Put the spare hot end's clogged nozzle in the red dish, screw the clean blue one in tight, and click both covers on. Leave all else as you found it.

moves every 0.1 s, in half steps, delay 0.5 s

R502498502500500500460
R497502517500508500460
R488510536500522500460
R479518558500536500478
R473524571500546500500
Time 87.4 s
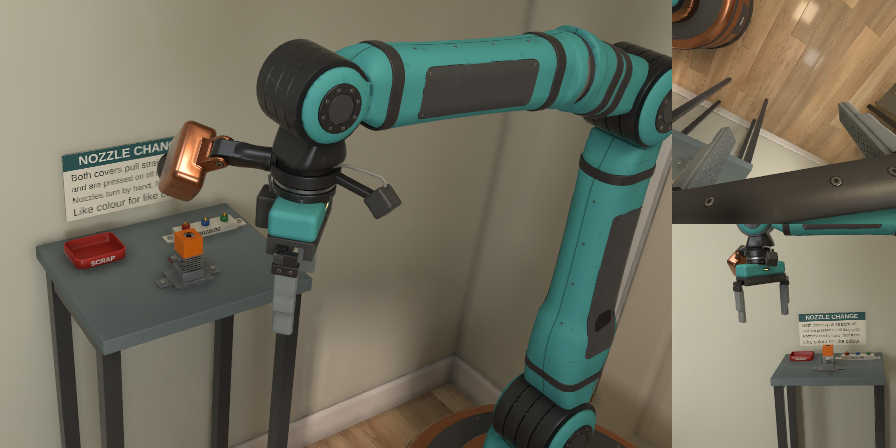C529 R501623429500600500484500401110

R471524575500550502500
R472526576501550502500
R471526578501550502500
R471524578500548500500
R471524579500548500500
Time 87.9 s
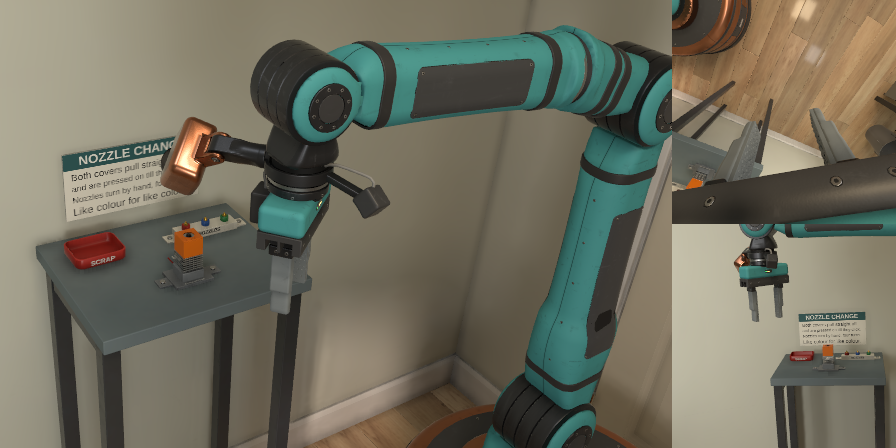C529 R498626436500600500469500405054

R471524579500548500500
R471524579501550502500
R471524577501550502500
R471524576501550501500
R471524578500550500500
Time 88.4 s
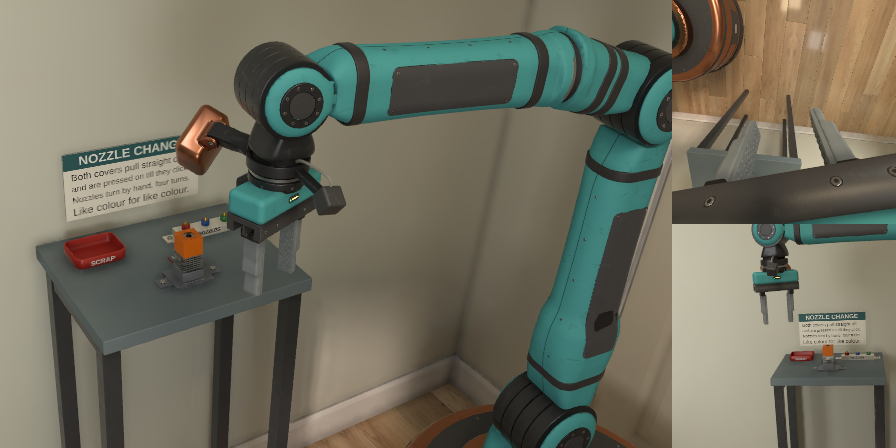C529 R492630449500600500443500418054

R472524579500550500500
R471524579500548500500
R471524578502548501500
R471524577502548501500
R469524578502550501500
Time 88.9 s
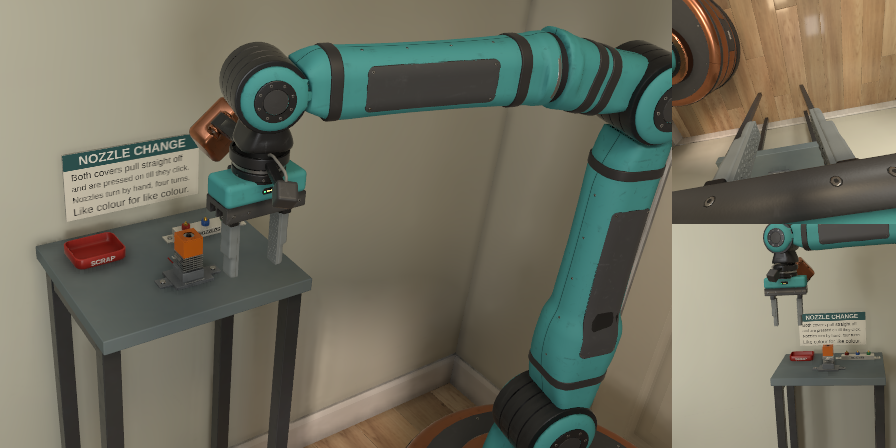C529 R486635463500600500419500441054

R470524576500550500500
R471524577500550500500
R470524578500550500500
R471524579502550500500
R471524578502548500500
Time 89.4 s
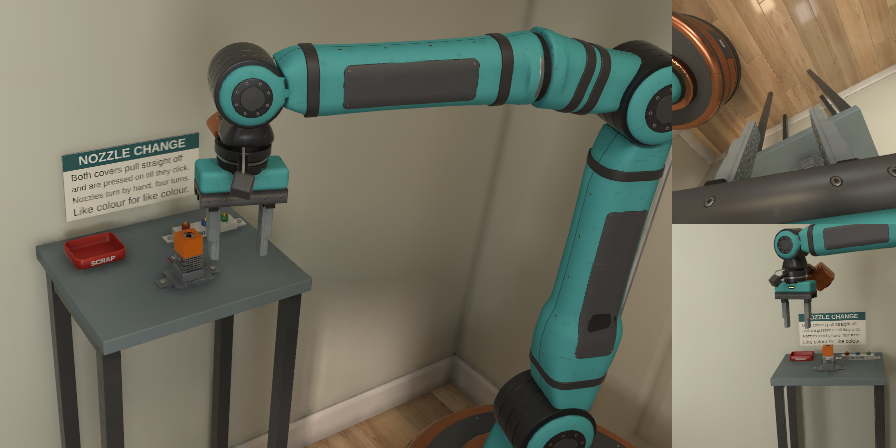C529 R480641478500600500404500471054

R470526576502548500500
R469526576500548500500
R470526577500550500500
R471526577500550500500
R471526576502550499500
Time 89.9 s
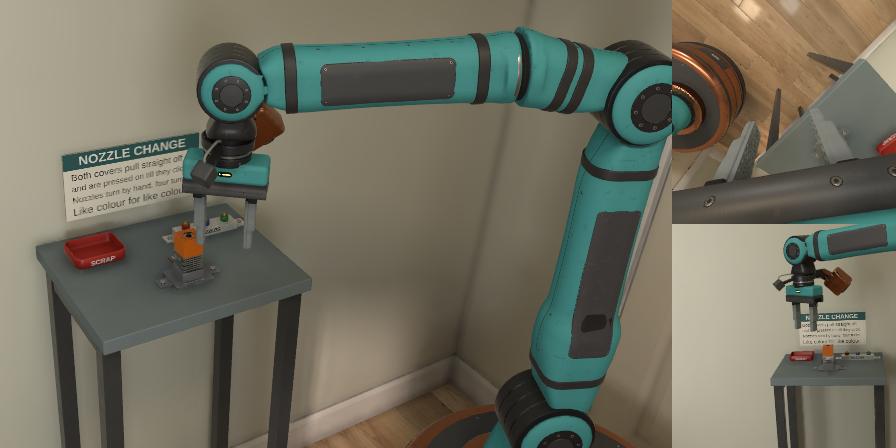C529 R474646493500600500400500504054

R471526576502550499500
R471526575502548499500
R471528575500548500500
R471530576501548502500
R472530575501550502500
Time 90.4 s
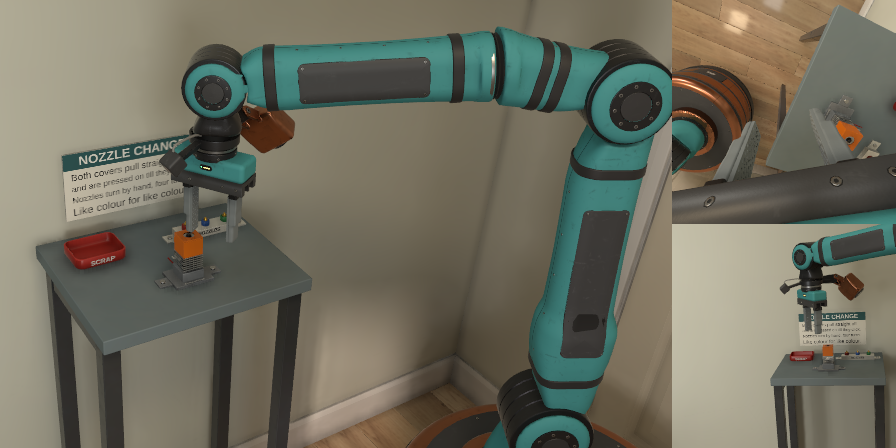C529 R468651507500600500407500536054

R471532576501548502500
R471534575500542500500
R471536575500532500500
R473540571
R478534557
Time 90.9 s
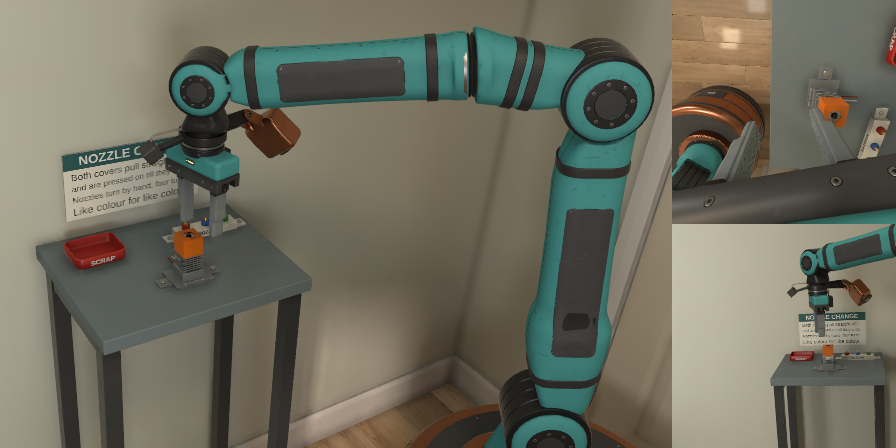C529 R462657522500600500423500564054

R486520535
R495508516
hold
hold
hold
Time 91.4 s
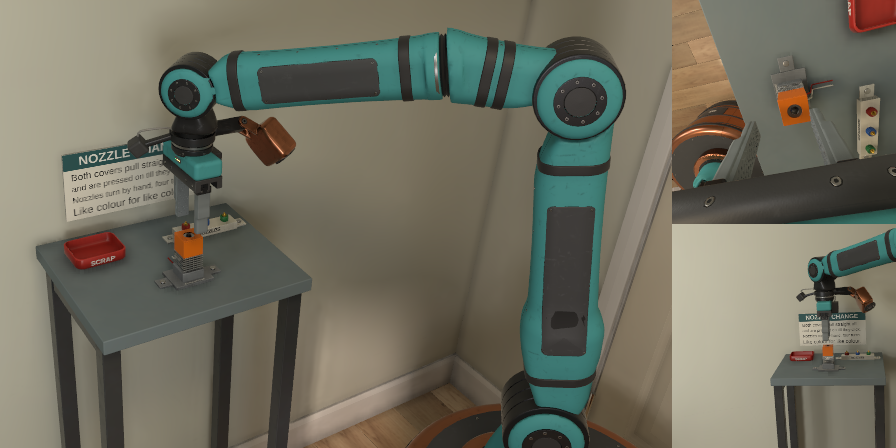C529 R456664536500600500441500580054

hold
hold
R503496500
hold
R504496498
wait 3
R501502498
R502524494
R503548490
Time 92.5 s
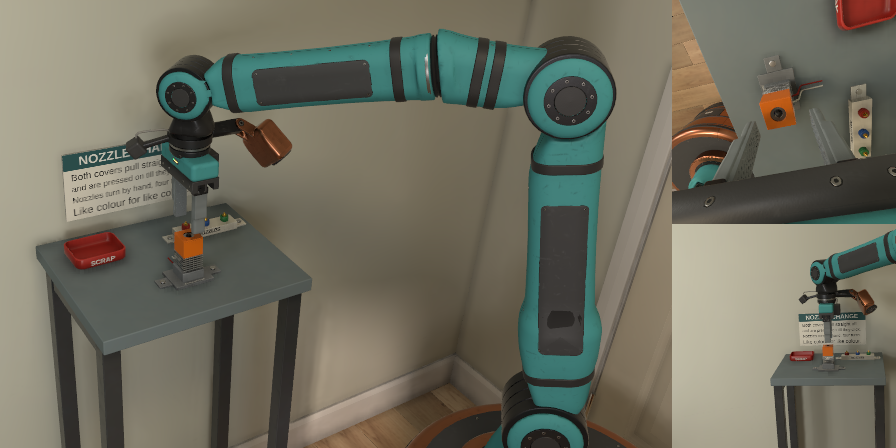C529 R455666539500600500441500581054

R503560490
R500556493
R502536497
R501518498
hold
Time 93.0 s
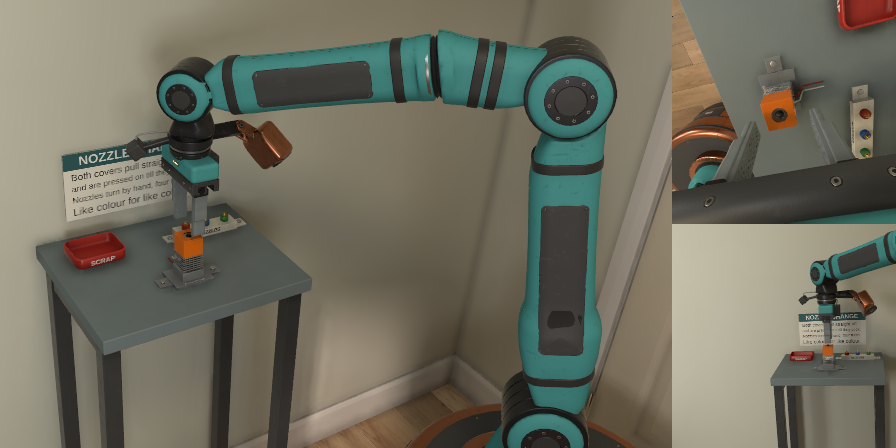C529 R455668539500600500441500581054

R503500500
hold
hold
R503498500500500500460
R503498500500500500460
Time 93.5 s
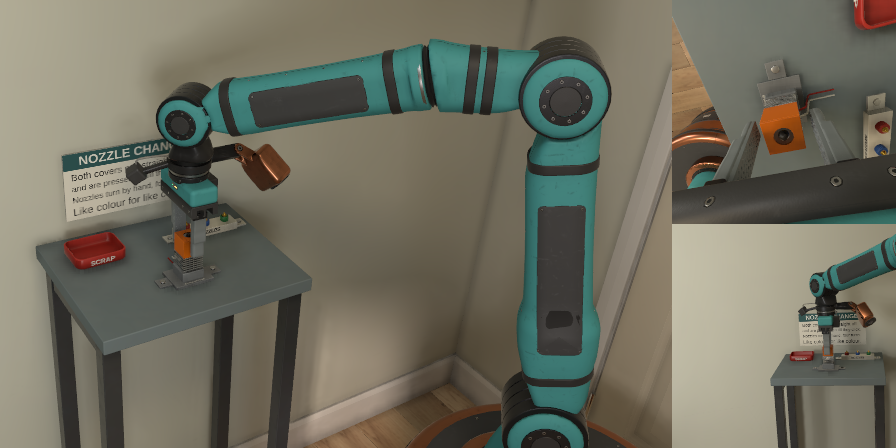C529 R455676538500600500441500581054

R503498500500500500460
R501498498500500500490
R501498498500500500490
R501498498500500500490
hold
hold
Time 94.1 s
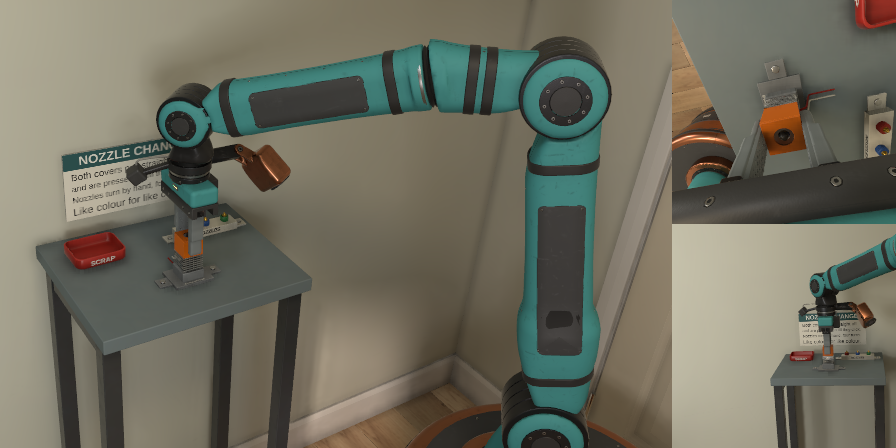C529 R455677538500600500441500581035

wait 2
R502482501
R502462501
R503430500
R506414502
R522426514
R544456532
R570504551
R586544562
R590580563
R580602556
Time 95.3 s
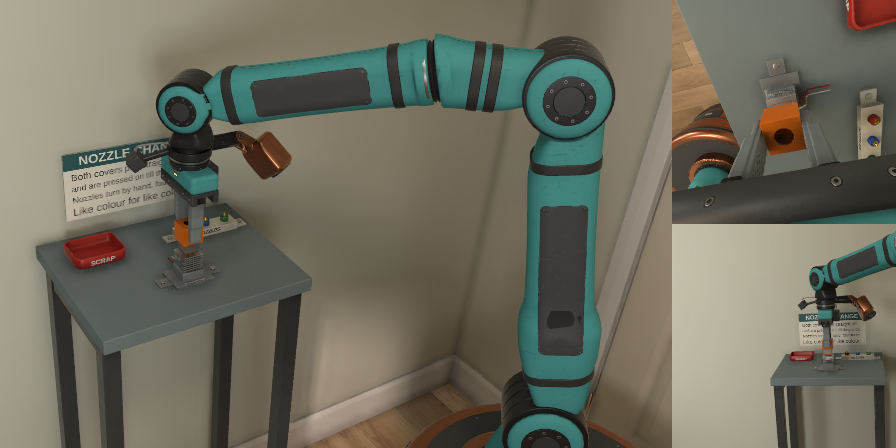C529 R456667538500600500441500581034

R559608541
R537604525
R517582510
R508556503
R504530501
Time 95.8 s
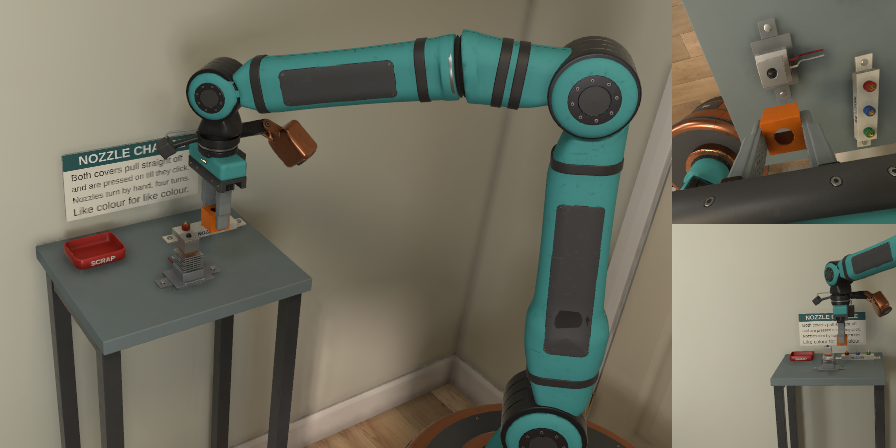C529 R469671548500600499441500581034

R503512500
hold
hold
R501500498500500500514
hold
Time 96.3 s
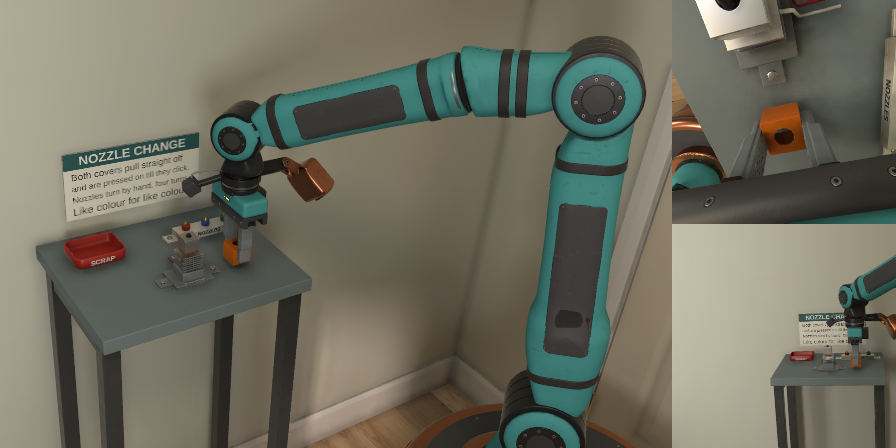C529 R474689552500600500441500581034

hold
hold
hold
hold
R503472500500500500496
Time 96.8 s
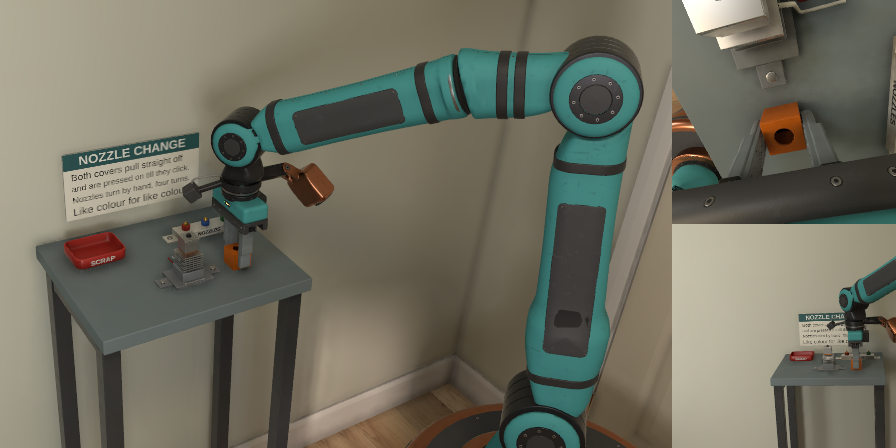C529 R475690552500600500441500581047

R500446497
R490416490
R473400480
R451400465
R434406452
R422426441
R419446439
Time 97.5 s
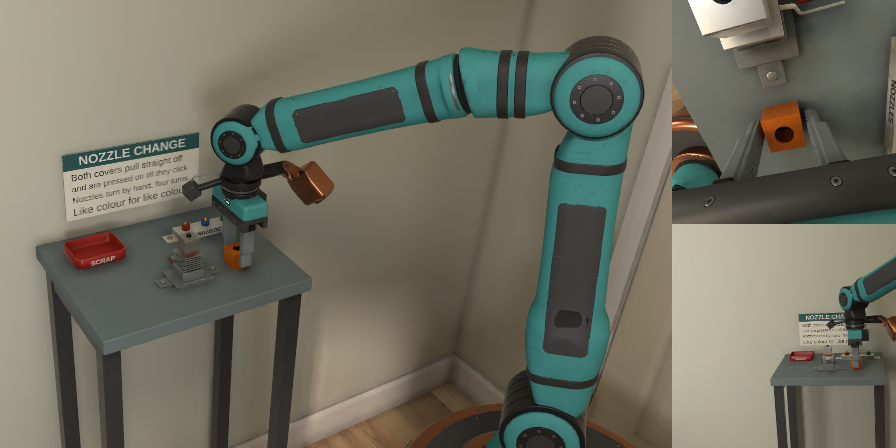C529 R475687552500600500441500581044

R431474445
R448498460
R470508476
hold
R496502495
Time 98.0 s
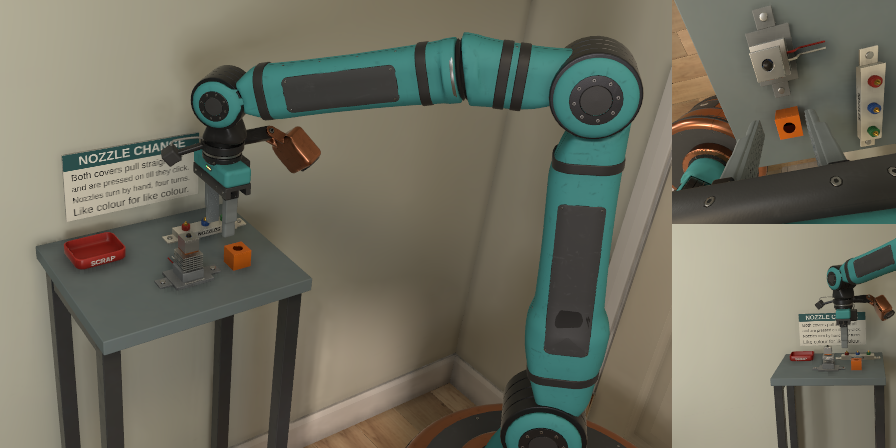C529 R466670545500600500441500581044

hold
hold
hold
R503516500
R503534500
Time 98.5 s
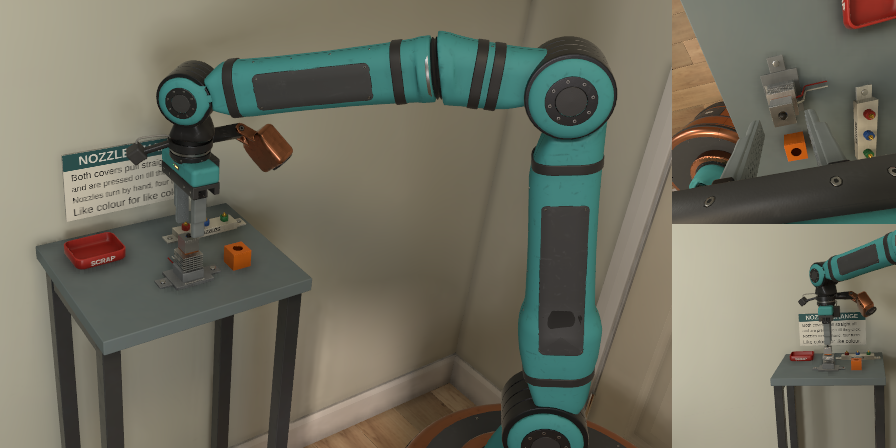C529 R455668538501600500441500581044

R503544500
R500540500
hold
hold
R503502500
hold
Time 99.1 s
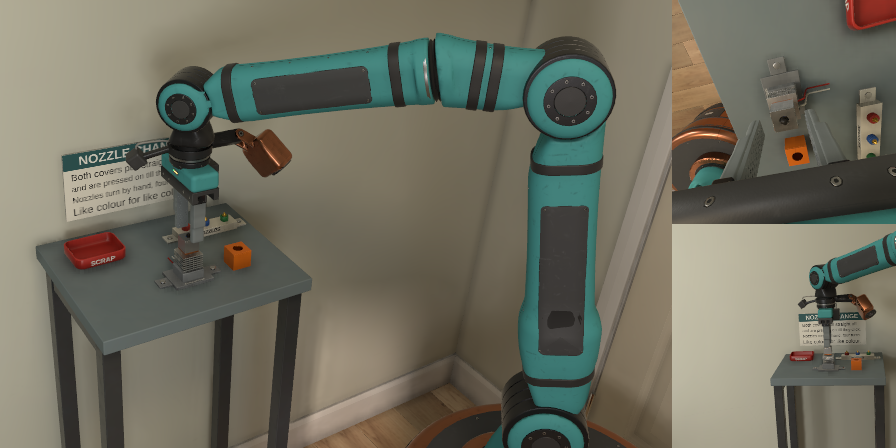C529 R455671538500600500441500581044

hold
hold
R500498500500500500460
R500498500500500500460
R500498500500500500460
R503498500502500501474
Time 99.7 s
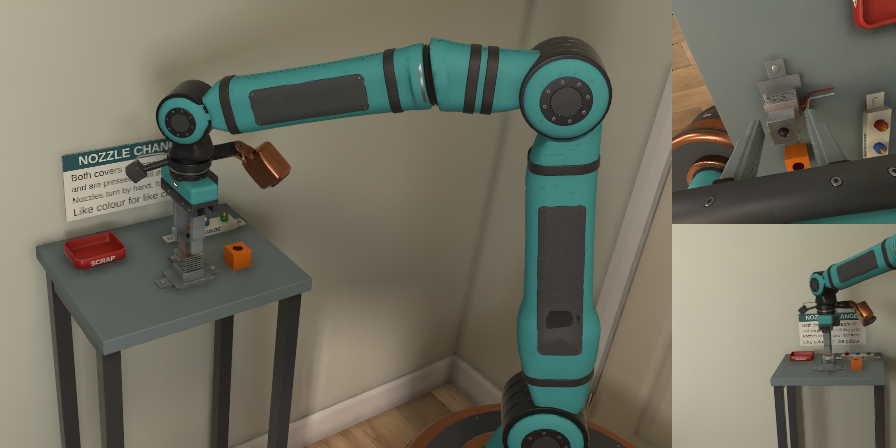C529 R455675538500600500441500581044

hold
hold
R503498500500500500500
hold
hold
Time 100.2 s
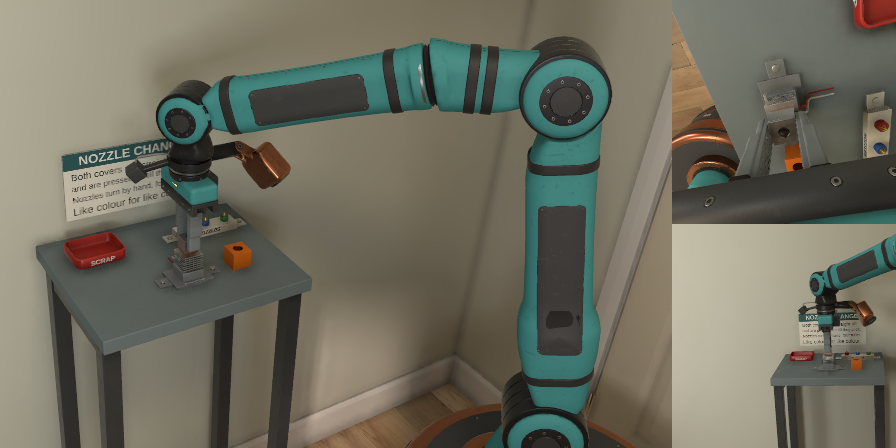C529 R455675538500600500441500581025

R503482500
R503464500
R502434501
R504408505
R504426528
R507458555
R513506581
R515550595
R516590586
R514614569
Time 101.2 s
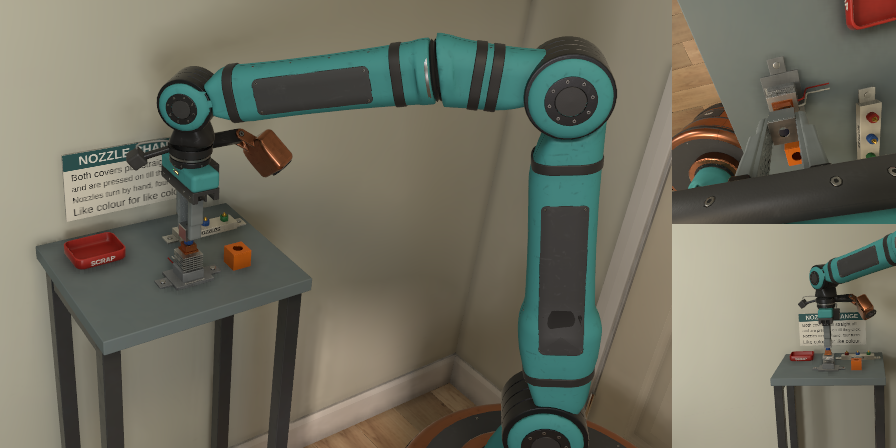C529 R456668538500600500441500581025

R511616543
R506606522
R504580508
R503554502
R503528500
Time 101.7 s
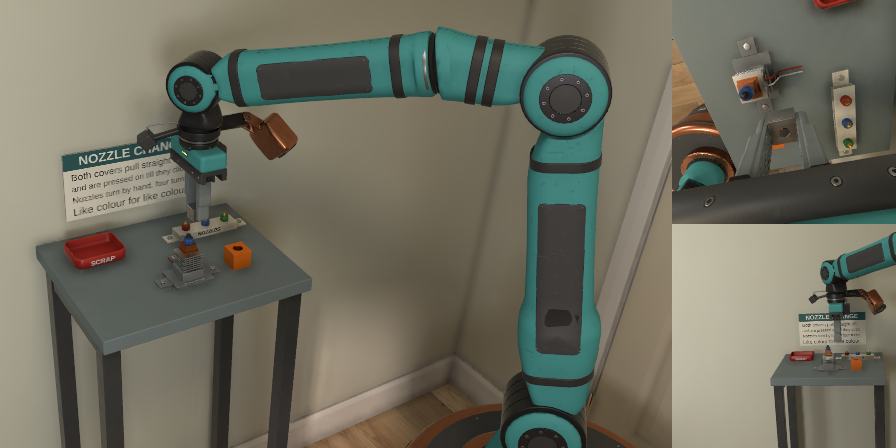C529 R457669551500600500441500581025

hold
hold
hold
R503500500500500500514
hold
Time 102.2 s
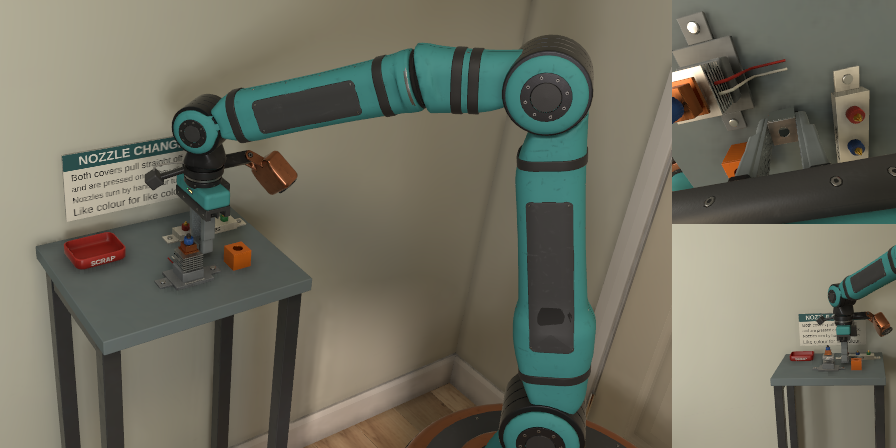C529 R458689557500600500441500581025

hold
hold
hold
hold
R501470498500500500487
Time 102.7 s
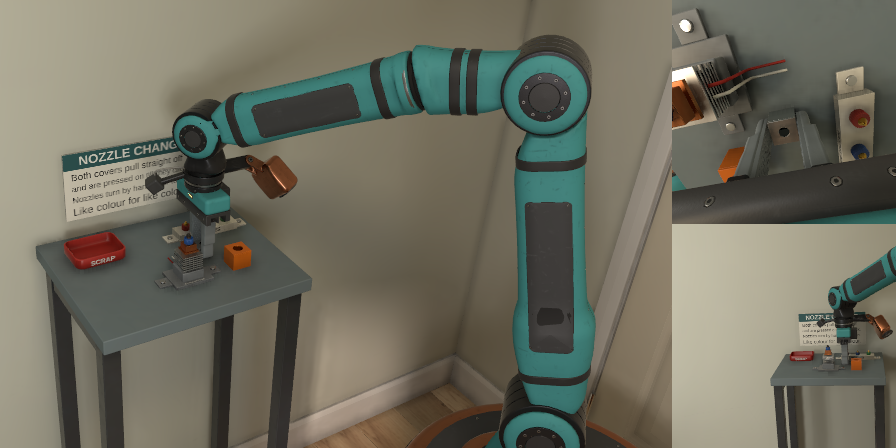C529 R458690557500600500441500581038

R501442498500502500500
R501416496500512500500
R499408492502524501500
R498410482500534500500
R495414471500540500500
R494422455500544500500
R493432440500546500500
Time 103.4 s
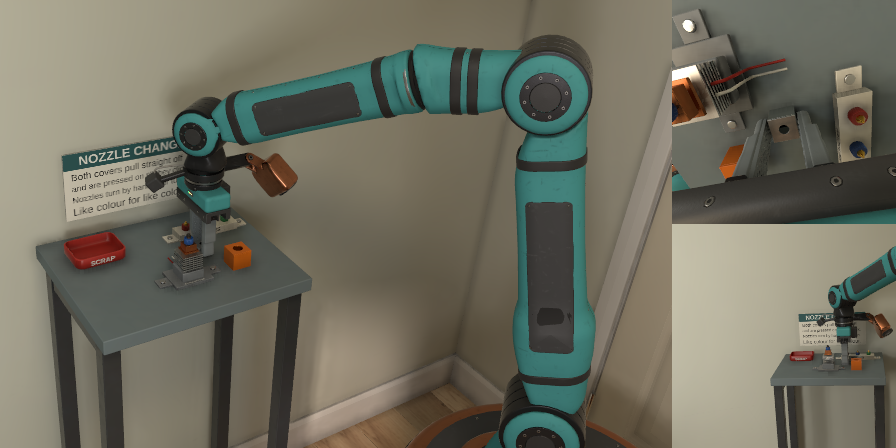C529 R458688557500600500441500581026

R491452426500546500500
R489470421500546500500
R490498428499542502500
R493516443500538502500
R496520465498526502500
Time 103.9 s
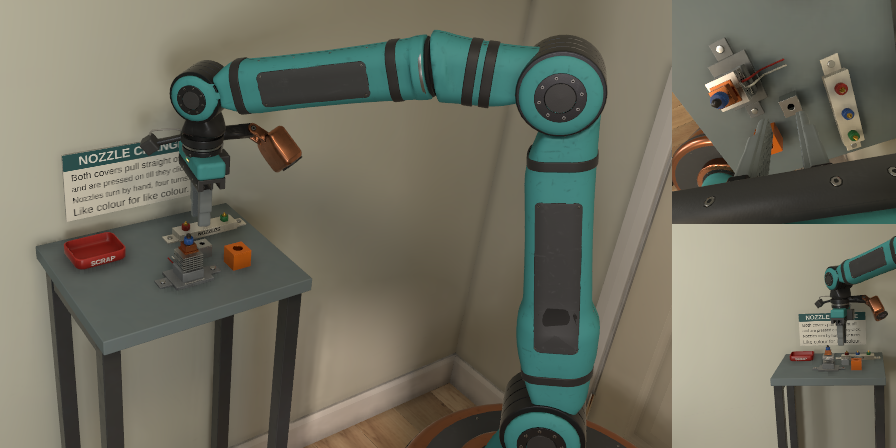C529 R458671553500600500459500591026

R500514482498514500500
hold
hold
hold
hold
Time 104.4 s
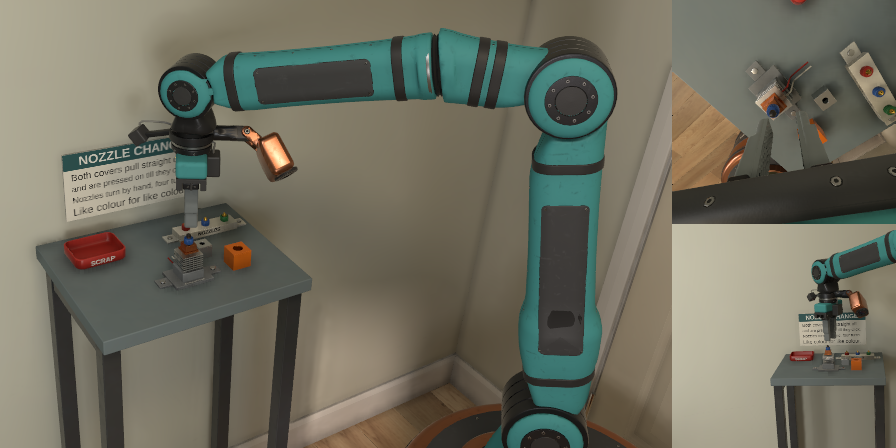C529 R456666540500600501488499599026

R500512500500500500497
R500526500
R502534500
R502530500
R502518500
R502508500
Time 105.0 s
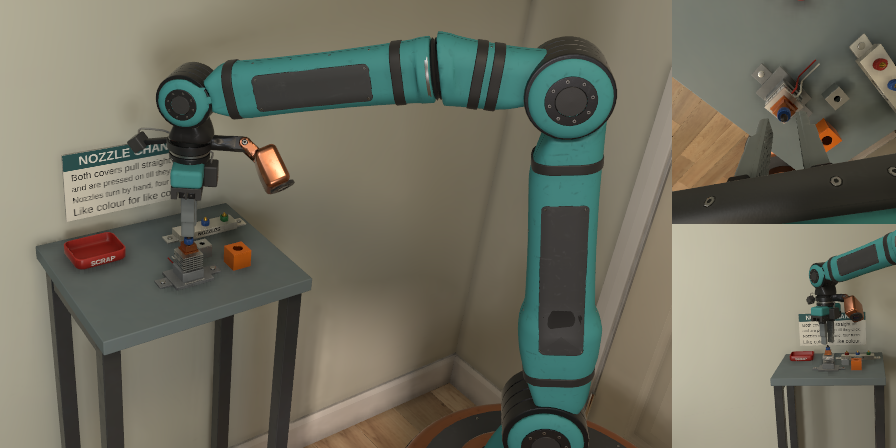C529 R455668538500600500494500600026

hold
hold
hold
R502498498500500500477
hold
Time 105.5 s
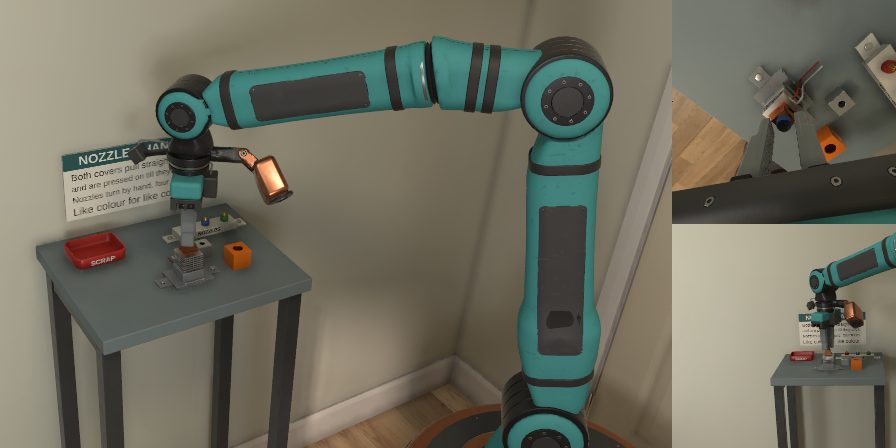C529 R455674538500600500494500600023

hold
R502498500
R502498500500484500500
R502498500500456500500
R502498500500430500500
R502498500500412500500
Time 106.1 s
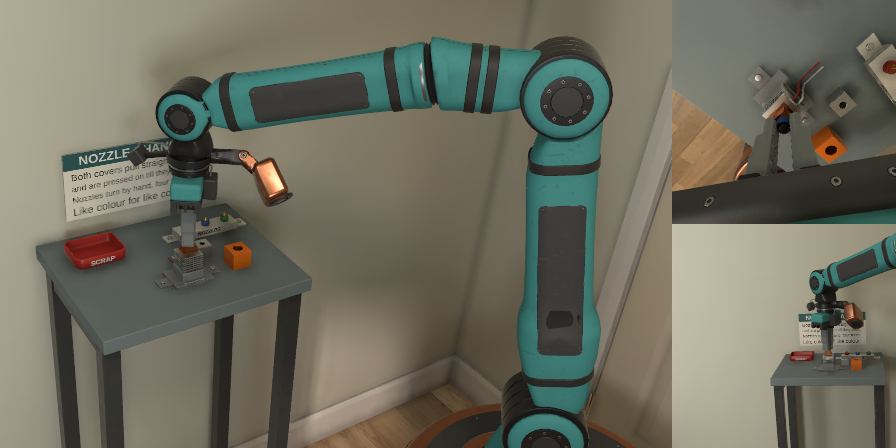C529 R455674538500600500494500600013

R502498500500396500500
R502498501500378500500
R502498501500362500500
R503498500502352501500
R501498499501350501500
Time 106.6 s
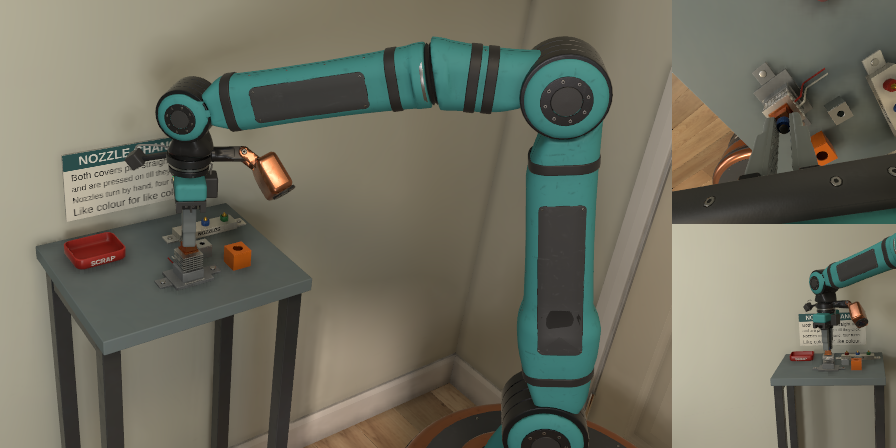C529 R455674538501600500472500596014

R502498499501348502500
R502498499500348500500
R502498500500346500500
R502498500500346500500
R502498501499346502500
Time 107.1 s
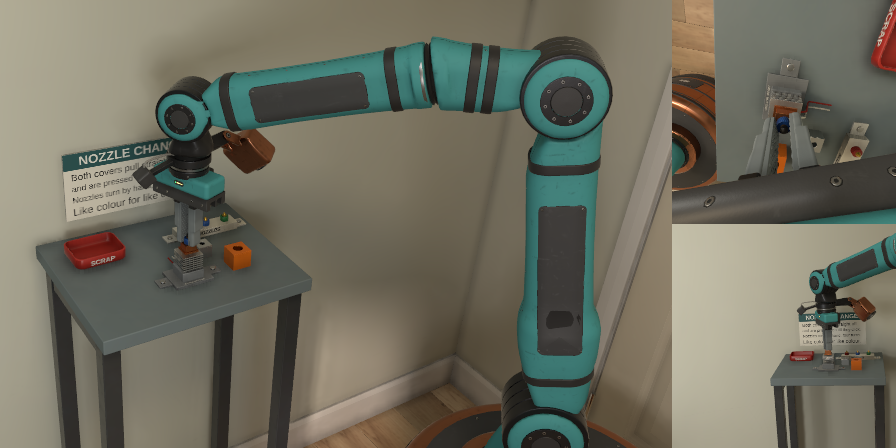C529 R455674538500600500409500542014

R500498500499348502500
R500498500499348502500
R500498500500348500500
R502498499500348500500
R502498499500346500500
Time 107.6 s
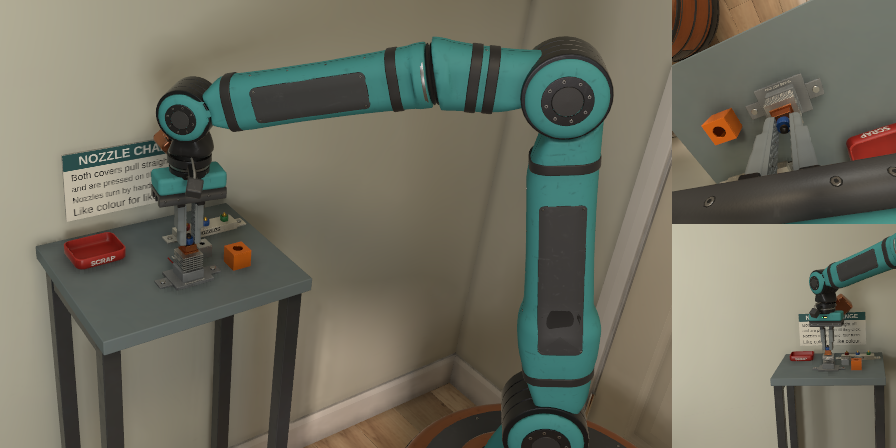C529 R455674538500600500423500437014

R502498500500346500500
R502498500500346500500
R500498500498348499500
R501498498498348499500
R501498499500348500500
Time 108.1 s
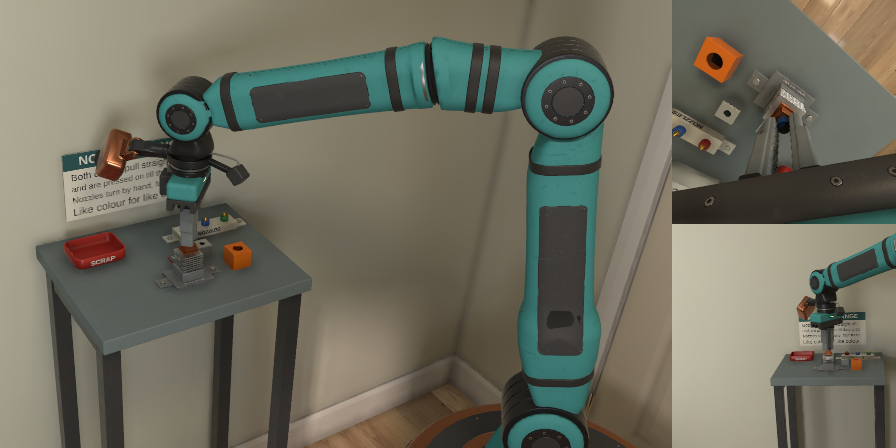C529 R455674538500600500503500400014

R502498499500346500500
R502498499500346500500
R502498500500346498500
R502498500500348500500
R502498500500348500500
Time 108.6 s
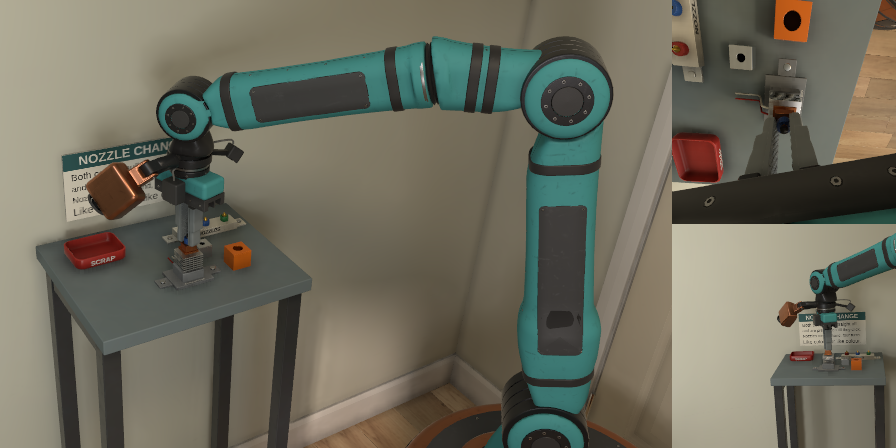C529 R455674538500600500587500450014

R503498499500348500500
R503498499500370500500
R501498499500414500500
hold
R502498499
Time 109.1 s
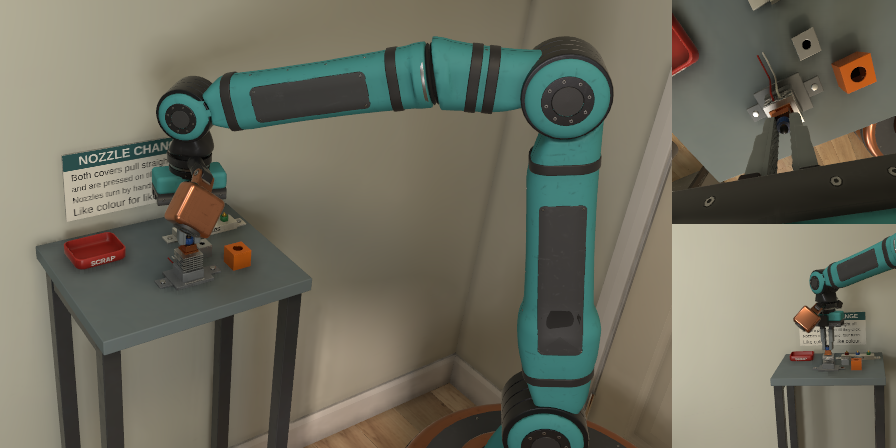C529 R455674538500600500588500548014

R502498499500496500500
hold
hold
R502498499500500500510
R502498499500500500509
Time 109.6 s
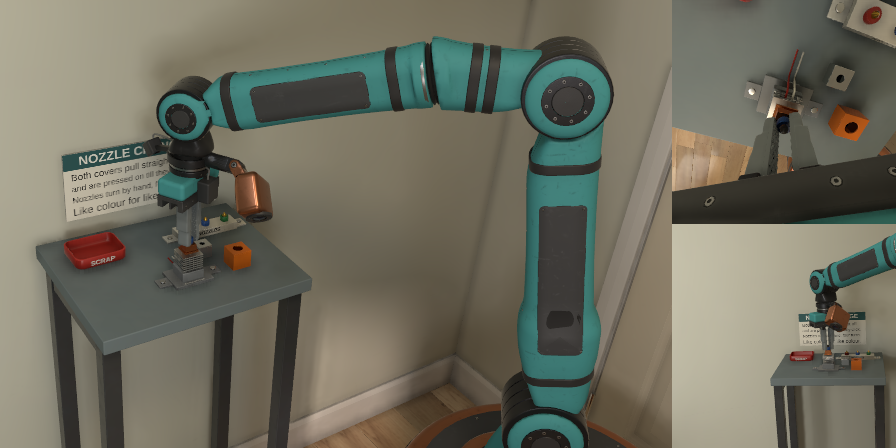C529 R455674538500600500539500592014

hold
hold
R502498499500524500500
R502498499500570500500
R502498499500612500500
R502498499500640500500
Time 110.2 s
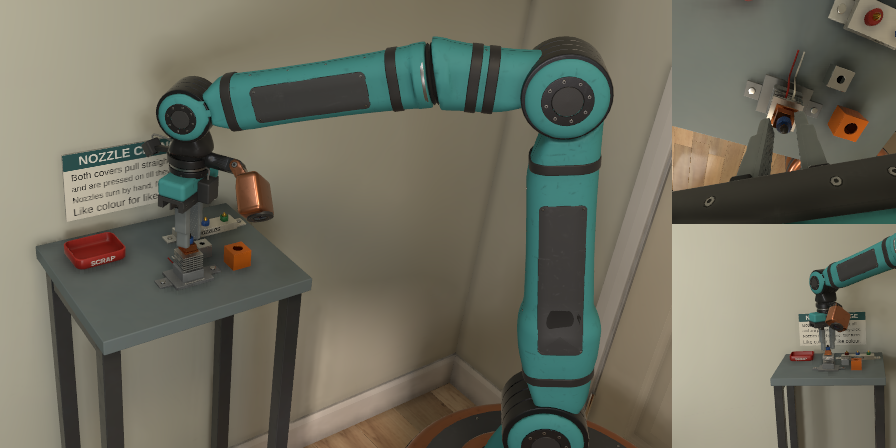C529 R455674538500600500538500593023

R503496500500650500500
R501496501499656501500
R502496501499656502500
R502498501499656502500
R502498498500656500500
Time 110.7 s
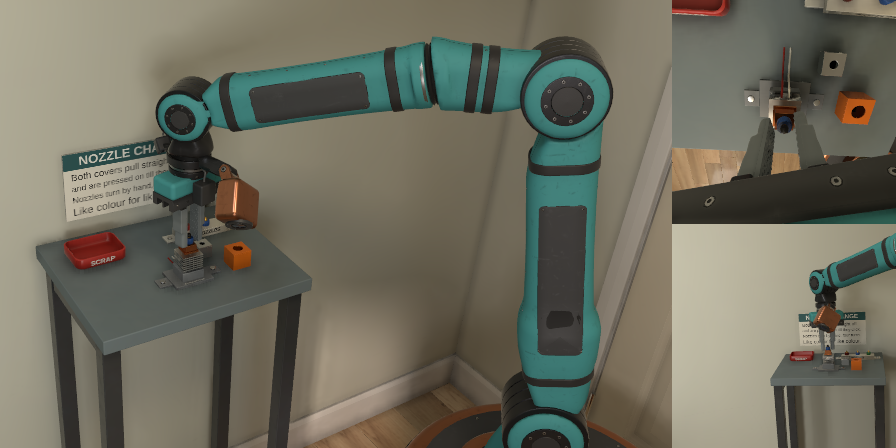C529 R455674538500600500568499574023

R502498500500656500500
R502498499500656500500
R502498499501656502500
R501498499501656501500
R503498500502656501500
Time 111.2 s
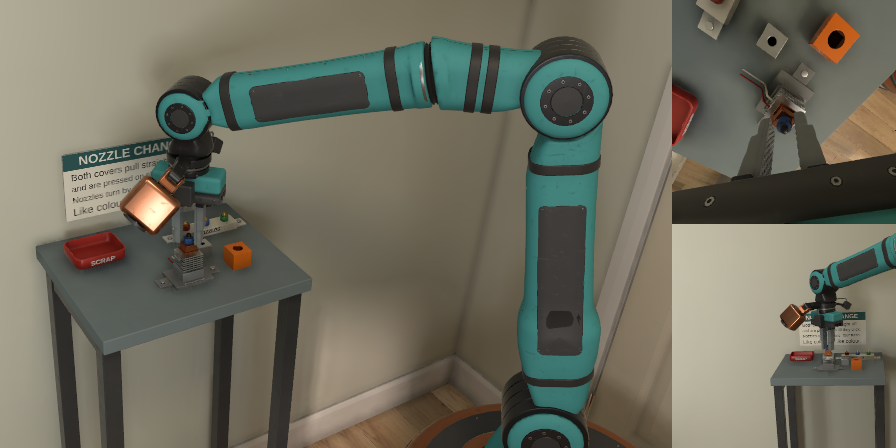C529 R455674538500600500598499480023

R502496501502656501500
R502498500500656500500
R502496500500656500500
R502498500500656500500
R502498499502656499500
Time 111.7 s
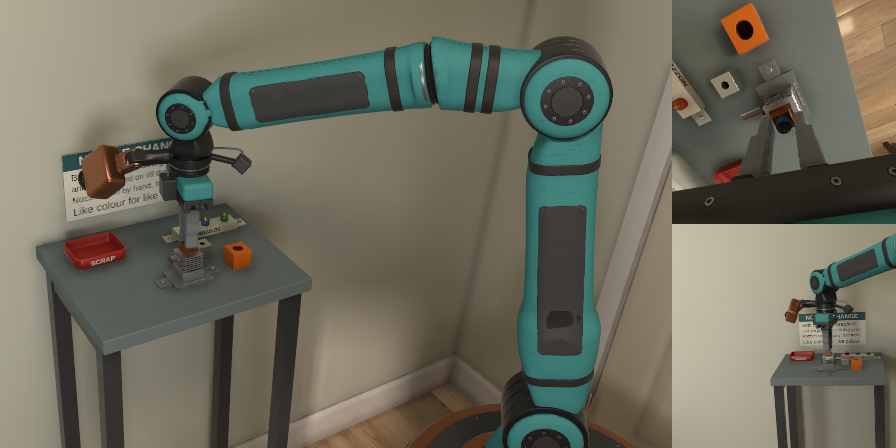C529 R455674538500600499532499405023

R502498499502656499500
R501498499501656499500
R500498500500656500500
R500498500500656500500
R502498500500656500500
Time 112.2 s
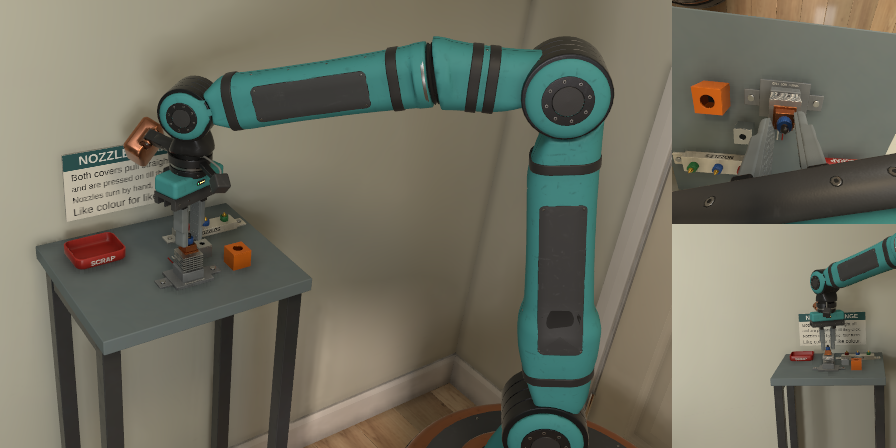C529 R455674538500600499434499425023

R502498500500656500500
R502496499499656498500
R502496499499656498500
R502498499499656498500
R501498498500632500500
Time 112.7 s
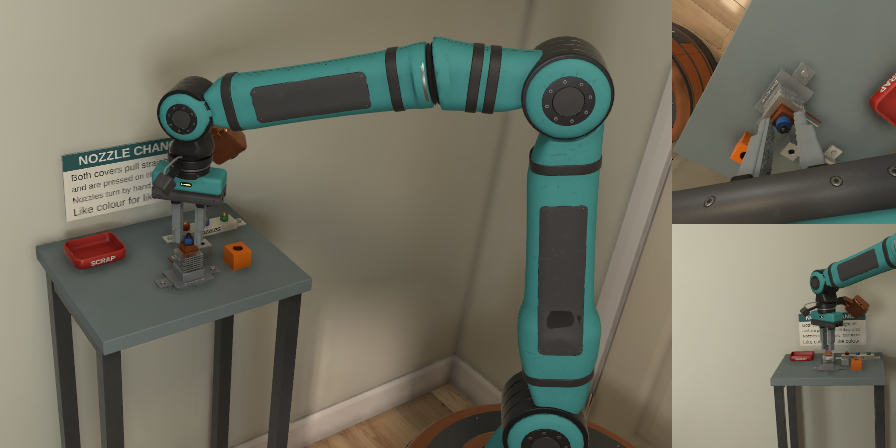C529 R455674538499600500402499519023

R502498501500588500500
hold
hold
R502498500500504500478
hold
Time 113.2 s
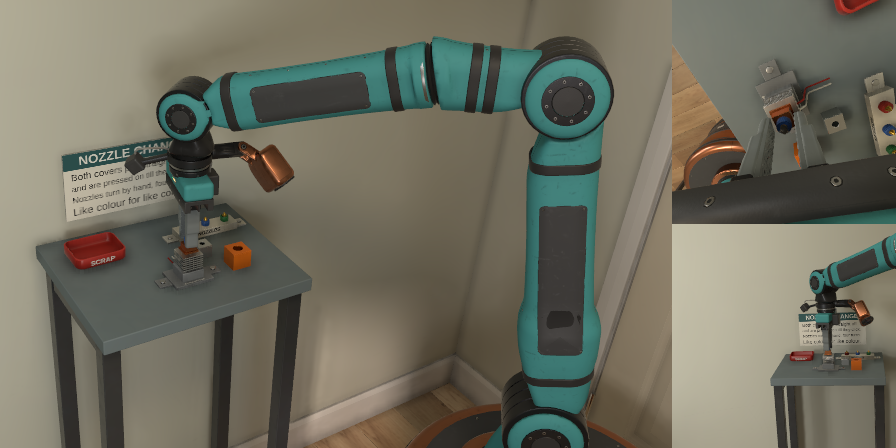C529 R455674538500600500475500597023

hold
hold
R502498500500474500500
R502498500500430500500
R502498500500386500500
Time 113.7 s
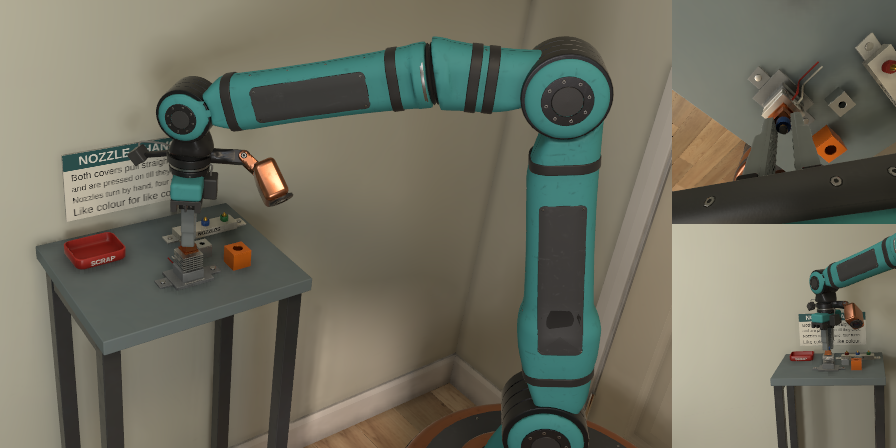C529 R455674538500600500494500600014

R502498500500360500500
R502498501500350500500
R503498499500346500500
R501498498500344500500
R502498499500344500500
R502498499500344500500
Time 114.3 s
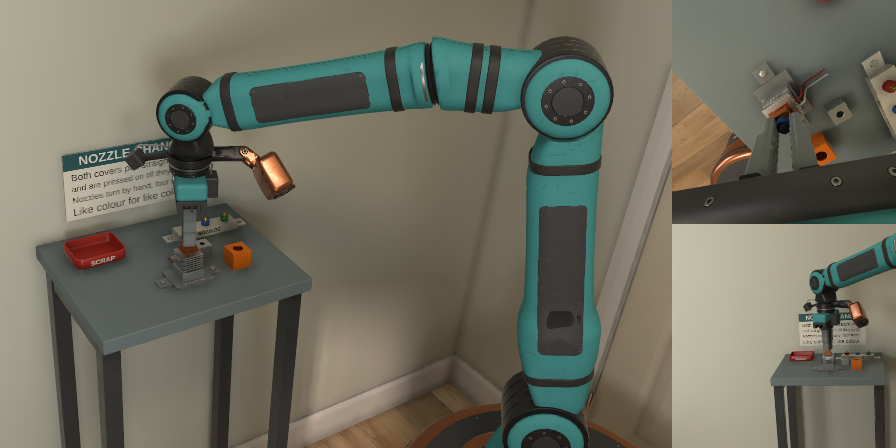C529 R455674538500600500468500595014

R502498500500344502500
R502498500500344502500
R502498500500344502500
R502498501500344500500
R500498500500344500500
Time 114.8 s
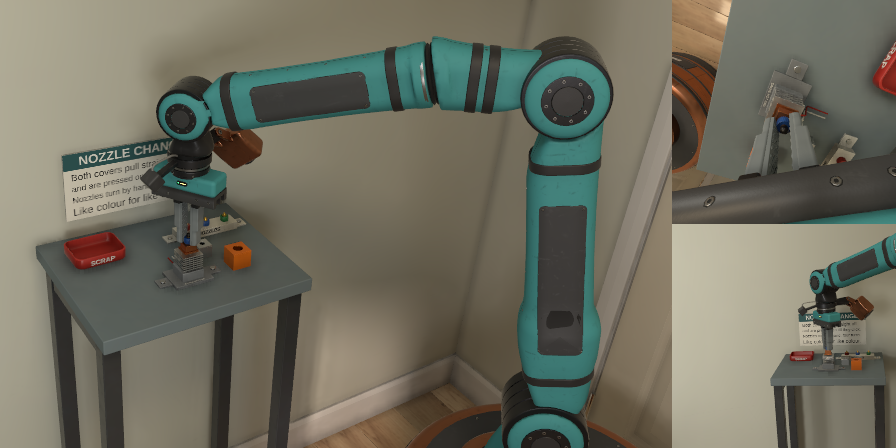C529 R455674538500600500403500522014

R501498499500344500500
R502498499499344503500
R502498499499344503500
R502498500498344502500
R502498500500344500500
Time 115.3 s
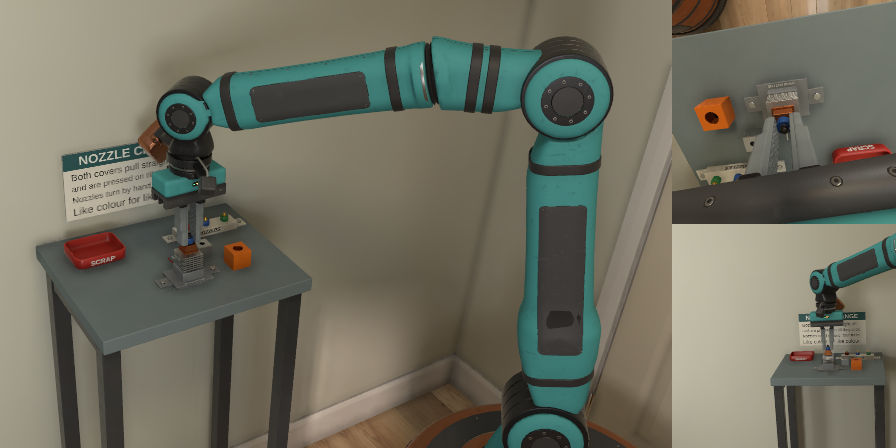C529 R455674538500600500431500427014

R502498501500344500500
R503498499500344500500
R501498498500344500500
R502498499500344500500
R502498499499344498500
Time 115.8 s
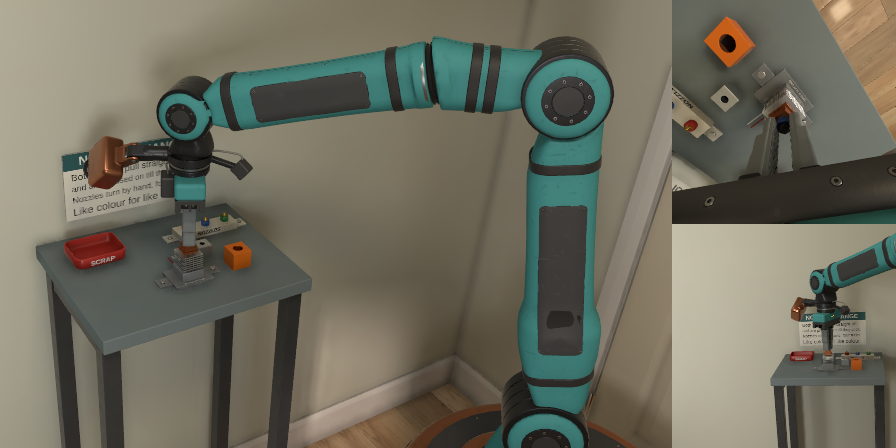C529 R455674538500600500528500404014

R502498500498344499500
R502498500498344498500
R502498500500344500500
R502498501500344500500
R503498499500368500500
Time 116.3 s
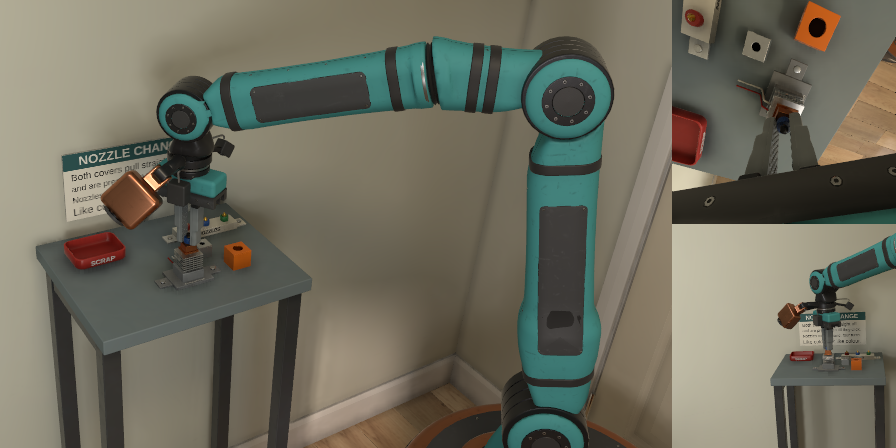C529 R455674538500600501597500476014

R501498499500412500500
hold
hold
R502498499
hold
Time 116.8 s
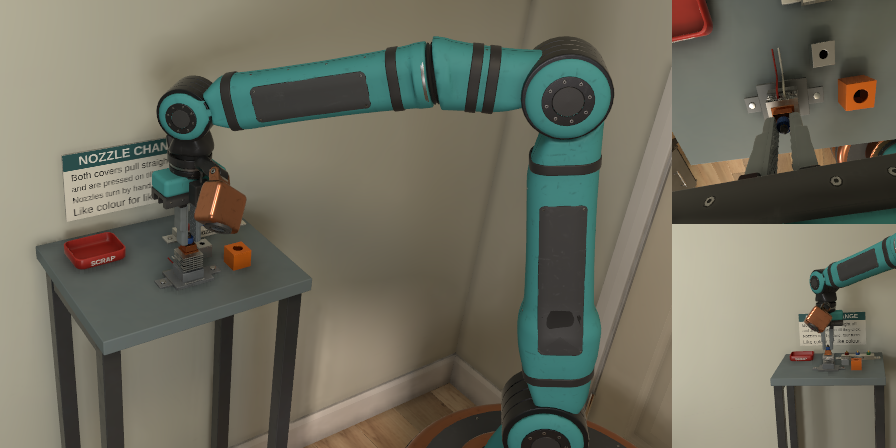C529 R455674538500600500570500572014

hold
R502498499500500500510
R502498499500500500509
hold
hold
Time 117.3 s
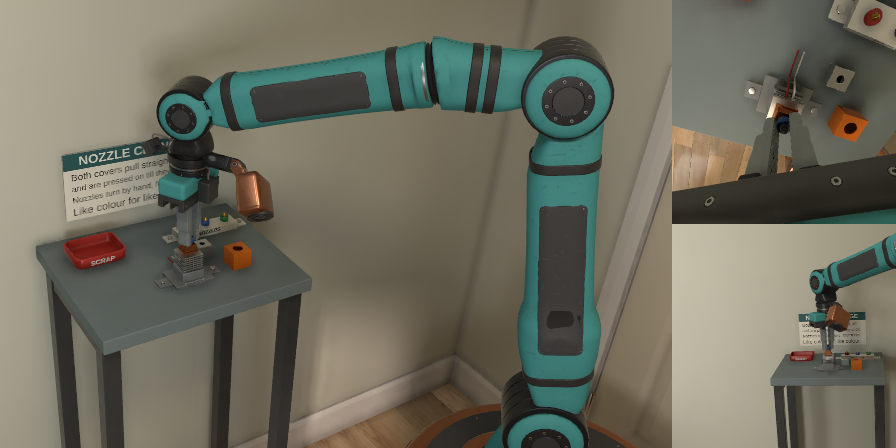C529 R455674538500600500538500593014

R502496499500524500500
R502496499500570500500
R502496499500612500500
R503498501500640500500
R501498502500650500500
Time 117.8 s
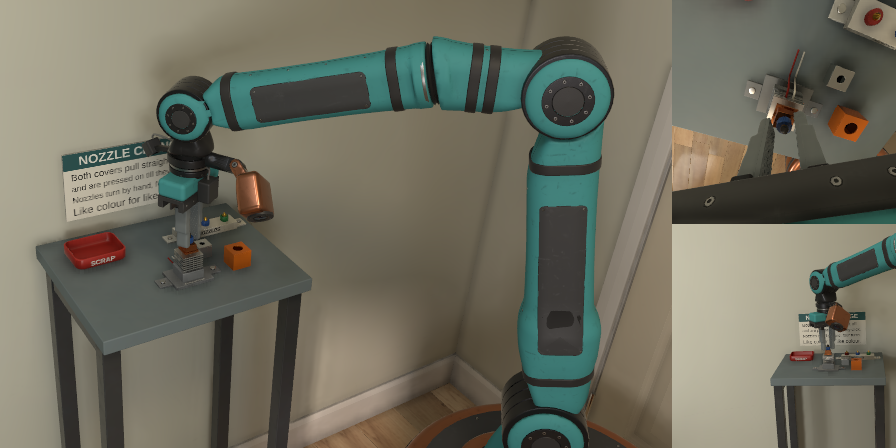C529 R455674538500600500538500593023

R501498501500656500500
R502498501499656502500
R503498499499656502500
R502498498500656502500
R502498498500656502500
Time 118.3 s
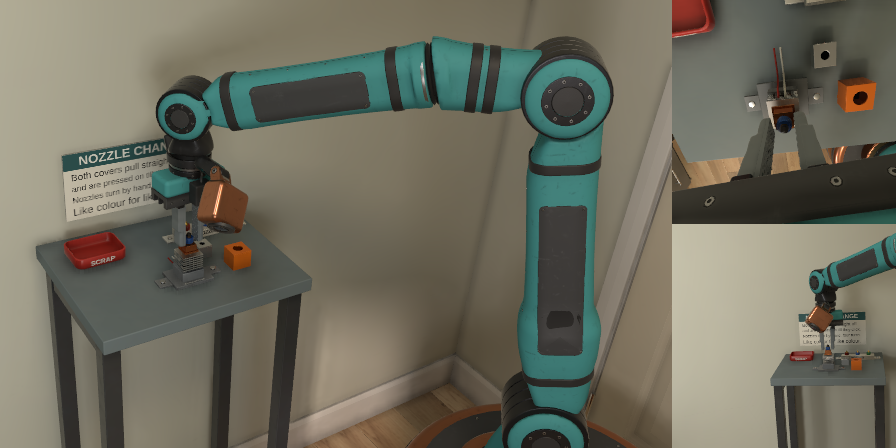C529 R455674538501600500586499550023

R502498499500656500500
R502498499500656500500
R503496500500656500500
R502496501502656501500
R502496501502656501500
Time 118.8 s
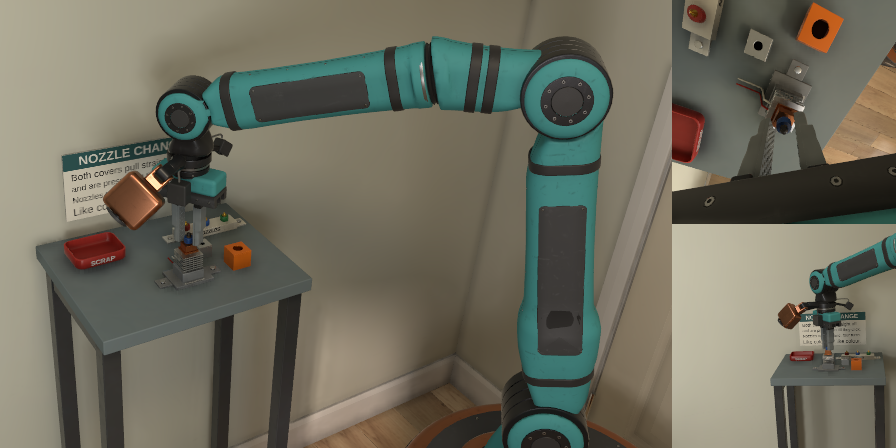C529 R455674538500600500592500460023

R502498500502656500500
R502498498500656500500
R502498498500656500500
R502498499500656500500
R500498500502656499500
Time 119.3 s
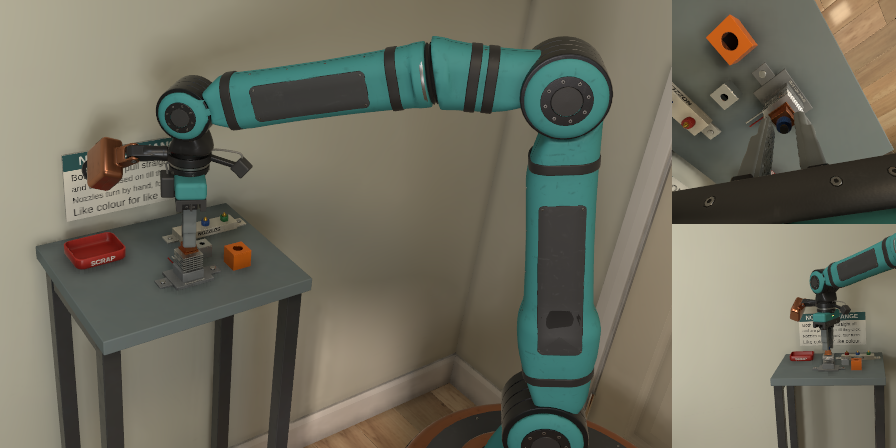C529 R455674538500600499512499401023

R500498500501656499500
R500498500501656498500
R503498499500656500500
R502496500500656500500
R502496500500656500500
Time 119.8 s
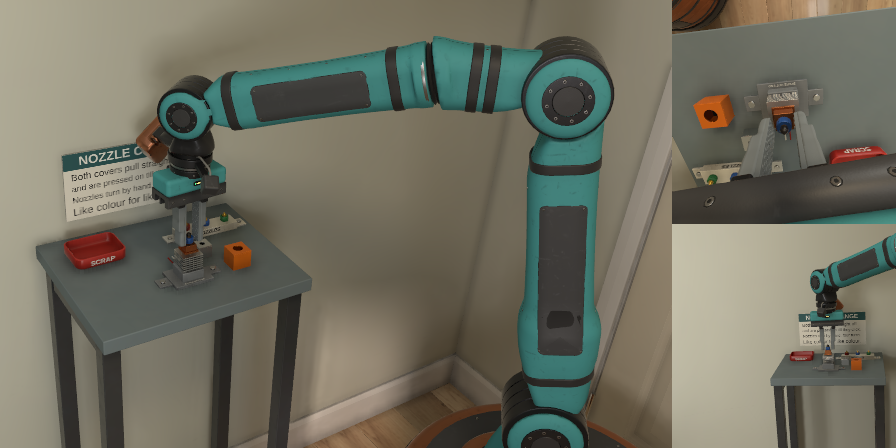C529 R455674538500600499420499440023

R502498499499656498500
R502498499499656498500
R502498499499656498500
R502498501500632500500
R502498501500588500500
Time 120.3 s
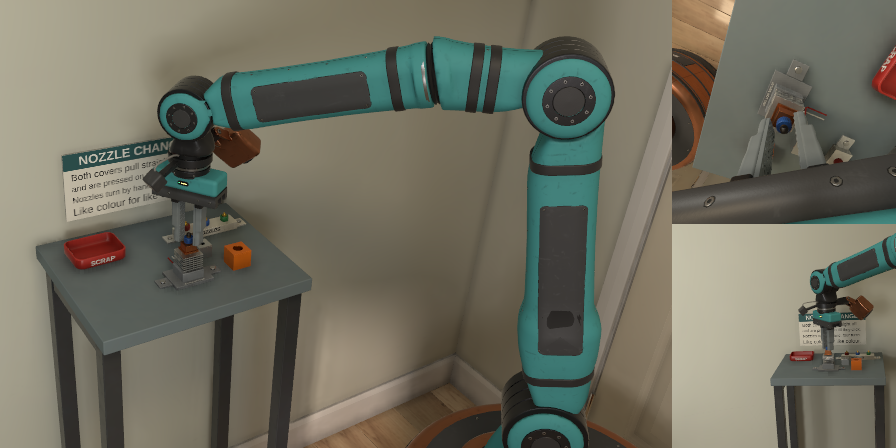C529 R455674538499600500412499548023

R502498500
hold
R502498500500504500478
hold
hold
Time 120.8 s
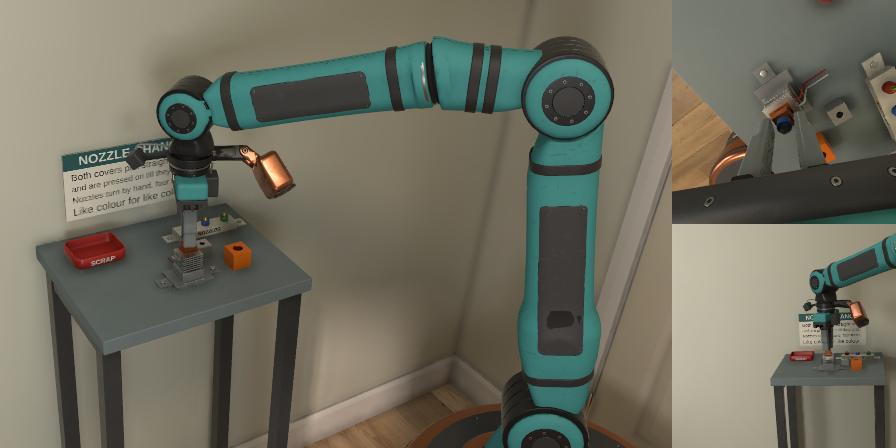C529 R455674538500600500482500598023

hold
R502498500500474500500
R502498500500430500500
R502498500500386500500
R502496500500360500500
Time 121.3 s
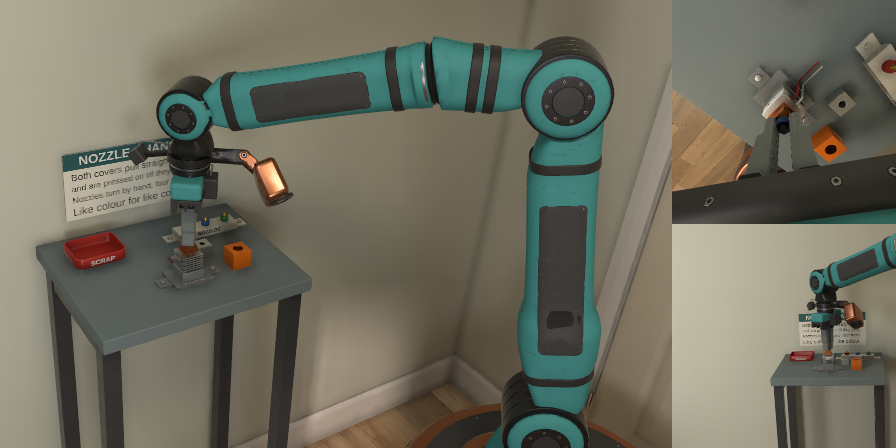C529 R455674538500600500494500600013

R502496501502350501500
R502496501502346501500
R500496500502344501500
R500496500501344502500
R502496499501344502500
R500496500500344502500
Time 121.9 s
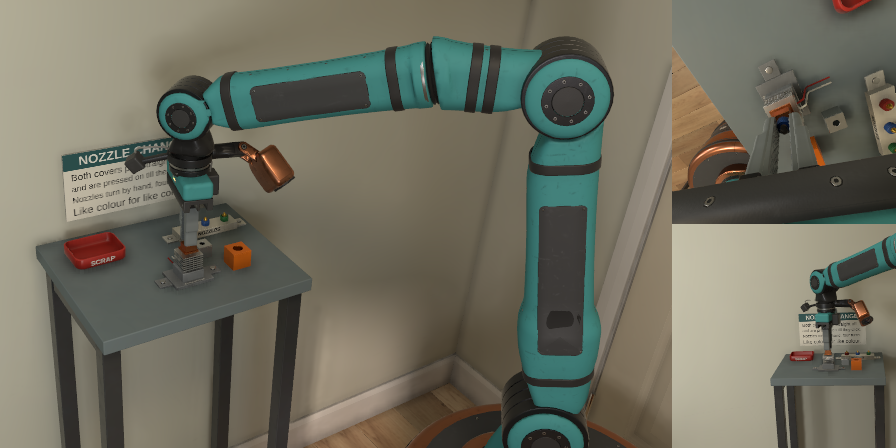C529 R455674538500600500450500587013

R500496500500344502500
R502498500500344500500
R500498500499344502500
R501498498499344502500
R501498499499344501500
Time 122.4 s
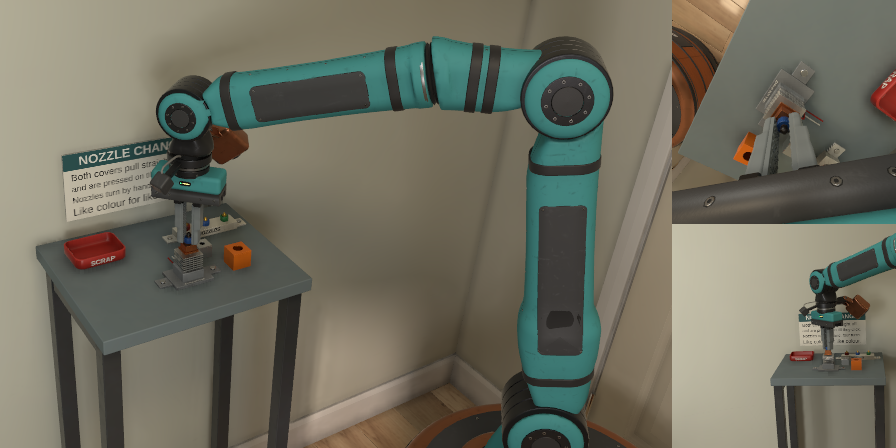C529 R455674538500600500400500502013

R502498499498344501500
R502498499498344501500
R502498500498344500500
R502496500500344502500
R502496501499344502500
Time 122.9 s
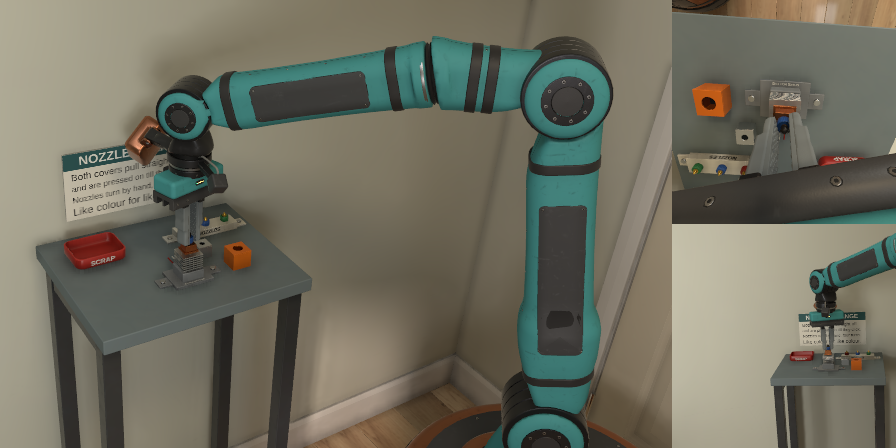C529 R455674538500600500448500415013

R503496499500344500500
R501498498498344499500
R502498499499344498500
R502496499499344498500
R502496500500344500500
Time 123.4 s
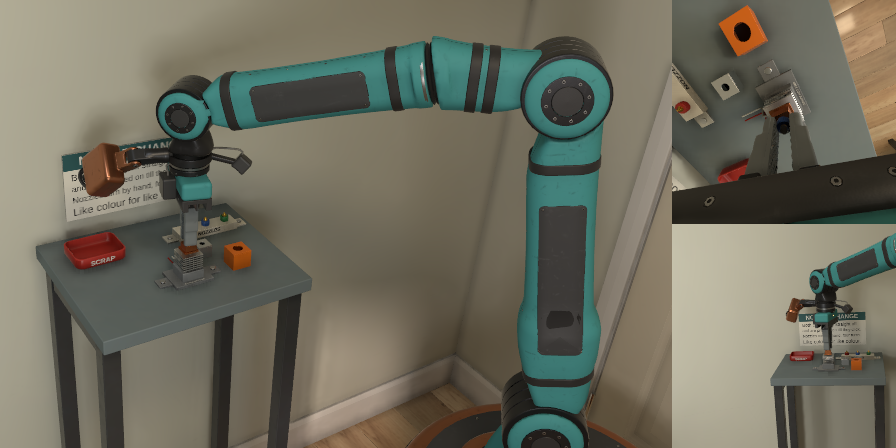C529 R455674538500600500547500412014

R502496500500344500500
R502496500500344500500
R502498501501344498500
R503498499501368498500
R501498499500412500500
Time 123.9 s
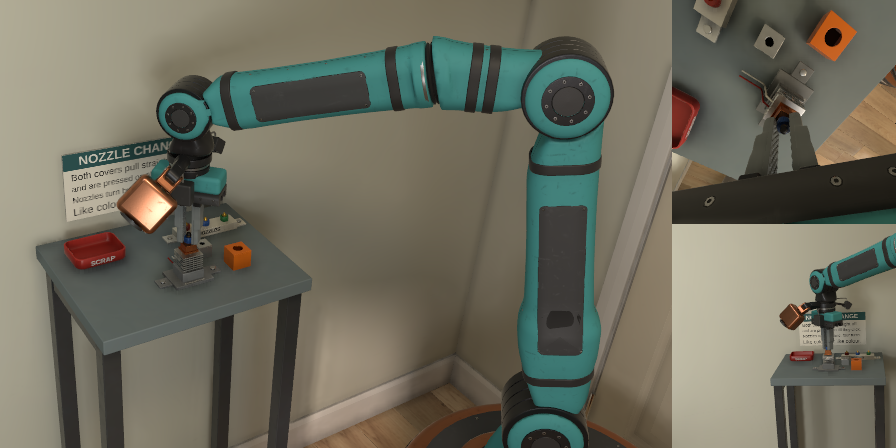C529 R455673538500600500600500496014

hold
R502498499
hold
hold
hold
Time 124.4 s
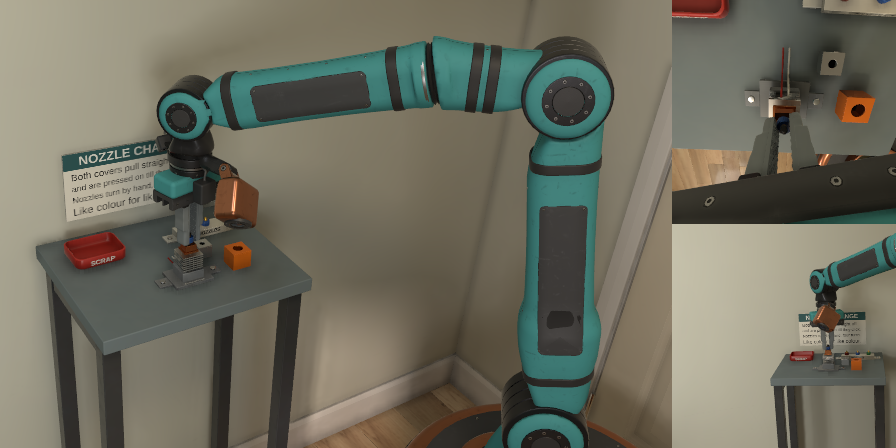C529 R455673538500600500549500587014

R502498499500500500510
R502498499500500500509
hold
hold
R502496499500524500500
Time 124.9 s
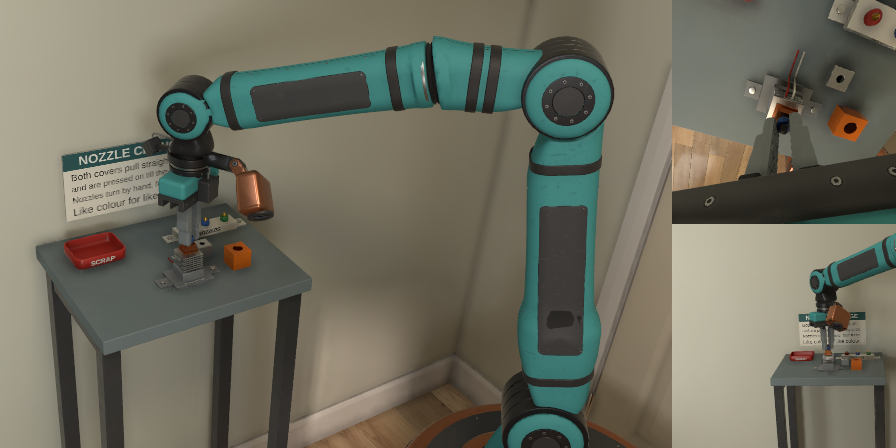C529 R455673538500600500538500593014

R502496499500568500500
R502496499500612500500
R503498501500640500500
R501498502500652500500
R501498501500656500500
R502498501500656500500
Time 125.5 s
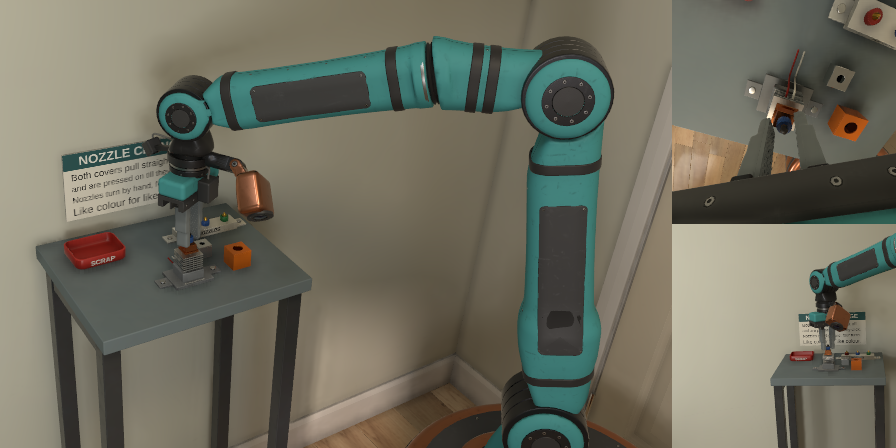C529 R455673538500600500539500592023

R503498499499656502500
R502498498500656502500
R502498498500656502500
R502496499500656500500
R502498499500656500500
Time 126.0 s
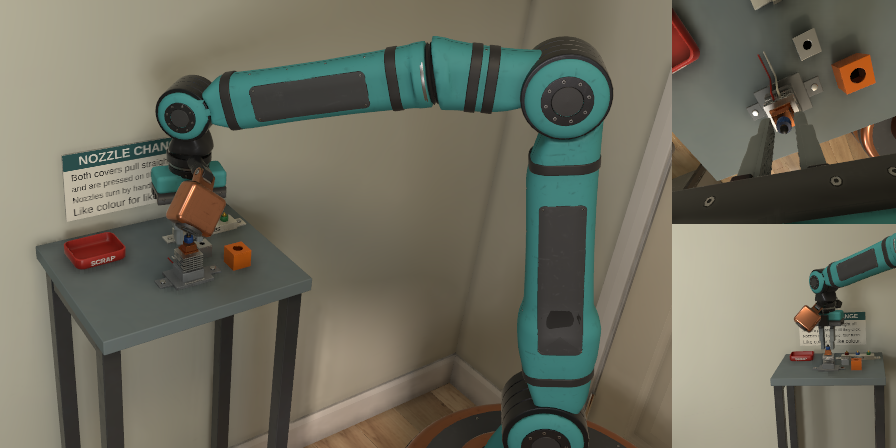C529 R455673538501600500595499531023

R503498500500656500500
R503498500502656501500
R502496501502656501500
R500496500502656500500
R500498500502656500500
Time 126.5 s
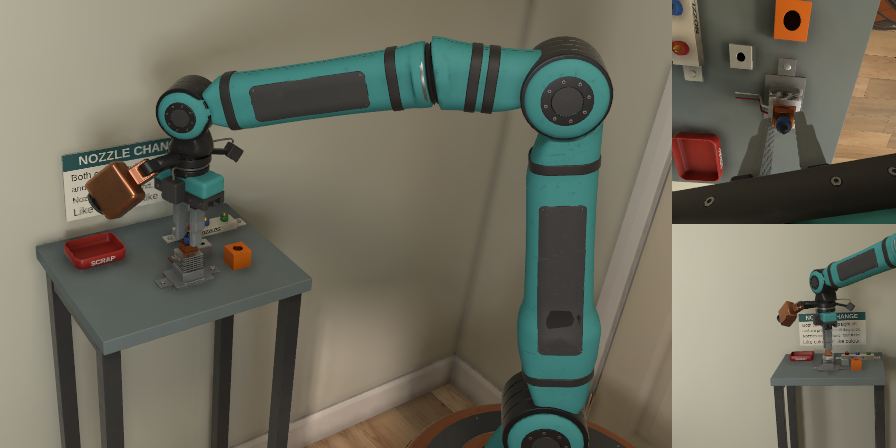C529 R455673538500600500575499434023

R502498500500656500500
R502498499500656500500
R502496499500656500500
R501498499501656499500
R501498498501656498500
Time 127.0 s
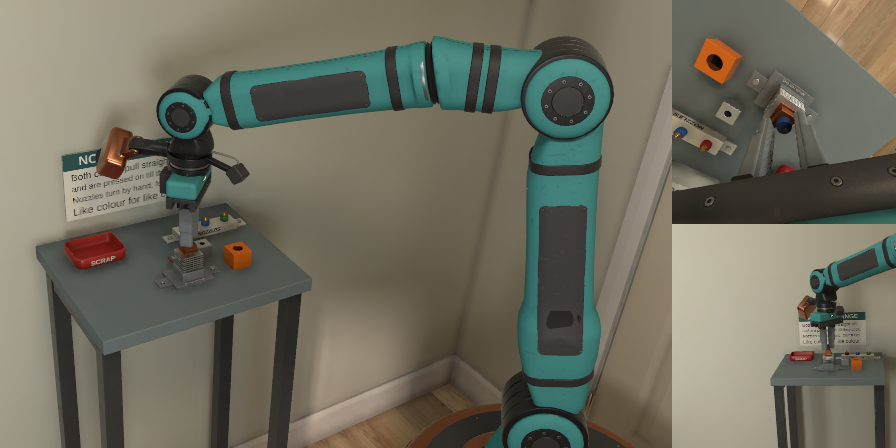C529 R455673538500600499480500402023

R502498501501656498500
R502498500500656500500
R502498500500656500500
R502498499500656500500
R502498499500656500500
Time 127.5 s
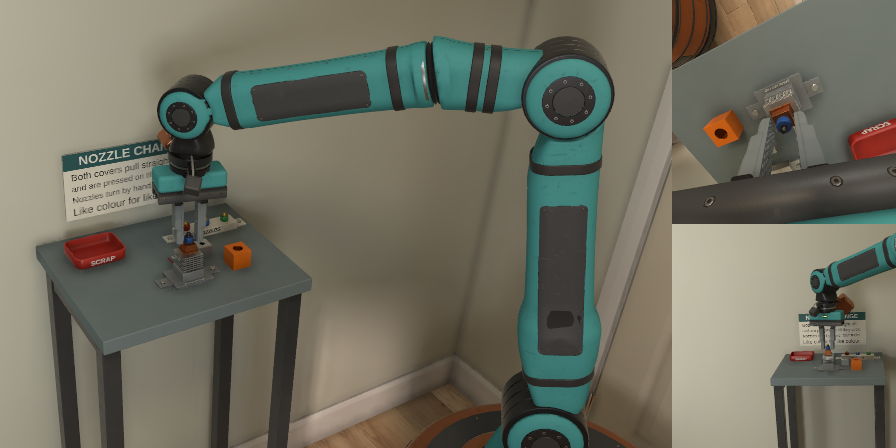C529 R455673538500600499405499467023

R500498500499656498500
R502498501498632499500
R502498501498588499500
hold
hold
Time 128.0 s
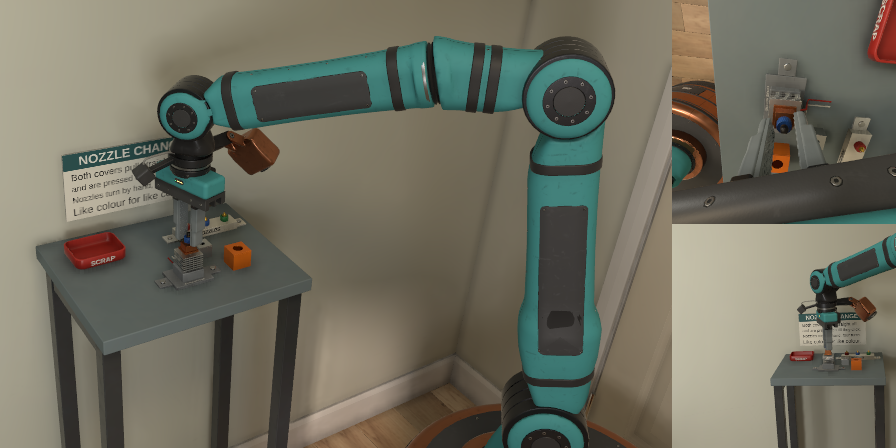C529 R455673538499600500424500565023

R502496498500504500478
hold
hold
hold
R502496500500474500500
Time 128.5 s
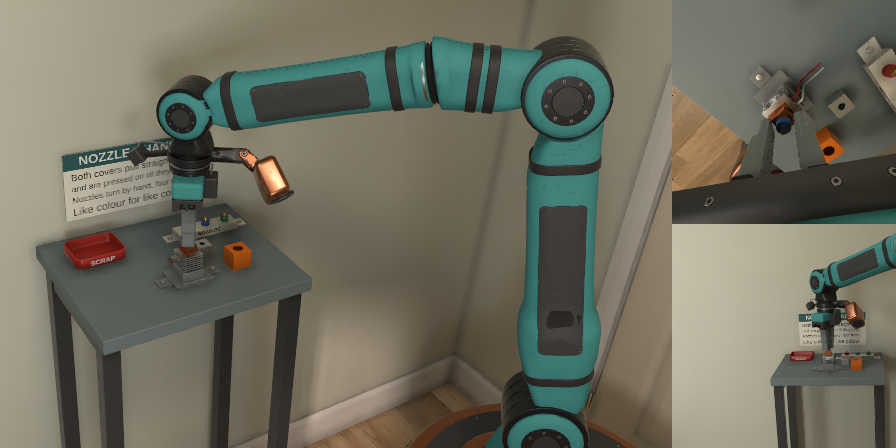C529 R455674538500600500493500600023

R502496500500430500500
R502496500500386500500
R502496500500360500500
R502496501502350501500
R500496500502346501500
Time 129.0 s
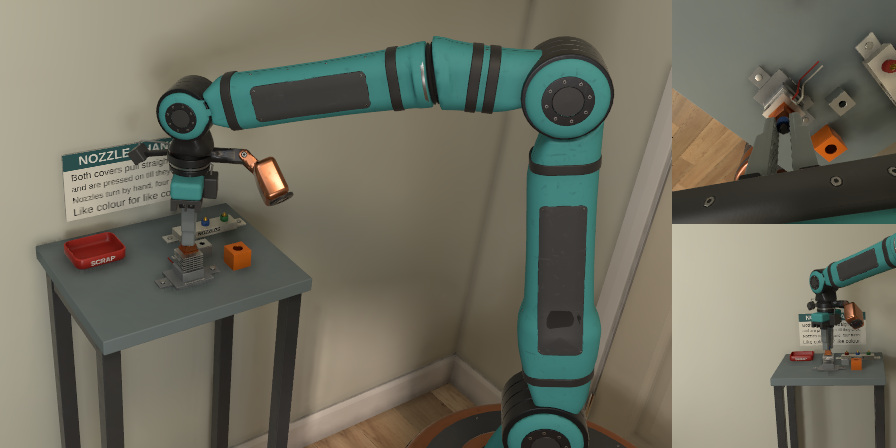C529 R455673538500600500494500600014

R501496498502344501500
R502496499500344500500
R502496499500344500500
R502496500500344500500
R502496500500344502500
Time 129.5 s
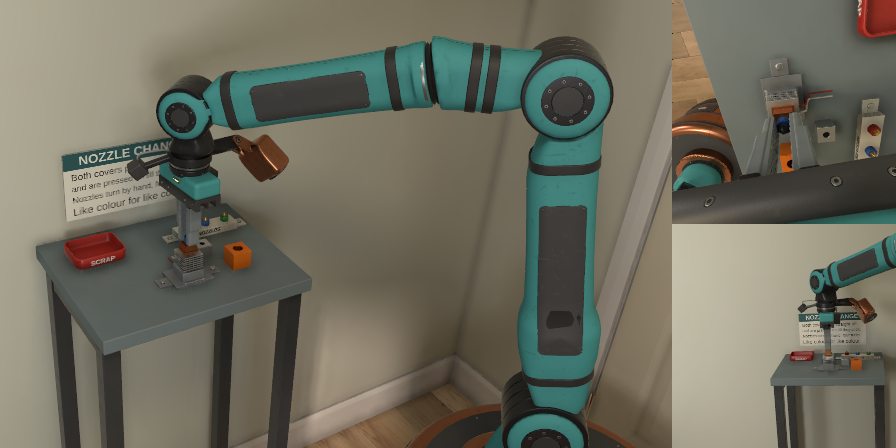C529 R455673538500600500427500568014

R502496500500344502500
R503496499499344502500
R501496498500344500500
R501496499500344500500
R502496499500344500500
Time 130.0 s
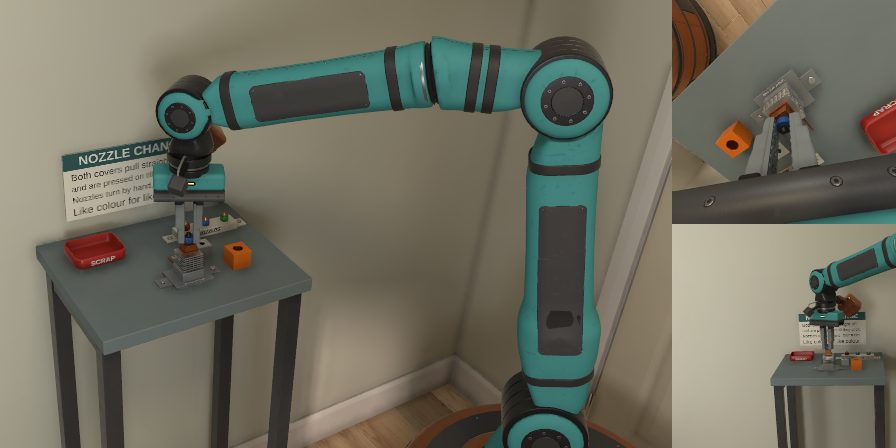C529 R455673538500600500404500471014

R502496499498344501500
R502496500498344500500
R502496500498344500500
R502496501500344500500
R503496499500344500500
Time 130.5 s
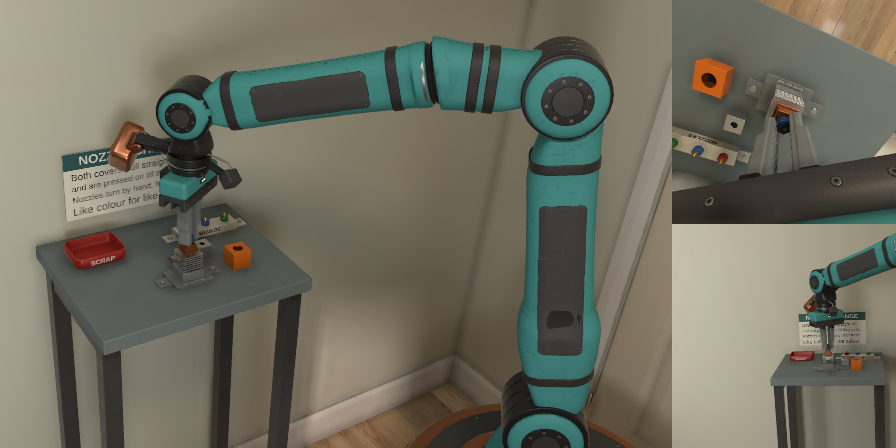C529 R455673538500600500477500403014

R503496500500344500500
R502496499499344498500
R502496499499344498500
R502496500500344498500
R502496500500344500500
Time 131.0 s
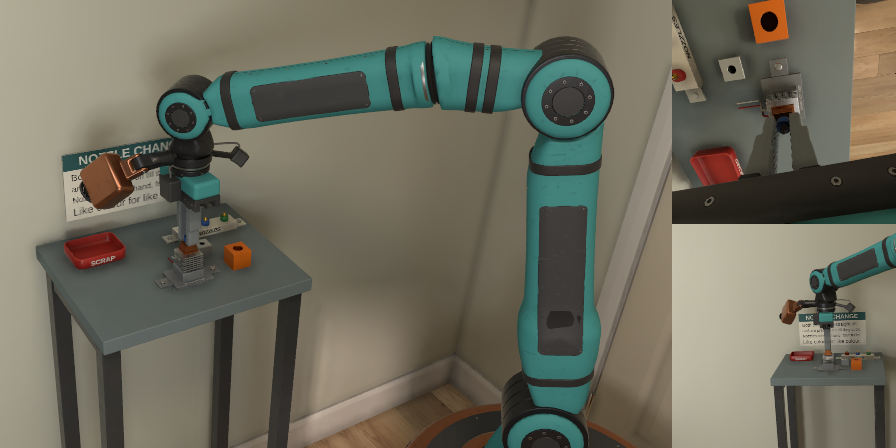C529 R455673538500600500572500431014

R502496500500344500500
R502496501500344500500
R502496501501368498500
R501496499501412499500
hold
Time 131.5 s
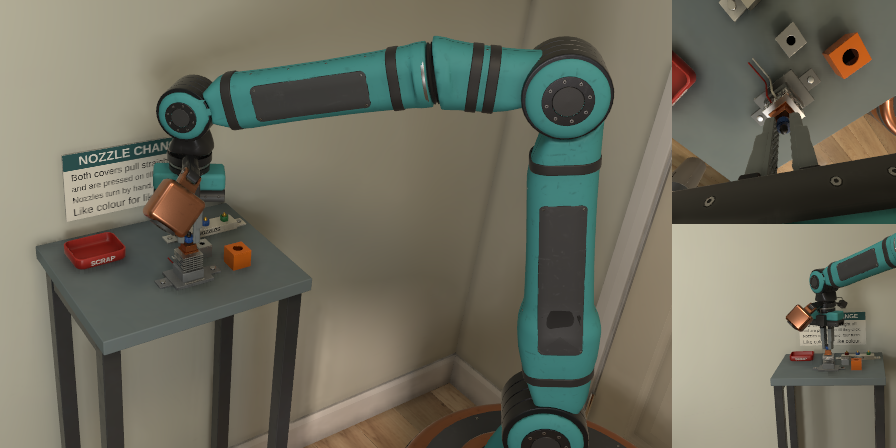C529 R455673538500600500593500537014

R502496499500484500500
hold
hold
hold
hold
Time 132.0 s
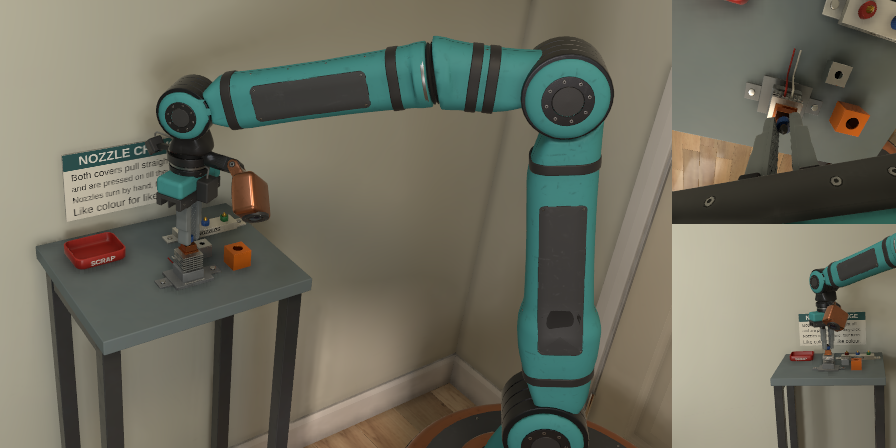C529 R455673538500600500541500591014

R502496499500500500510
R502496499500500500509
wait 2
R502500499500524500500
R502498499500570500500
R502498499500612500500
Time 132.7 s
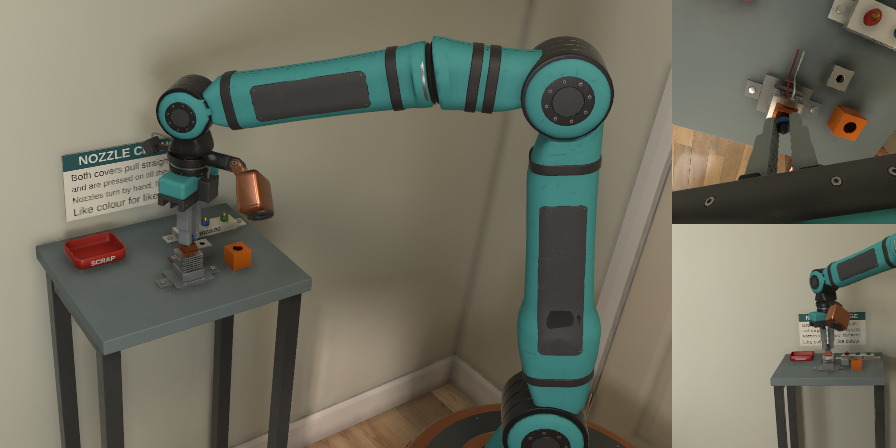C529 R455673538500600500538500593014

R501498502500640500500
R501498502500650500500
R501498501500654500500
R503498499500656500500
R503498499499656502500
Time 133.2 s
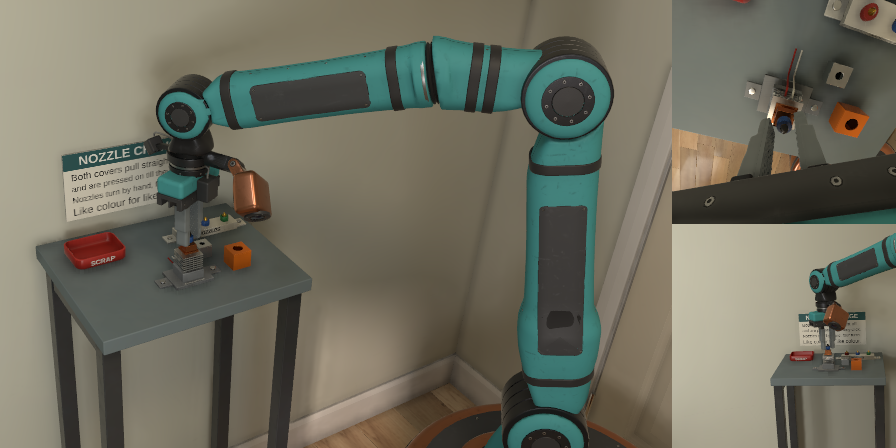C529 R455673538500600500547500588023

R502498498500656502500
R502498500500656502500
R502496499501656502500
R502496499500656500500
R501496499500656500500
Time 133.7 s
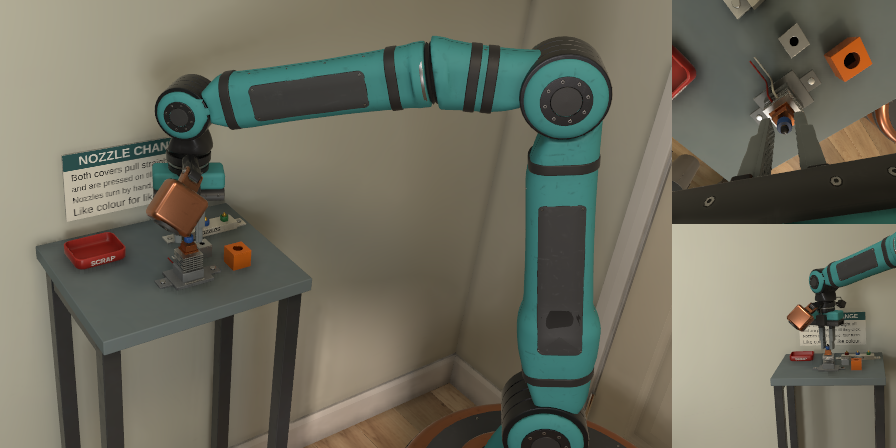C529 R455673538501600500599499511023

R503498500500656500500
R502498501502656501500
R502498500502656500500
R502498500502656500500
R500498500500654500500
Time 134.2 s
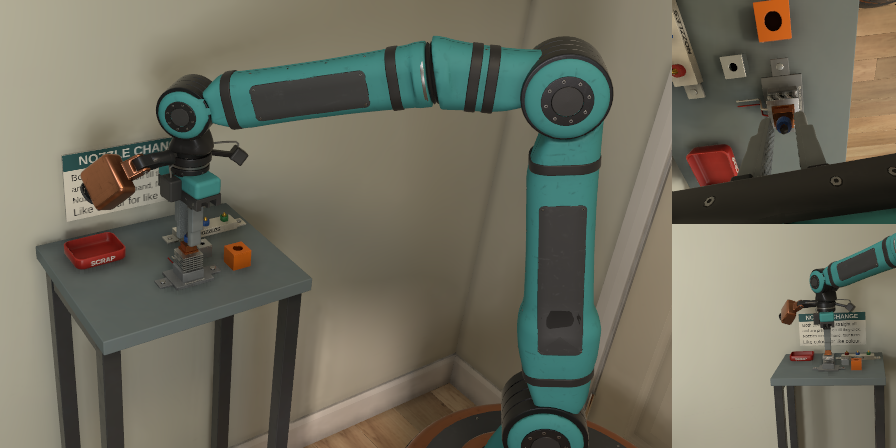C529 R455673538500600499560499420023

R502498499500630500500
R502498499500586500500
hold
hold
R500498500501504498478
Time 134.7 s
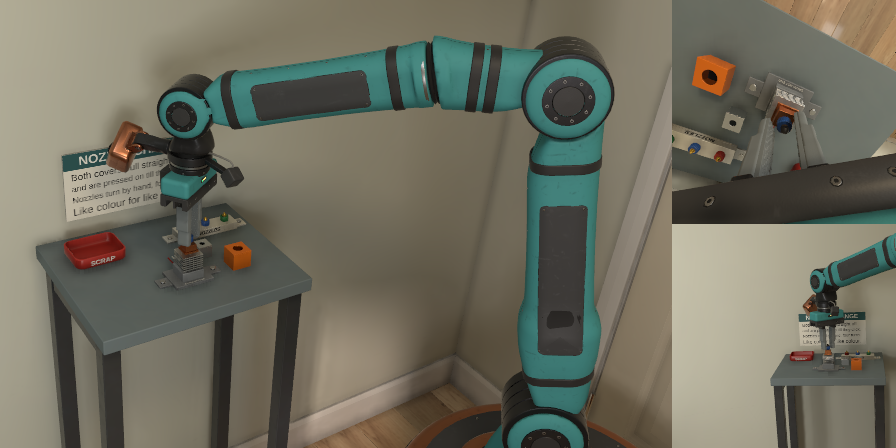C529 R455673538500600500461500408023

hold
hold
hold
R500496500500476500500
R500496500499432502500
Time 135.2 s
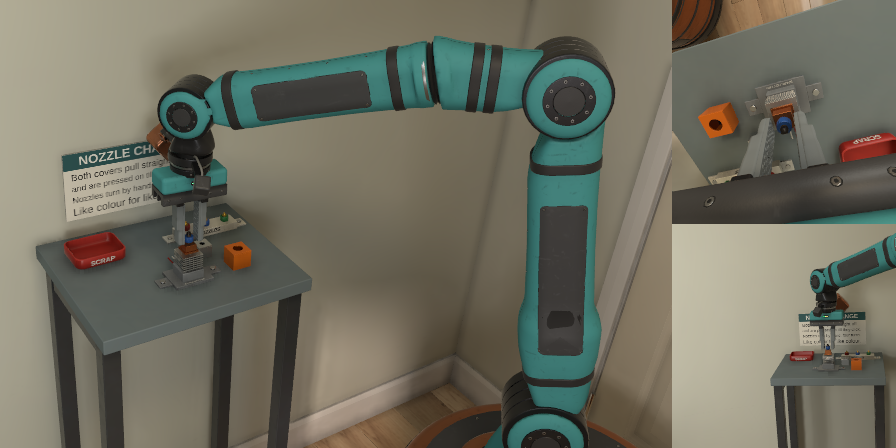C529 R455673538500600500417499445023

R500496500501392503500
R500496500500364503500
R500494500501354501500
R502494499500350500500
R502494499500350500500
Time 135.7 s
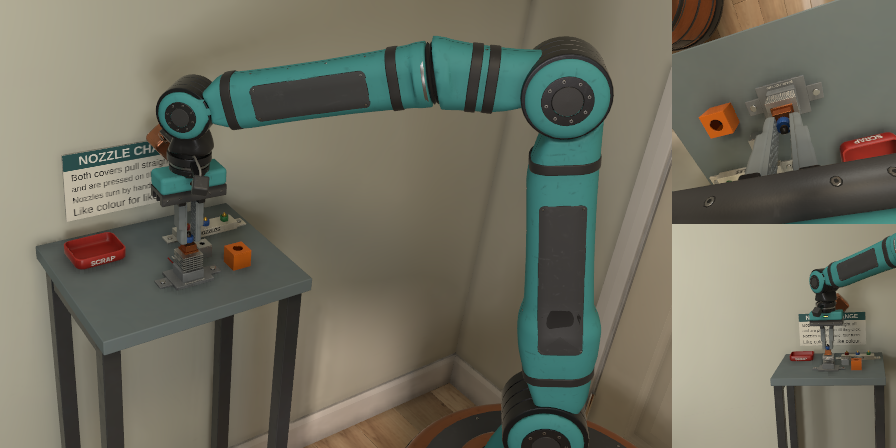C529 R455673538500600500417500444014

R502494500498348502500
R502494500498348502500
R500492500498350501500
R500492500500350500500
R501492498500350500500
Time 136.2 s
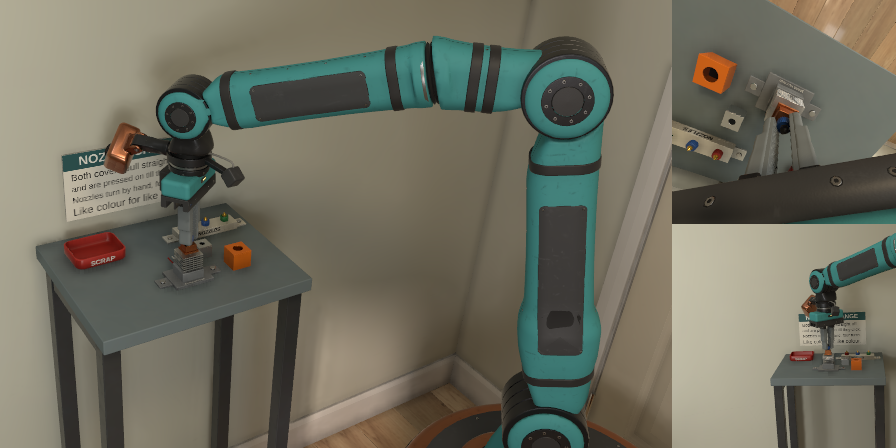C529 R455673538501600500484500401014

R501492499500374500500
R502496499500416500500
hold
hold
hold
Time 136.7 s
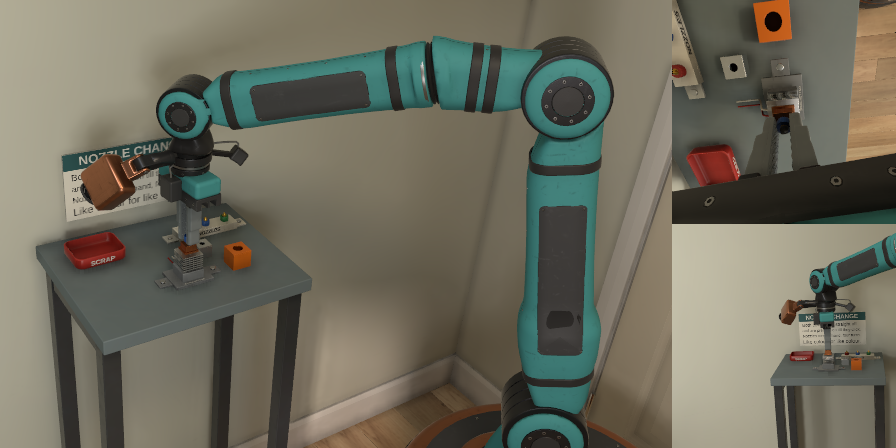C529 R455673538500600500581500442014

hold
hold
R500480500
R494464501
R467454507
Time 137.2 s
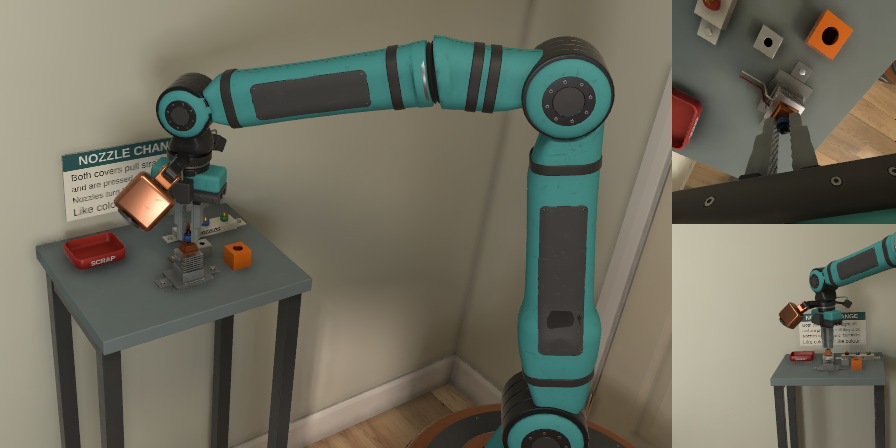C529 R455672538500600500599500484014

R438458516
R401478526
R379500531
R368520533
R366534533
R370546533
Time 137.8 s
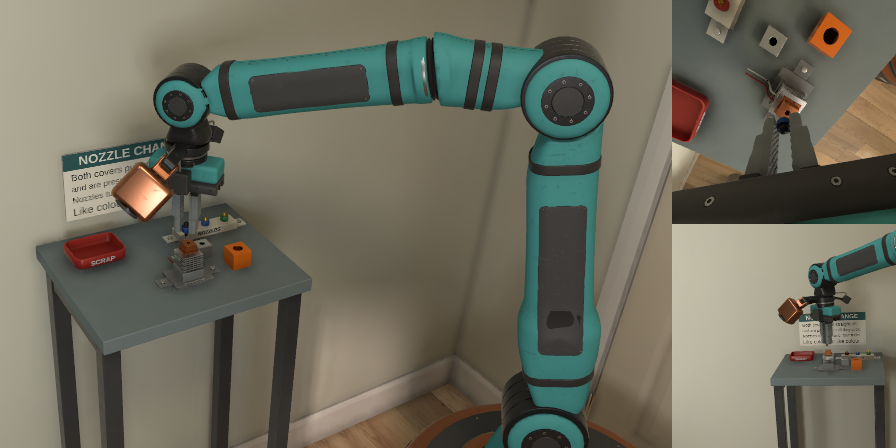C529 R453668538500600500599500484014

R377554530
R401558524
R428554518
R459538511
hold
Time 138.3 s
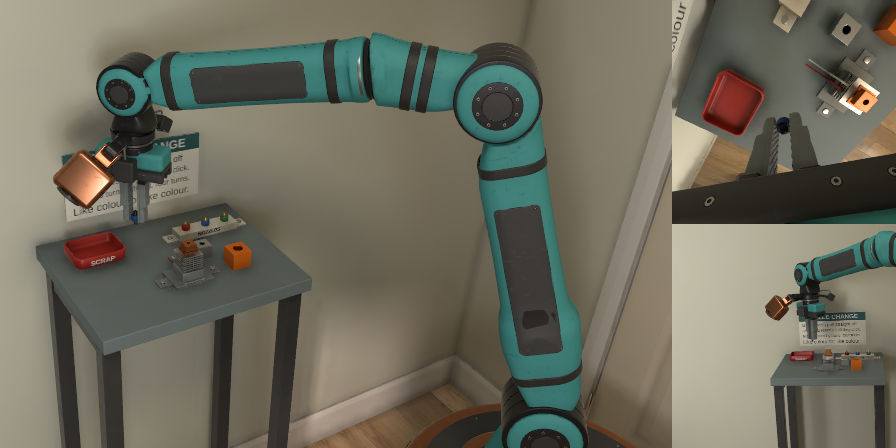C529 R430669544501600500599499484014

hold
hold
hold
hold
R502512500
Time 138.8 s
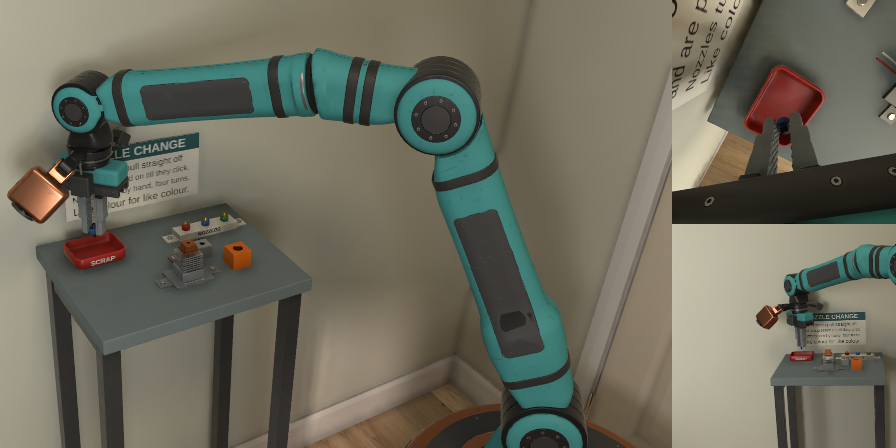C529 R413680548501600500599500484014

R502526500
R502538500
R502538500
R502530500
R502522500
R502512500
hold
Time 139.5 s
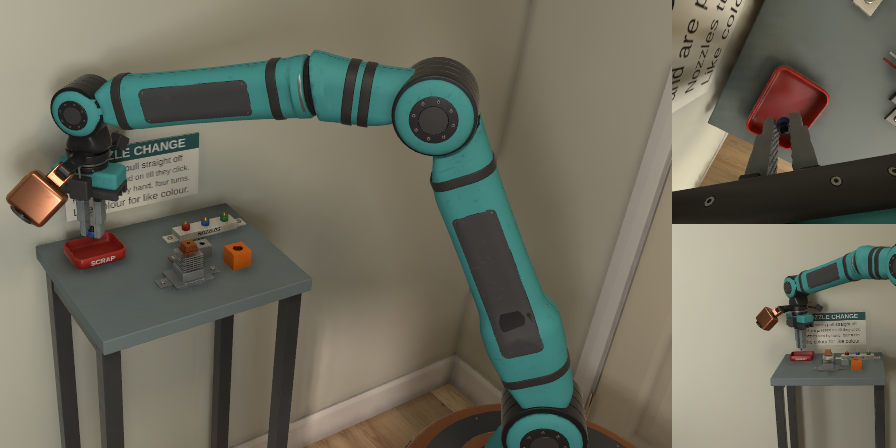C529 R413682548500600500599500484014

hold
hold
R502498500498500500512
hold
hold
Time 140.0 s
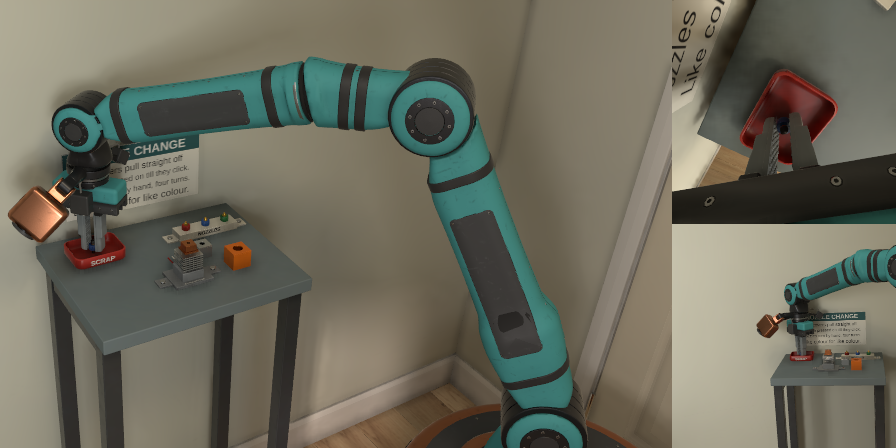C529 R413688548500600500599500484014

R502498500500500500500
hold
hold
R502472500
R509450505500502500500
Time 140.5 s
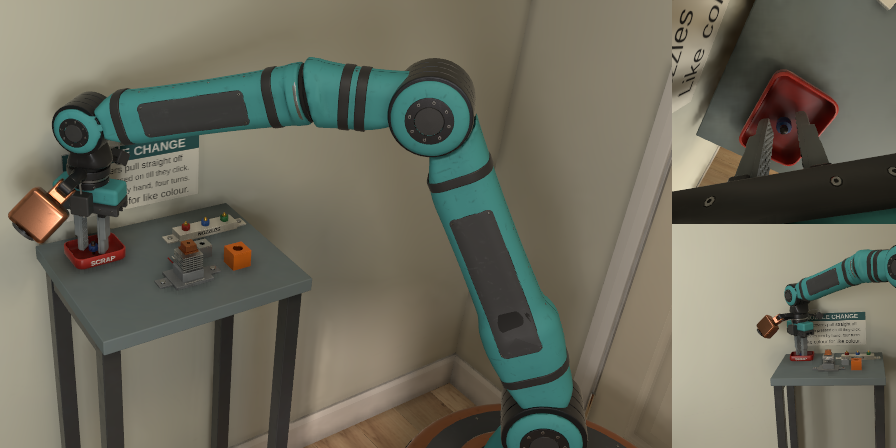C529 R413688548500600500599500484026

R529434518500504500500
R556436533500506500500
R582448551500508500500
R600460561500508500500
R611476569500510500500
R616486570500510500500
R617496571500510500500
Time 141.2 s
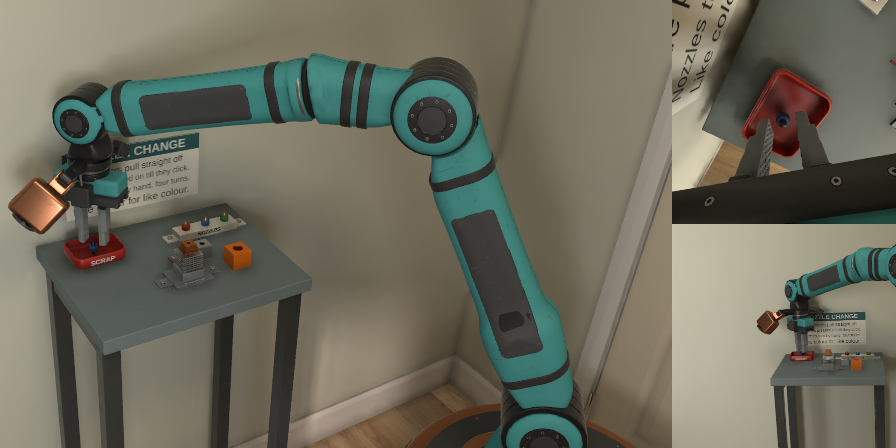C529 R414683549500600500599500484026

R617502572502510500500
R614512571502510500500
R610520567502510499500
R591526554
R567530539500506500500
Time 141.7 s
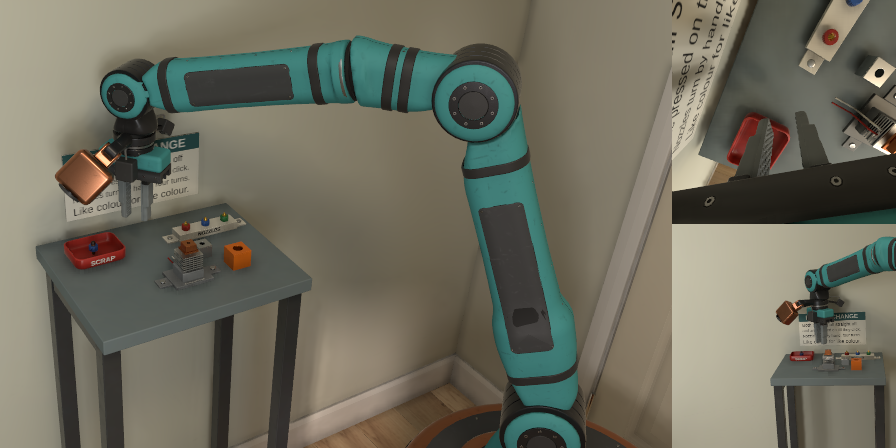C529 R434676561500600499597500477026

R540524522
hold
hold
hold
hold
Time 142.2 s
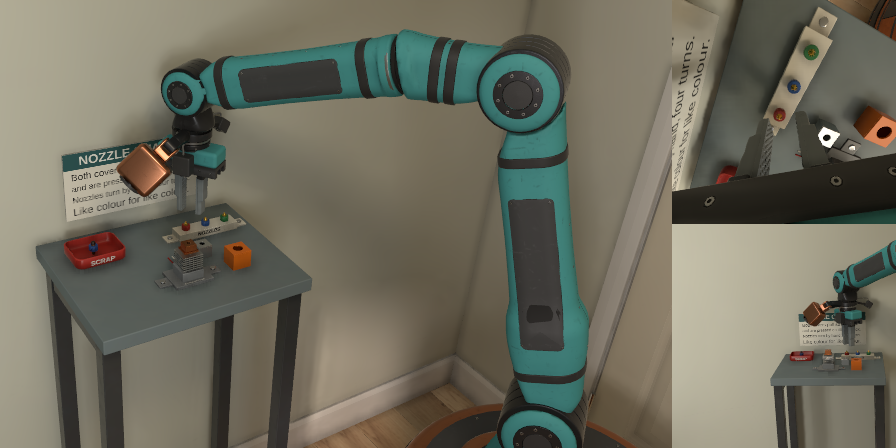C529 R453679573500600500596500472026

R502510506
R502522512
R502530512
R500530508
R501520502
hold
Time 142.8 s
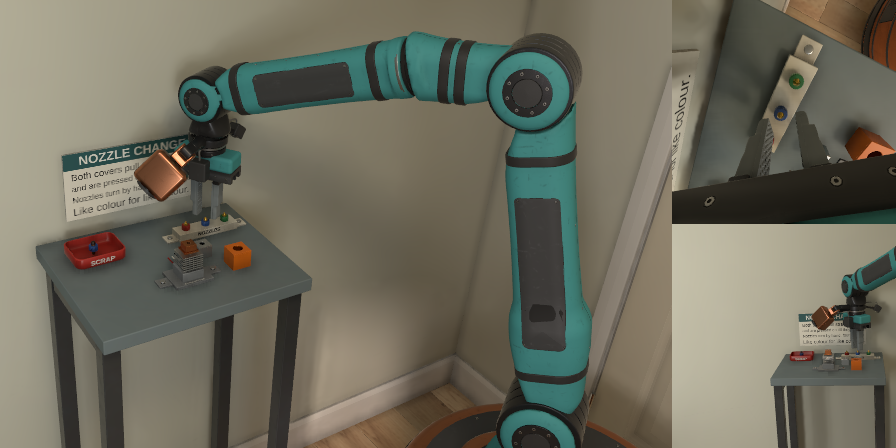C529 R457682576500600500596500471026

hold
hold
R502498499
hold
hold
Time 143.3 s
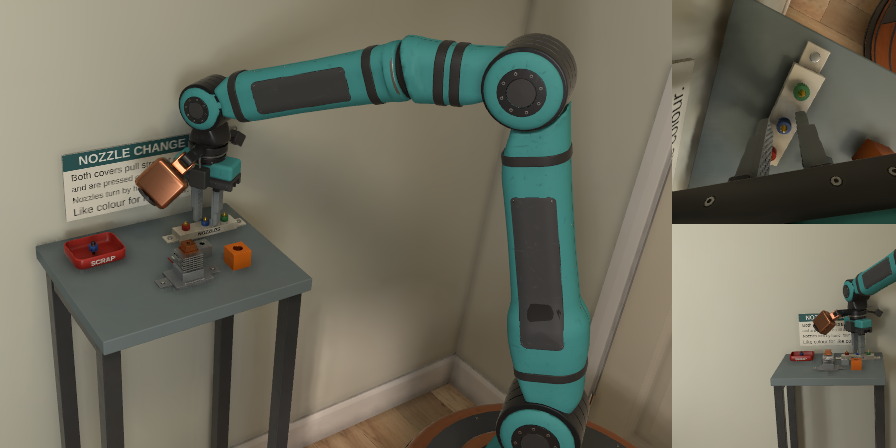C529 R457687578500600500596500471026

R501498496
R498498494
hold
R499496496
hold
R501496497500500500475
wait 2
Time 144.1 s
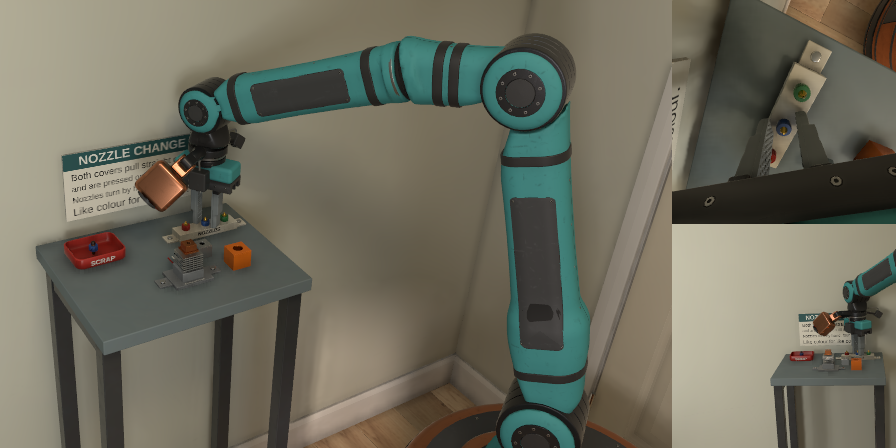C529 R457688578500600500596500471026

hold
hold
hold
R502480499
R502460493
R501436468
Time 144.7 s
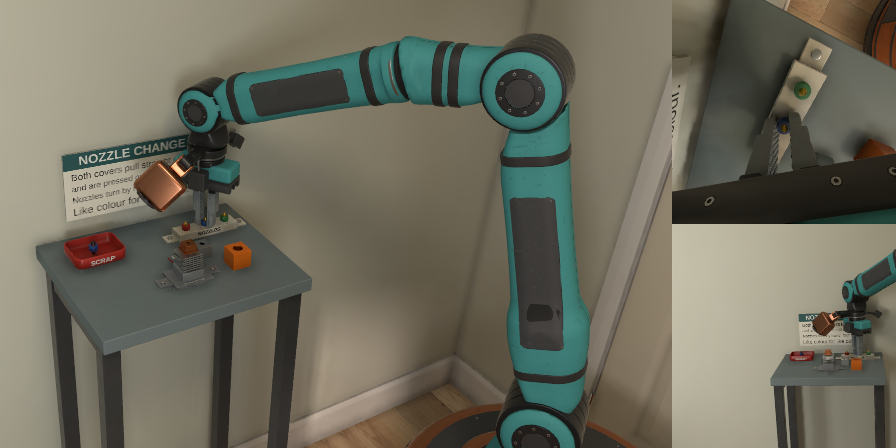C529 R457688577500600500596500471013

R499422437
R497420403
R498422379
R497432363
R496442357
R497456361
R497476375
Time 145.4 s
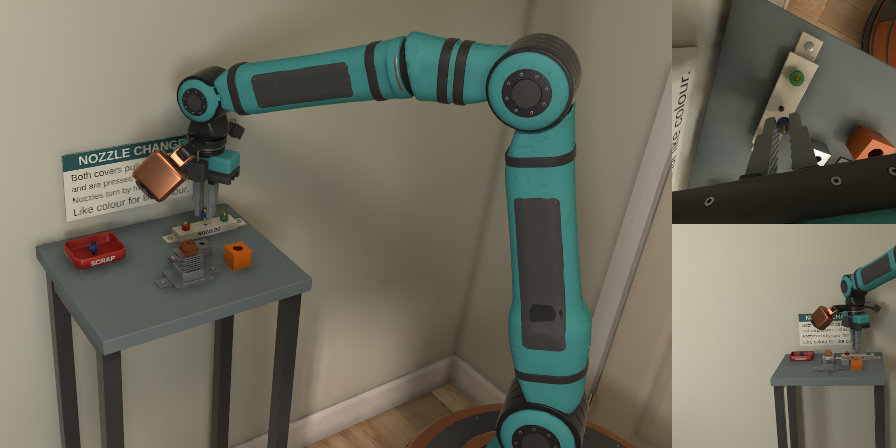C529 R457681574500600500596500470013

R499502408
R500524446
R501528475
hold
hold
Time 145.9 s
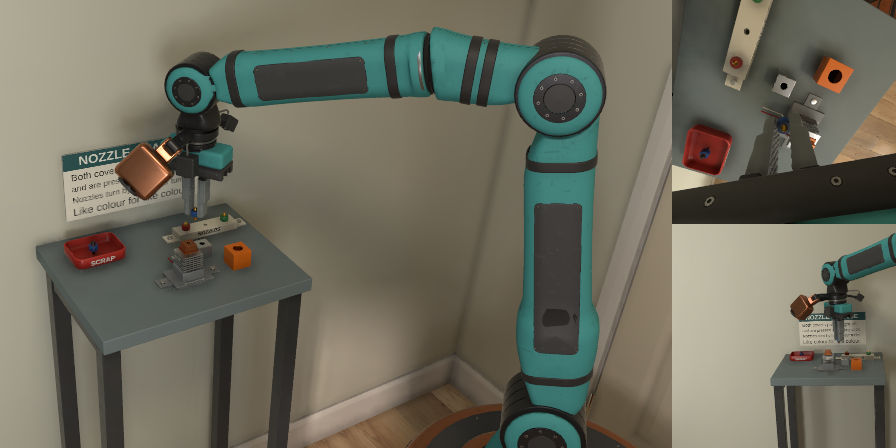C529 R456668550500600500596500471013

hold
hold
hold
R502502499
R502506499
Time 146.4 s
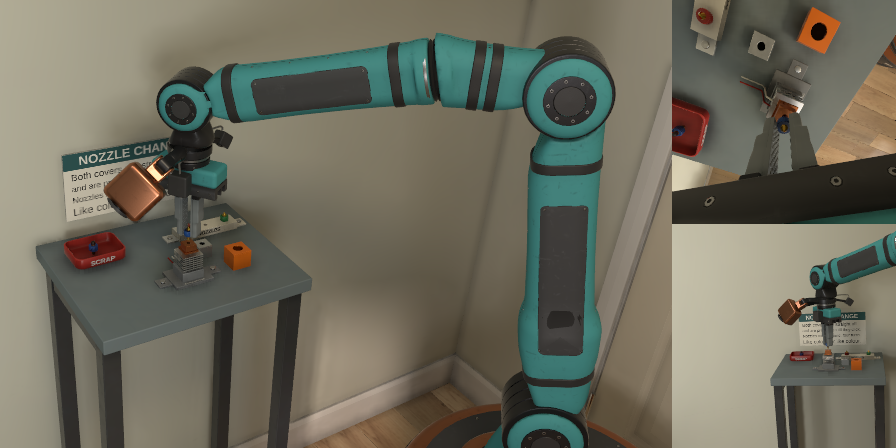C529 R455671538500600500596500471013

R502508499
R502508499
R502508499
R502508499
hold
R502502499
hold
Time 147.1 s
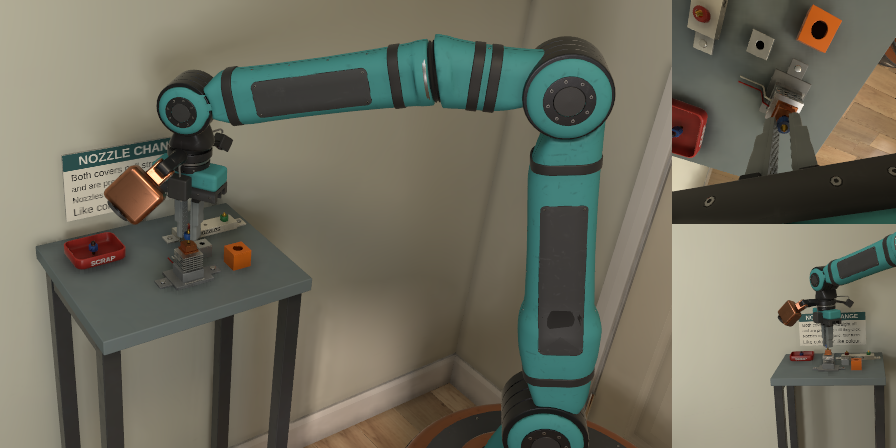C529 R455672538500600500596500471013

hold
R502502499500516500500
R502500499500536500500
R502500499500572500500
R502500499500604500500
R502500499500628500500
R502500499500640500500
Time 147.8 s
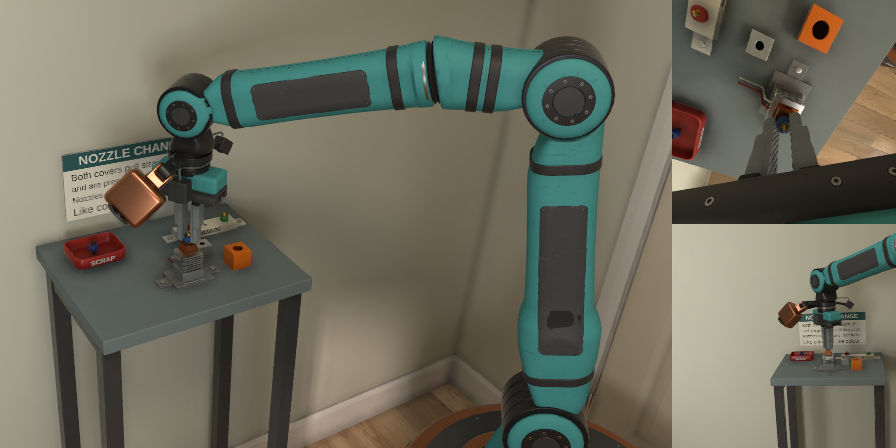C529 R455673538500600500596500471014

R501500499500644500500
R501500498500644500500
R500500500500644500500
R500500500500644500500
R500500500500644500500
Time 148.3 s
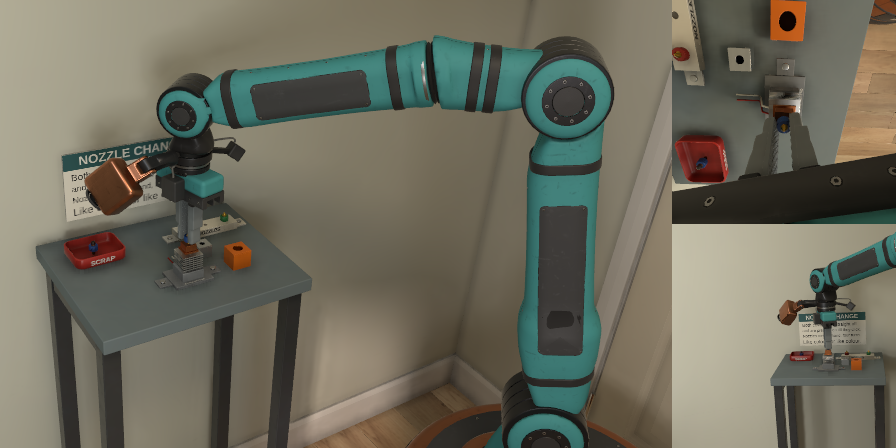C529 R455673538500600500572500431014

R500500500502644500500
R500500500503644501500
R500500500501646502500
R500500500501646502500
R502500501500646500500
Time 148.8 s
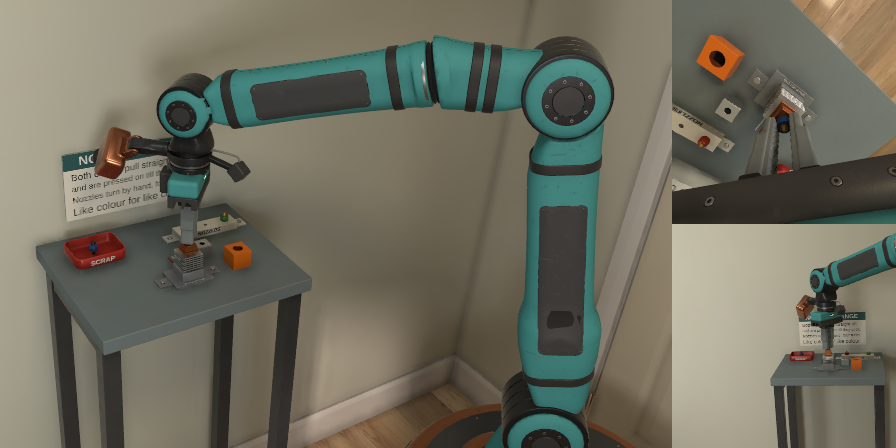C529 R455673538500600499486499401014

R502500501500644500500
R502500501500644500500
R502500500500644500500
R502500500500644500500
R502500499500644500500
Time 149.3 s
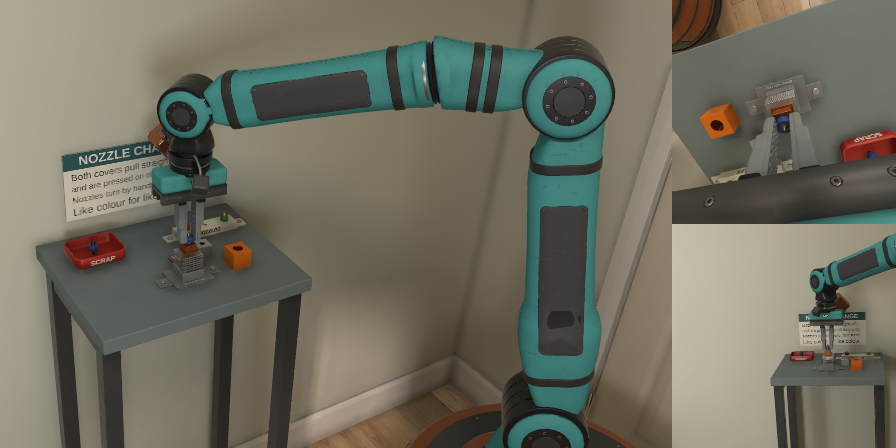C529 R455673538500600500411500455014

R503500501500644500500
R503500500499646498500
R503500500498638499500
R503500499498604499500
hold
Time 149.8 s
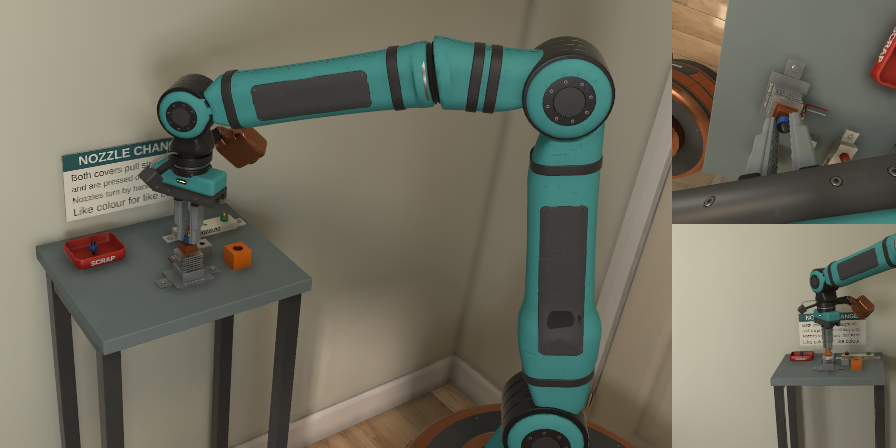C529 R455673538500600500411500546014

hold
hold
hold
hold
R502498500500500500500
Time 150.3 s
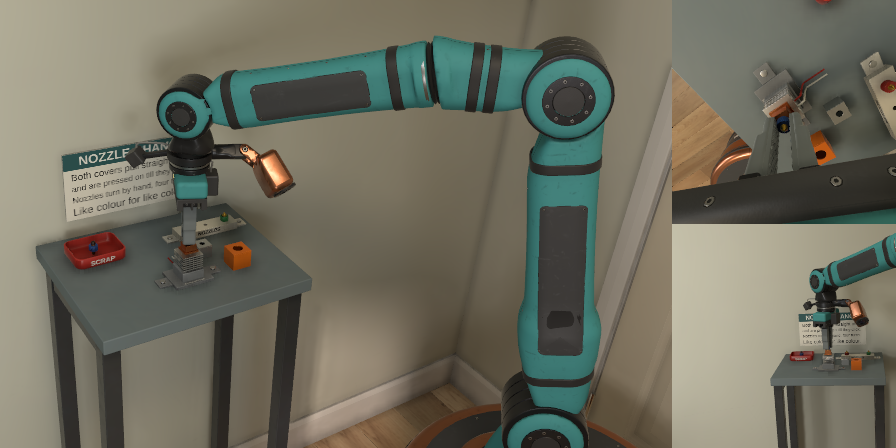C529 R455673538500600500483500598014

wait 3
R502498500500500500510
R502498500500500500509
R502498500500498500500
R502498498500464500500
R502498498500418500500
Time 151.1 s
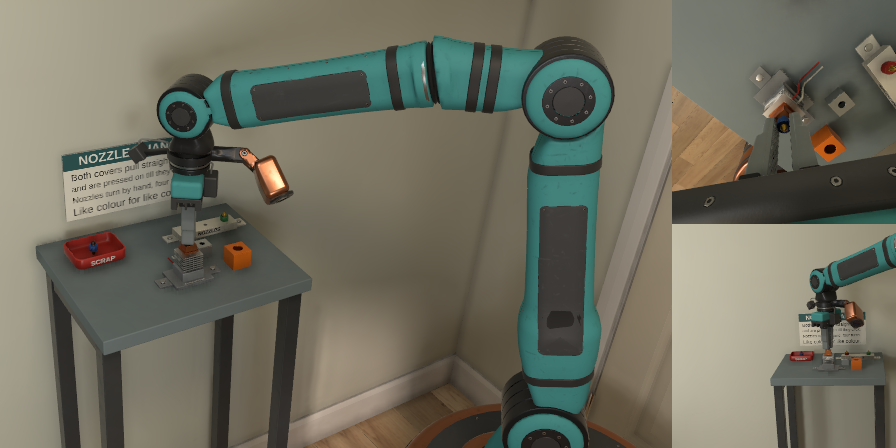C529 R455673538500600500493500600014

R502500498500376500500
R502498500502354500500
R502498501502348501500
R502498501502346501500
R501498499500344500500
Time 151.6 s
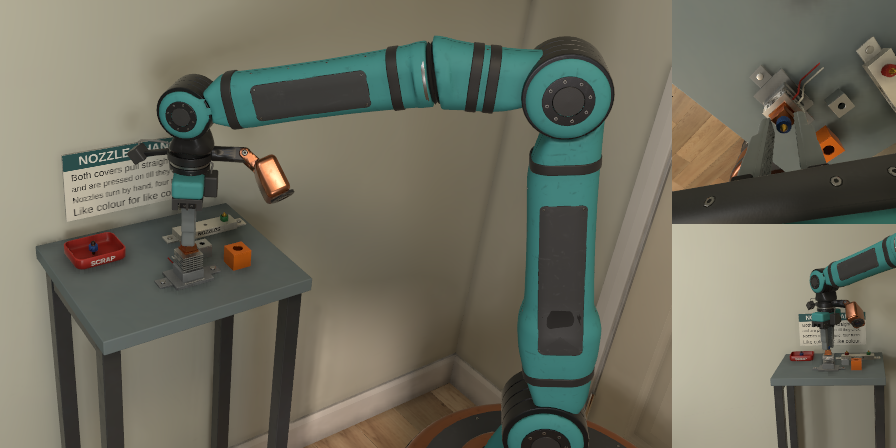C529 R455673538500600500480500598023

R502498499500344500500
R502498499500344500500
R502498500500344502500
R502498500500344502500
R502496499499344502500
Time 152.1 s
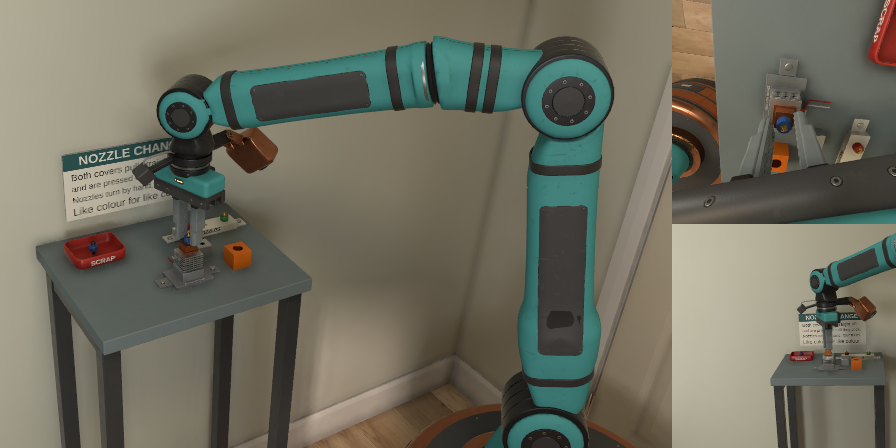C529 R455673538500600500411500546023

R503496499501344503500
R503496500500344503500
R503498500501344502500
R502498499500344500500
R500498500500344500500
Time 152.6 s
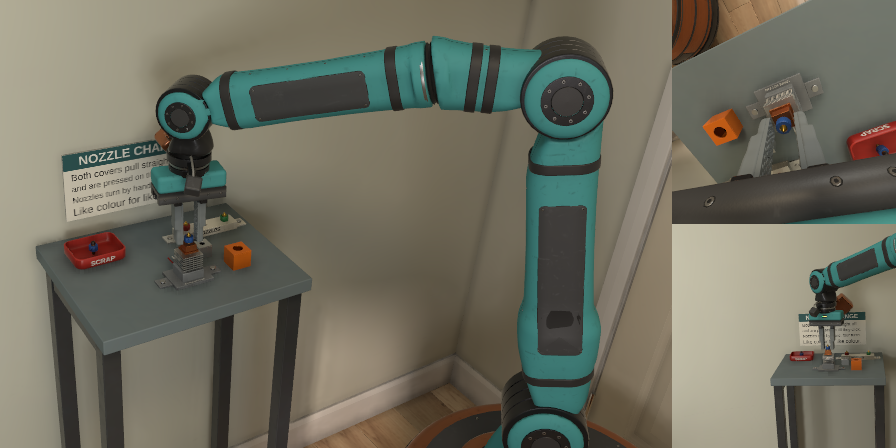C529 R455673538500600500416500446023

R500498500498344500500
R502498500498344500500
R502498501498344499500
R503498499500344500500
R503498500500344500500
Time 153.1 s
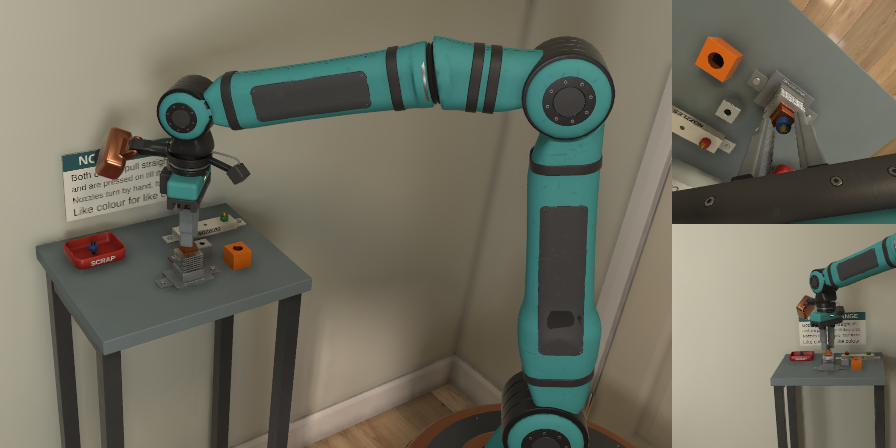C529 R455673538500600500504500400023

R502496499500344500500
R502496499500344500500
R500498500500344500500
R502498500500344500500
R502498500500344498500
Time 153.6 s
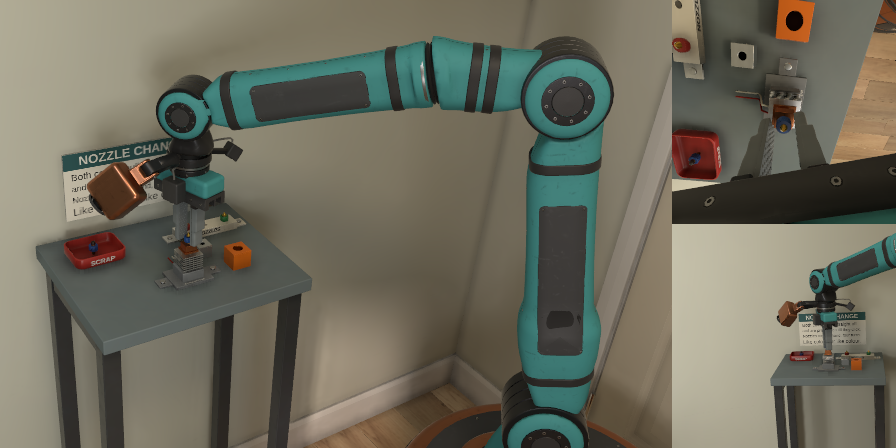C529 R455673538500600500588500453023

R502498501501346498500
R502498501501380498500
hold
R502498499500468500500
R502496499500490500478
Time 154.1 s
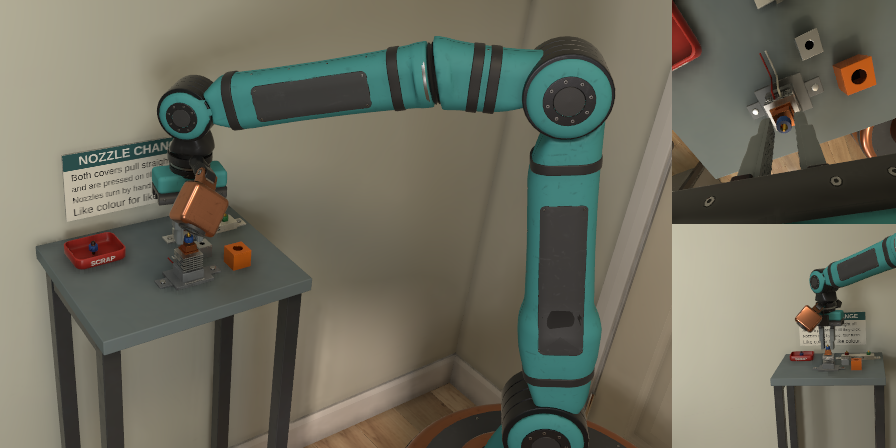C529 R455673538500600500585500552023

hold
hold
hold
R502498499500504500500
R502498499500538500500
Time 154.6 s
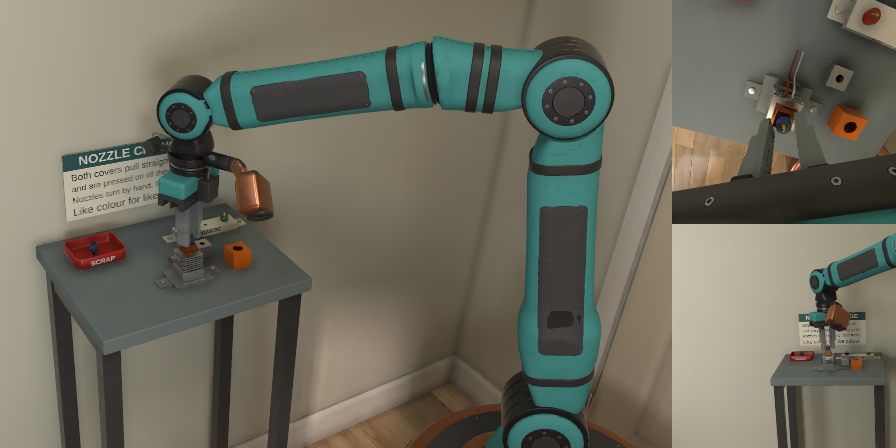C529 R455673538500600500538500592022

R502498499500584500500
R502498499500624500500
R502498499500644500500
R502498499500652500500
R501498498499654502500
R503498499499656502500
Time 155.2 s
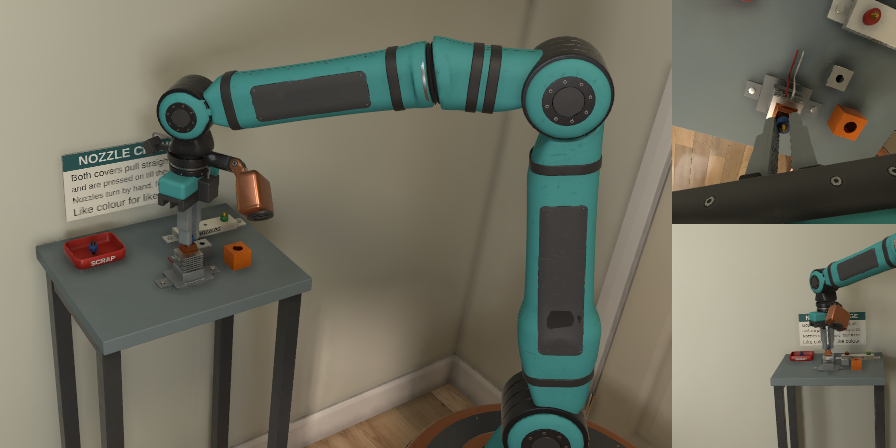C529 R455673538500600500541500591013

R502498499500656502500
R502498500500656500500
R502498500500656500500
R502498499500656500500
R502498499500656500500
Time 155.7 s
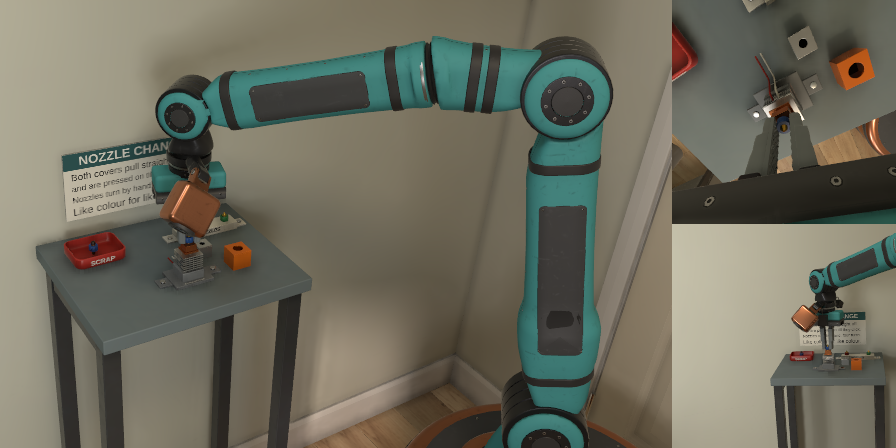C529 R455673538501600500599499515014

R501498499500656500500
R503498499500656500500
R503498499500656500500
R502498498500656500500
R502498500500656500500
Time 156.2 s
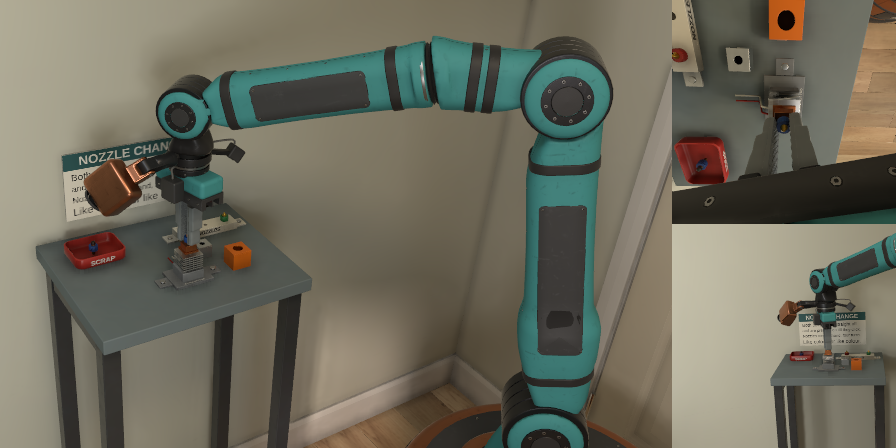C529 R455673538500600500570500429014

R502498499500656500500
R502498499500656500500
R502498499502656499500
R501498498500656500500
R503498499500656500500
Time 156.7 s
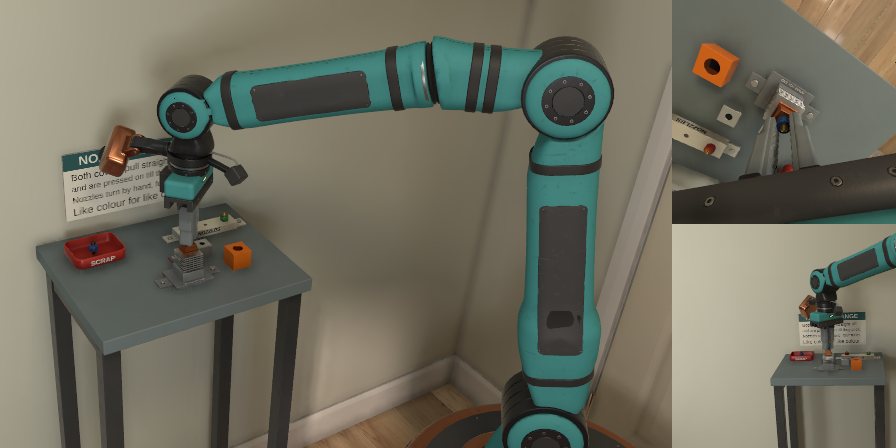C529 R455673538500600499474499403014

R502498499500656500500
R502498498498656500500
R502498500498656500500
R502498499498656501500
R502498499500656500500
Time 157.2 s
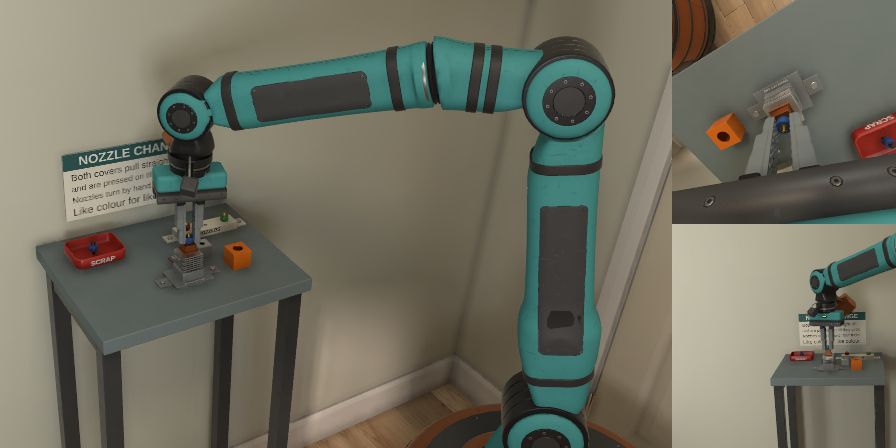C529 R455673538500600500404500473014

R501498499499654499500
R501498498498620499500
hold
R502498498500532500500
hold
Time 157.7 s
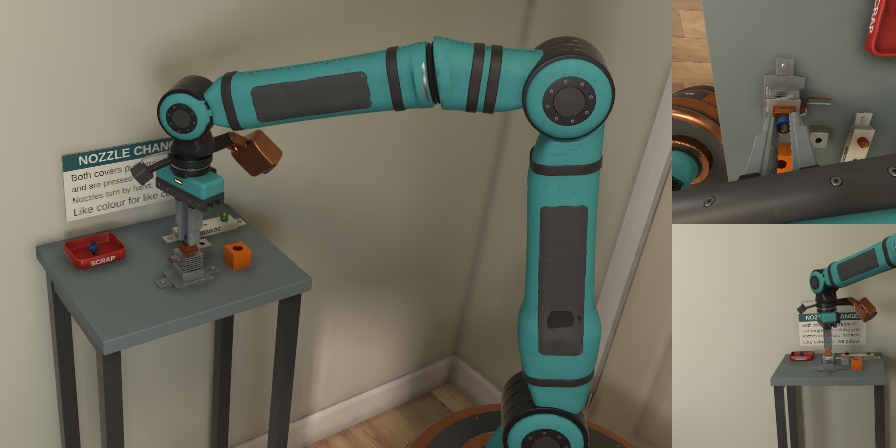C529 R455673538500600501428499570014

hold
hold
R502498500500500500510
R502498500500500500509
R502498500500498500500
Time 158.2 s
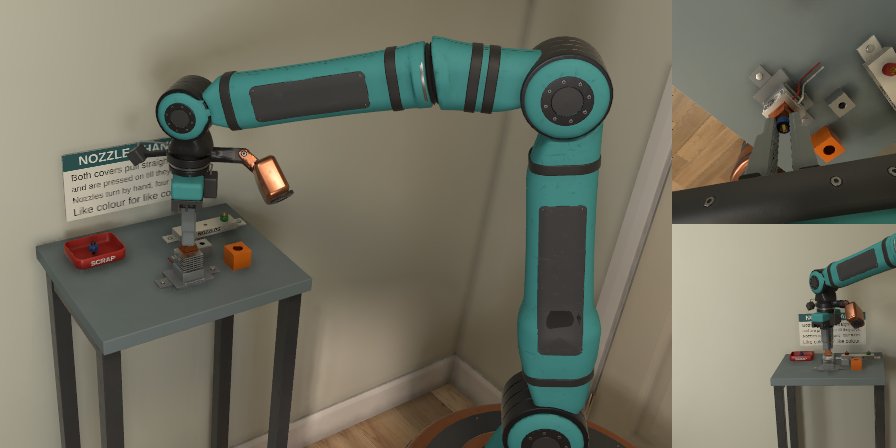C529 R455674538501600500492500600014

R502498500500462500500
R502496500500418500500
R502496500500376500500
R500496500500354502500
R501498498499346502500
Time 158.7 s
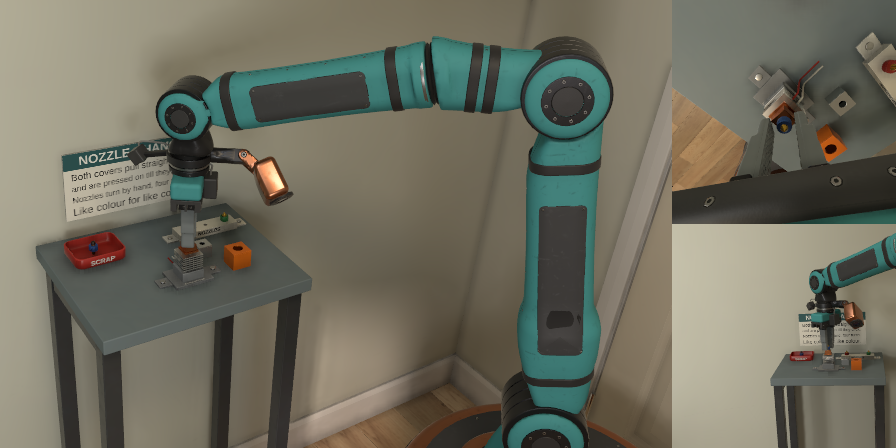C529 R455674538501600500494500600023

R501498498500344500500
R501498499500344500500
R502498499501344502500
R502498499501344502500
R502498500500344502500
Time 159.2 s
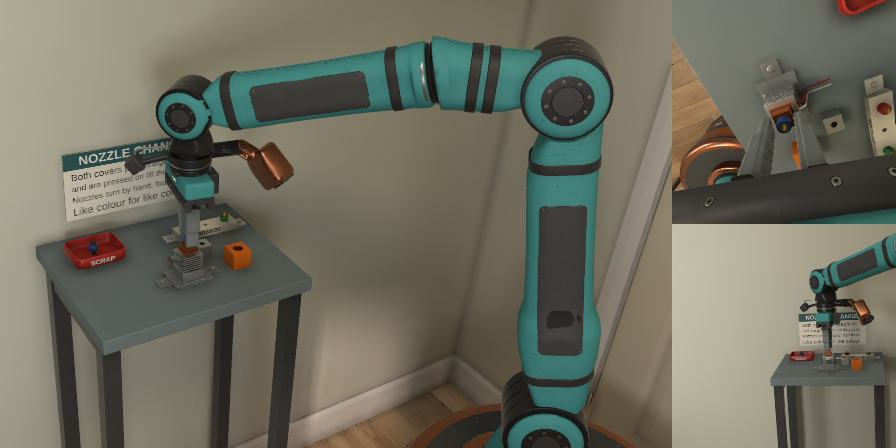C529 R455673538500600500445500584023

R502498500500344500500
R502498501500344500500
R502498501500344500500
R503496500499344502500
R503496500498344501500
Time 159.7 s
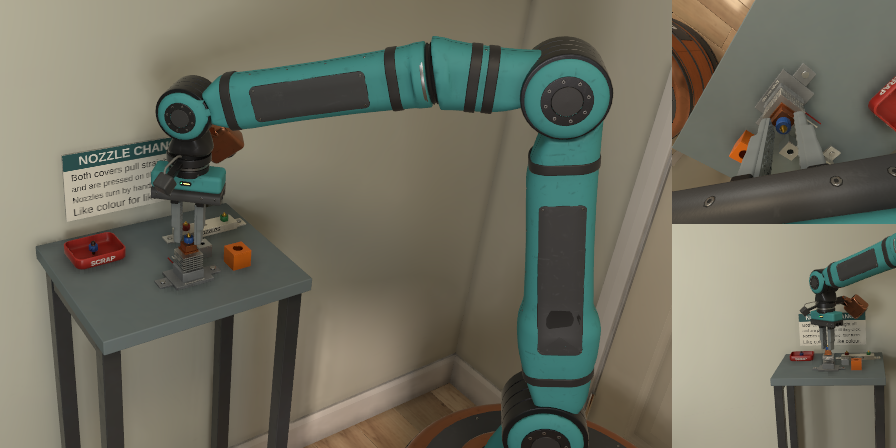C529 R455674538500600500401500485023

R502496499499344503500
R502498499499344502500
R502498500500344502500
R502498500500344500500
R502498501500344500500
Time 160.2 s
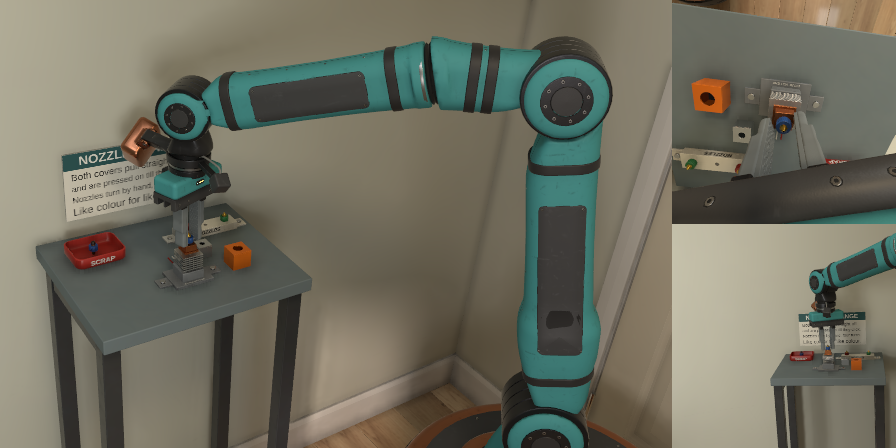C529 R455674538501600500454500411023

R501498498498344499500
R501498499499344499500
R502498499500344500500
R503498501500344500500
R502496502500344500500
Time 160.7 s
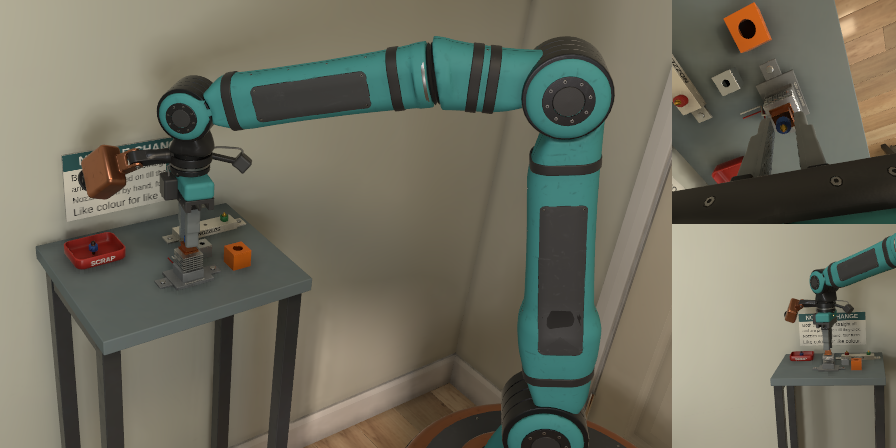C529 R455674538500600500553500415023

R502496500500344500500
R500498500500344498500
R501498498501348498500
R500498500501382498500
R502498499500426500500
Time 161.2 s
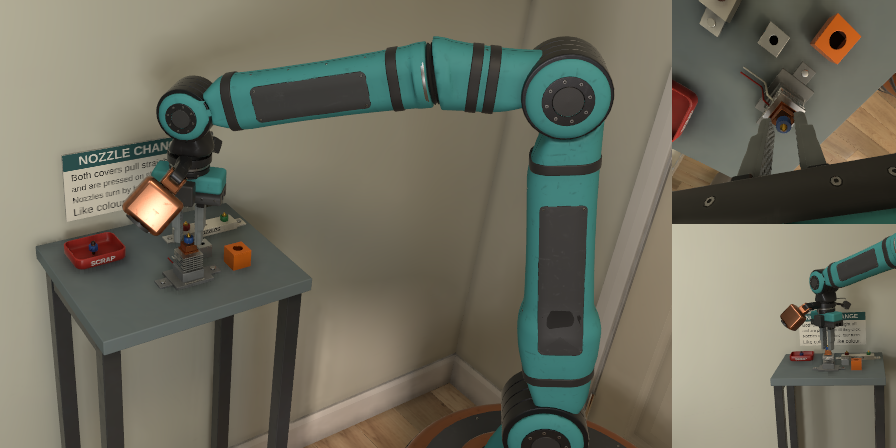C529 R455674538500600500599500514023

hold
R503498501500490500478
hold
hold
hold
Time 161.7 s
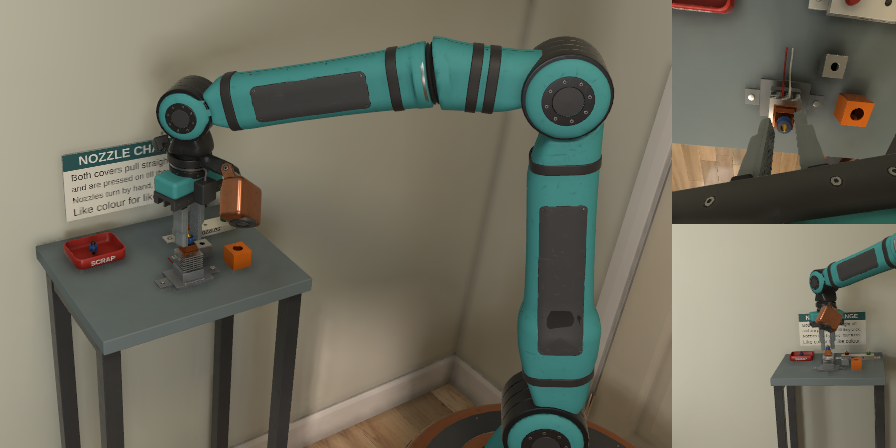C529 R455674538500600500545500589023

R502498499500504500500
R502498499500538500500
R502498499500582500500
R502498499500622500500
R502498499500644500500
R502498499500652500500
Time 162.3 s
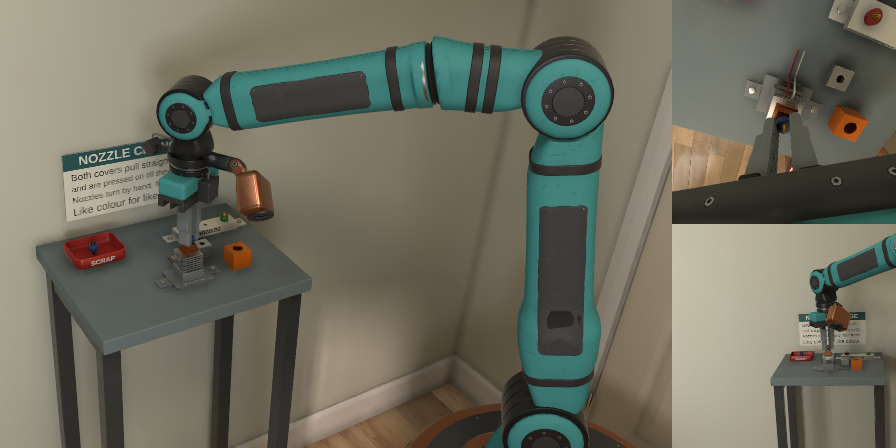C529 R455674538500600500538500593014

R501498498500656500500
R503498499500656500500
R502498501500656500500
R502498500500656502500
R502498500500656502500
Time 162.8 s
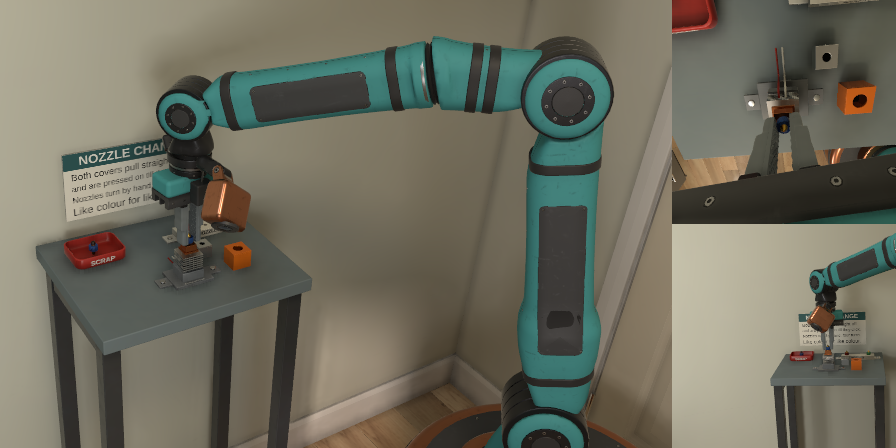C529 R455674538500600500584500554014

R502498499501656502500
R502498499500656500500
R501498499500656500500
R503498499500656500500
R503498499500656500500
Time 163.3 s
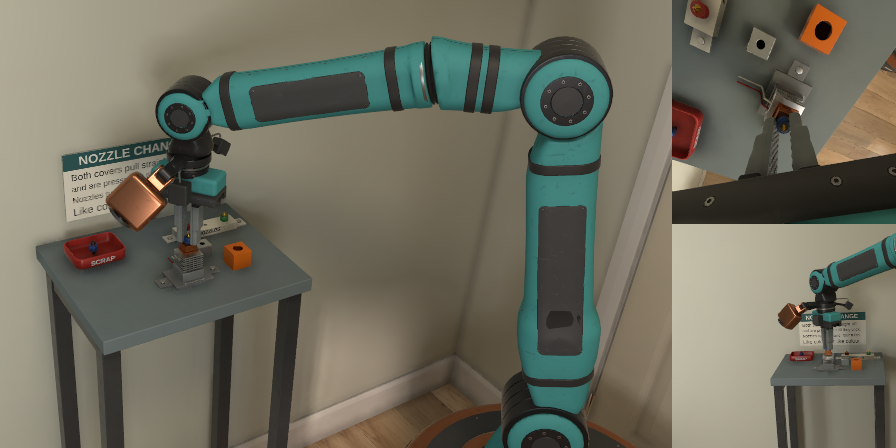C529 R455674538501600500593499464014

R502498498500656500500
R502498500500656500500
R502498499500656500500
R502498499500656500500
R502498499500656500500
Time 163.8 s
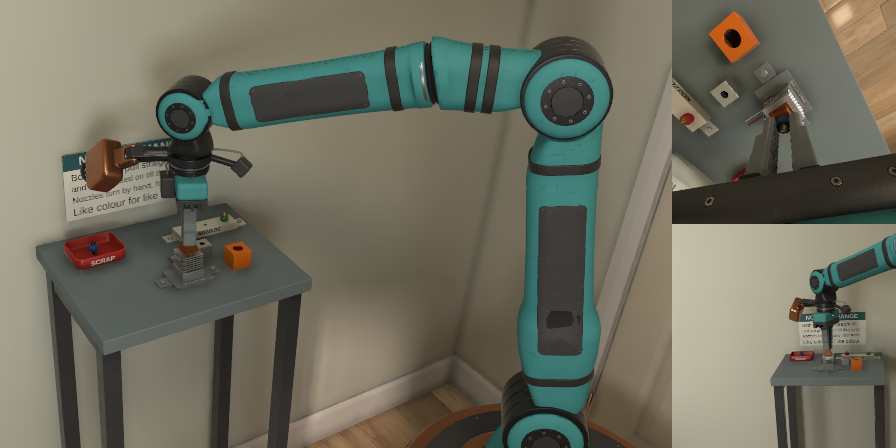C529 R455674538500600500516500401014

R501498498500656500500
R503498499500656500500
R502498499500656500500
R502498498500656500500
R502498500500656498500
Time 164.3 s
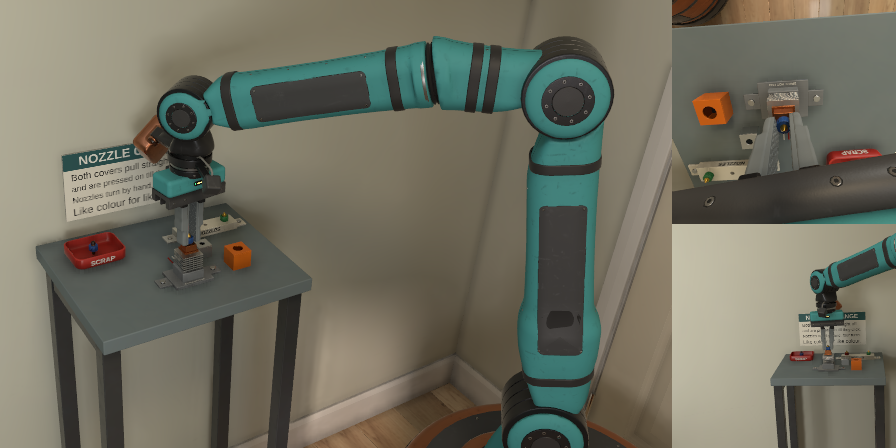C529 R455674538500600500423499437014

R502498499499656498500
R502498499499656498500
R501498499500654500500
R501498498500620500500
R501498498500574500500
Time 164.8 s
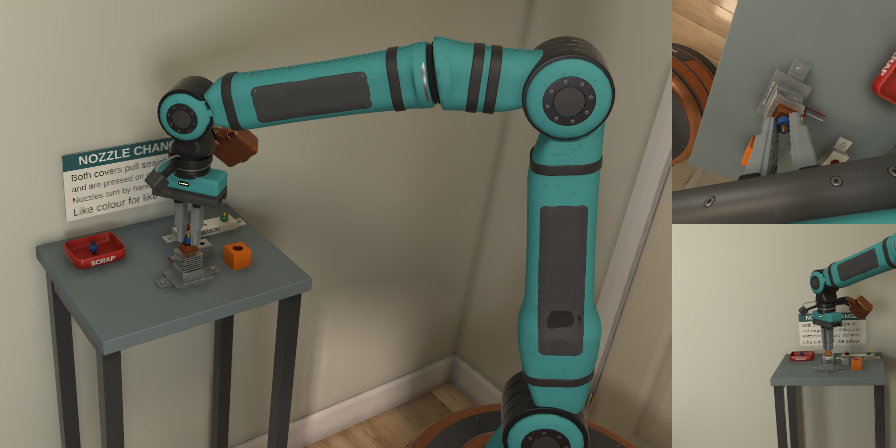C529 R455674538499600500406499535014

hold
hold
hold
hold
R502498500500500500510
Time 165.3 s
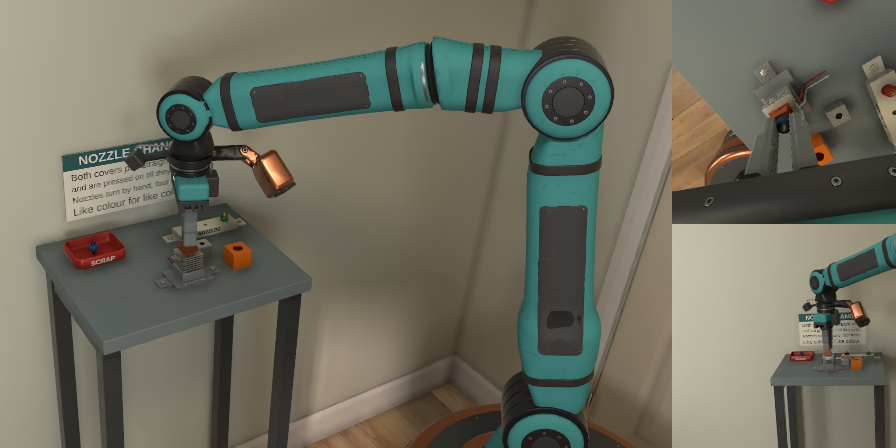C529 R455674538500600501480499598014

R502498500500498500509
R502496500500496500500
R502496500500462500500
R502496500500418500500
R502498500500376500500
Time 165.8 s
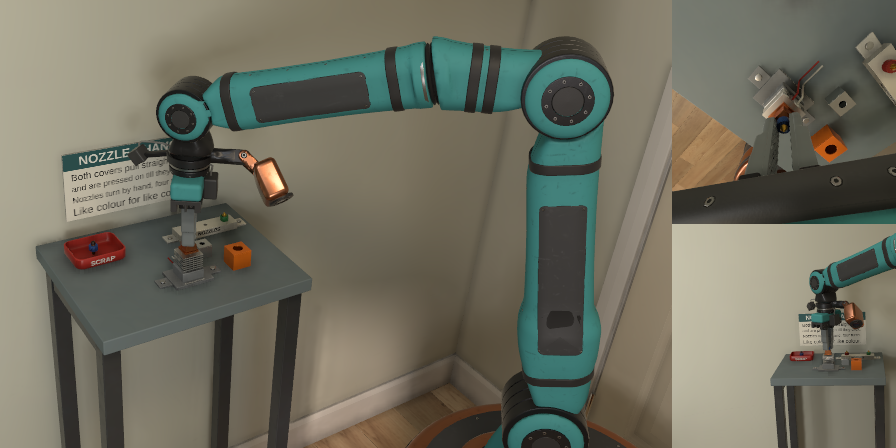C529 R455674538500600500494500600014

R502498500500354500500
R503498499500346500500
R501498498500344500500
R501498499500344500500
R502498499501344502500
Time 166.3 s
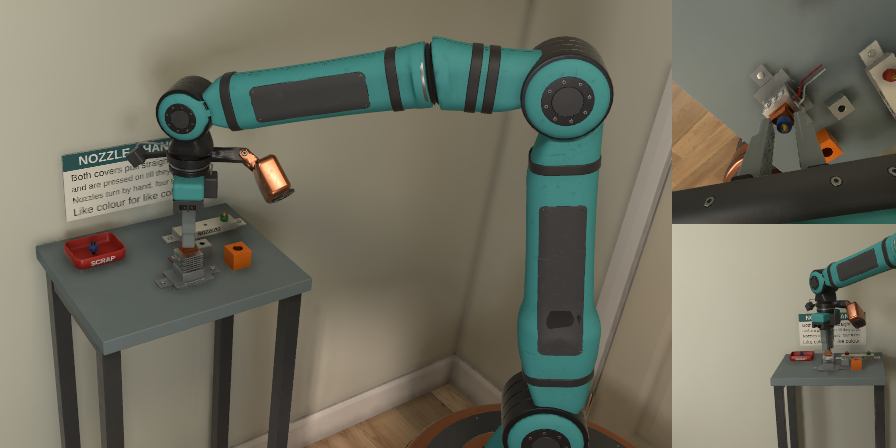C529 R455674538500600500480500598023

R502498499501344502500
R502496500500344502500
R502496500500344502500
R502498501500344500500
R502498501500344500500
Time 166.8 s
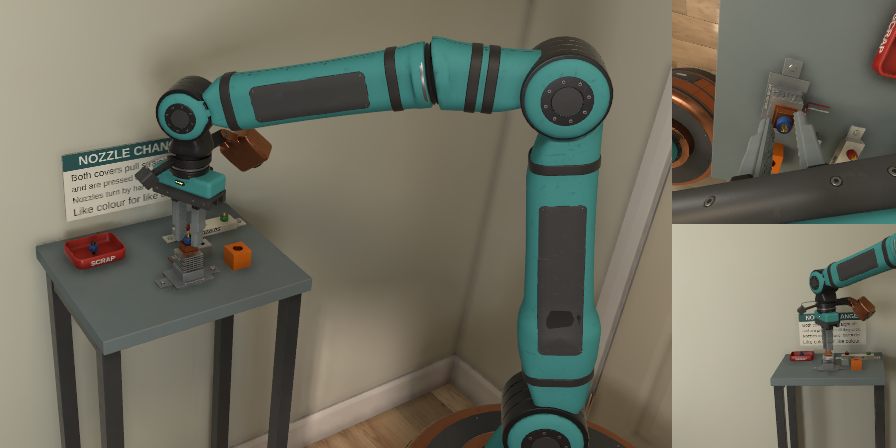C529 R455674538501600500407501536023

R503498500500344500500
R502498499498344501500
R502496499498344501500
R502498499498344501500
R502498500500344500500
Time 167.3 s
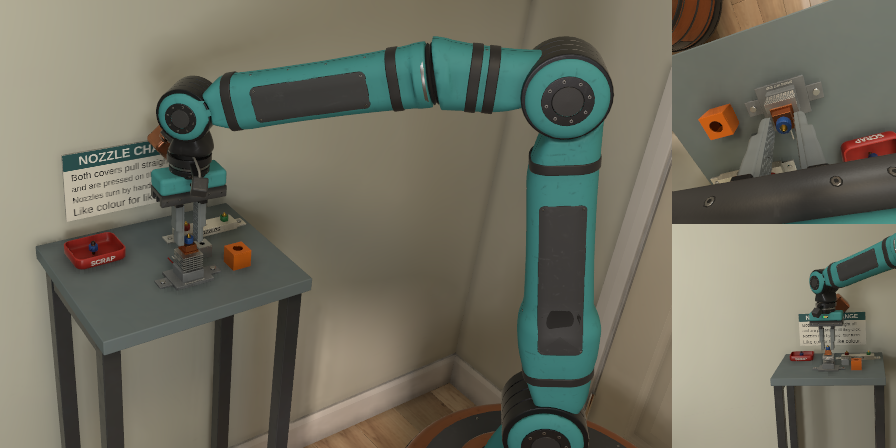C529 R455674538500600500422500438023

R502498500500344500500
R502498501499344502500
R502496501497344501500
R501498501499344499500
R502498499499344498500
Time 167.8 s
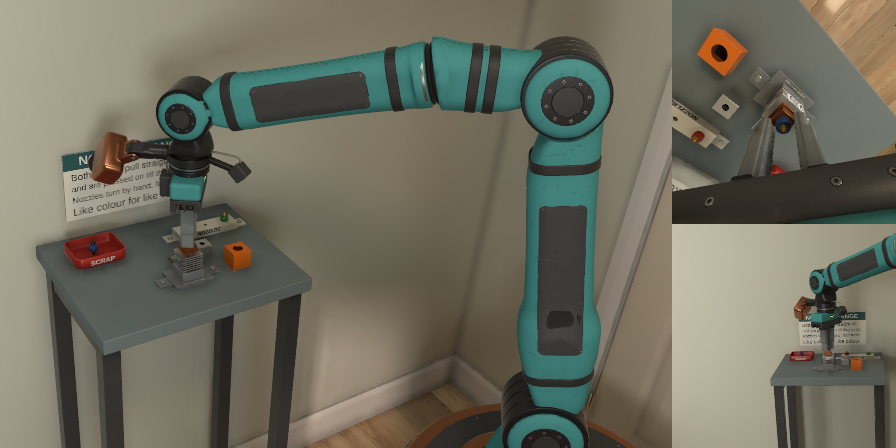C529 R455674538500600500514500401023

R502498499500344500500
R502498500500344500500
R502496500500344500500
R500498500500344500500
R500498500500346500500
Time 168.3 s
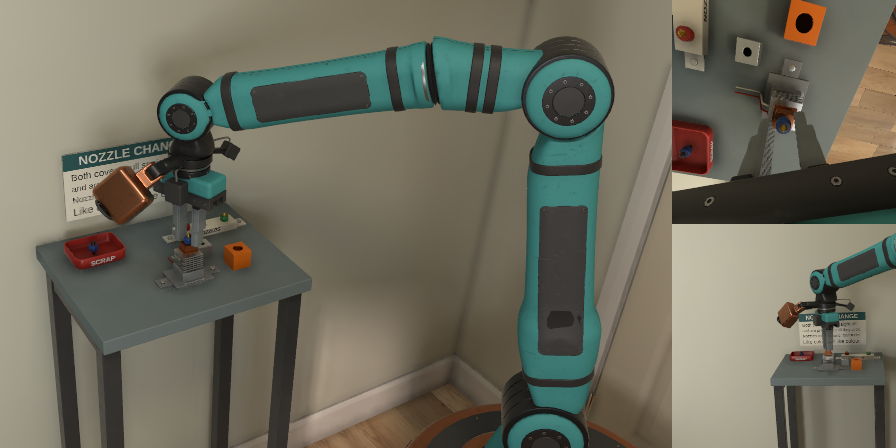C529 R455674538500600500593500462023

R501498498500382500500
R502498499502426499500
hold
R502498499502490499478
hold
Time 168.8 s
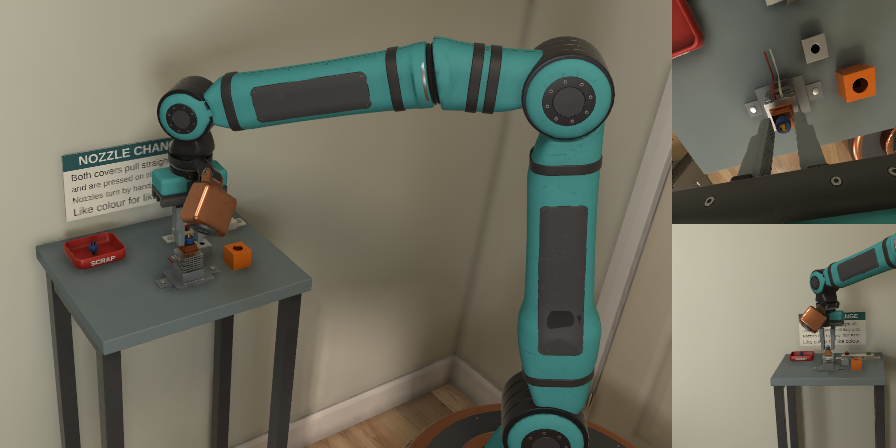C529 R455674538500600500579500561023

hold
R502496499
R502496499500504500500
R502496499500538500500
R502496499500582500500
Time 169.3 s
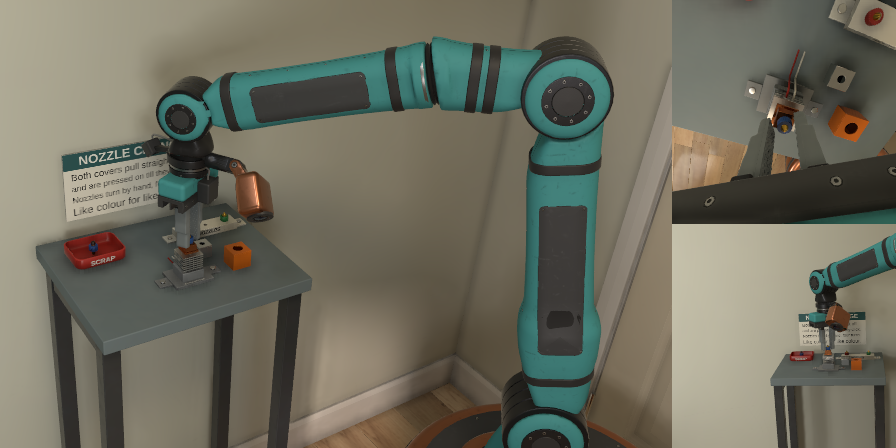C529 R455674538500600500537500593014

R502496499500624500500
R502496499498644501500
R502496499498652501500
R501496498499654502500
R501496498500656500500
R501496498500656500500
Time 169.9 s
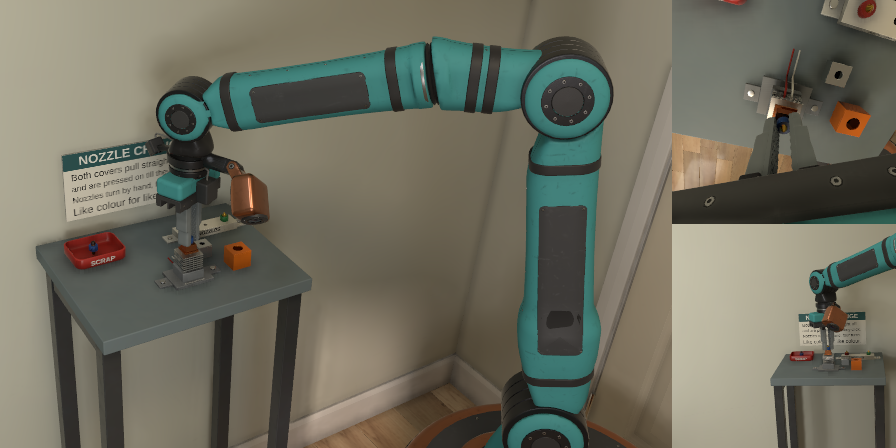C529 R455674538500600501551499586013

R502496498500656502500
R502496500500656502500
R502496499501656502500
R502496499500656500500
R501496499500656500500
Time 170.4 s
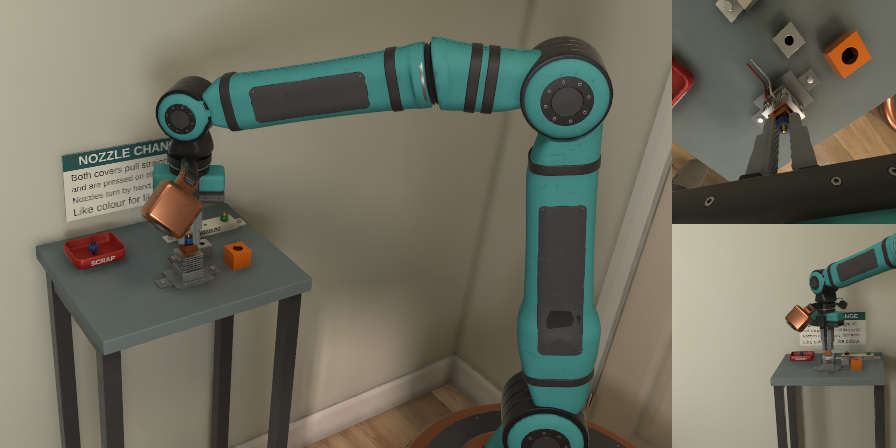C529 R455674538501600500600499505013

R501496498500656500500
R502496501500656500500
R502496500500656500500
R502496500500656500500
R502496499502656499500
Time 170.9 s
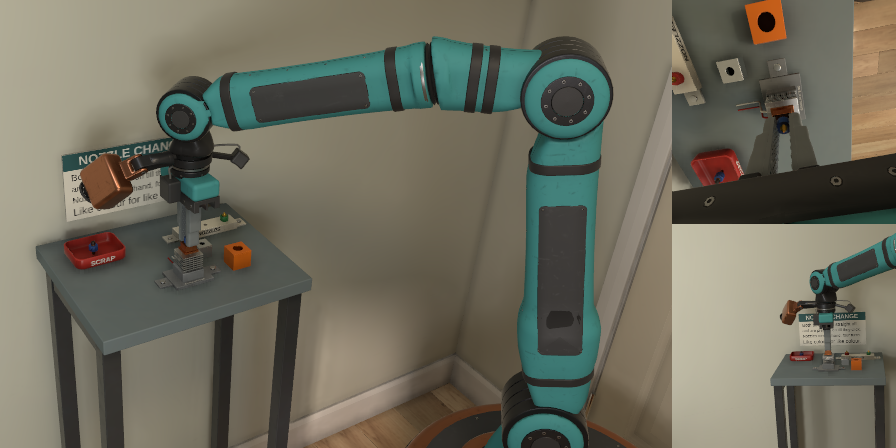C529 R455674538500600500554500416013

R502496499502656499500
R502496499500656500500
R503496500500656500500
R503496499500656500500
R502496499500656500500
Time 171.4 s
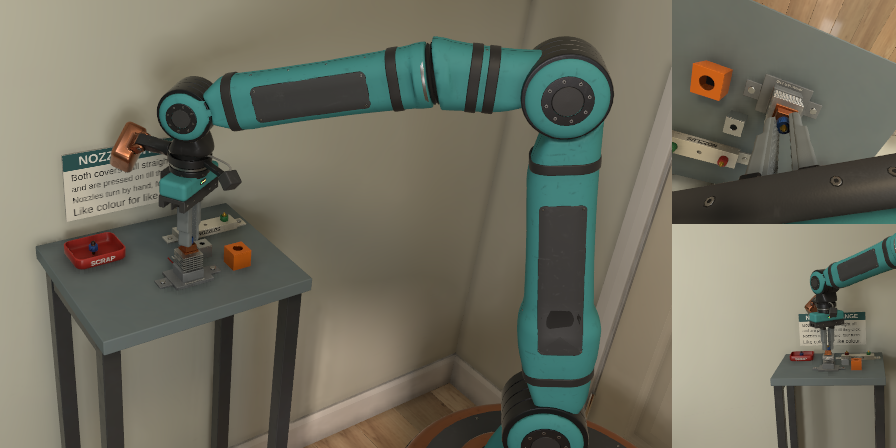C529 R455674538500600499455499411013

R502496500500656500500
R502496500500656500500
R502496499499658498500
R502496499499658498500
R501496499500654500500
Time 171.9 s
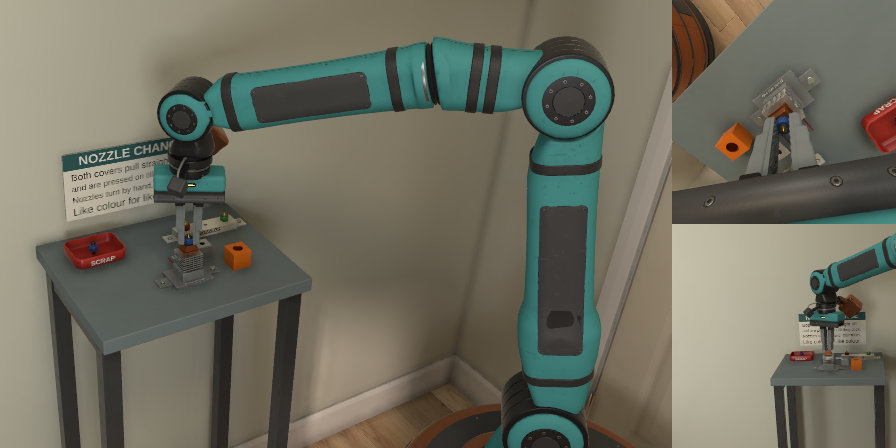C529 R455674538499600500400499494013

R503496499500618500500
R503496499499572502500
hold
hold
R502496498500504500500
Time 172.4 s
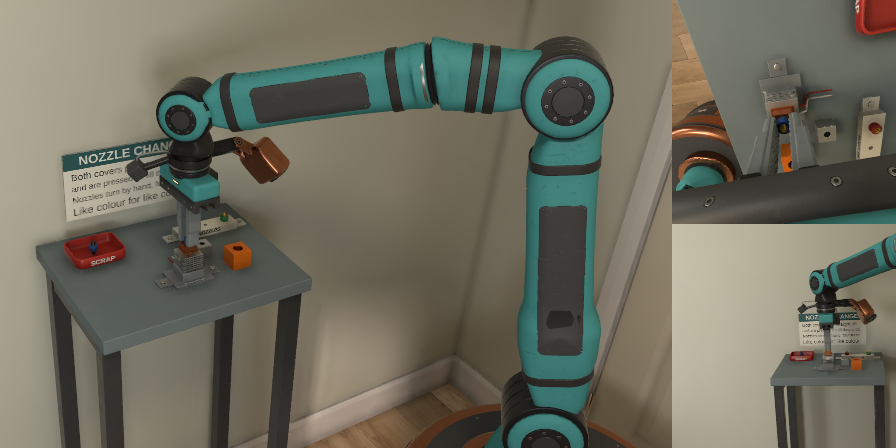C529 R455674538500600501454500589013

hold
hold
hold
R502496498500498500510
R502496498500498500509
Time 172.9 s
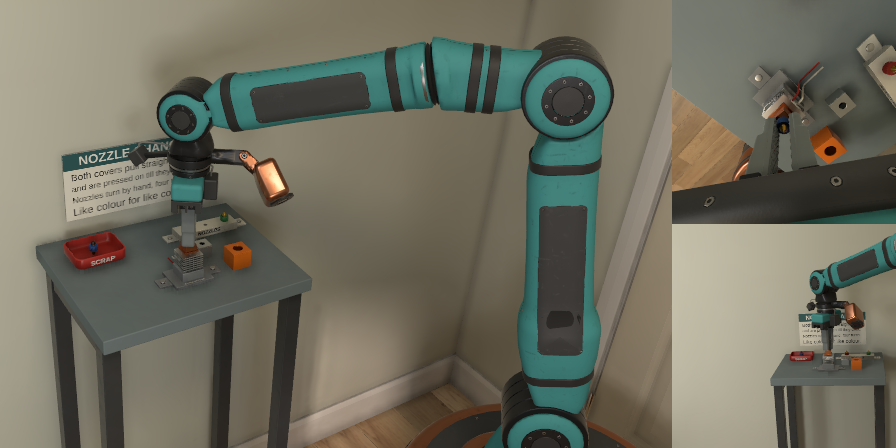C529 R455674538500600500493500600013

R502498500500496500500
R502500500500464500500
R502498500500422500500
R502498500500384500500
R502496500500364500500
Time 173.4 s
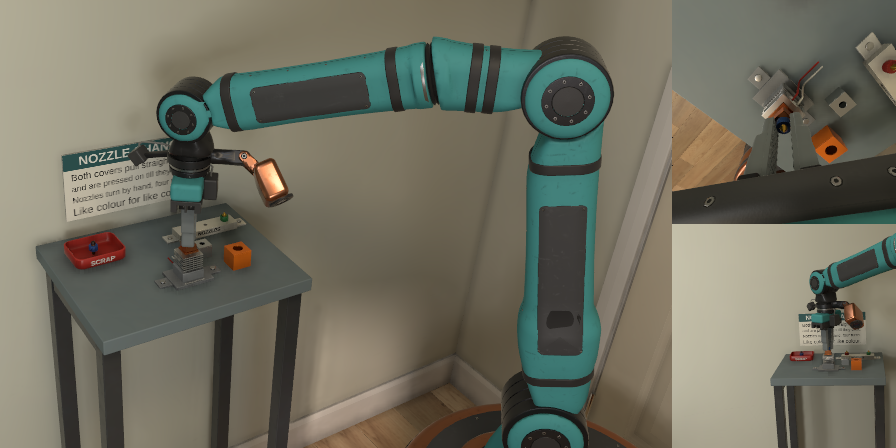C529 R455674538500600500494500600023

R500498500500356500500
R500498500500352500500
R501498499500352500500
R502498499501352502500
R502498499501352502500
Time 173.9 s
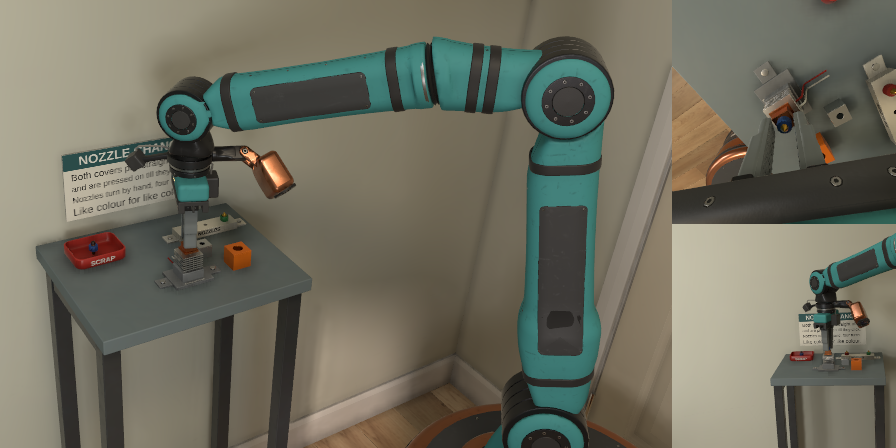C529 R455674538500600500465500593022

R502498500500352502500
R502498500500354502500
R502498500500354500500
R503496499500354500500
R503496499500352500500
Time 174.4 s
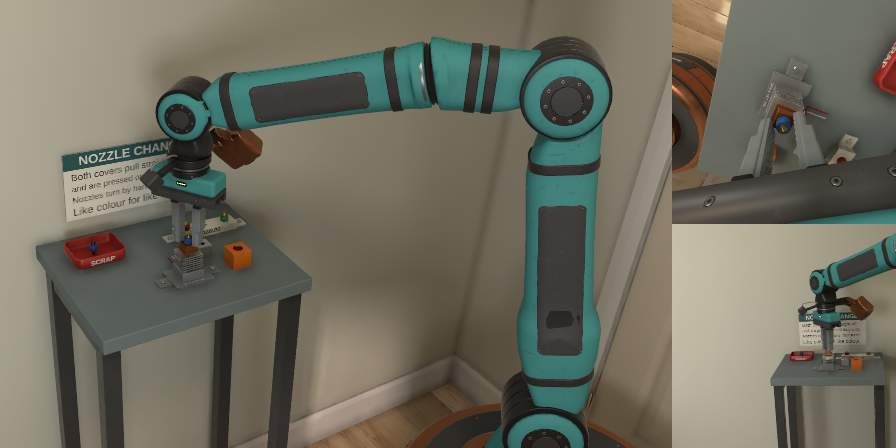C529 R455674538500600500403500523022

R503496500499352501500
R503498500500352503500
R502498499499352503500
R502498500500352502500
R502498500500352500500
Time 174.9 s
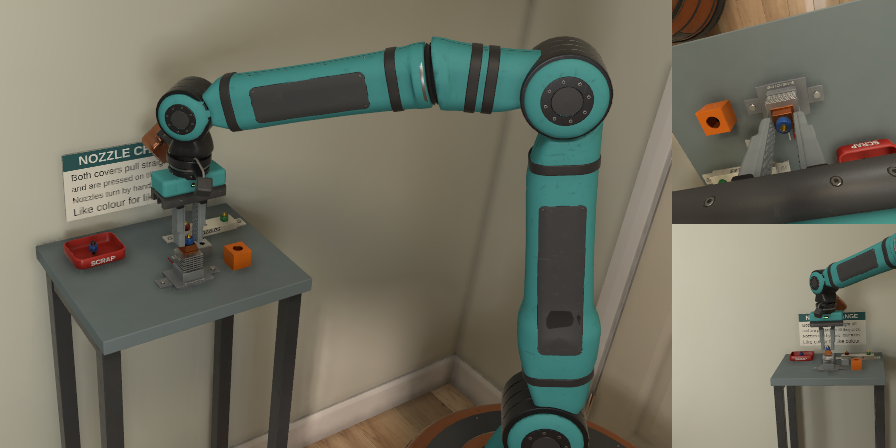C529 R455674538501600500433500425022

R502498500500354500500
R502498501498354499500
R500498500498356499500
R500498500500388500500
R500498500500430500500
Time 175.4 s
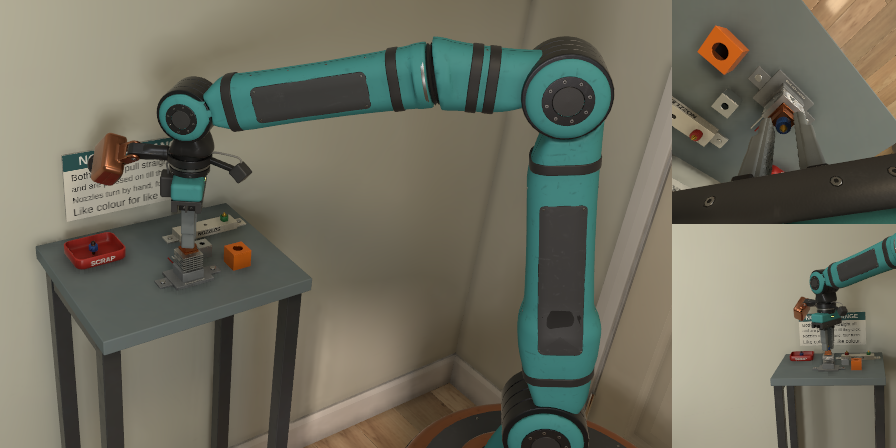C529 R455674538500600500516500401022

hold
R502496499500490500478
hold
hold
hold
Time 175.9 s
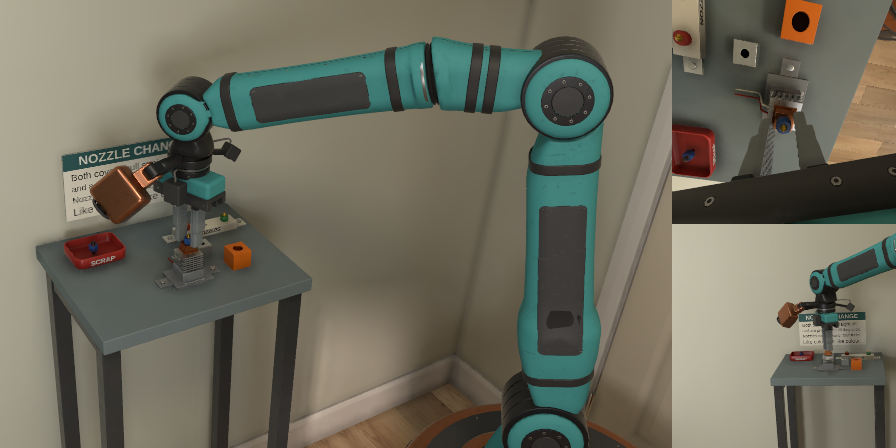C529 R455674538500600500590500456022

R502496499500504500500
R502496499500534500500
R502498499500574500500
R502498499500610500500
R502498499500630500500
R502498499500636500500
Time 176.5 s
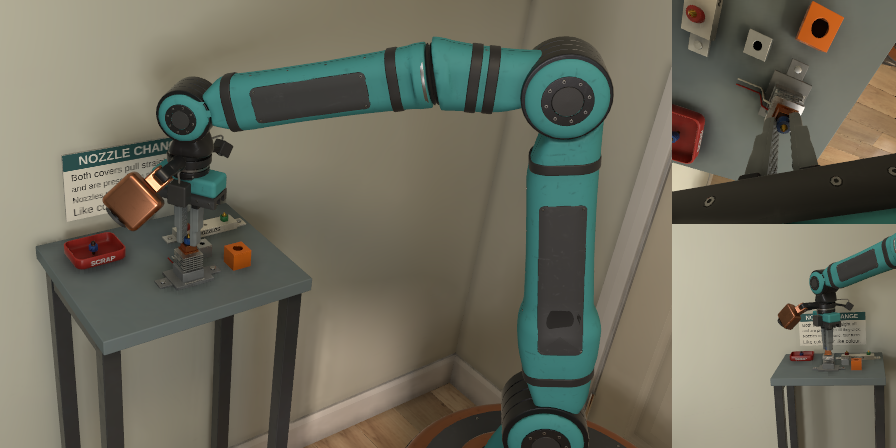C529 R455674538500600500595500469014

R503498500500638500500
R503498499500638500500
R503498499500640500500
R502498499500640500500
R502498498500640500500
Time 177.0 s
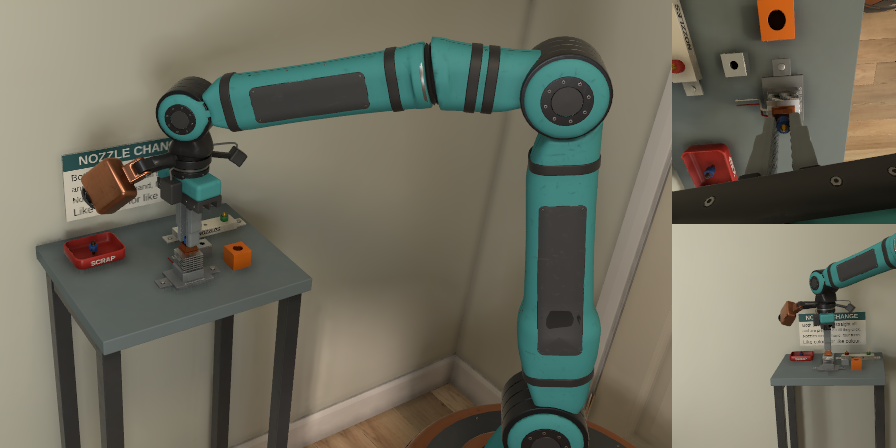C529 R455674538500600500564500423014

R502498500500638500500
R502498499500638500500
R502498499500638500500
R502498499500640500500
R501498498500640500500
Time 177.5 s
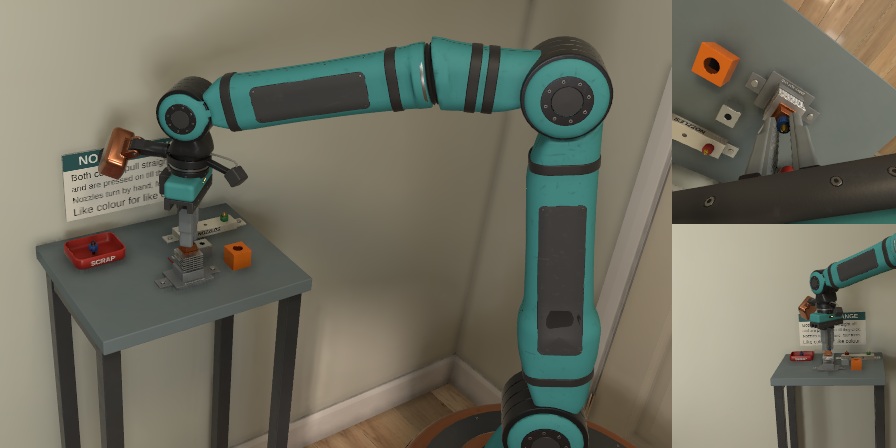C529 R455674538500600500477500403014

R503498499500640500500
R503498499500630500500
R502498498500618500500
R502496498500606500500
R502496498500600500500
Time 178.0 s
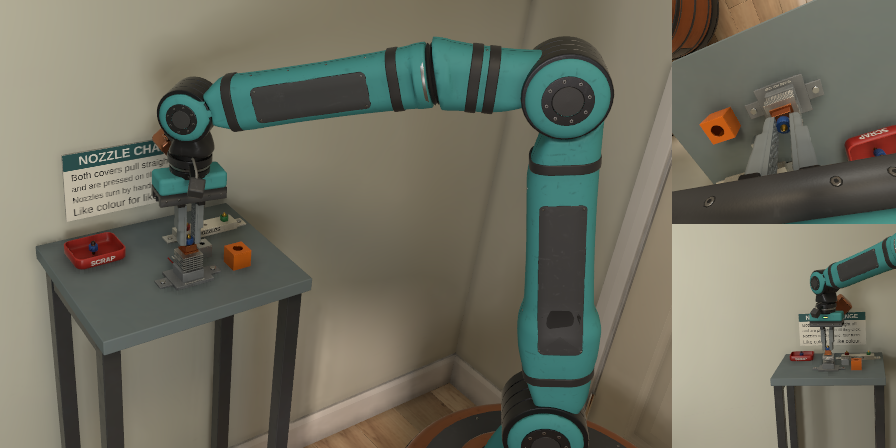C529 R455674538500600500408500460014

R502496499500598500500
R502496499500596500500
R503496500499576498500
hold
hold
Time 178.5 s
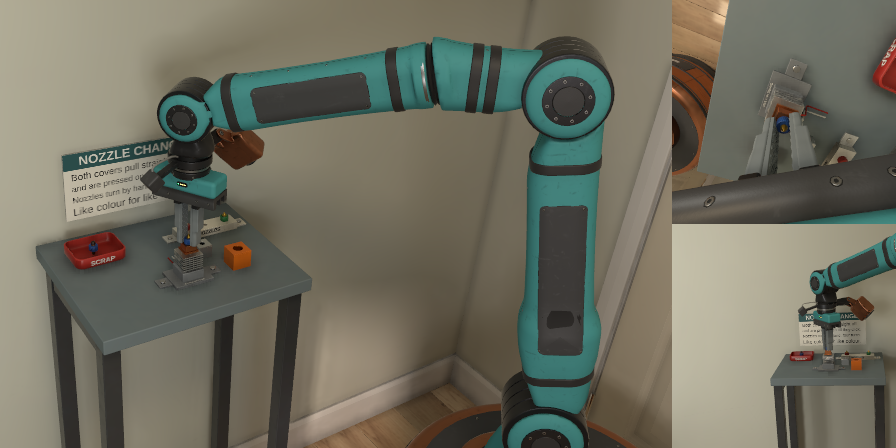C529 R455674538500600500408499540014

R501498498500508500500
hold
hold
hold
R501498498499500502513
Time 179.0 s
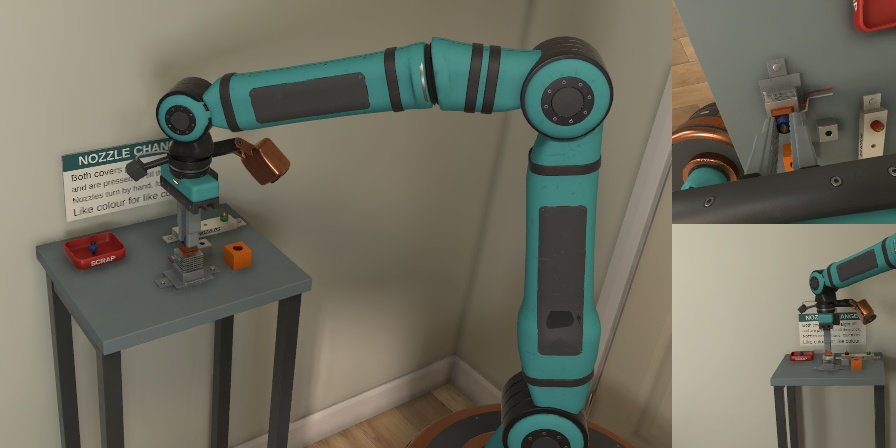C529 R455674538500600500440500580014

hold
hold
R502496501500500500500
hold
hold
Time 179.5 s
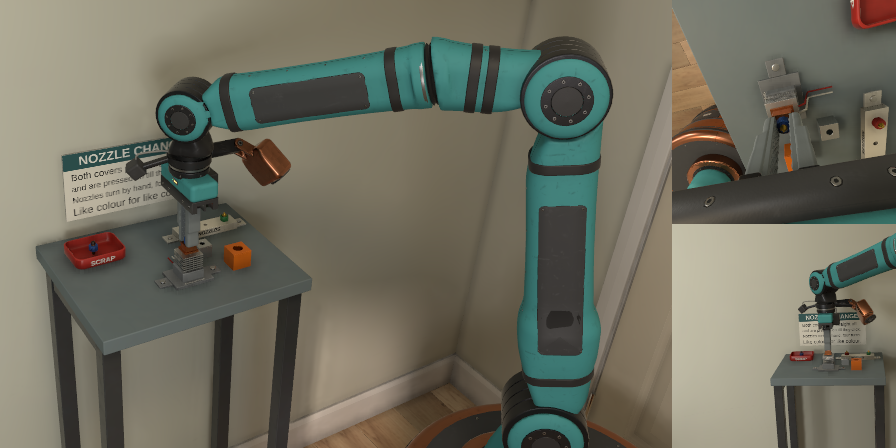C529 R455674538500600501441500581015

R503498500
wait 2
R502474501500500500515
R502452504
R505442521
R509452541
R512486568
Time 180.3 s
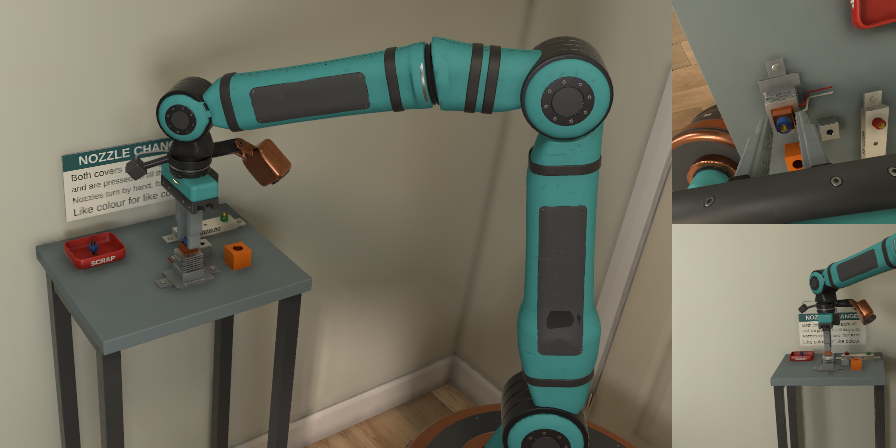C529 R455674538500600500441500581026

R514522587
R515558588
R515580578
R513580554
R508570533
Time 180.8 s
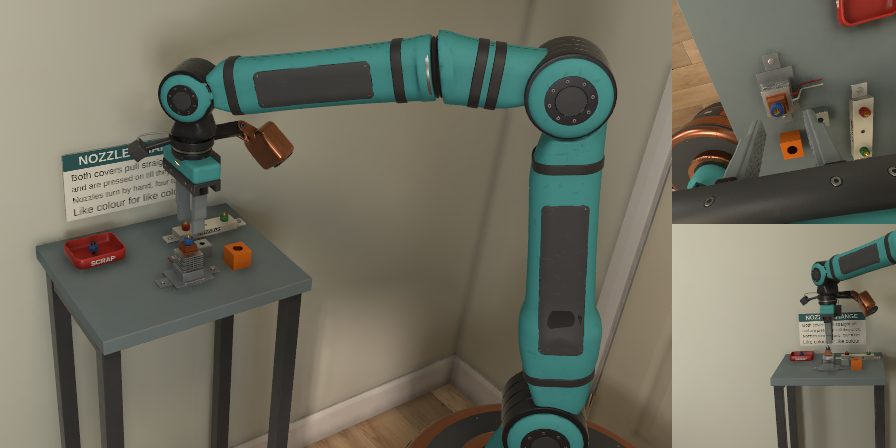C529 R456667541500600500441500581041

R504546515
hold
hold
R503500500
hold
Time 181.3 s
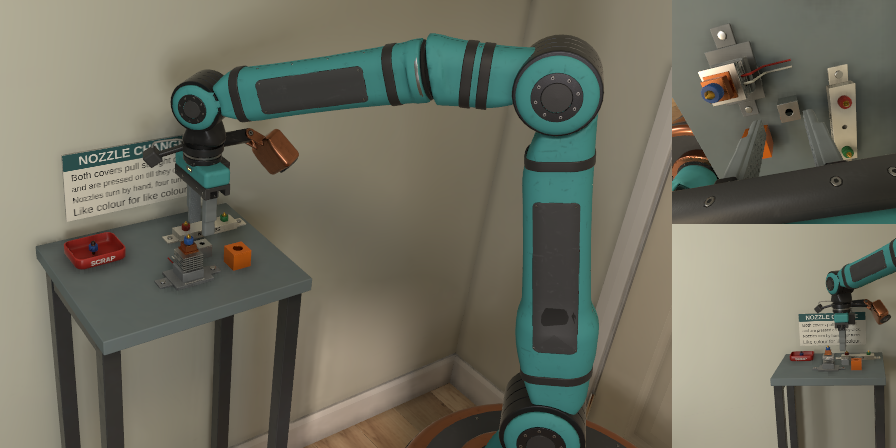C529 R458678556500600500441500581041

hold
R501516498
R501532498
R501542498
R503538500
R503524500
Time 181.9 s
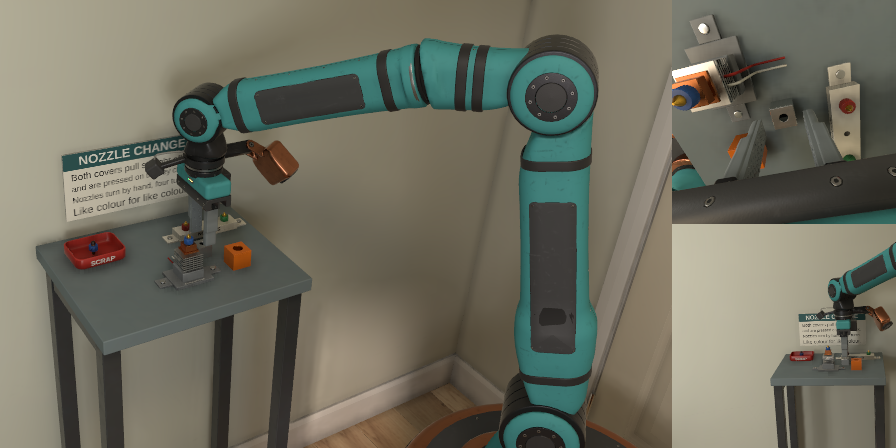C529 R458683557500600500441500581041

hold
hold
hold
hold
R501498498500500500460
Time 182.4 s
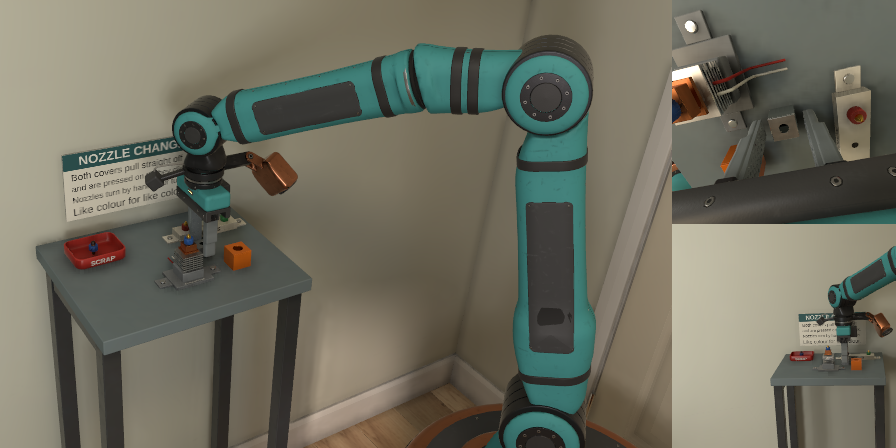C529 R458689557500600500441500581041

hold
hold
hold
hold
hold
R501474498
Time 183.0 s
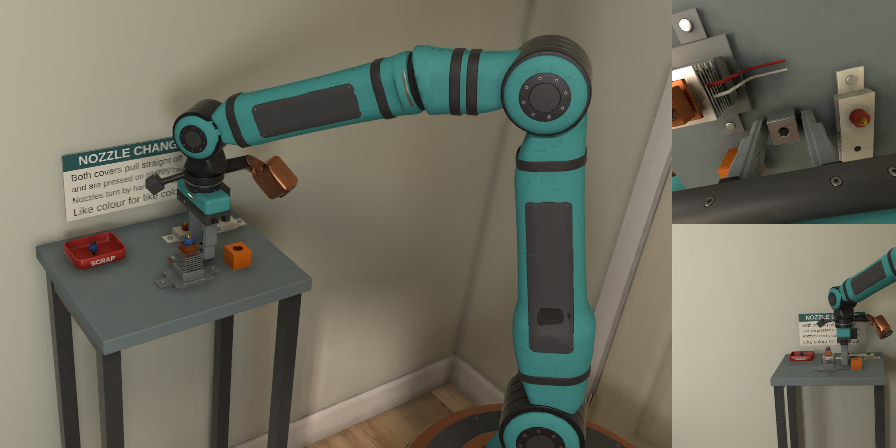C529 R458690557500600500441500581027

R501448498
R500412490
R498390482
R495380459
R493386438
R489412416
R487446405
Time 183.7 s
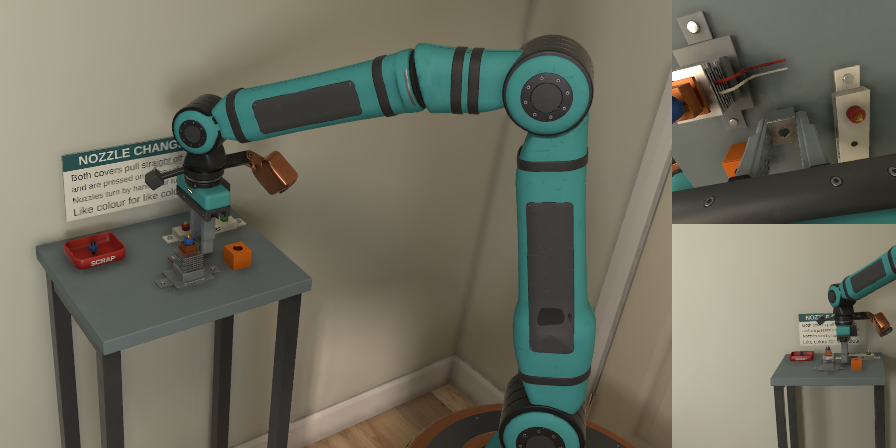C529 R458686557500600500441500581025

R490484419
R492512440
R496518468
R499514484
hold
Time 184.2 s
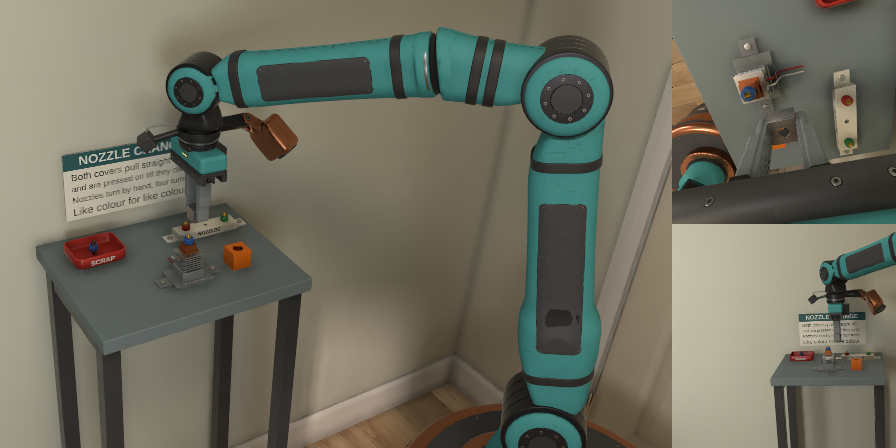C529 R457666547500600501441500581025

hold
hold
hold
R503500500
R503504500
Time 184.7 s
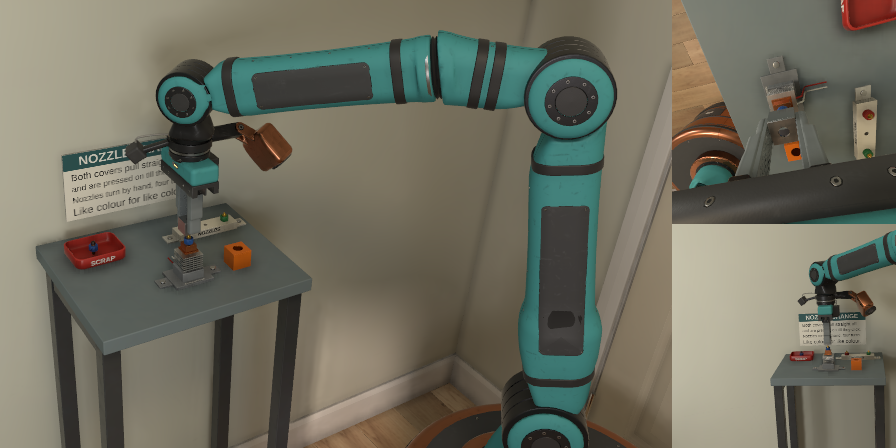C529 R455667538500600500441500581025

R503508500
R500512500
R500514500
R500514500
R503514500
R503512500
R503514500
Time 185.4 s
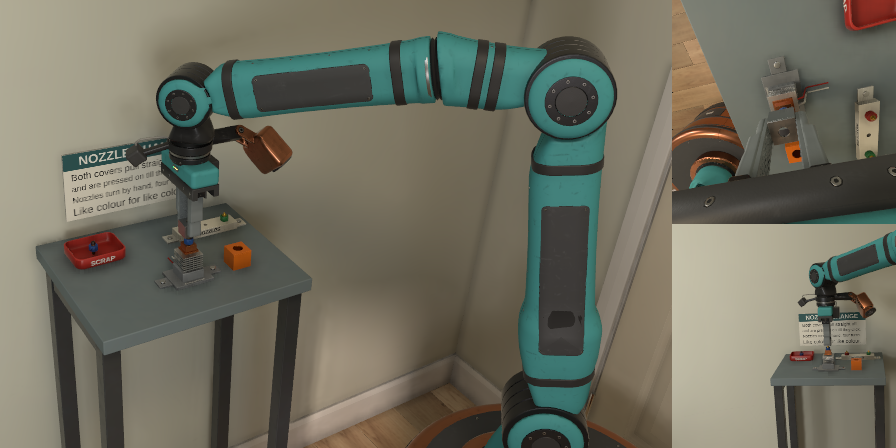C529 R455669538500600500441500581025

R503514500
R503514500
R502512501
R500512500
R500514500
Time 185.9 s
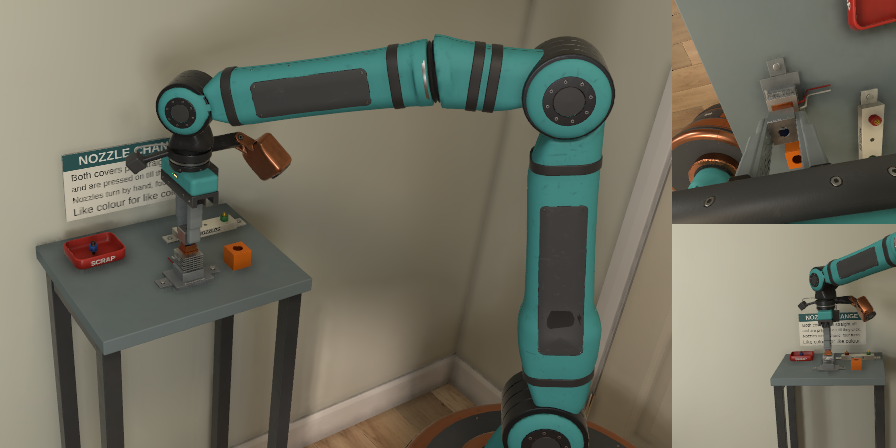C529 R455672538500600500441500581025

R501514498
R503514500
R501516498
R501522498
R501524498
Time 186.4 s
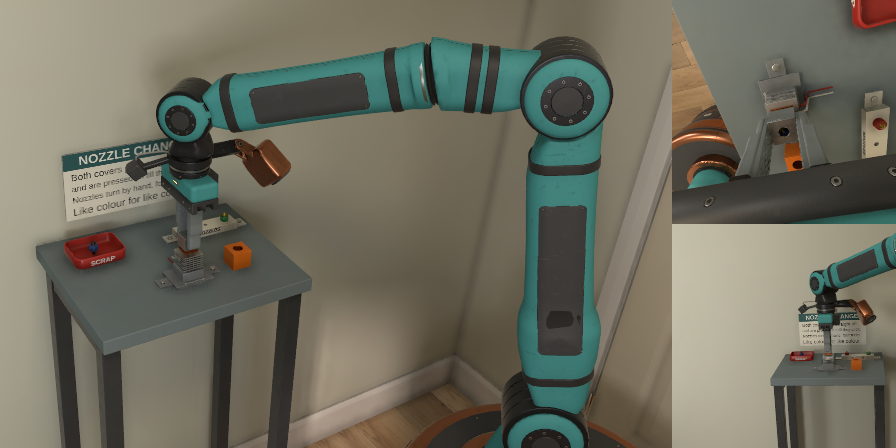C529 R455675538500600500441500581025

hold
R500498500500500500500
hold
hold
hold
hold
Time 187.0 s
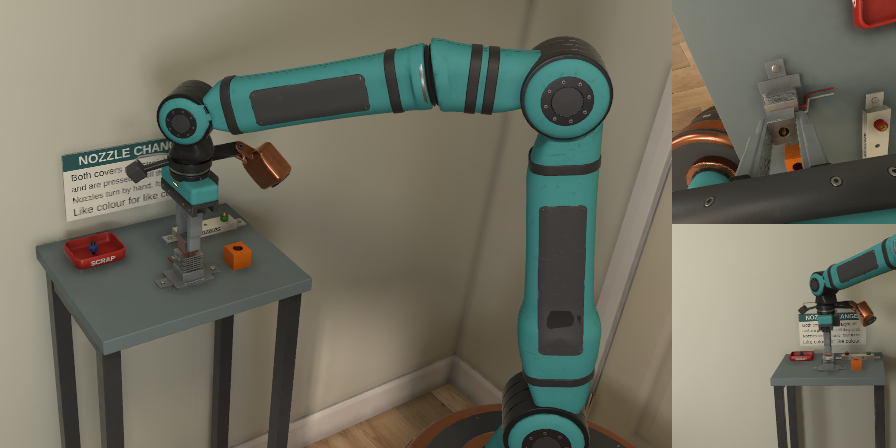C529 R455676538500600500441500581025

hold
R501496498
R501494498
hold
hold
hold
R503498500
hold
hold
hold
R503498500500500500516
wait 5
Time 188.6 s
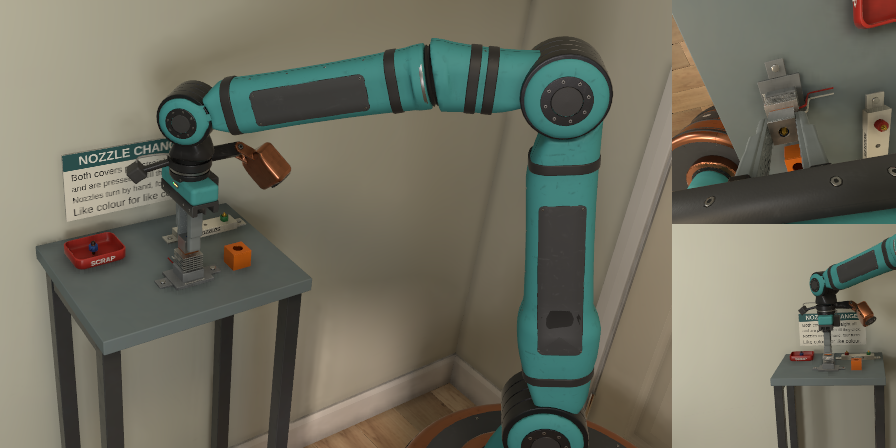C529 R455676538500600500441500581025

R500470500500500500509
R503446502
R516434512
R537446524
R561480542
R579512555
R586544562
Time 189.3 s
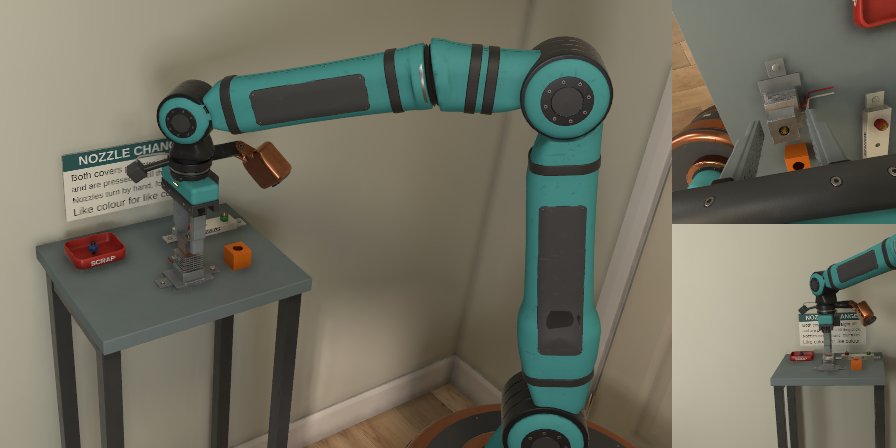C529 R455674538500600500441500581050

R582562560
R565566547
R546560531
R525542516
hold
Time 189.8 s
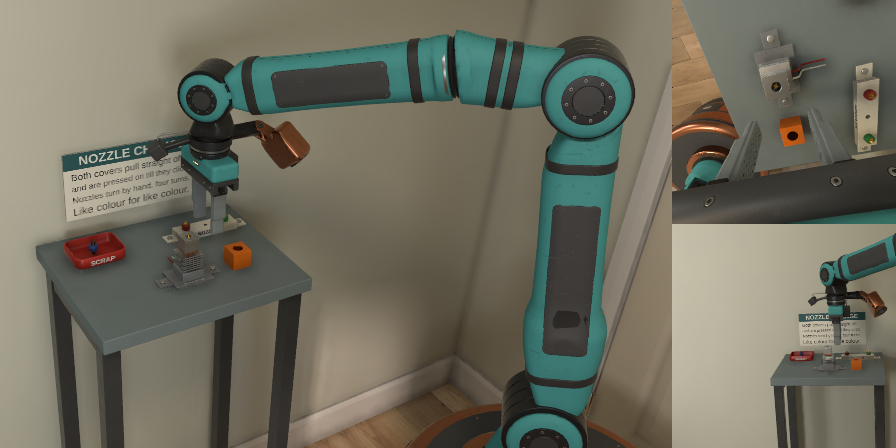C529 R464668544500600500441500581050

hold
hold
hold
R501520498
R501542498
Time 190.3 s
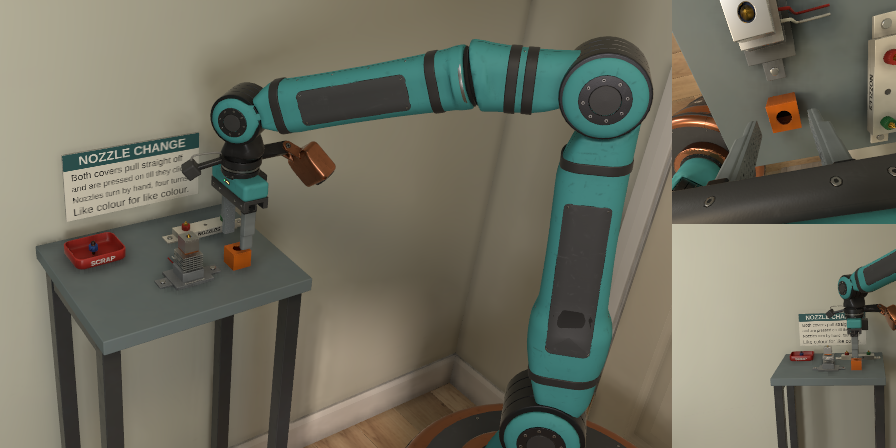C529 R474680552500600500441500581050

R503554500
R503550500
R503532500
hold
hold
hold
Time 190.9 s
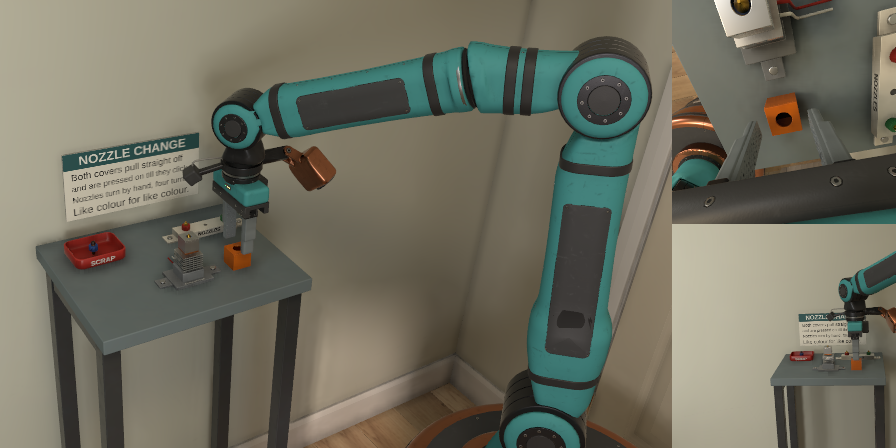C529 R475683552500600500441500581050

hold
R501498498500500500460
R501498498500500500460
R501498498500500500460
R502498501500500500490
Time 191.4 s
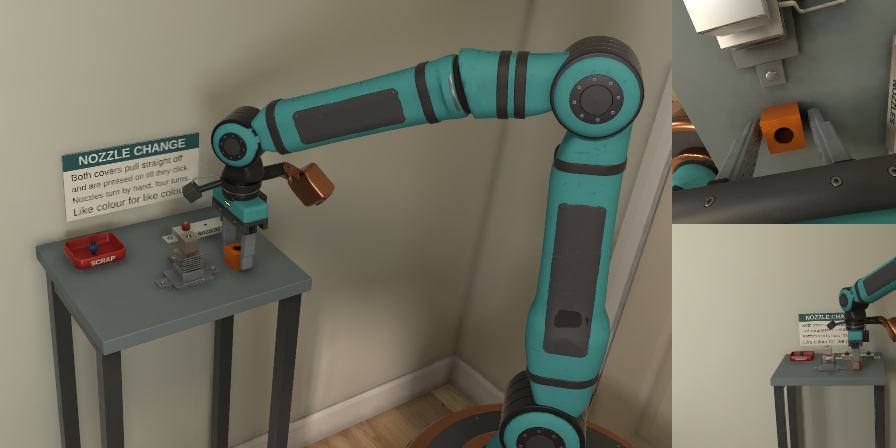C529 R475690552500600500441500581050

R502498501500500500490
R502498501500500500490
hold
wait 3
R501476498
R498450496
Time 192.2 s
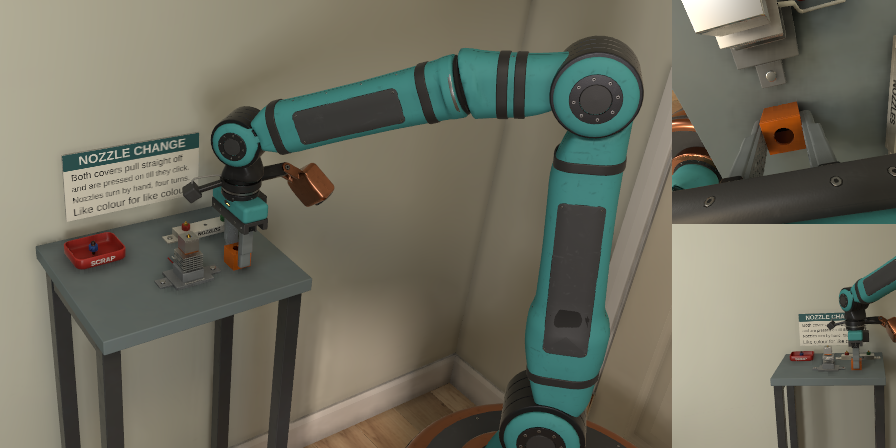C529 R475690552500600500441500581034

R488418489
R475396480
R454392464
R436396452
R420418440
R415442437
R428474443
R449500458
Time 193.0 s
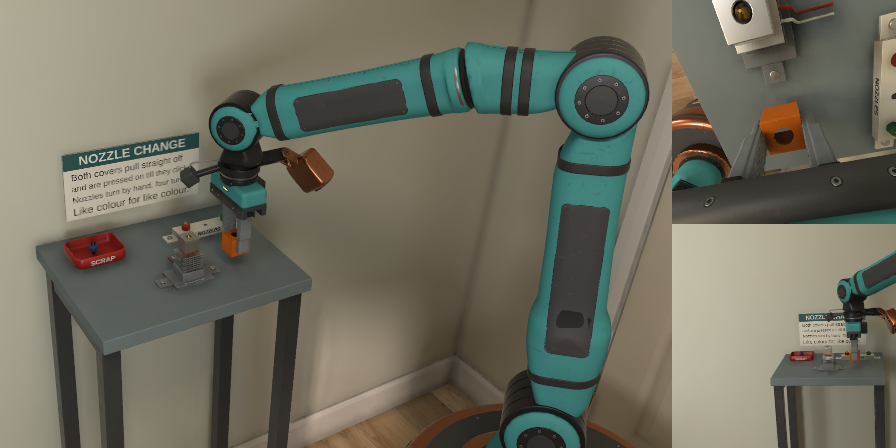C529 R473680551500600500441500581034

R470510476
hold
hold
hold
hold
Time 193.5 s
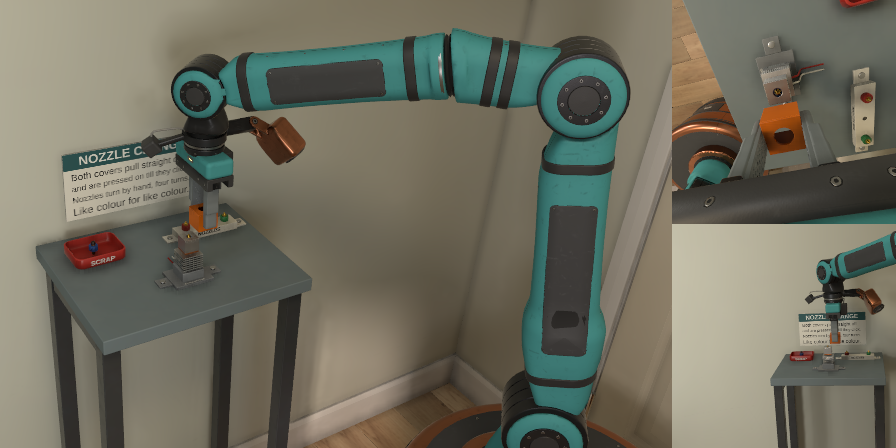C529 R459665541501600501441500581034

hold
R503502500
R503506500
R503510500
R503512500
R501512498
R501512498
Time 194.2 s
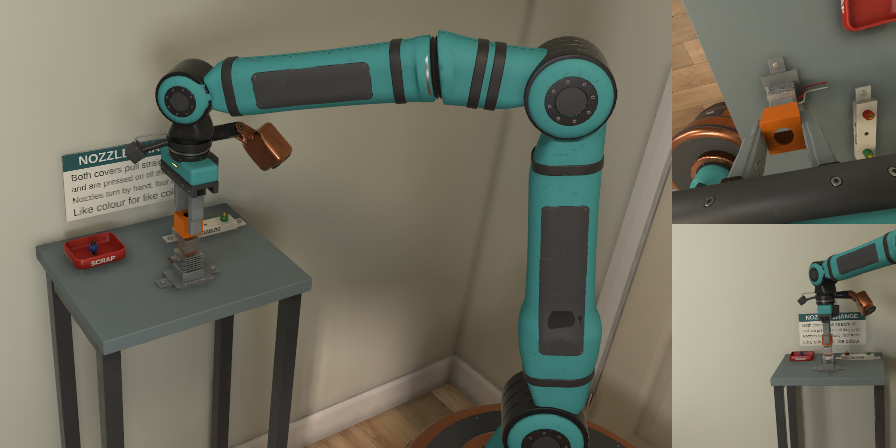C529 R455667538500600500441500581034

R501512498
R502512501
R502512501
R502512501
R503514500
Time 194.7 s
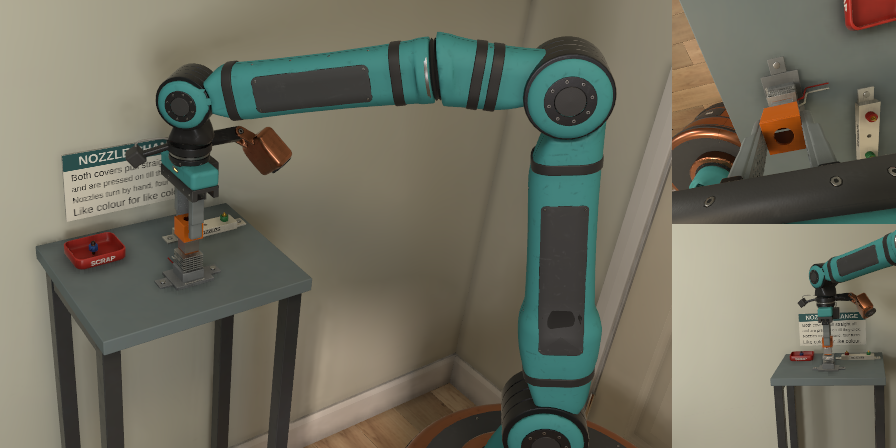C529 R455669538500600500441500581034

R503514500
R503512500
R501512498
R501512498
R501512498
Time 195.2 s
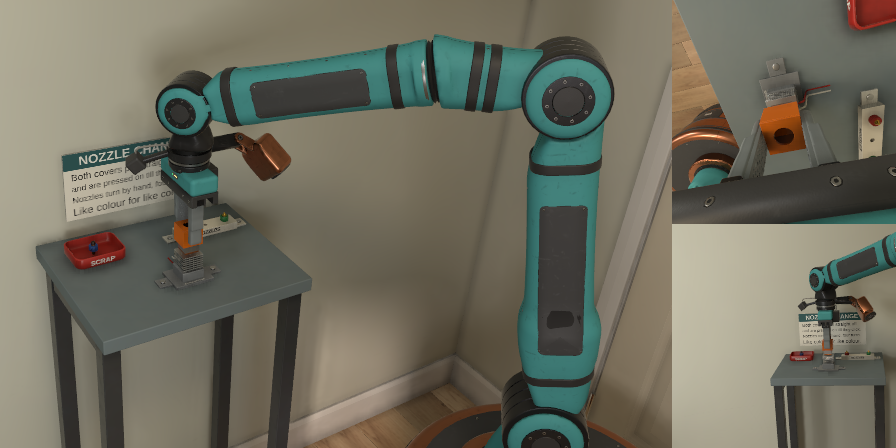C529 R455672538500600500441500581034

R502512501
R502512501
R503512500
R503516500
R501520498
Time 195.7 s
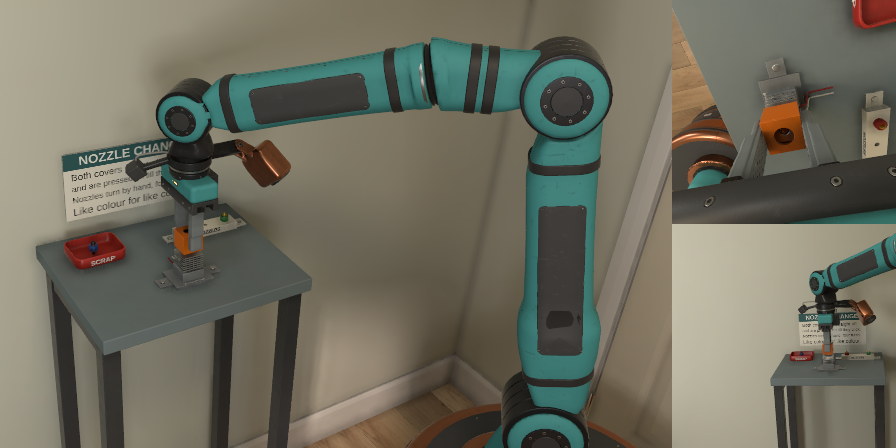C529 R455675538500600500441500581034

R501524498
hold
R500498500500500500500
hold
hold
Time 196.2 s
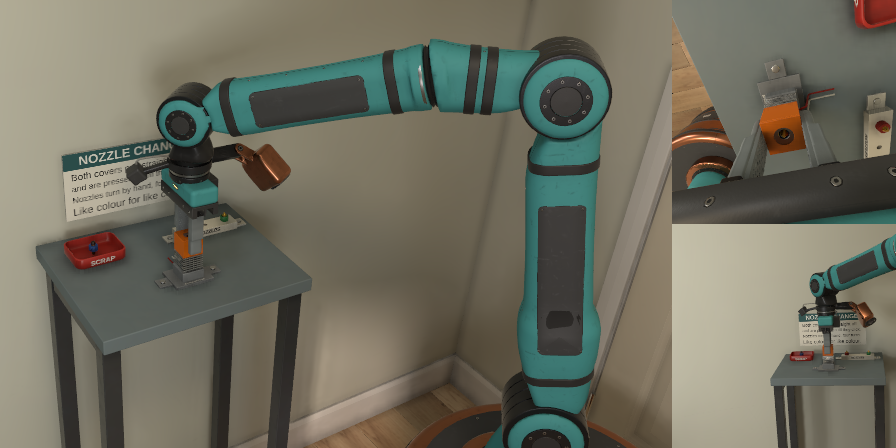C529 R455676538500600500441500581034

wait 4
R501496498
R501494498
hold
hold
hold
R503498500
hold
hold
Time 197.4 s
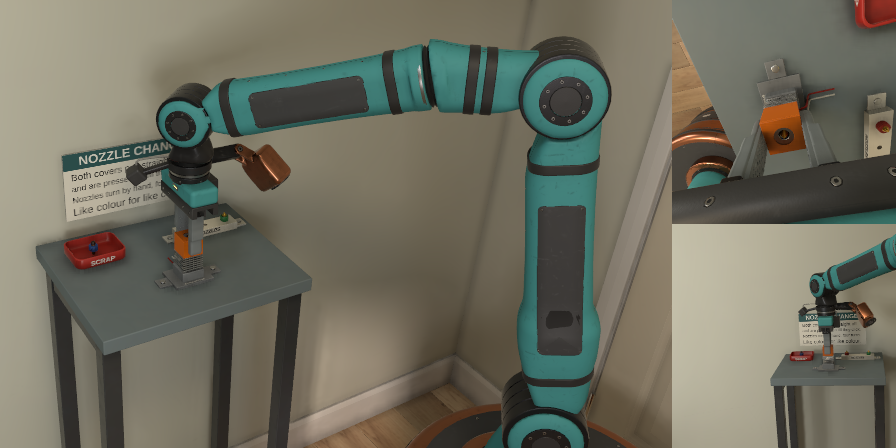C529 R455677538500600500441500581034

hold
R501498498500500500516
hold
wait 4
R502466501
R502432501
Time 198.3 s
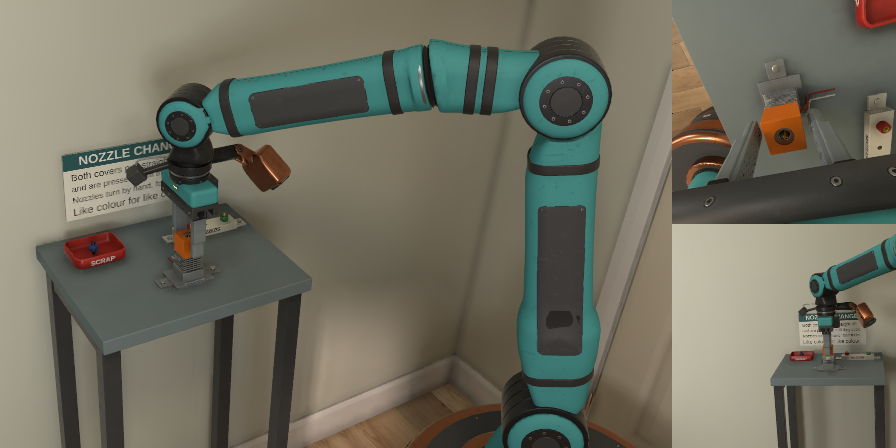C529 R455677538500600500441500581050

R502394501
R501378498
R501382498
R501396498
R503430500
R503460500
hold
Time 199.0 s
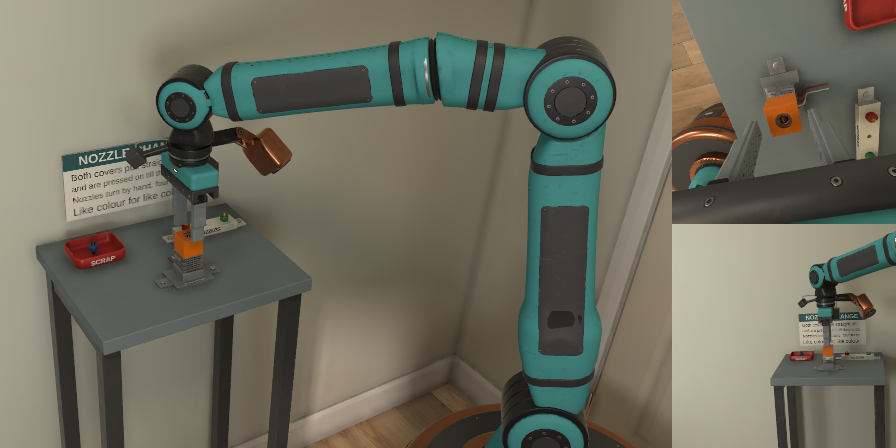C529 R455667538500600500441500581050

hold
hold
hold
hold
hold
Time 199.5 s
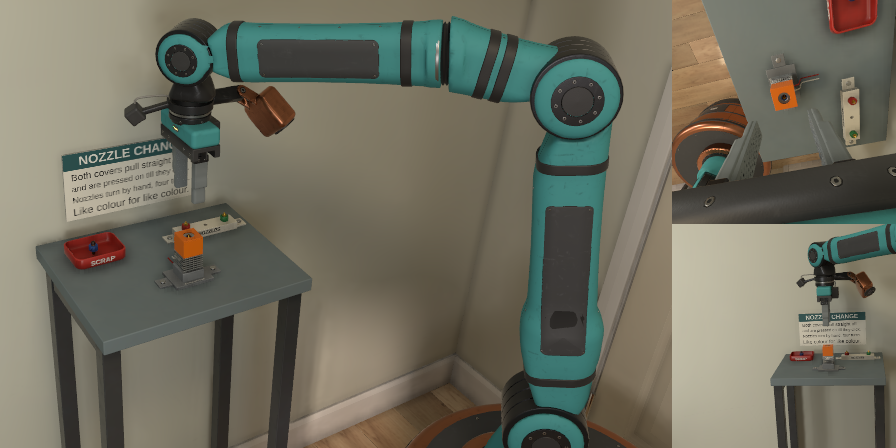C529 R455651538500600500441500581050

hold
hold
hold
hold
hold
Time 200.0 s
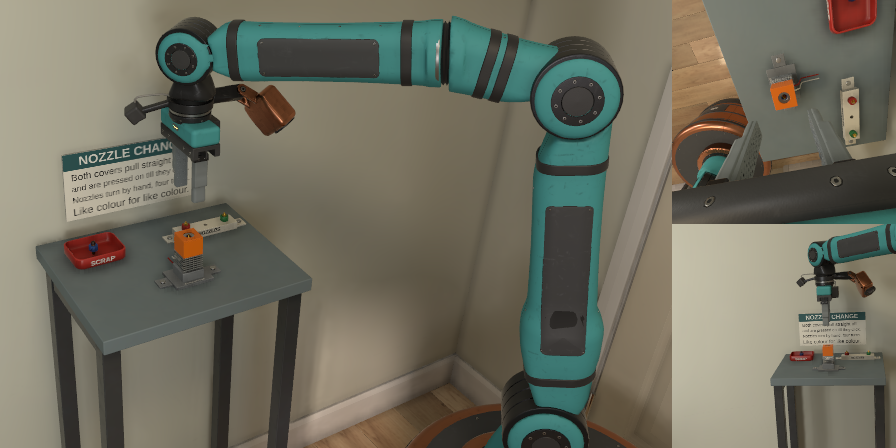C529 R455651538500600500441500581050

hold
hold
hold
hold
hold
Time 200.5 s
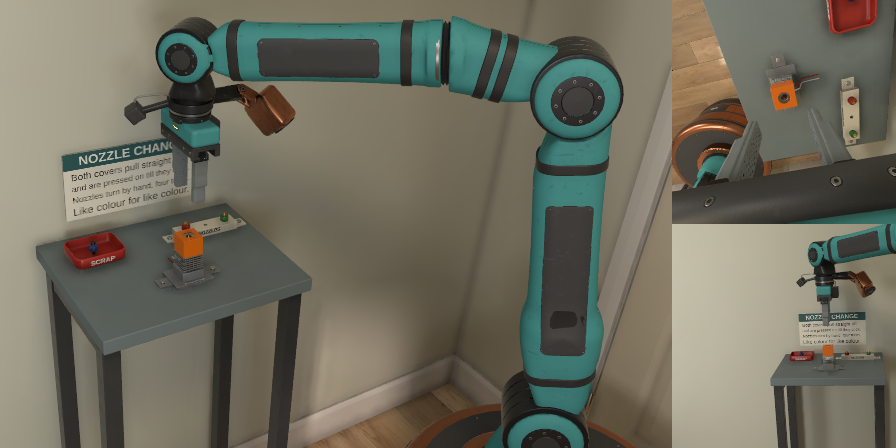C529 R455651538500600500441500581050

done
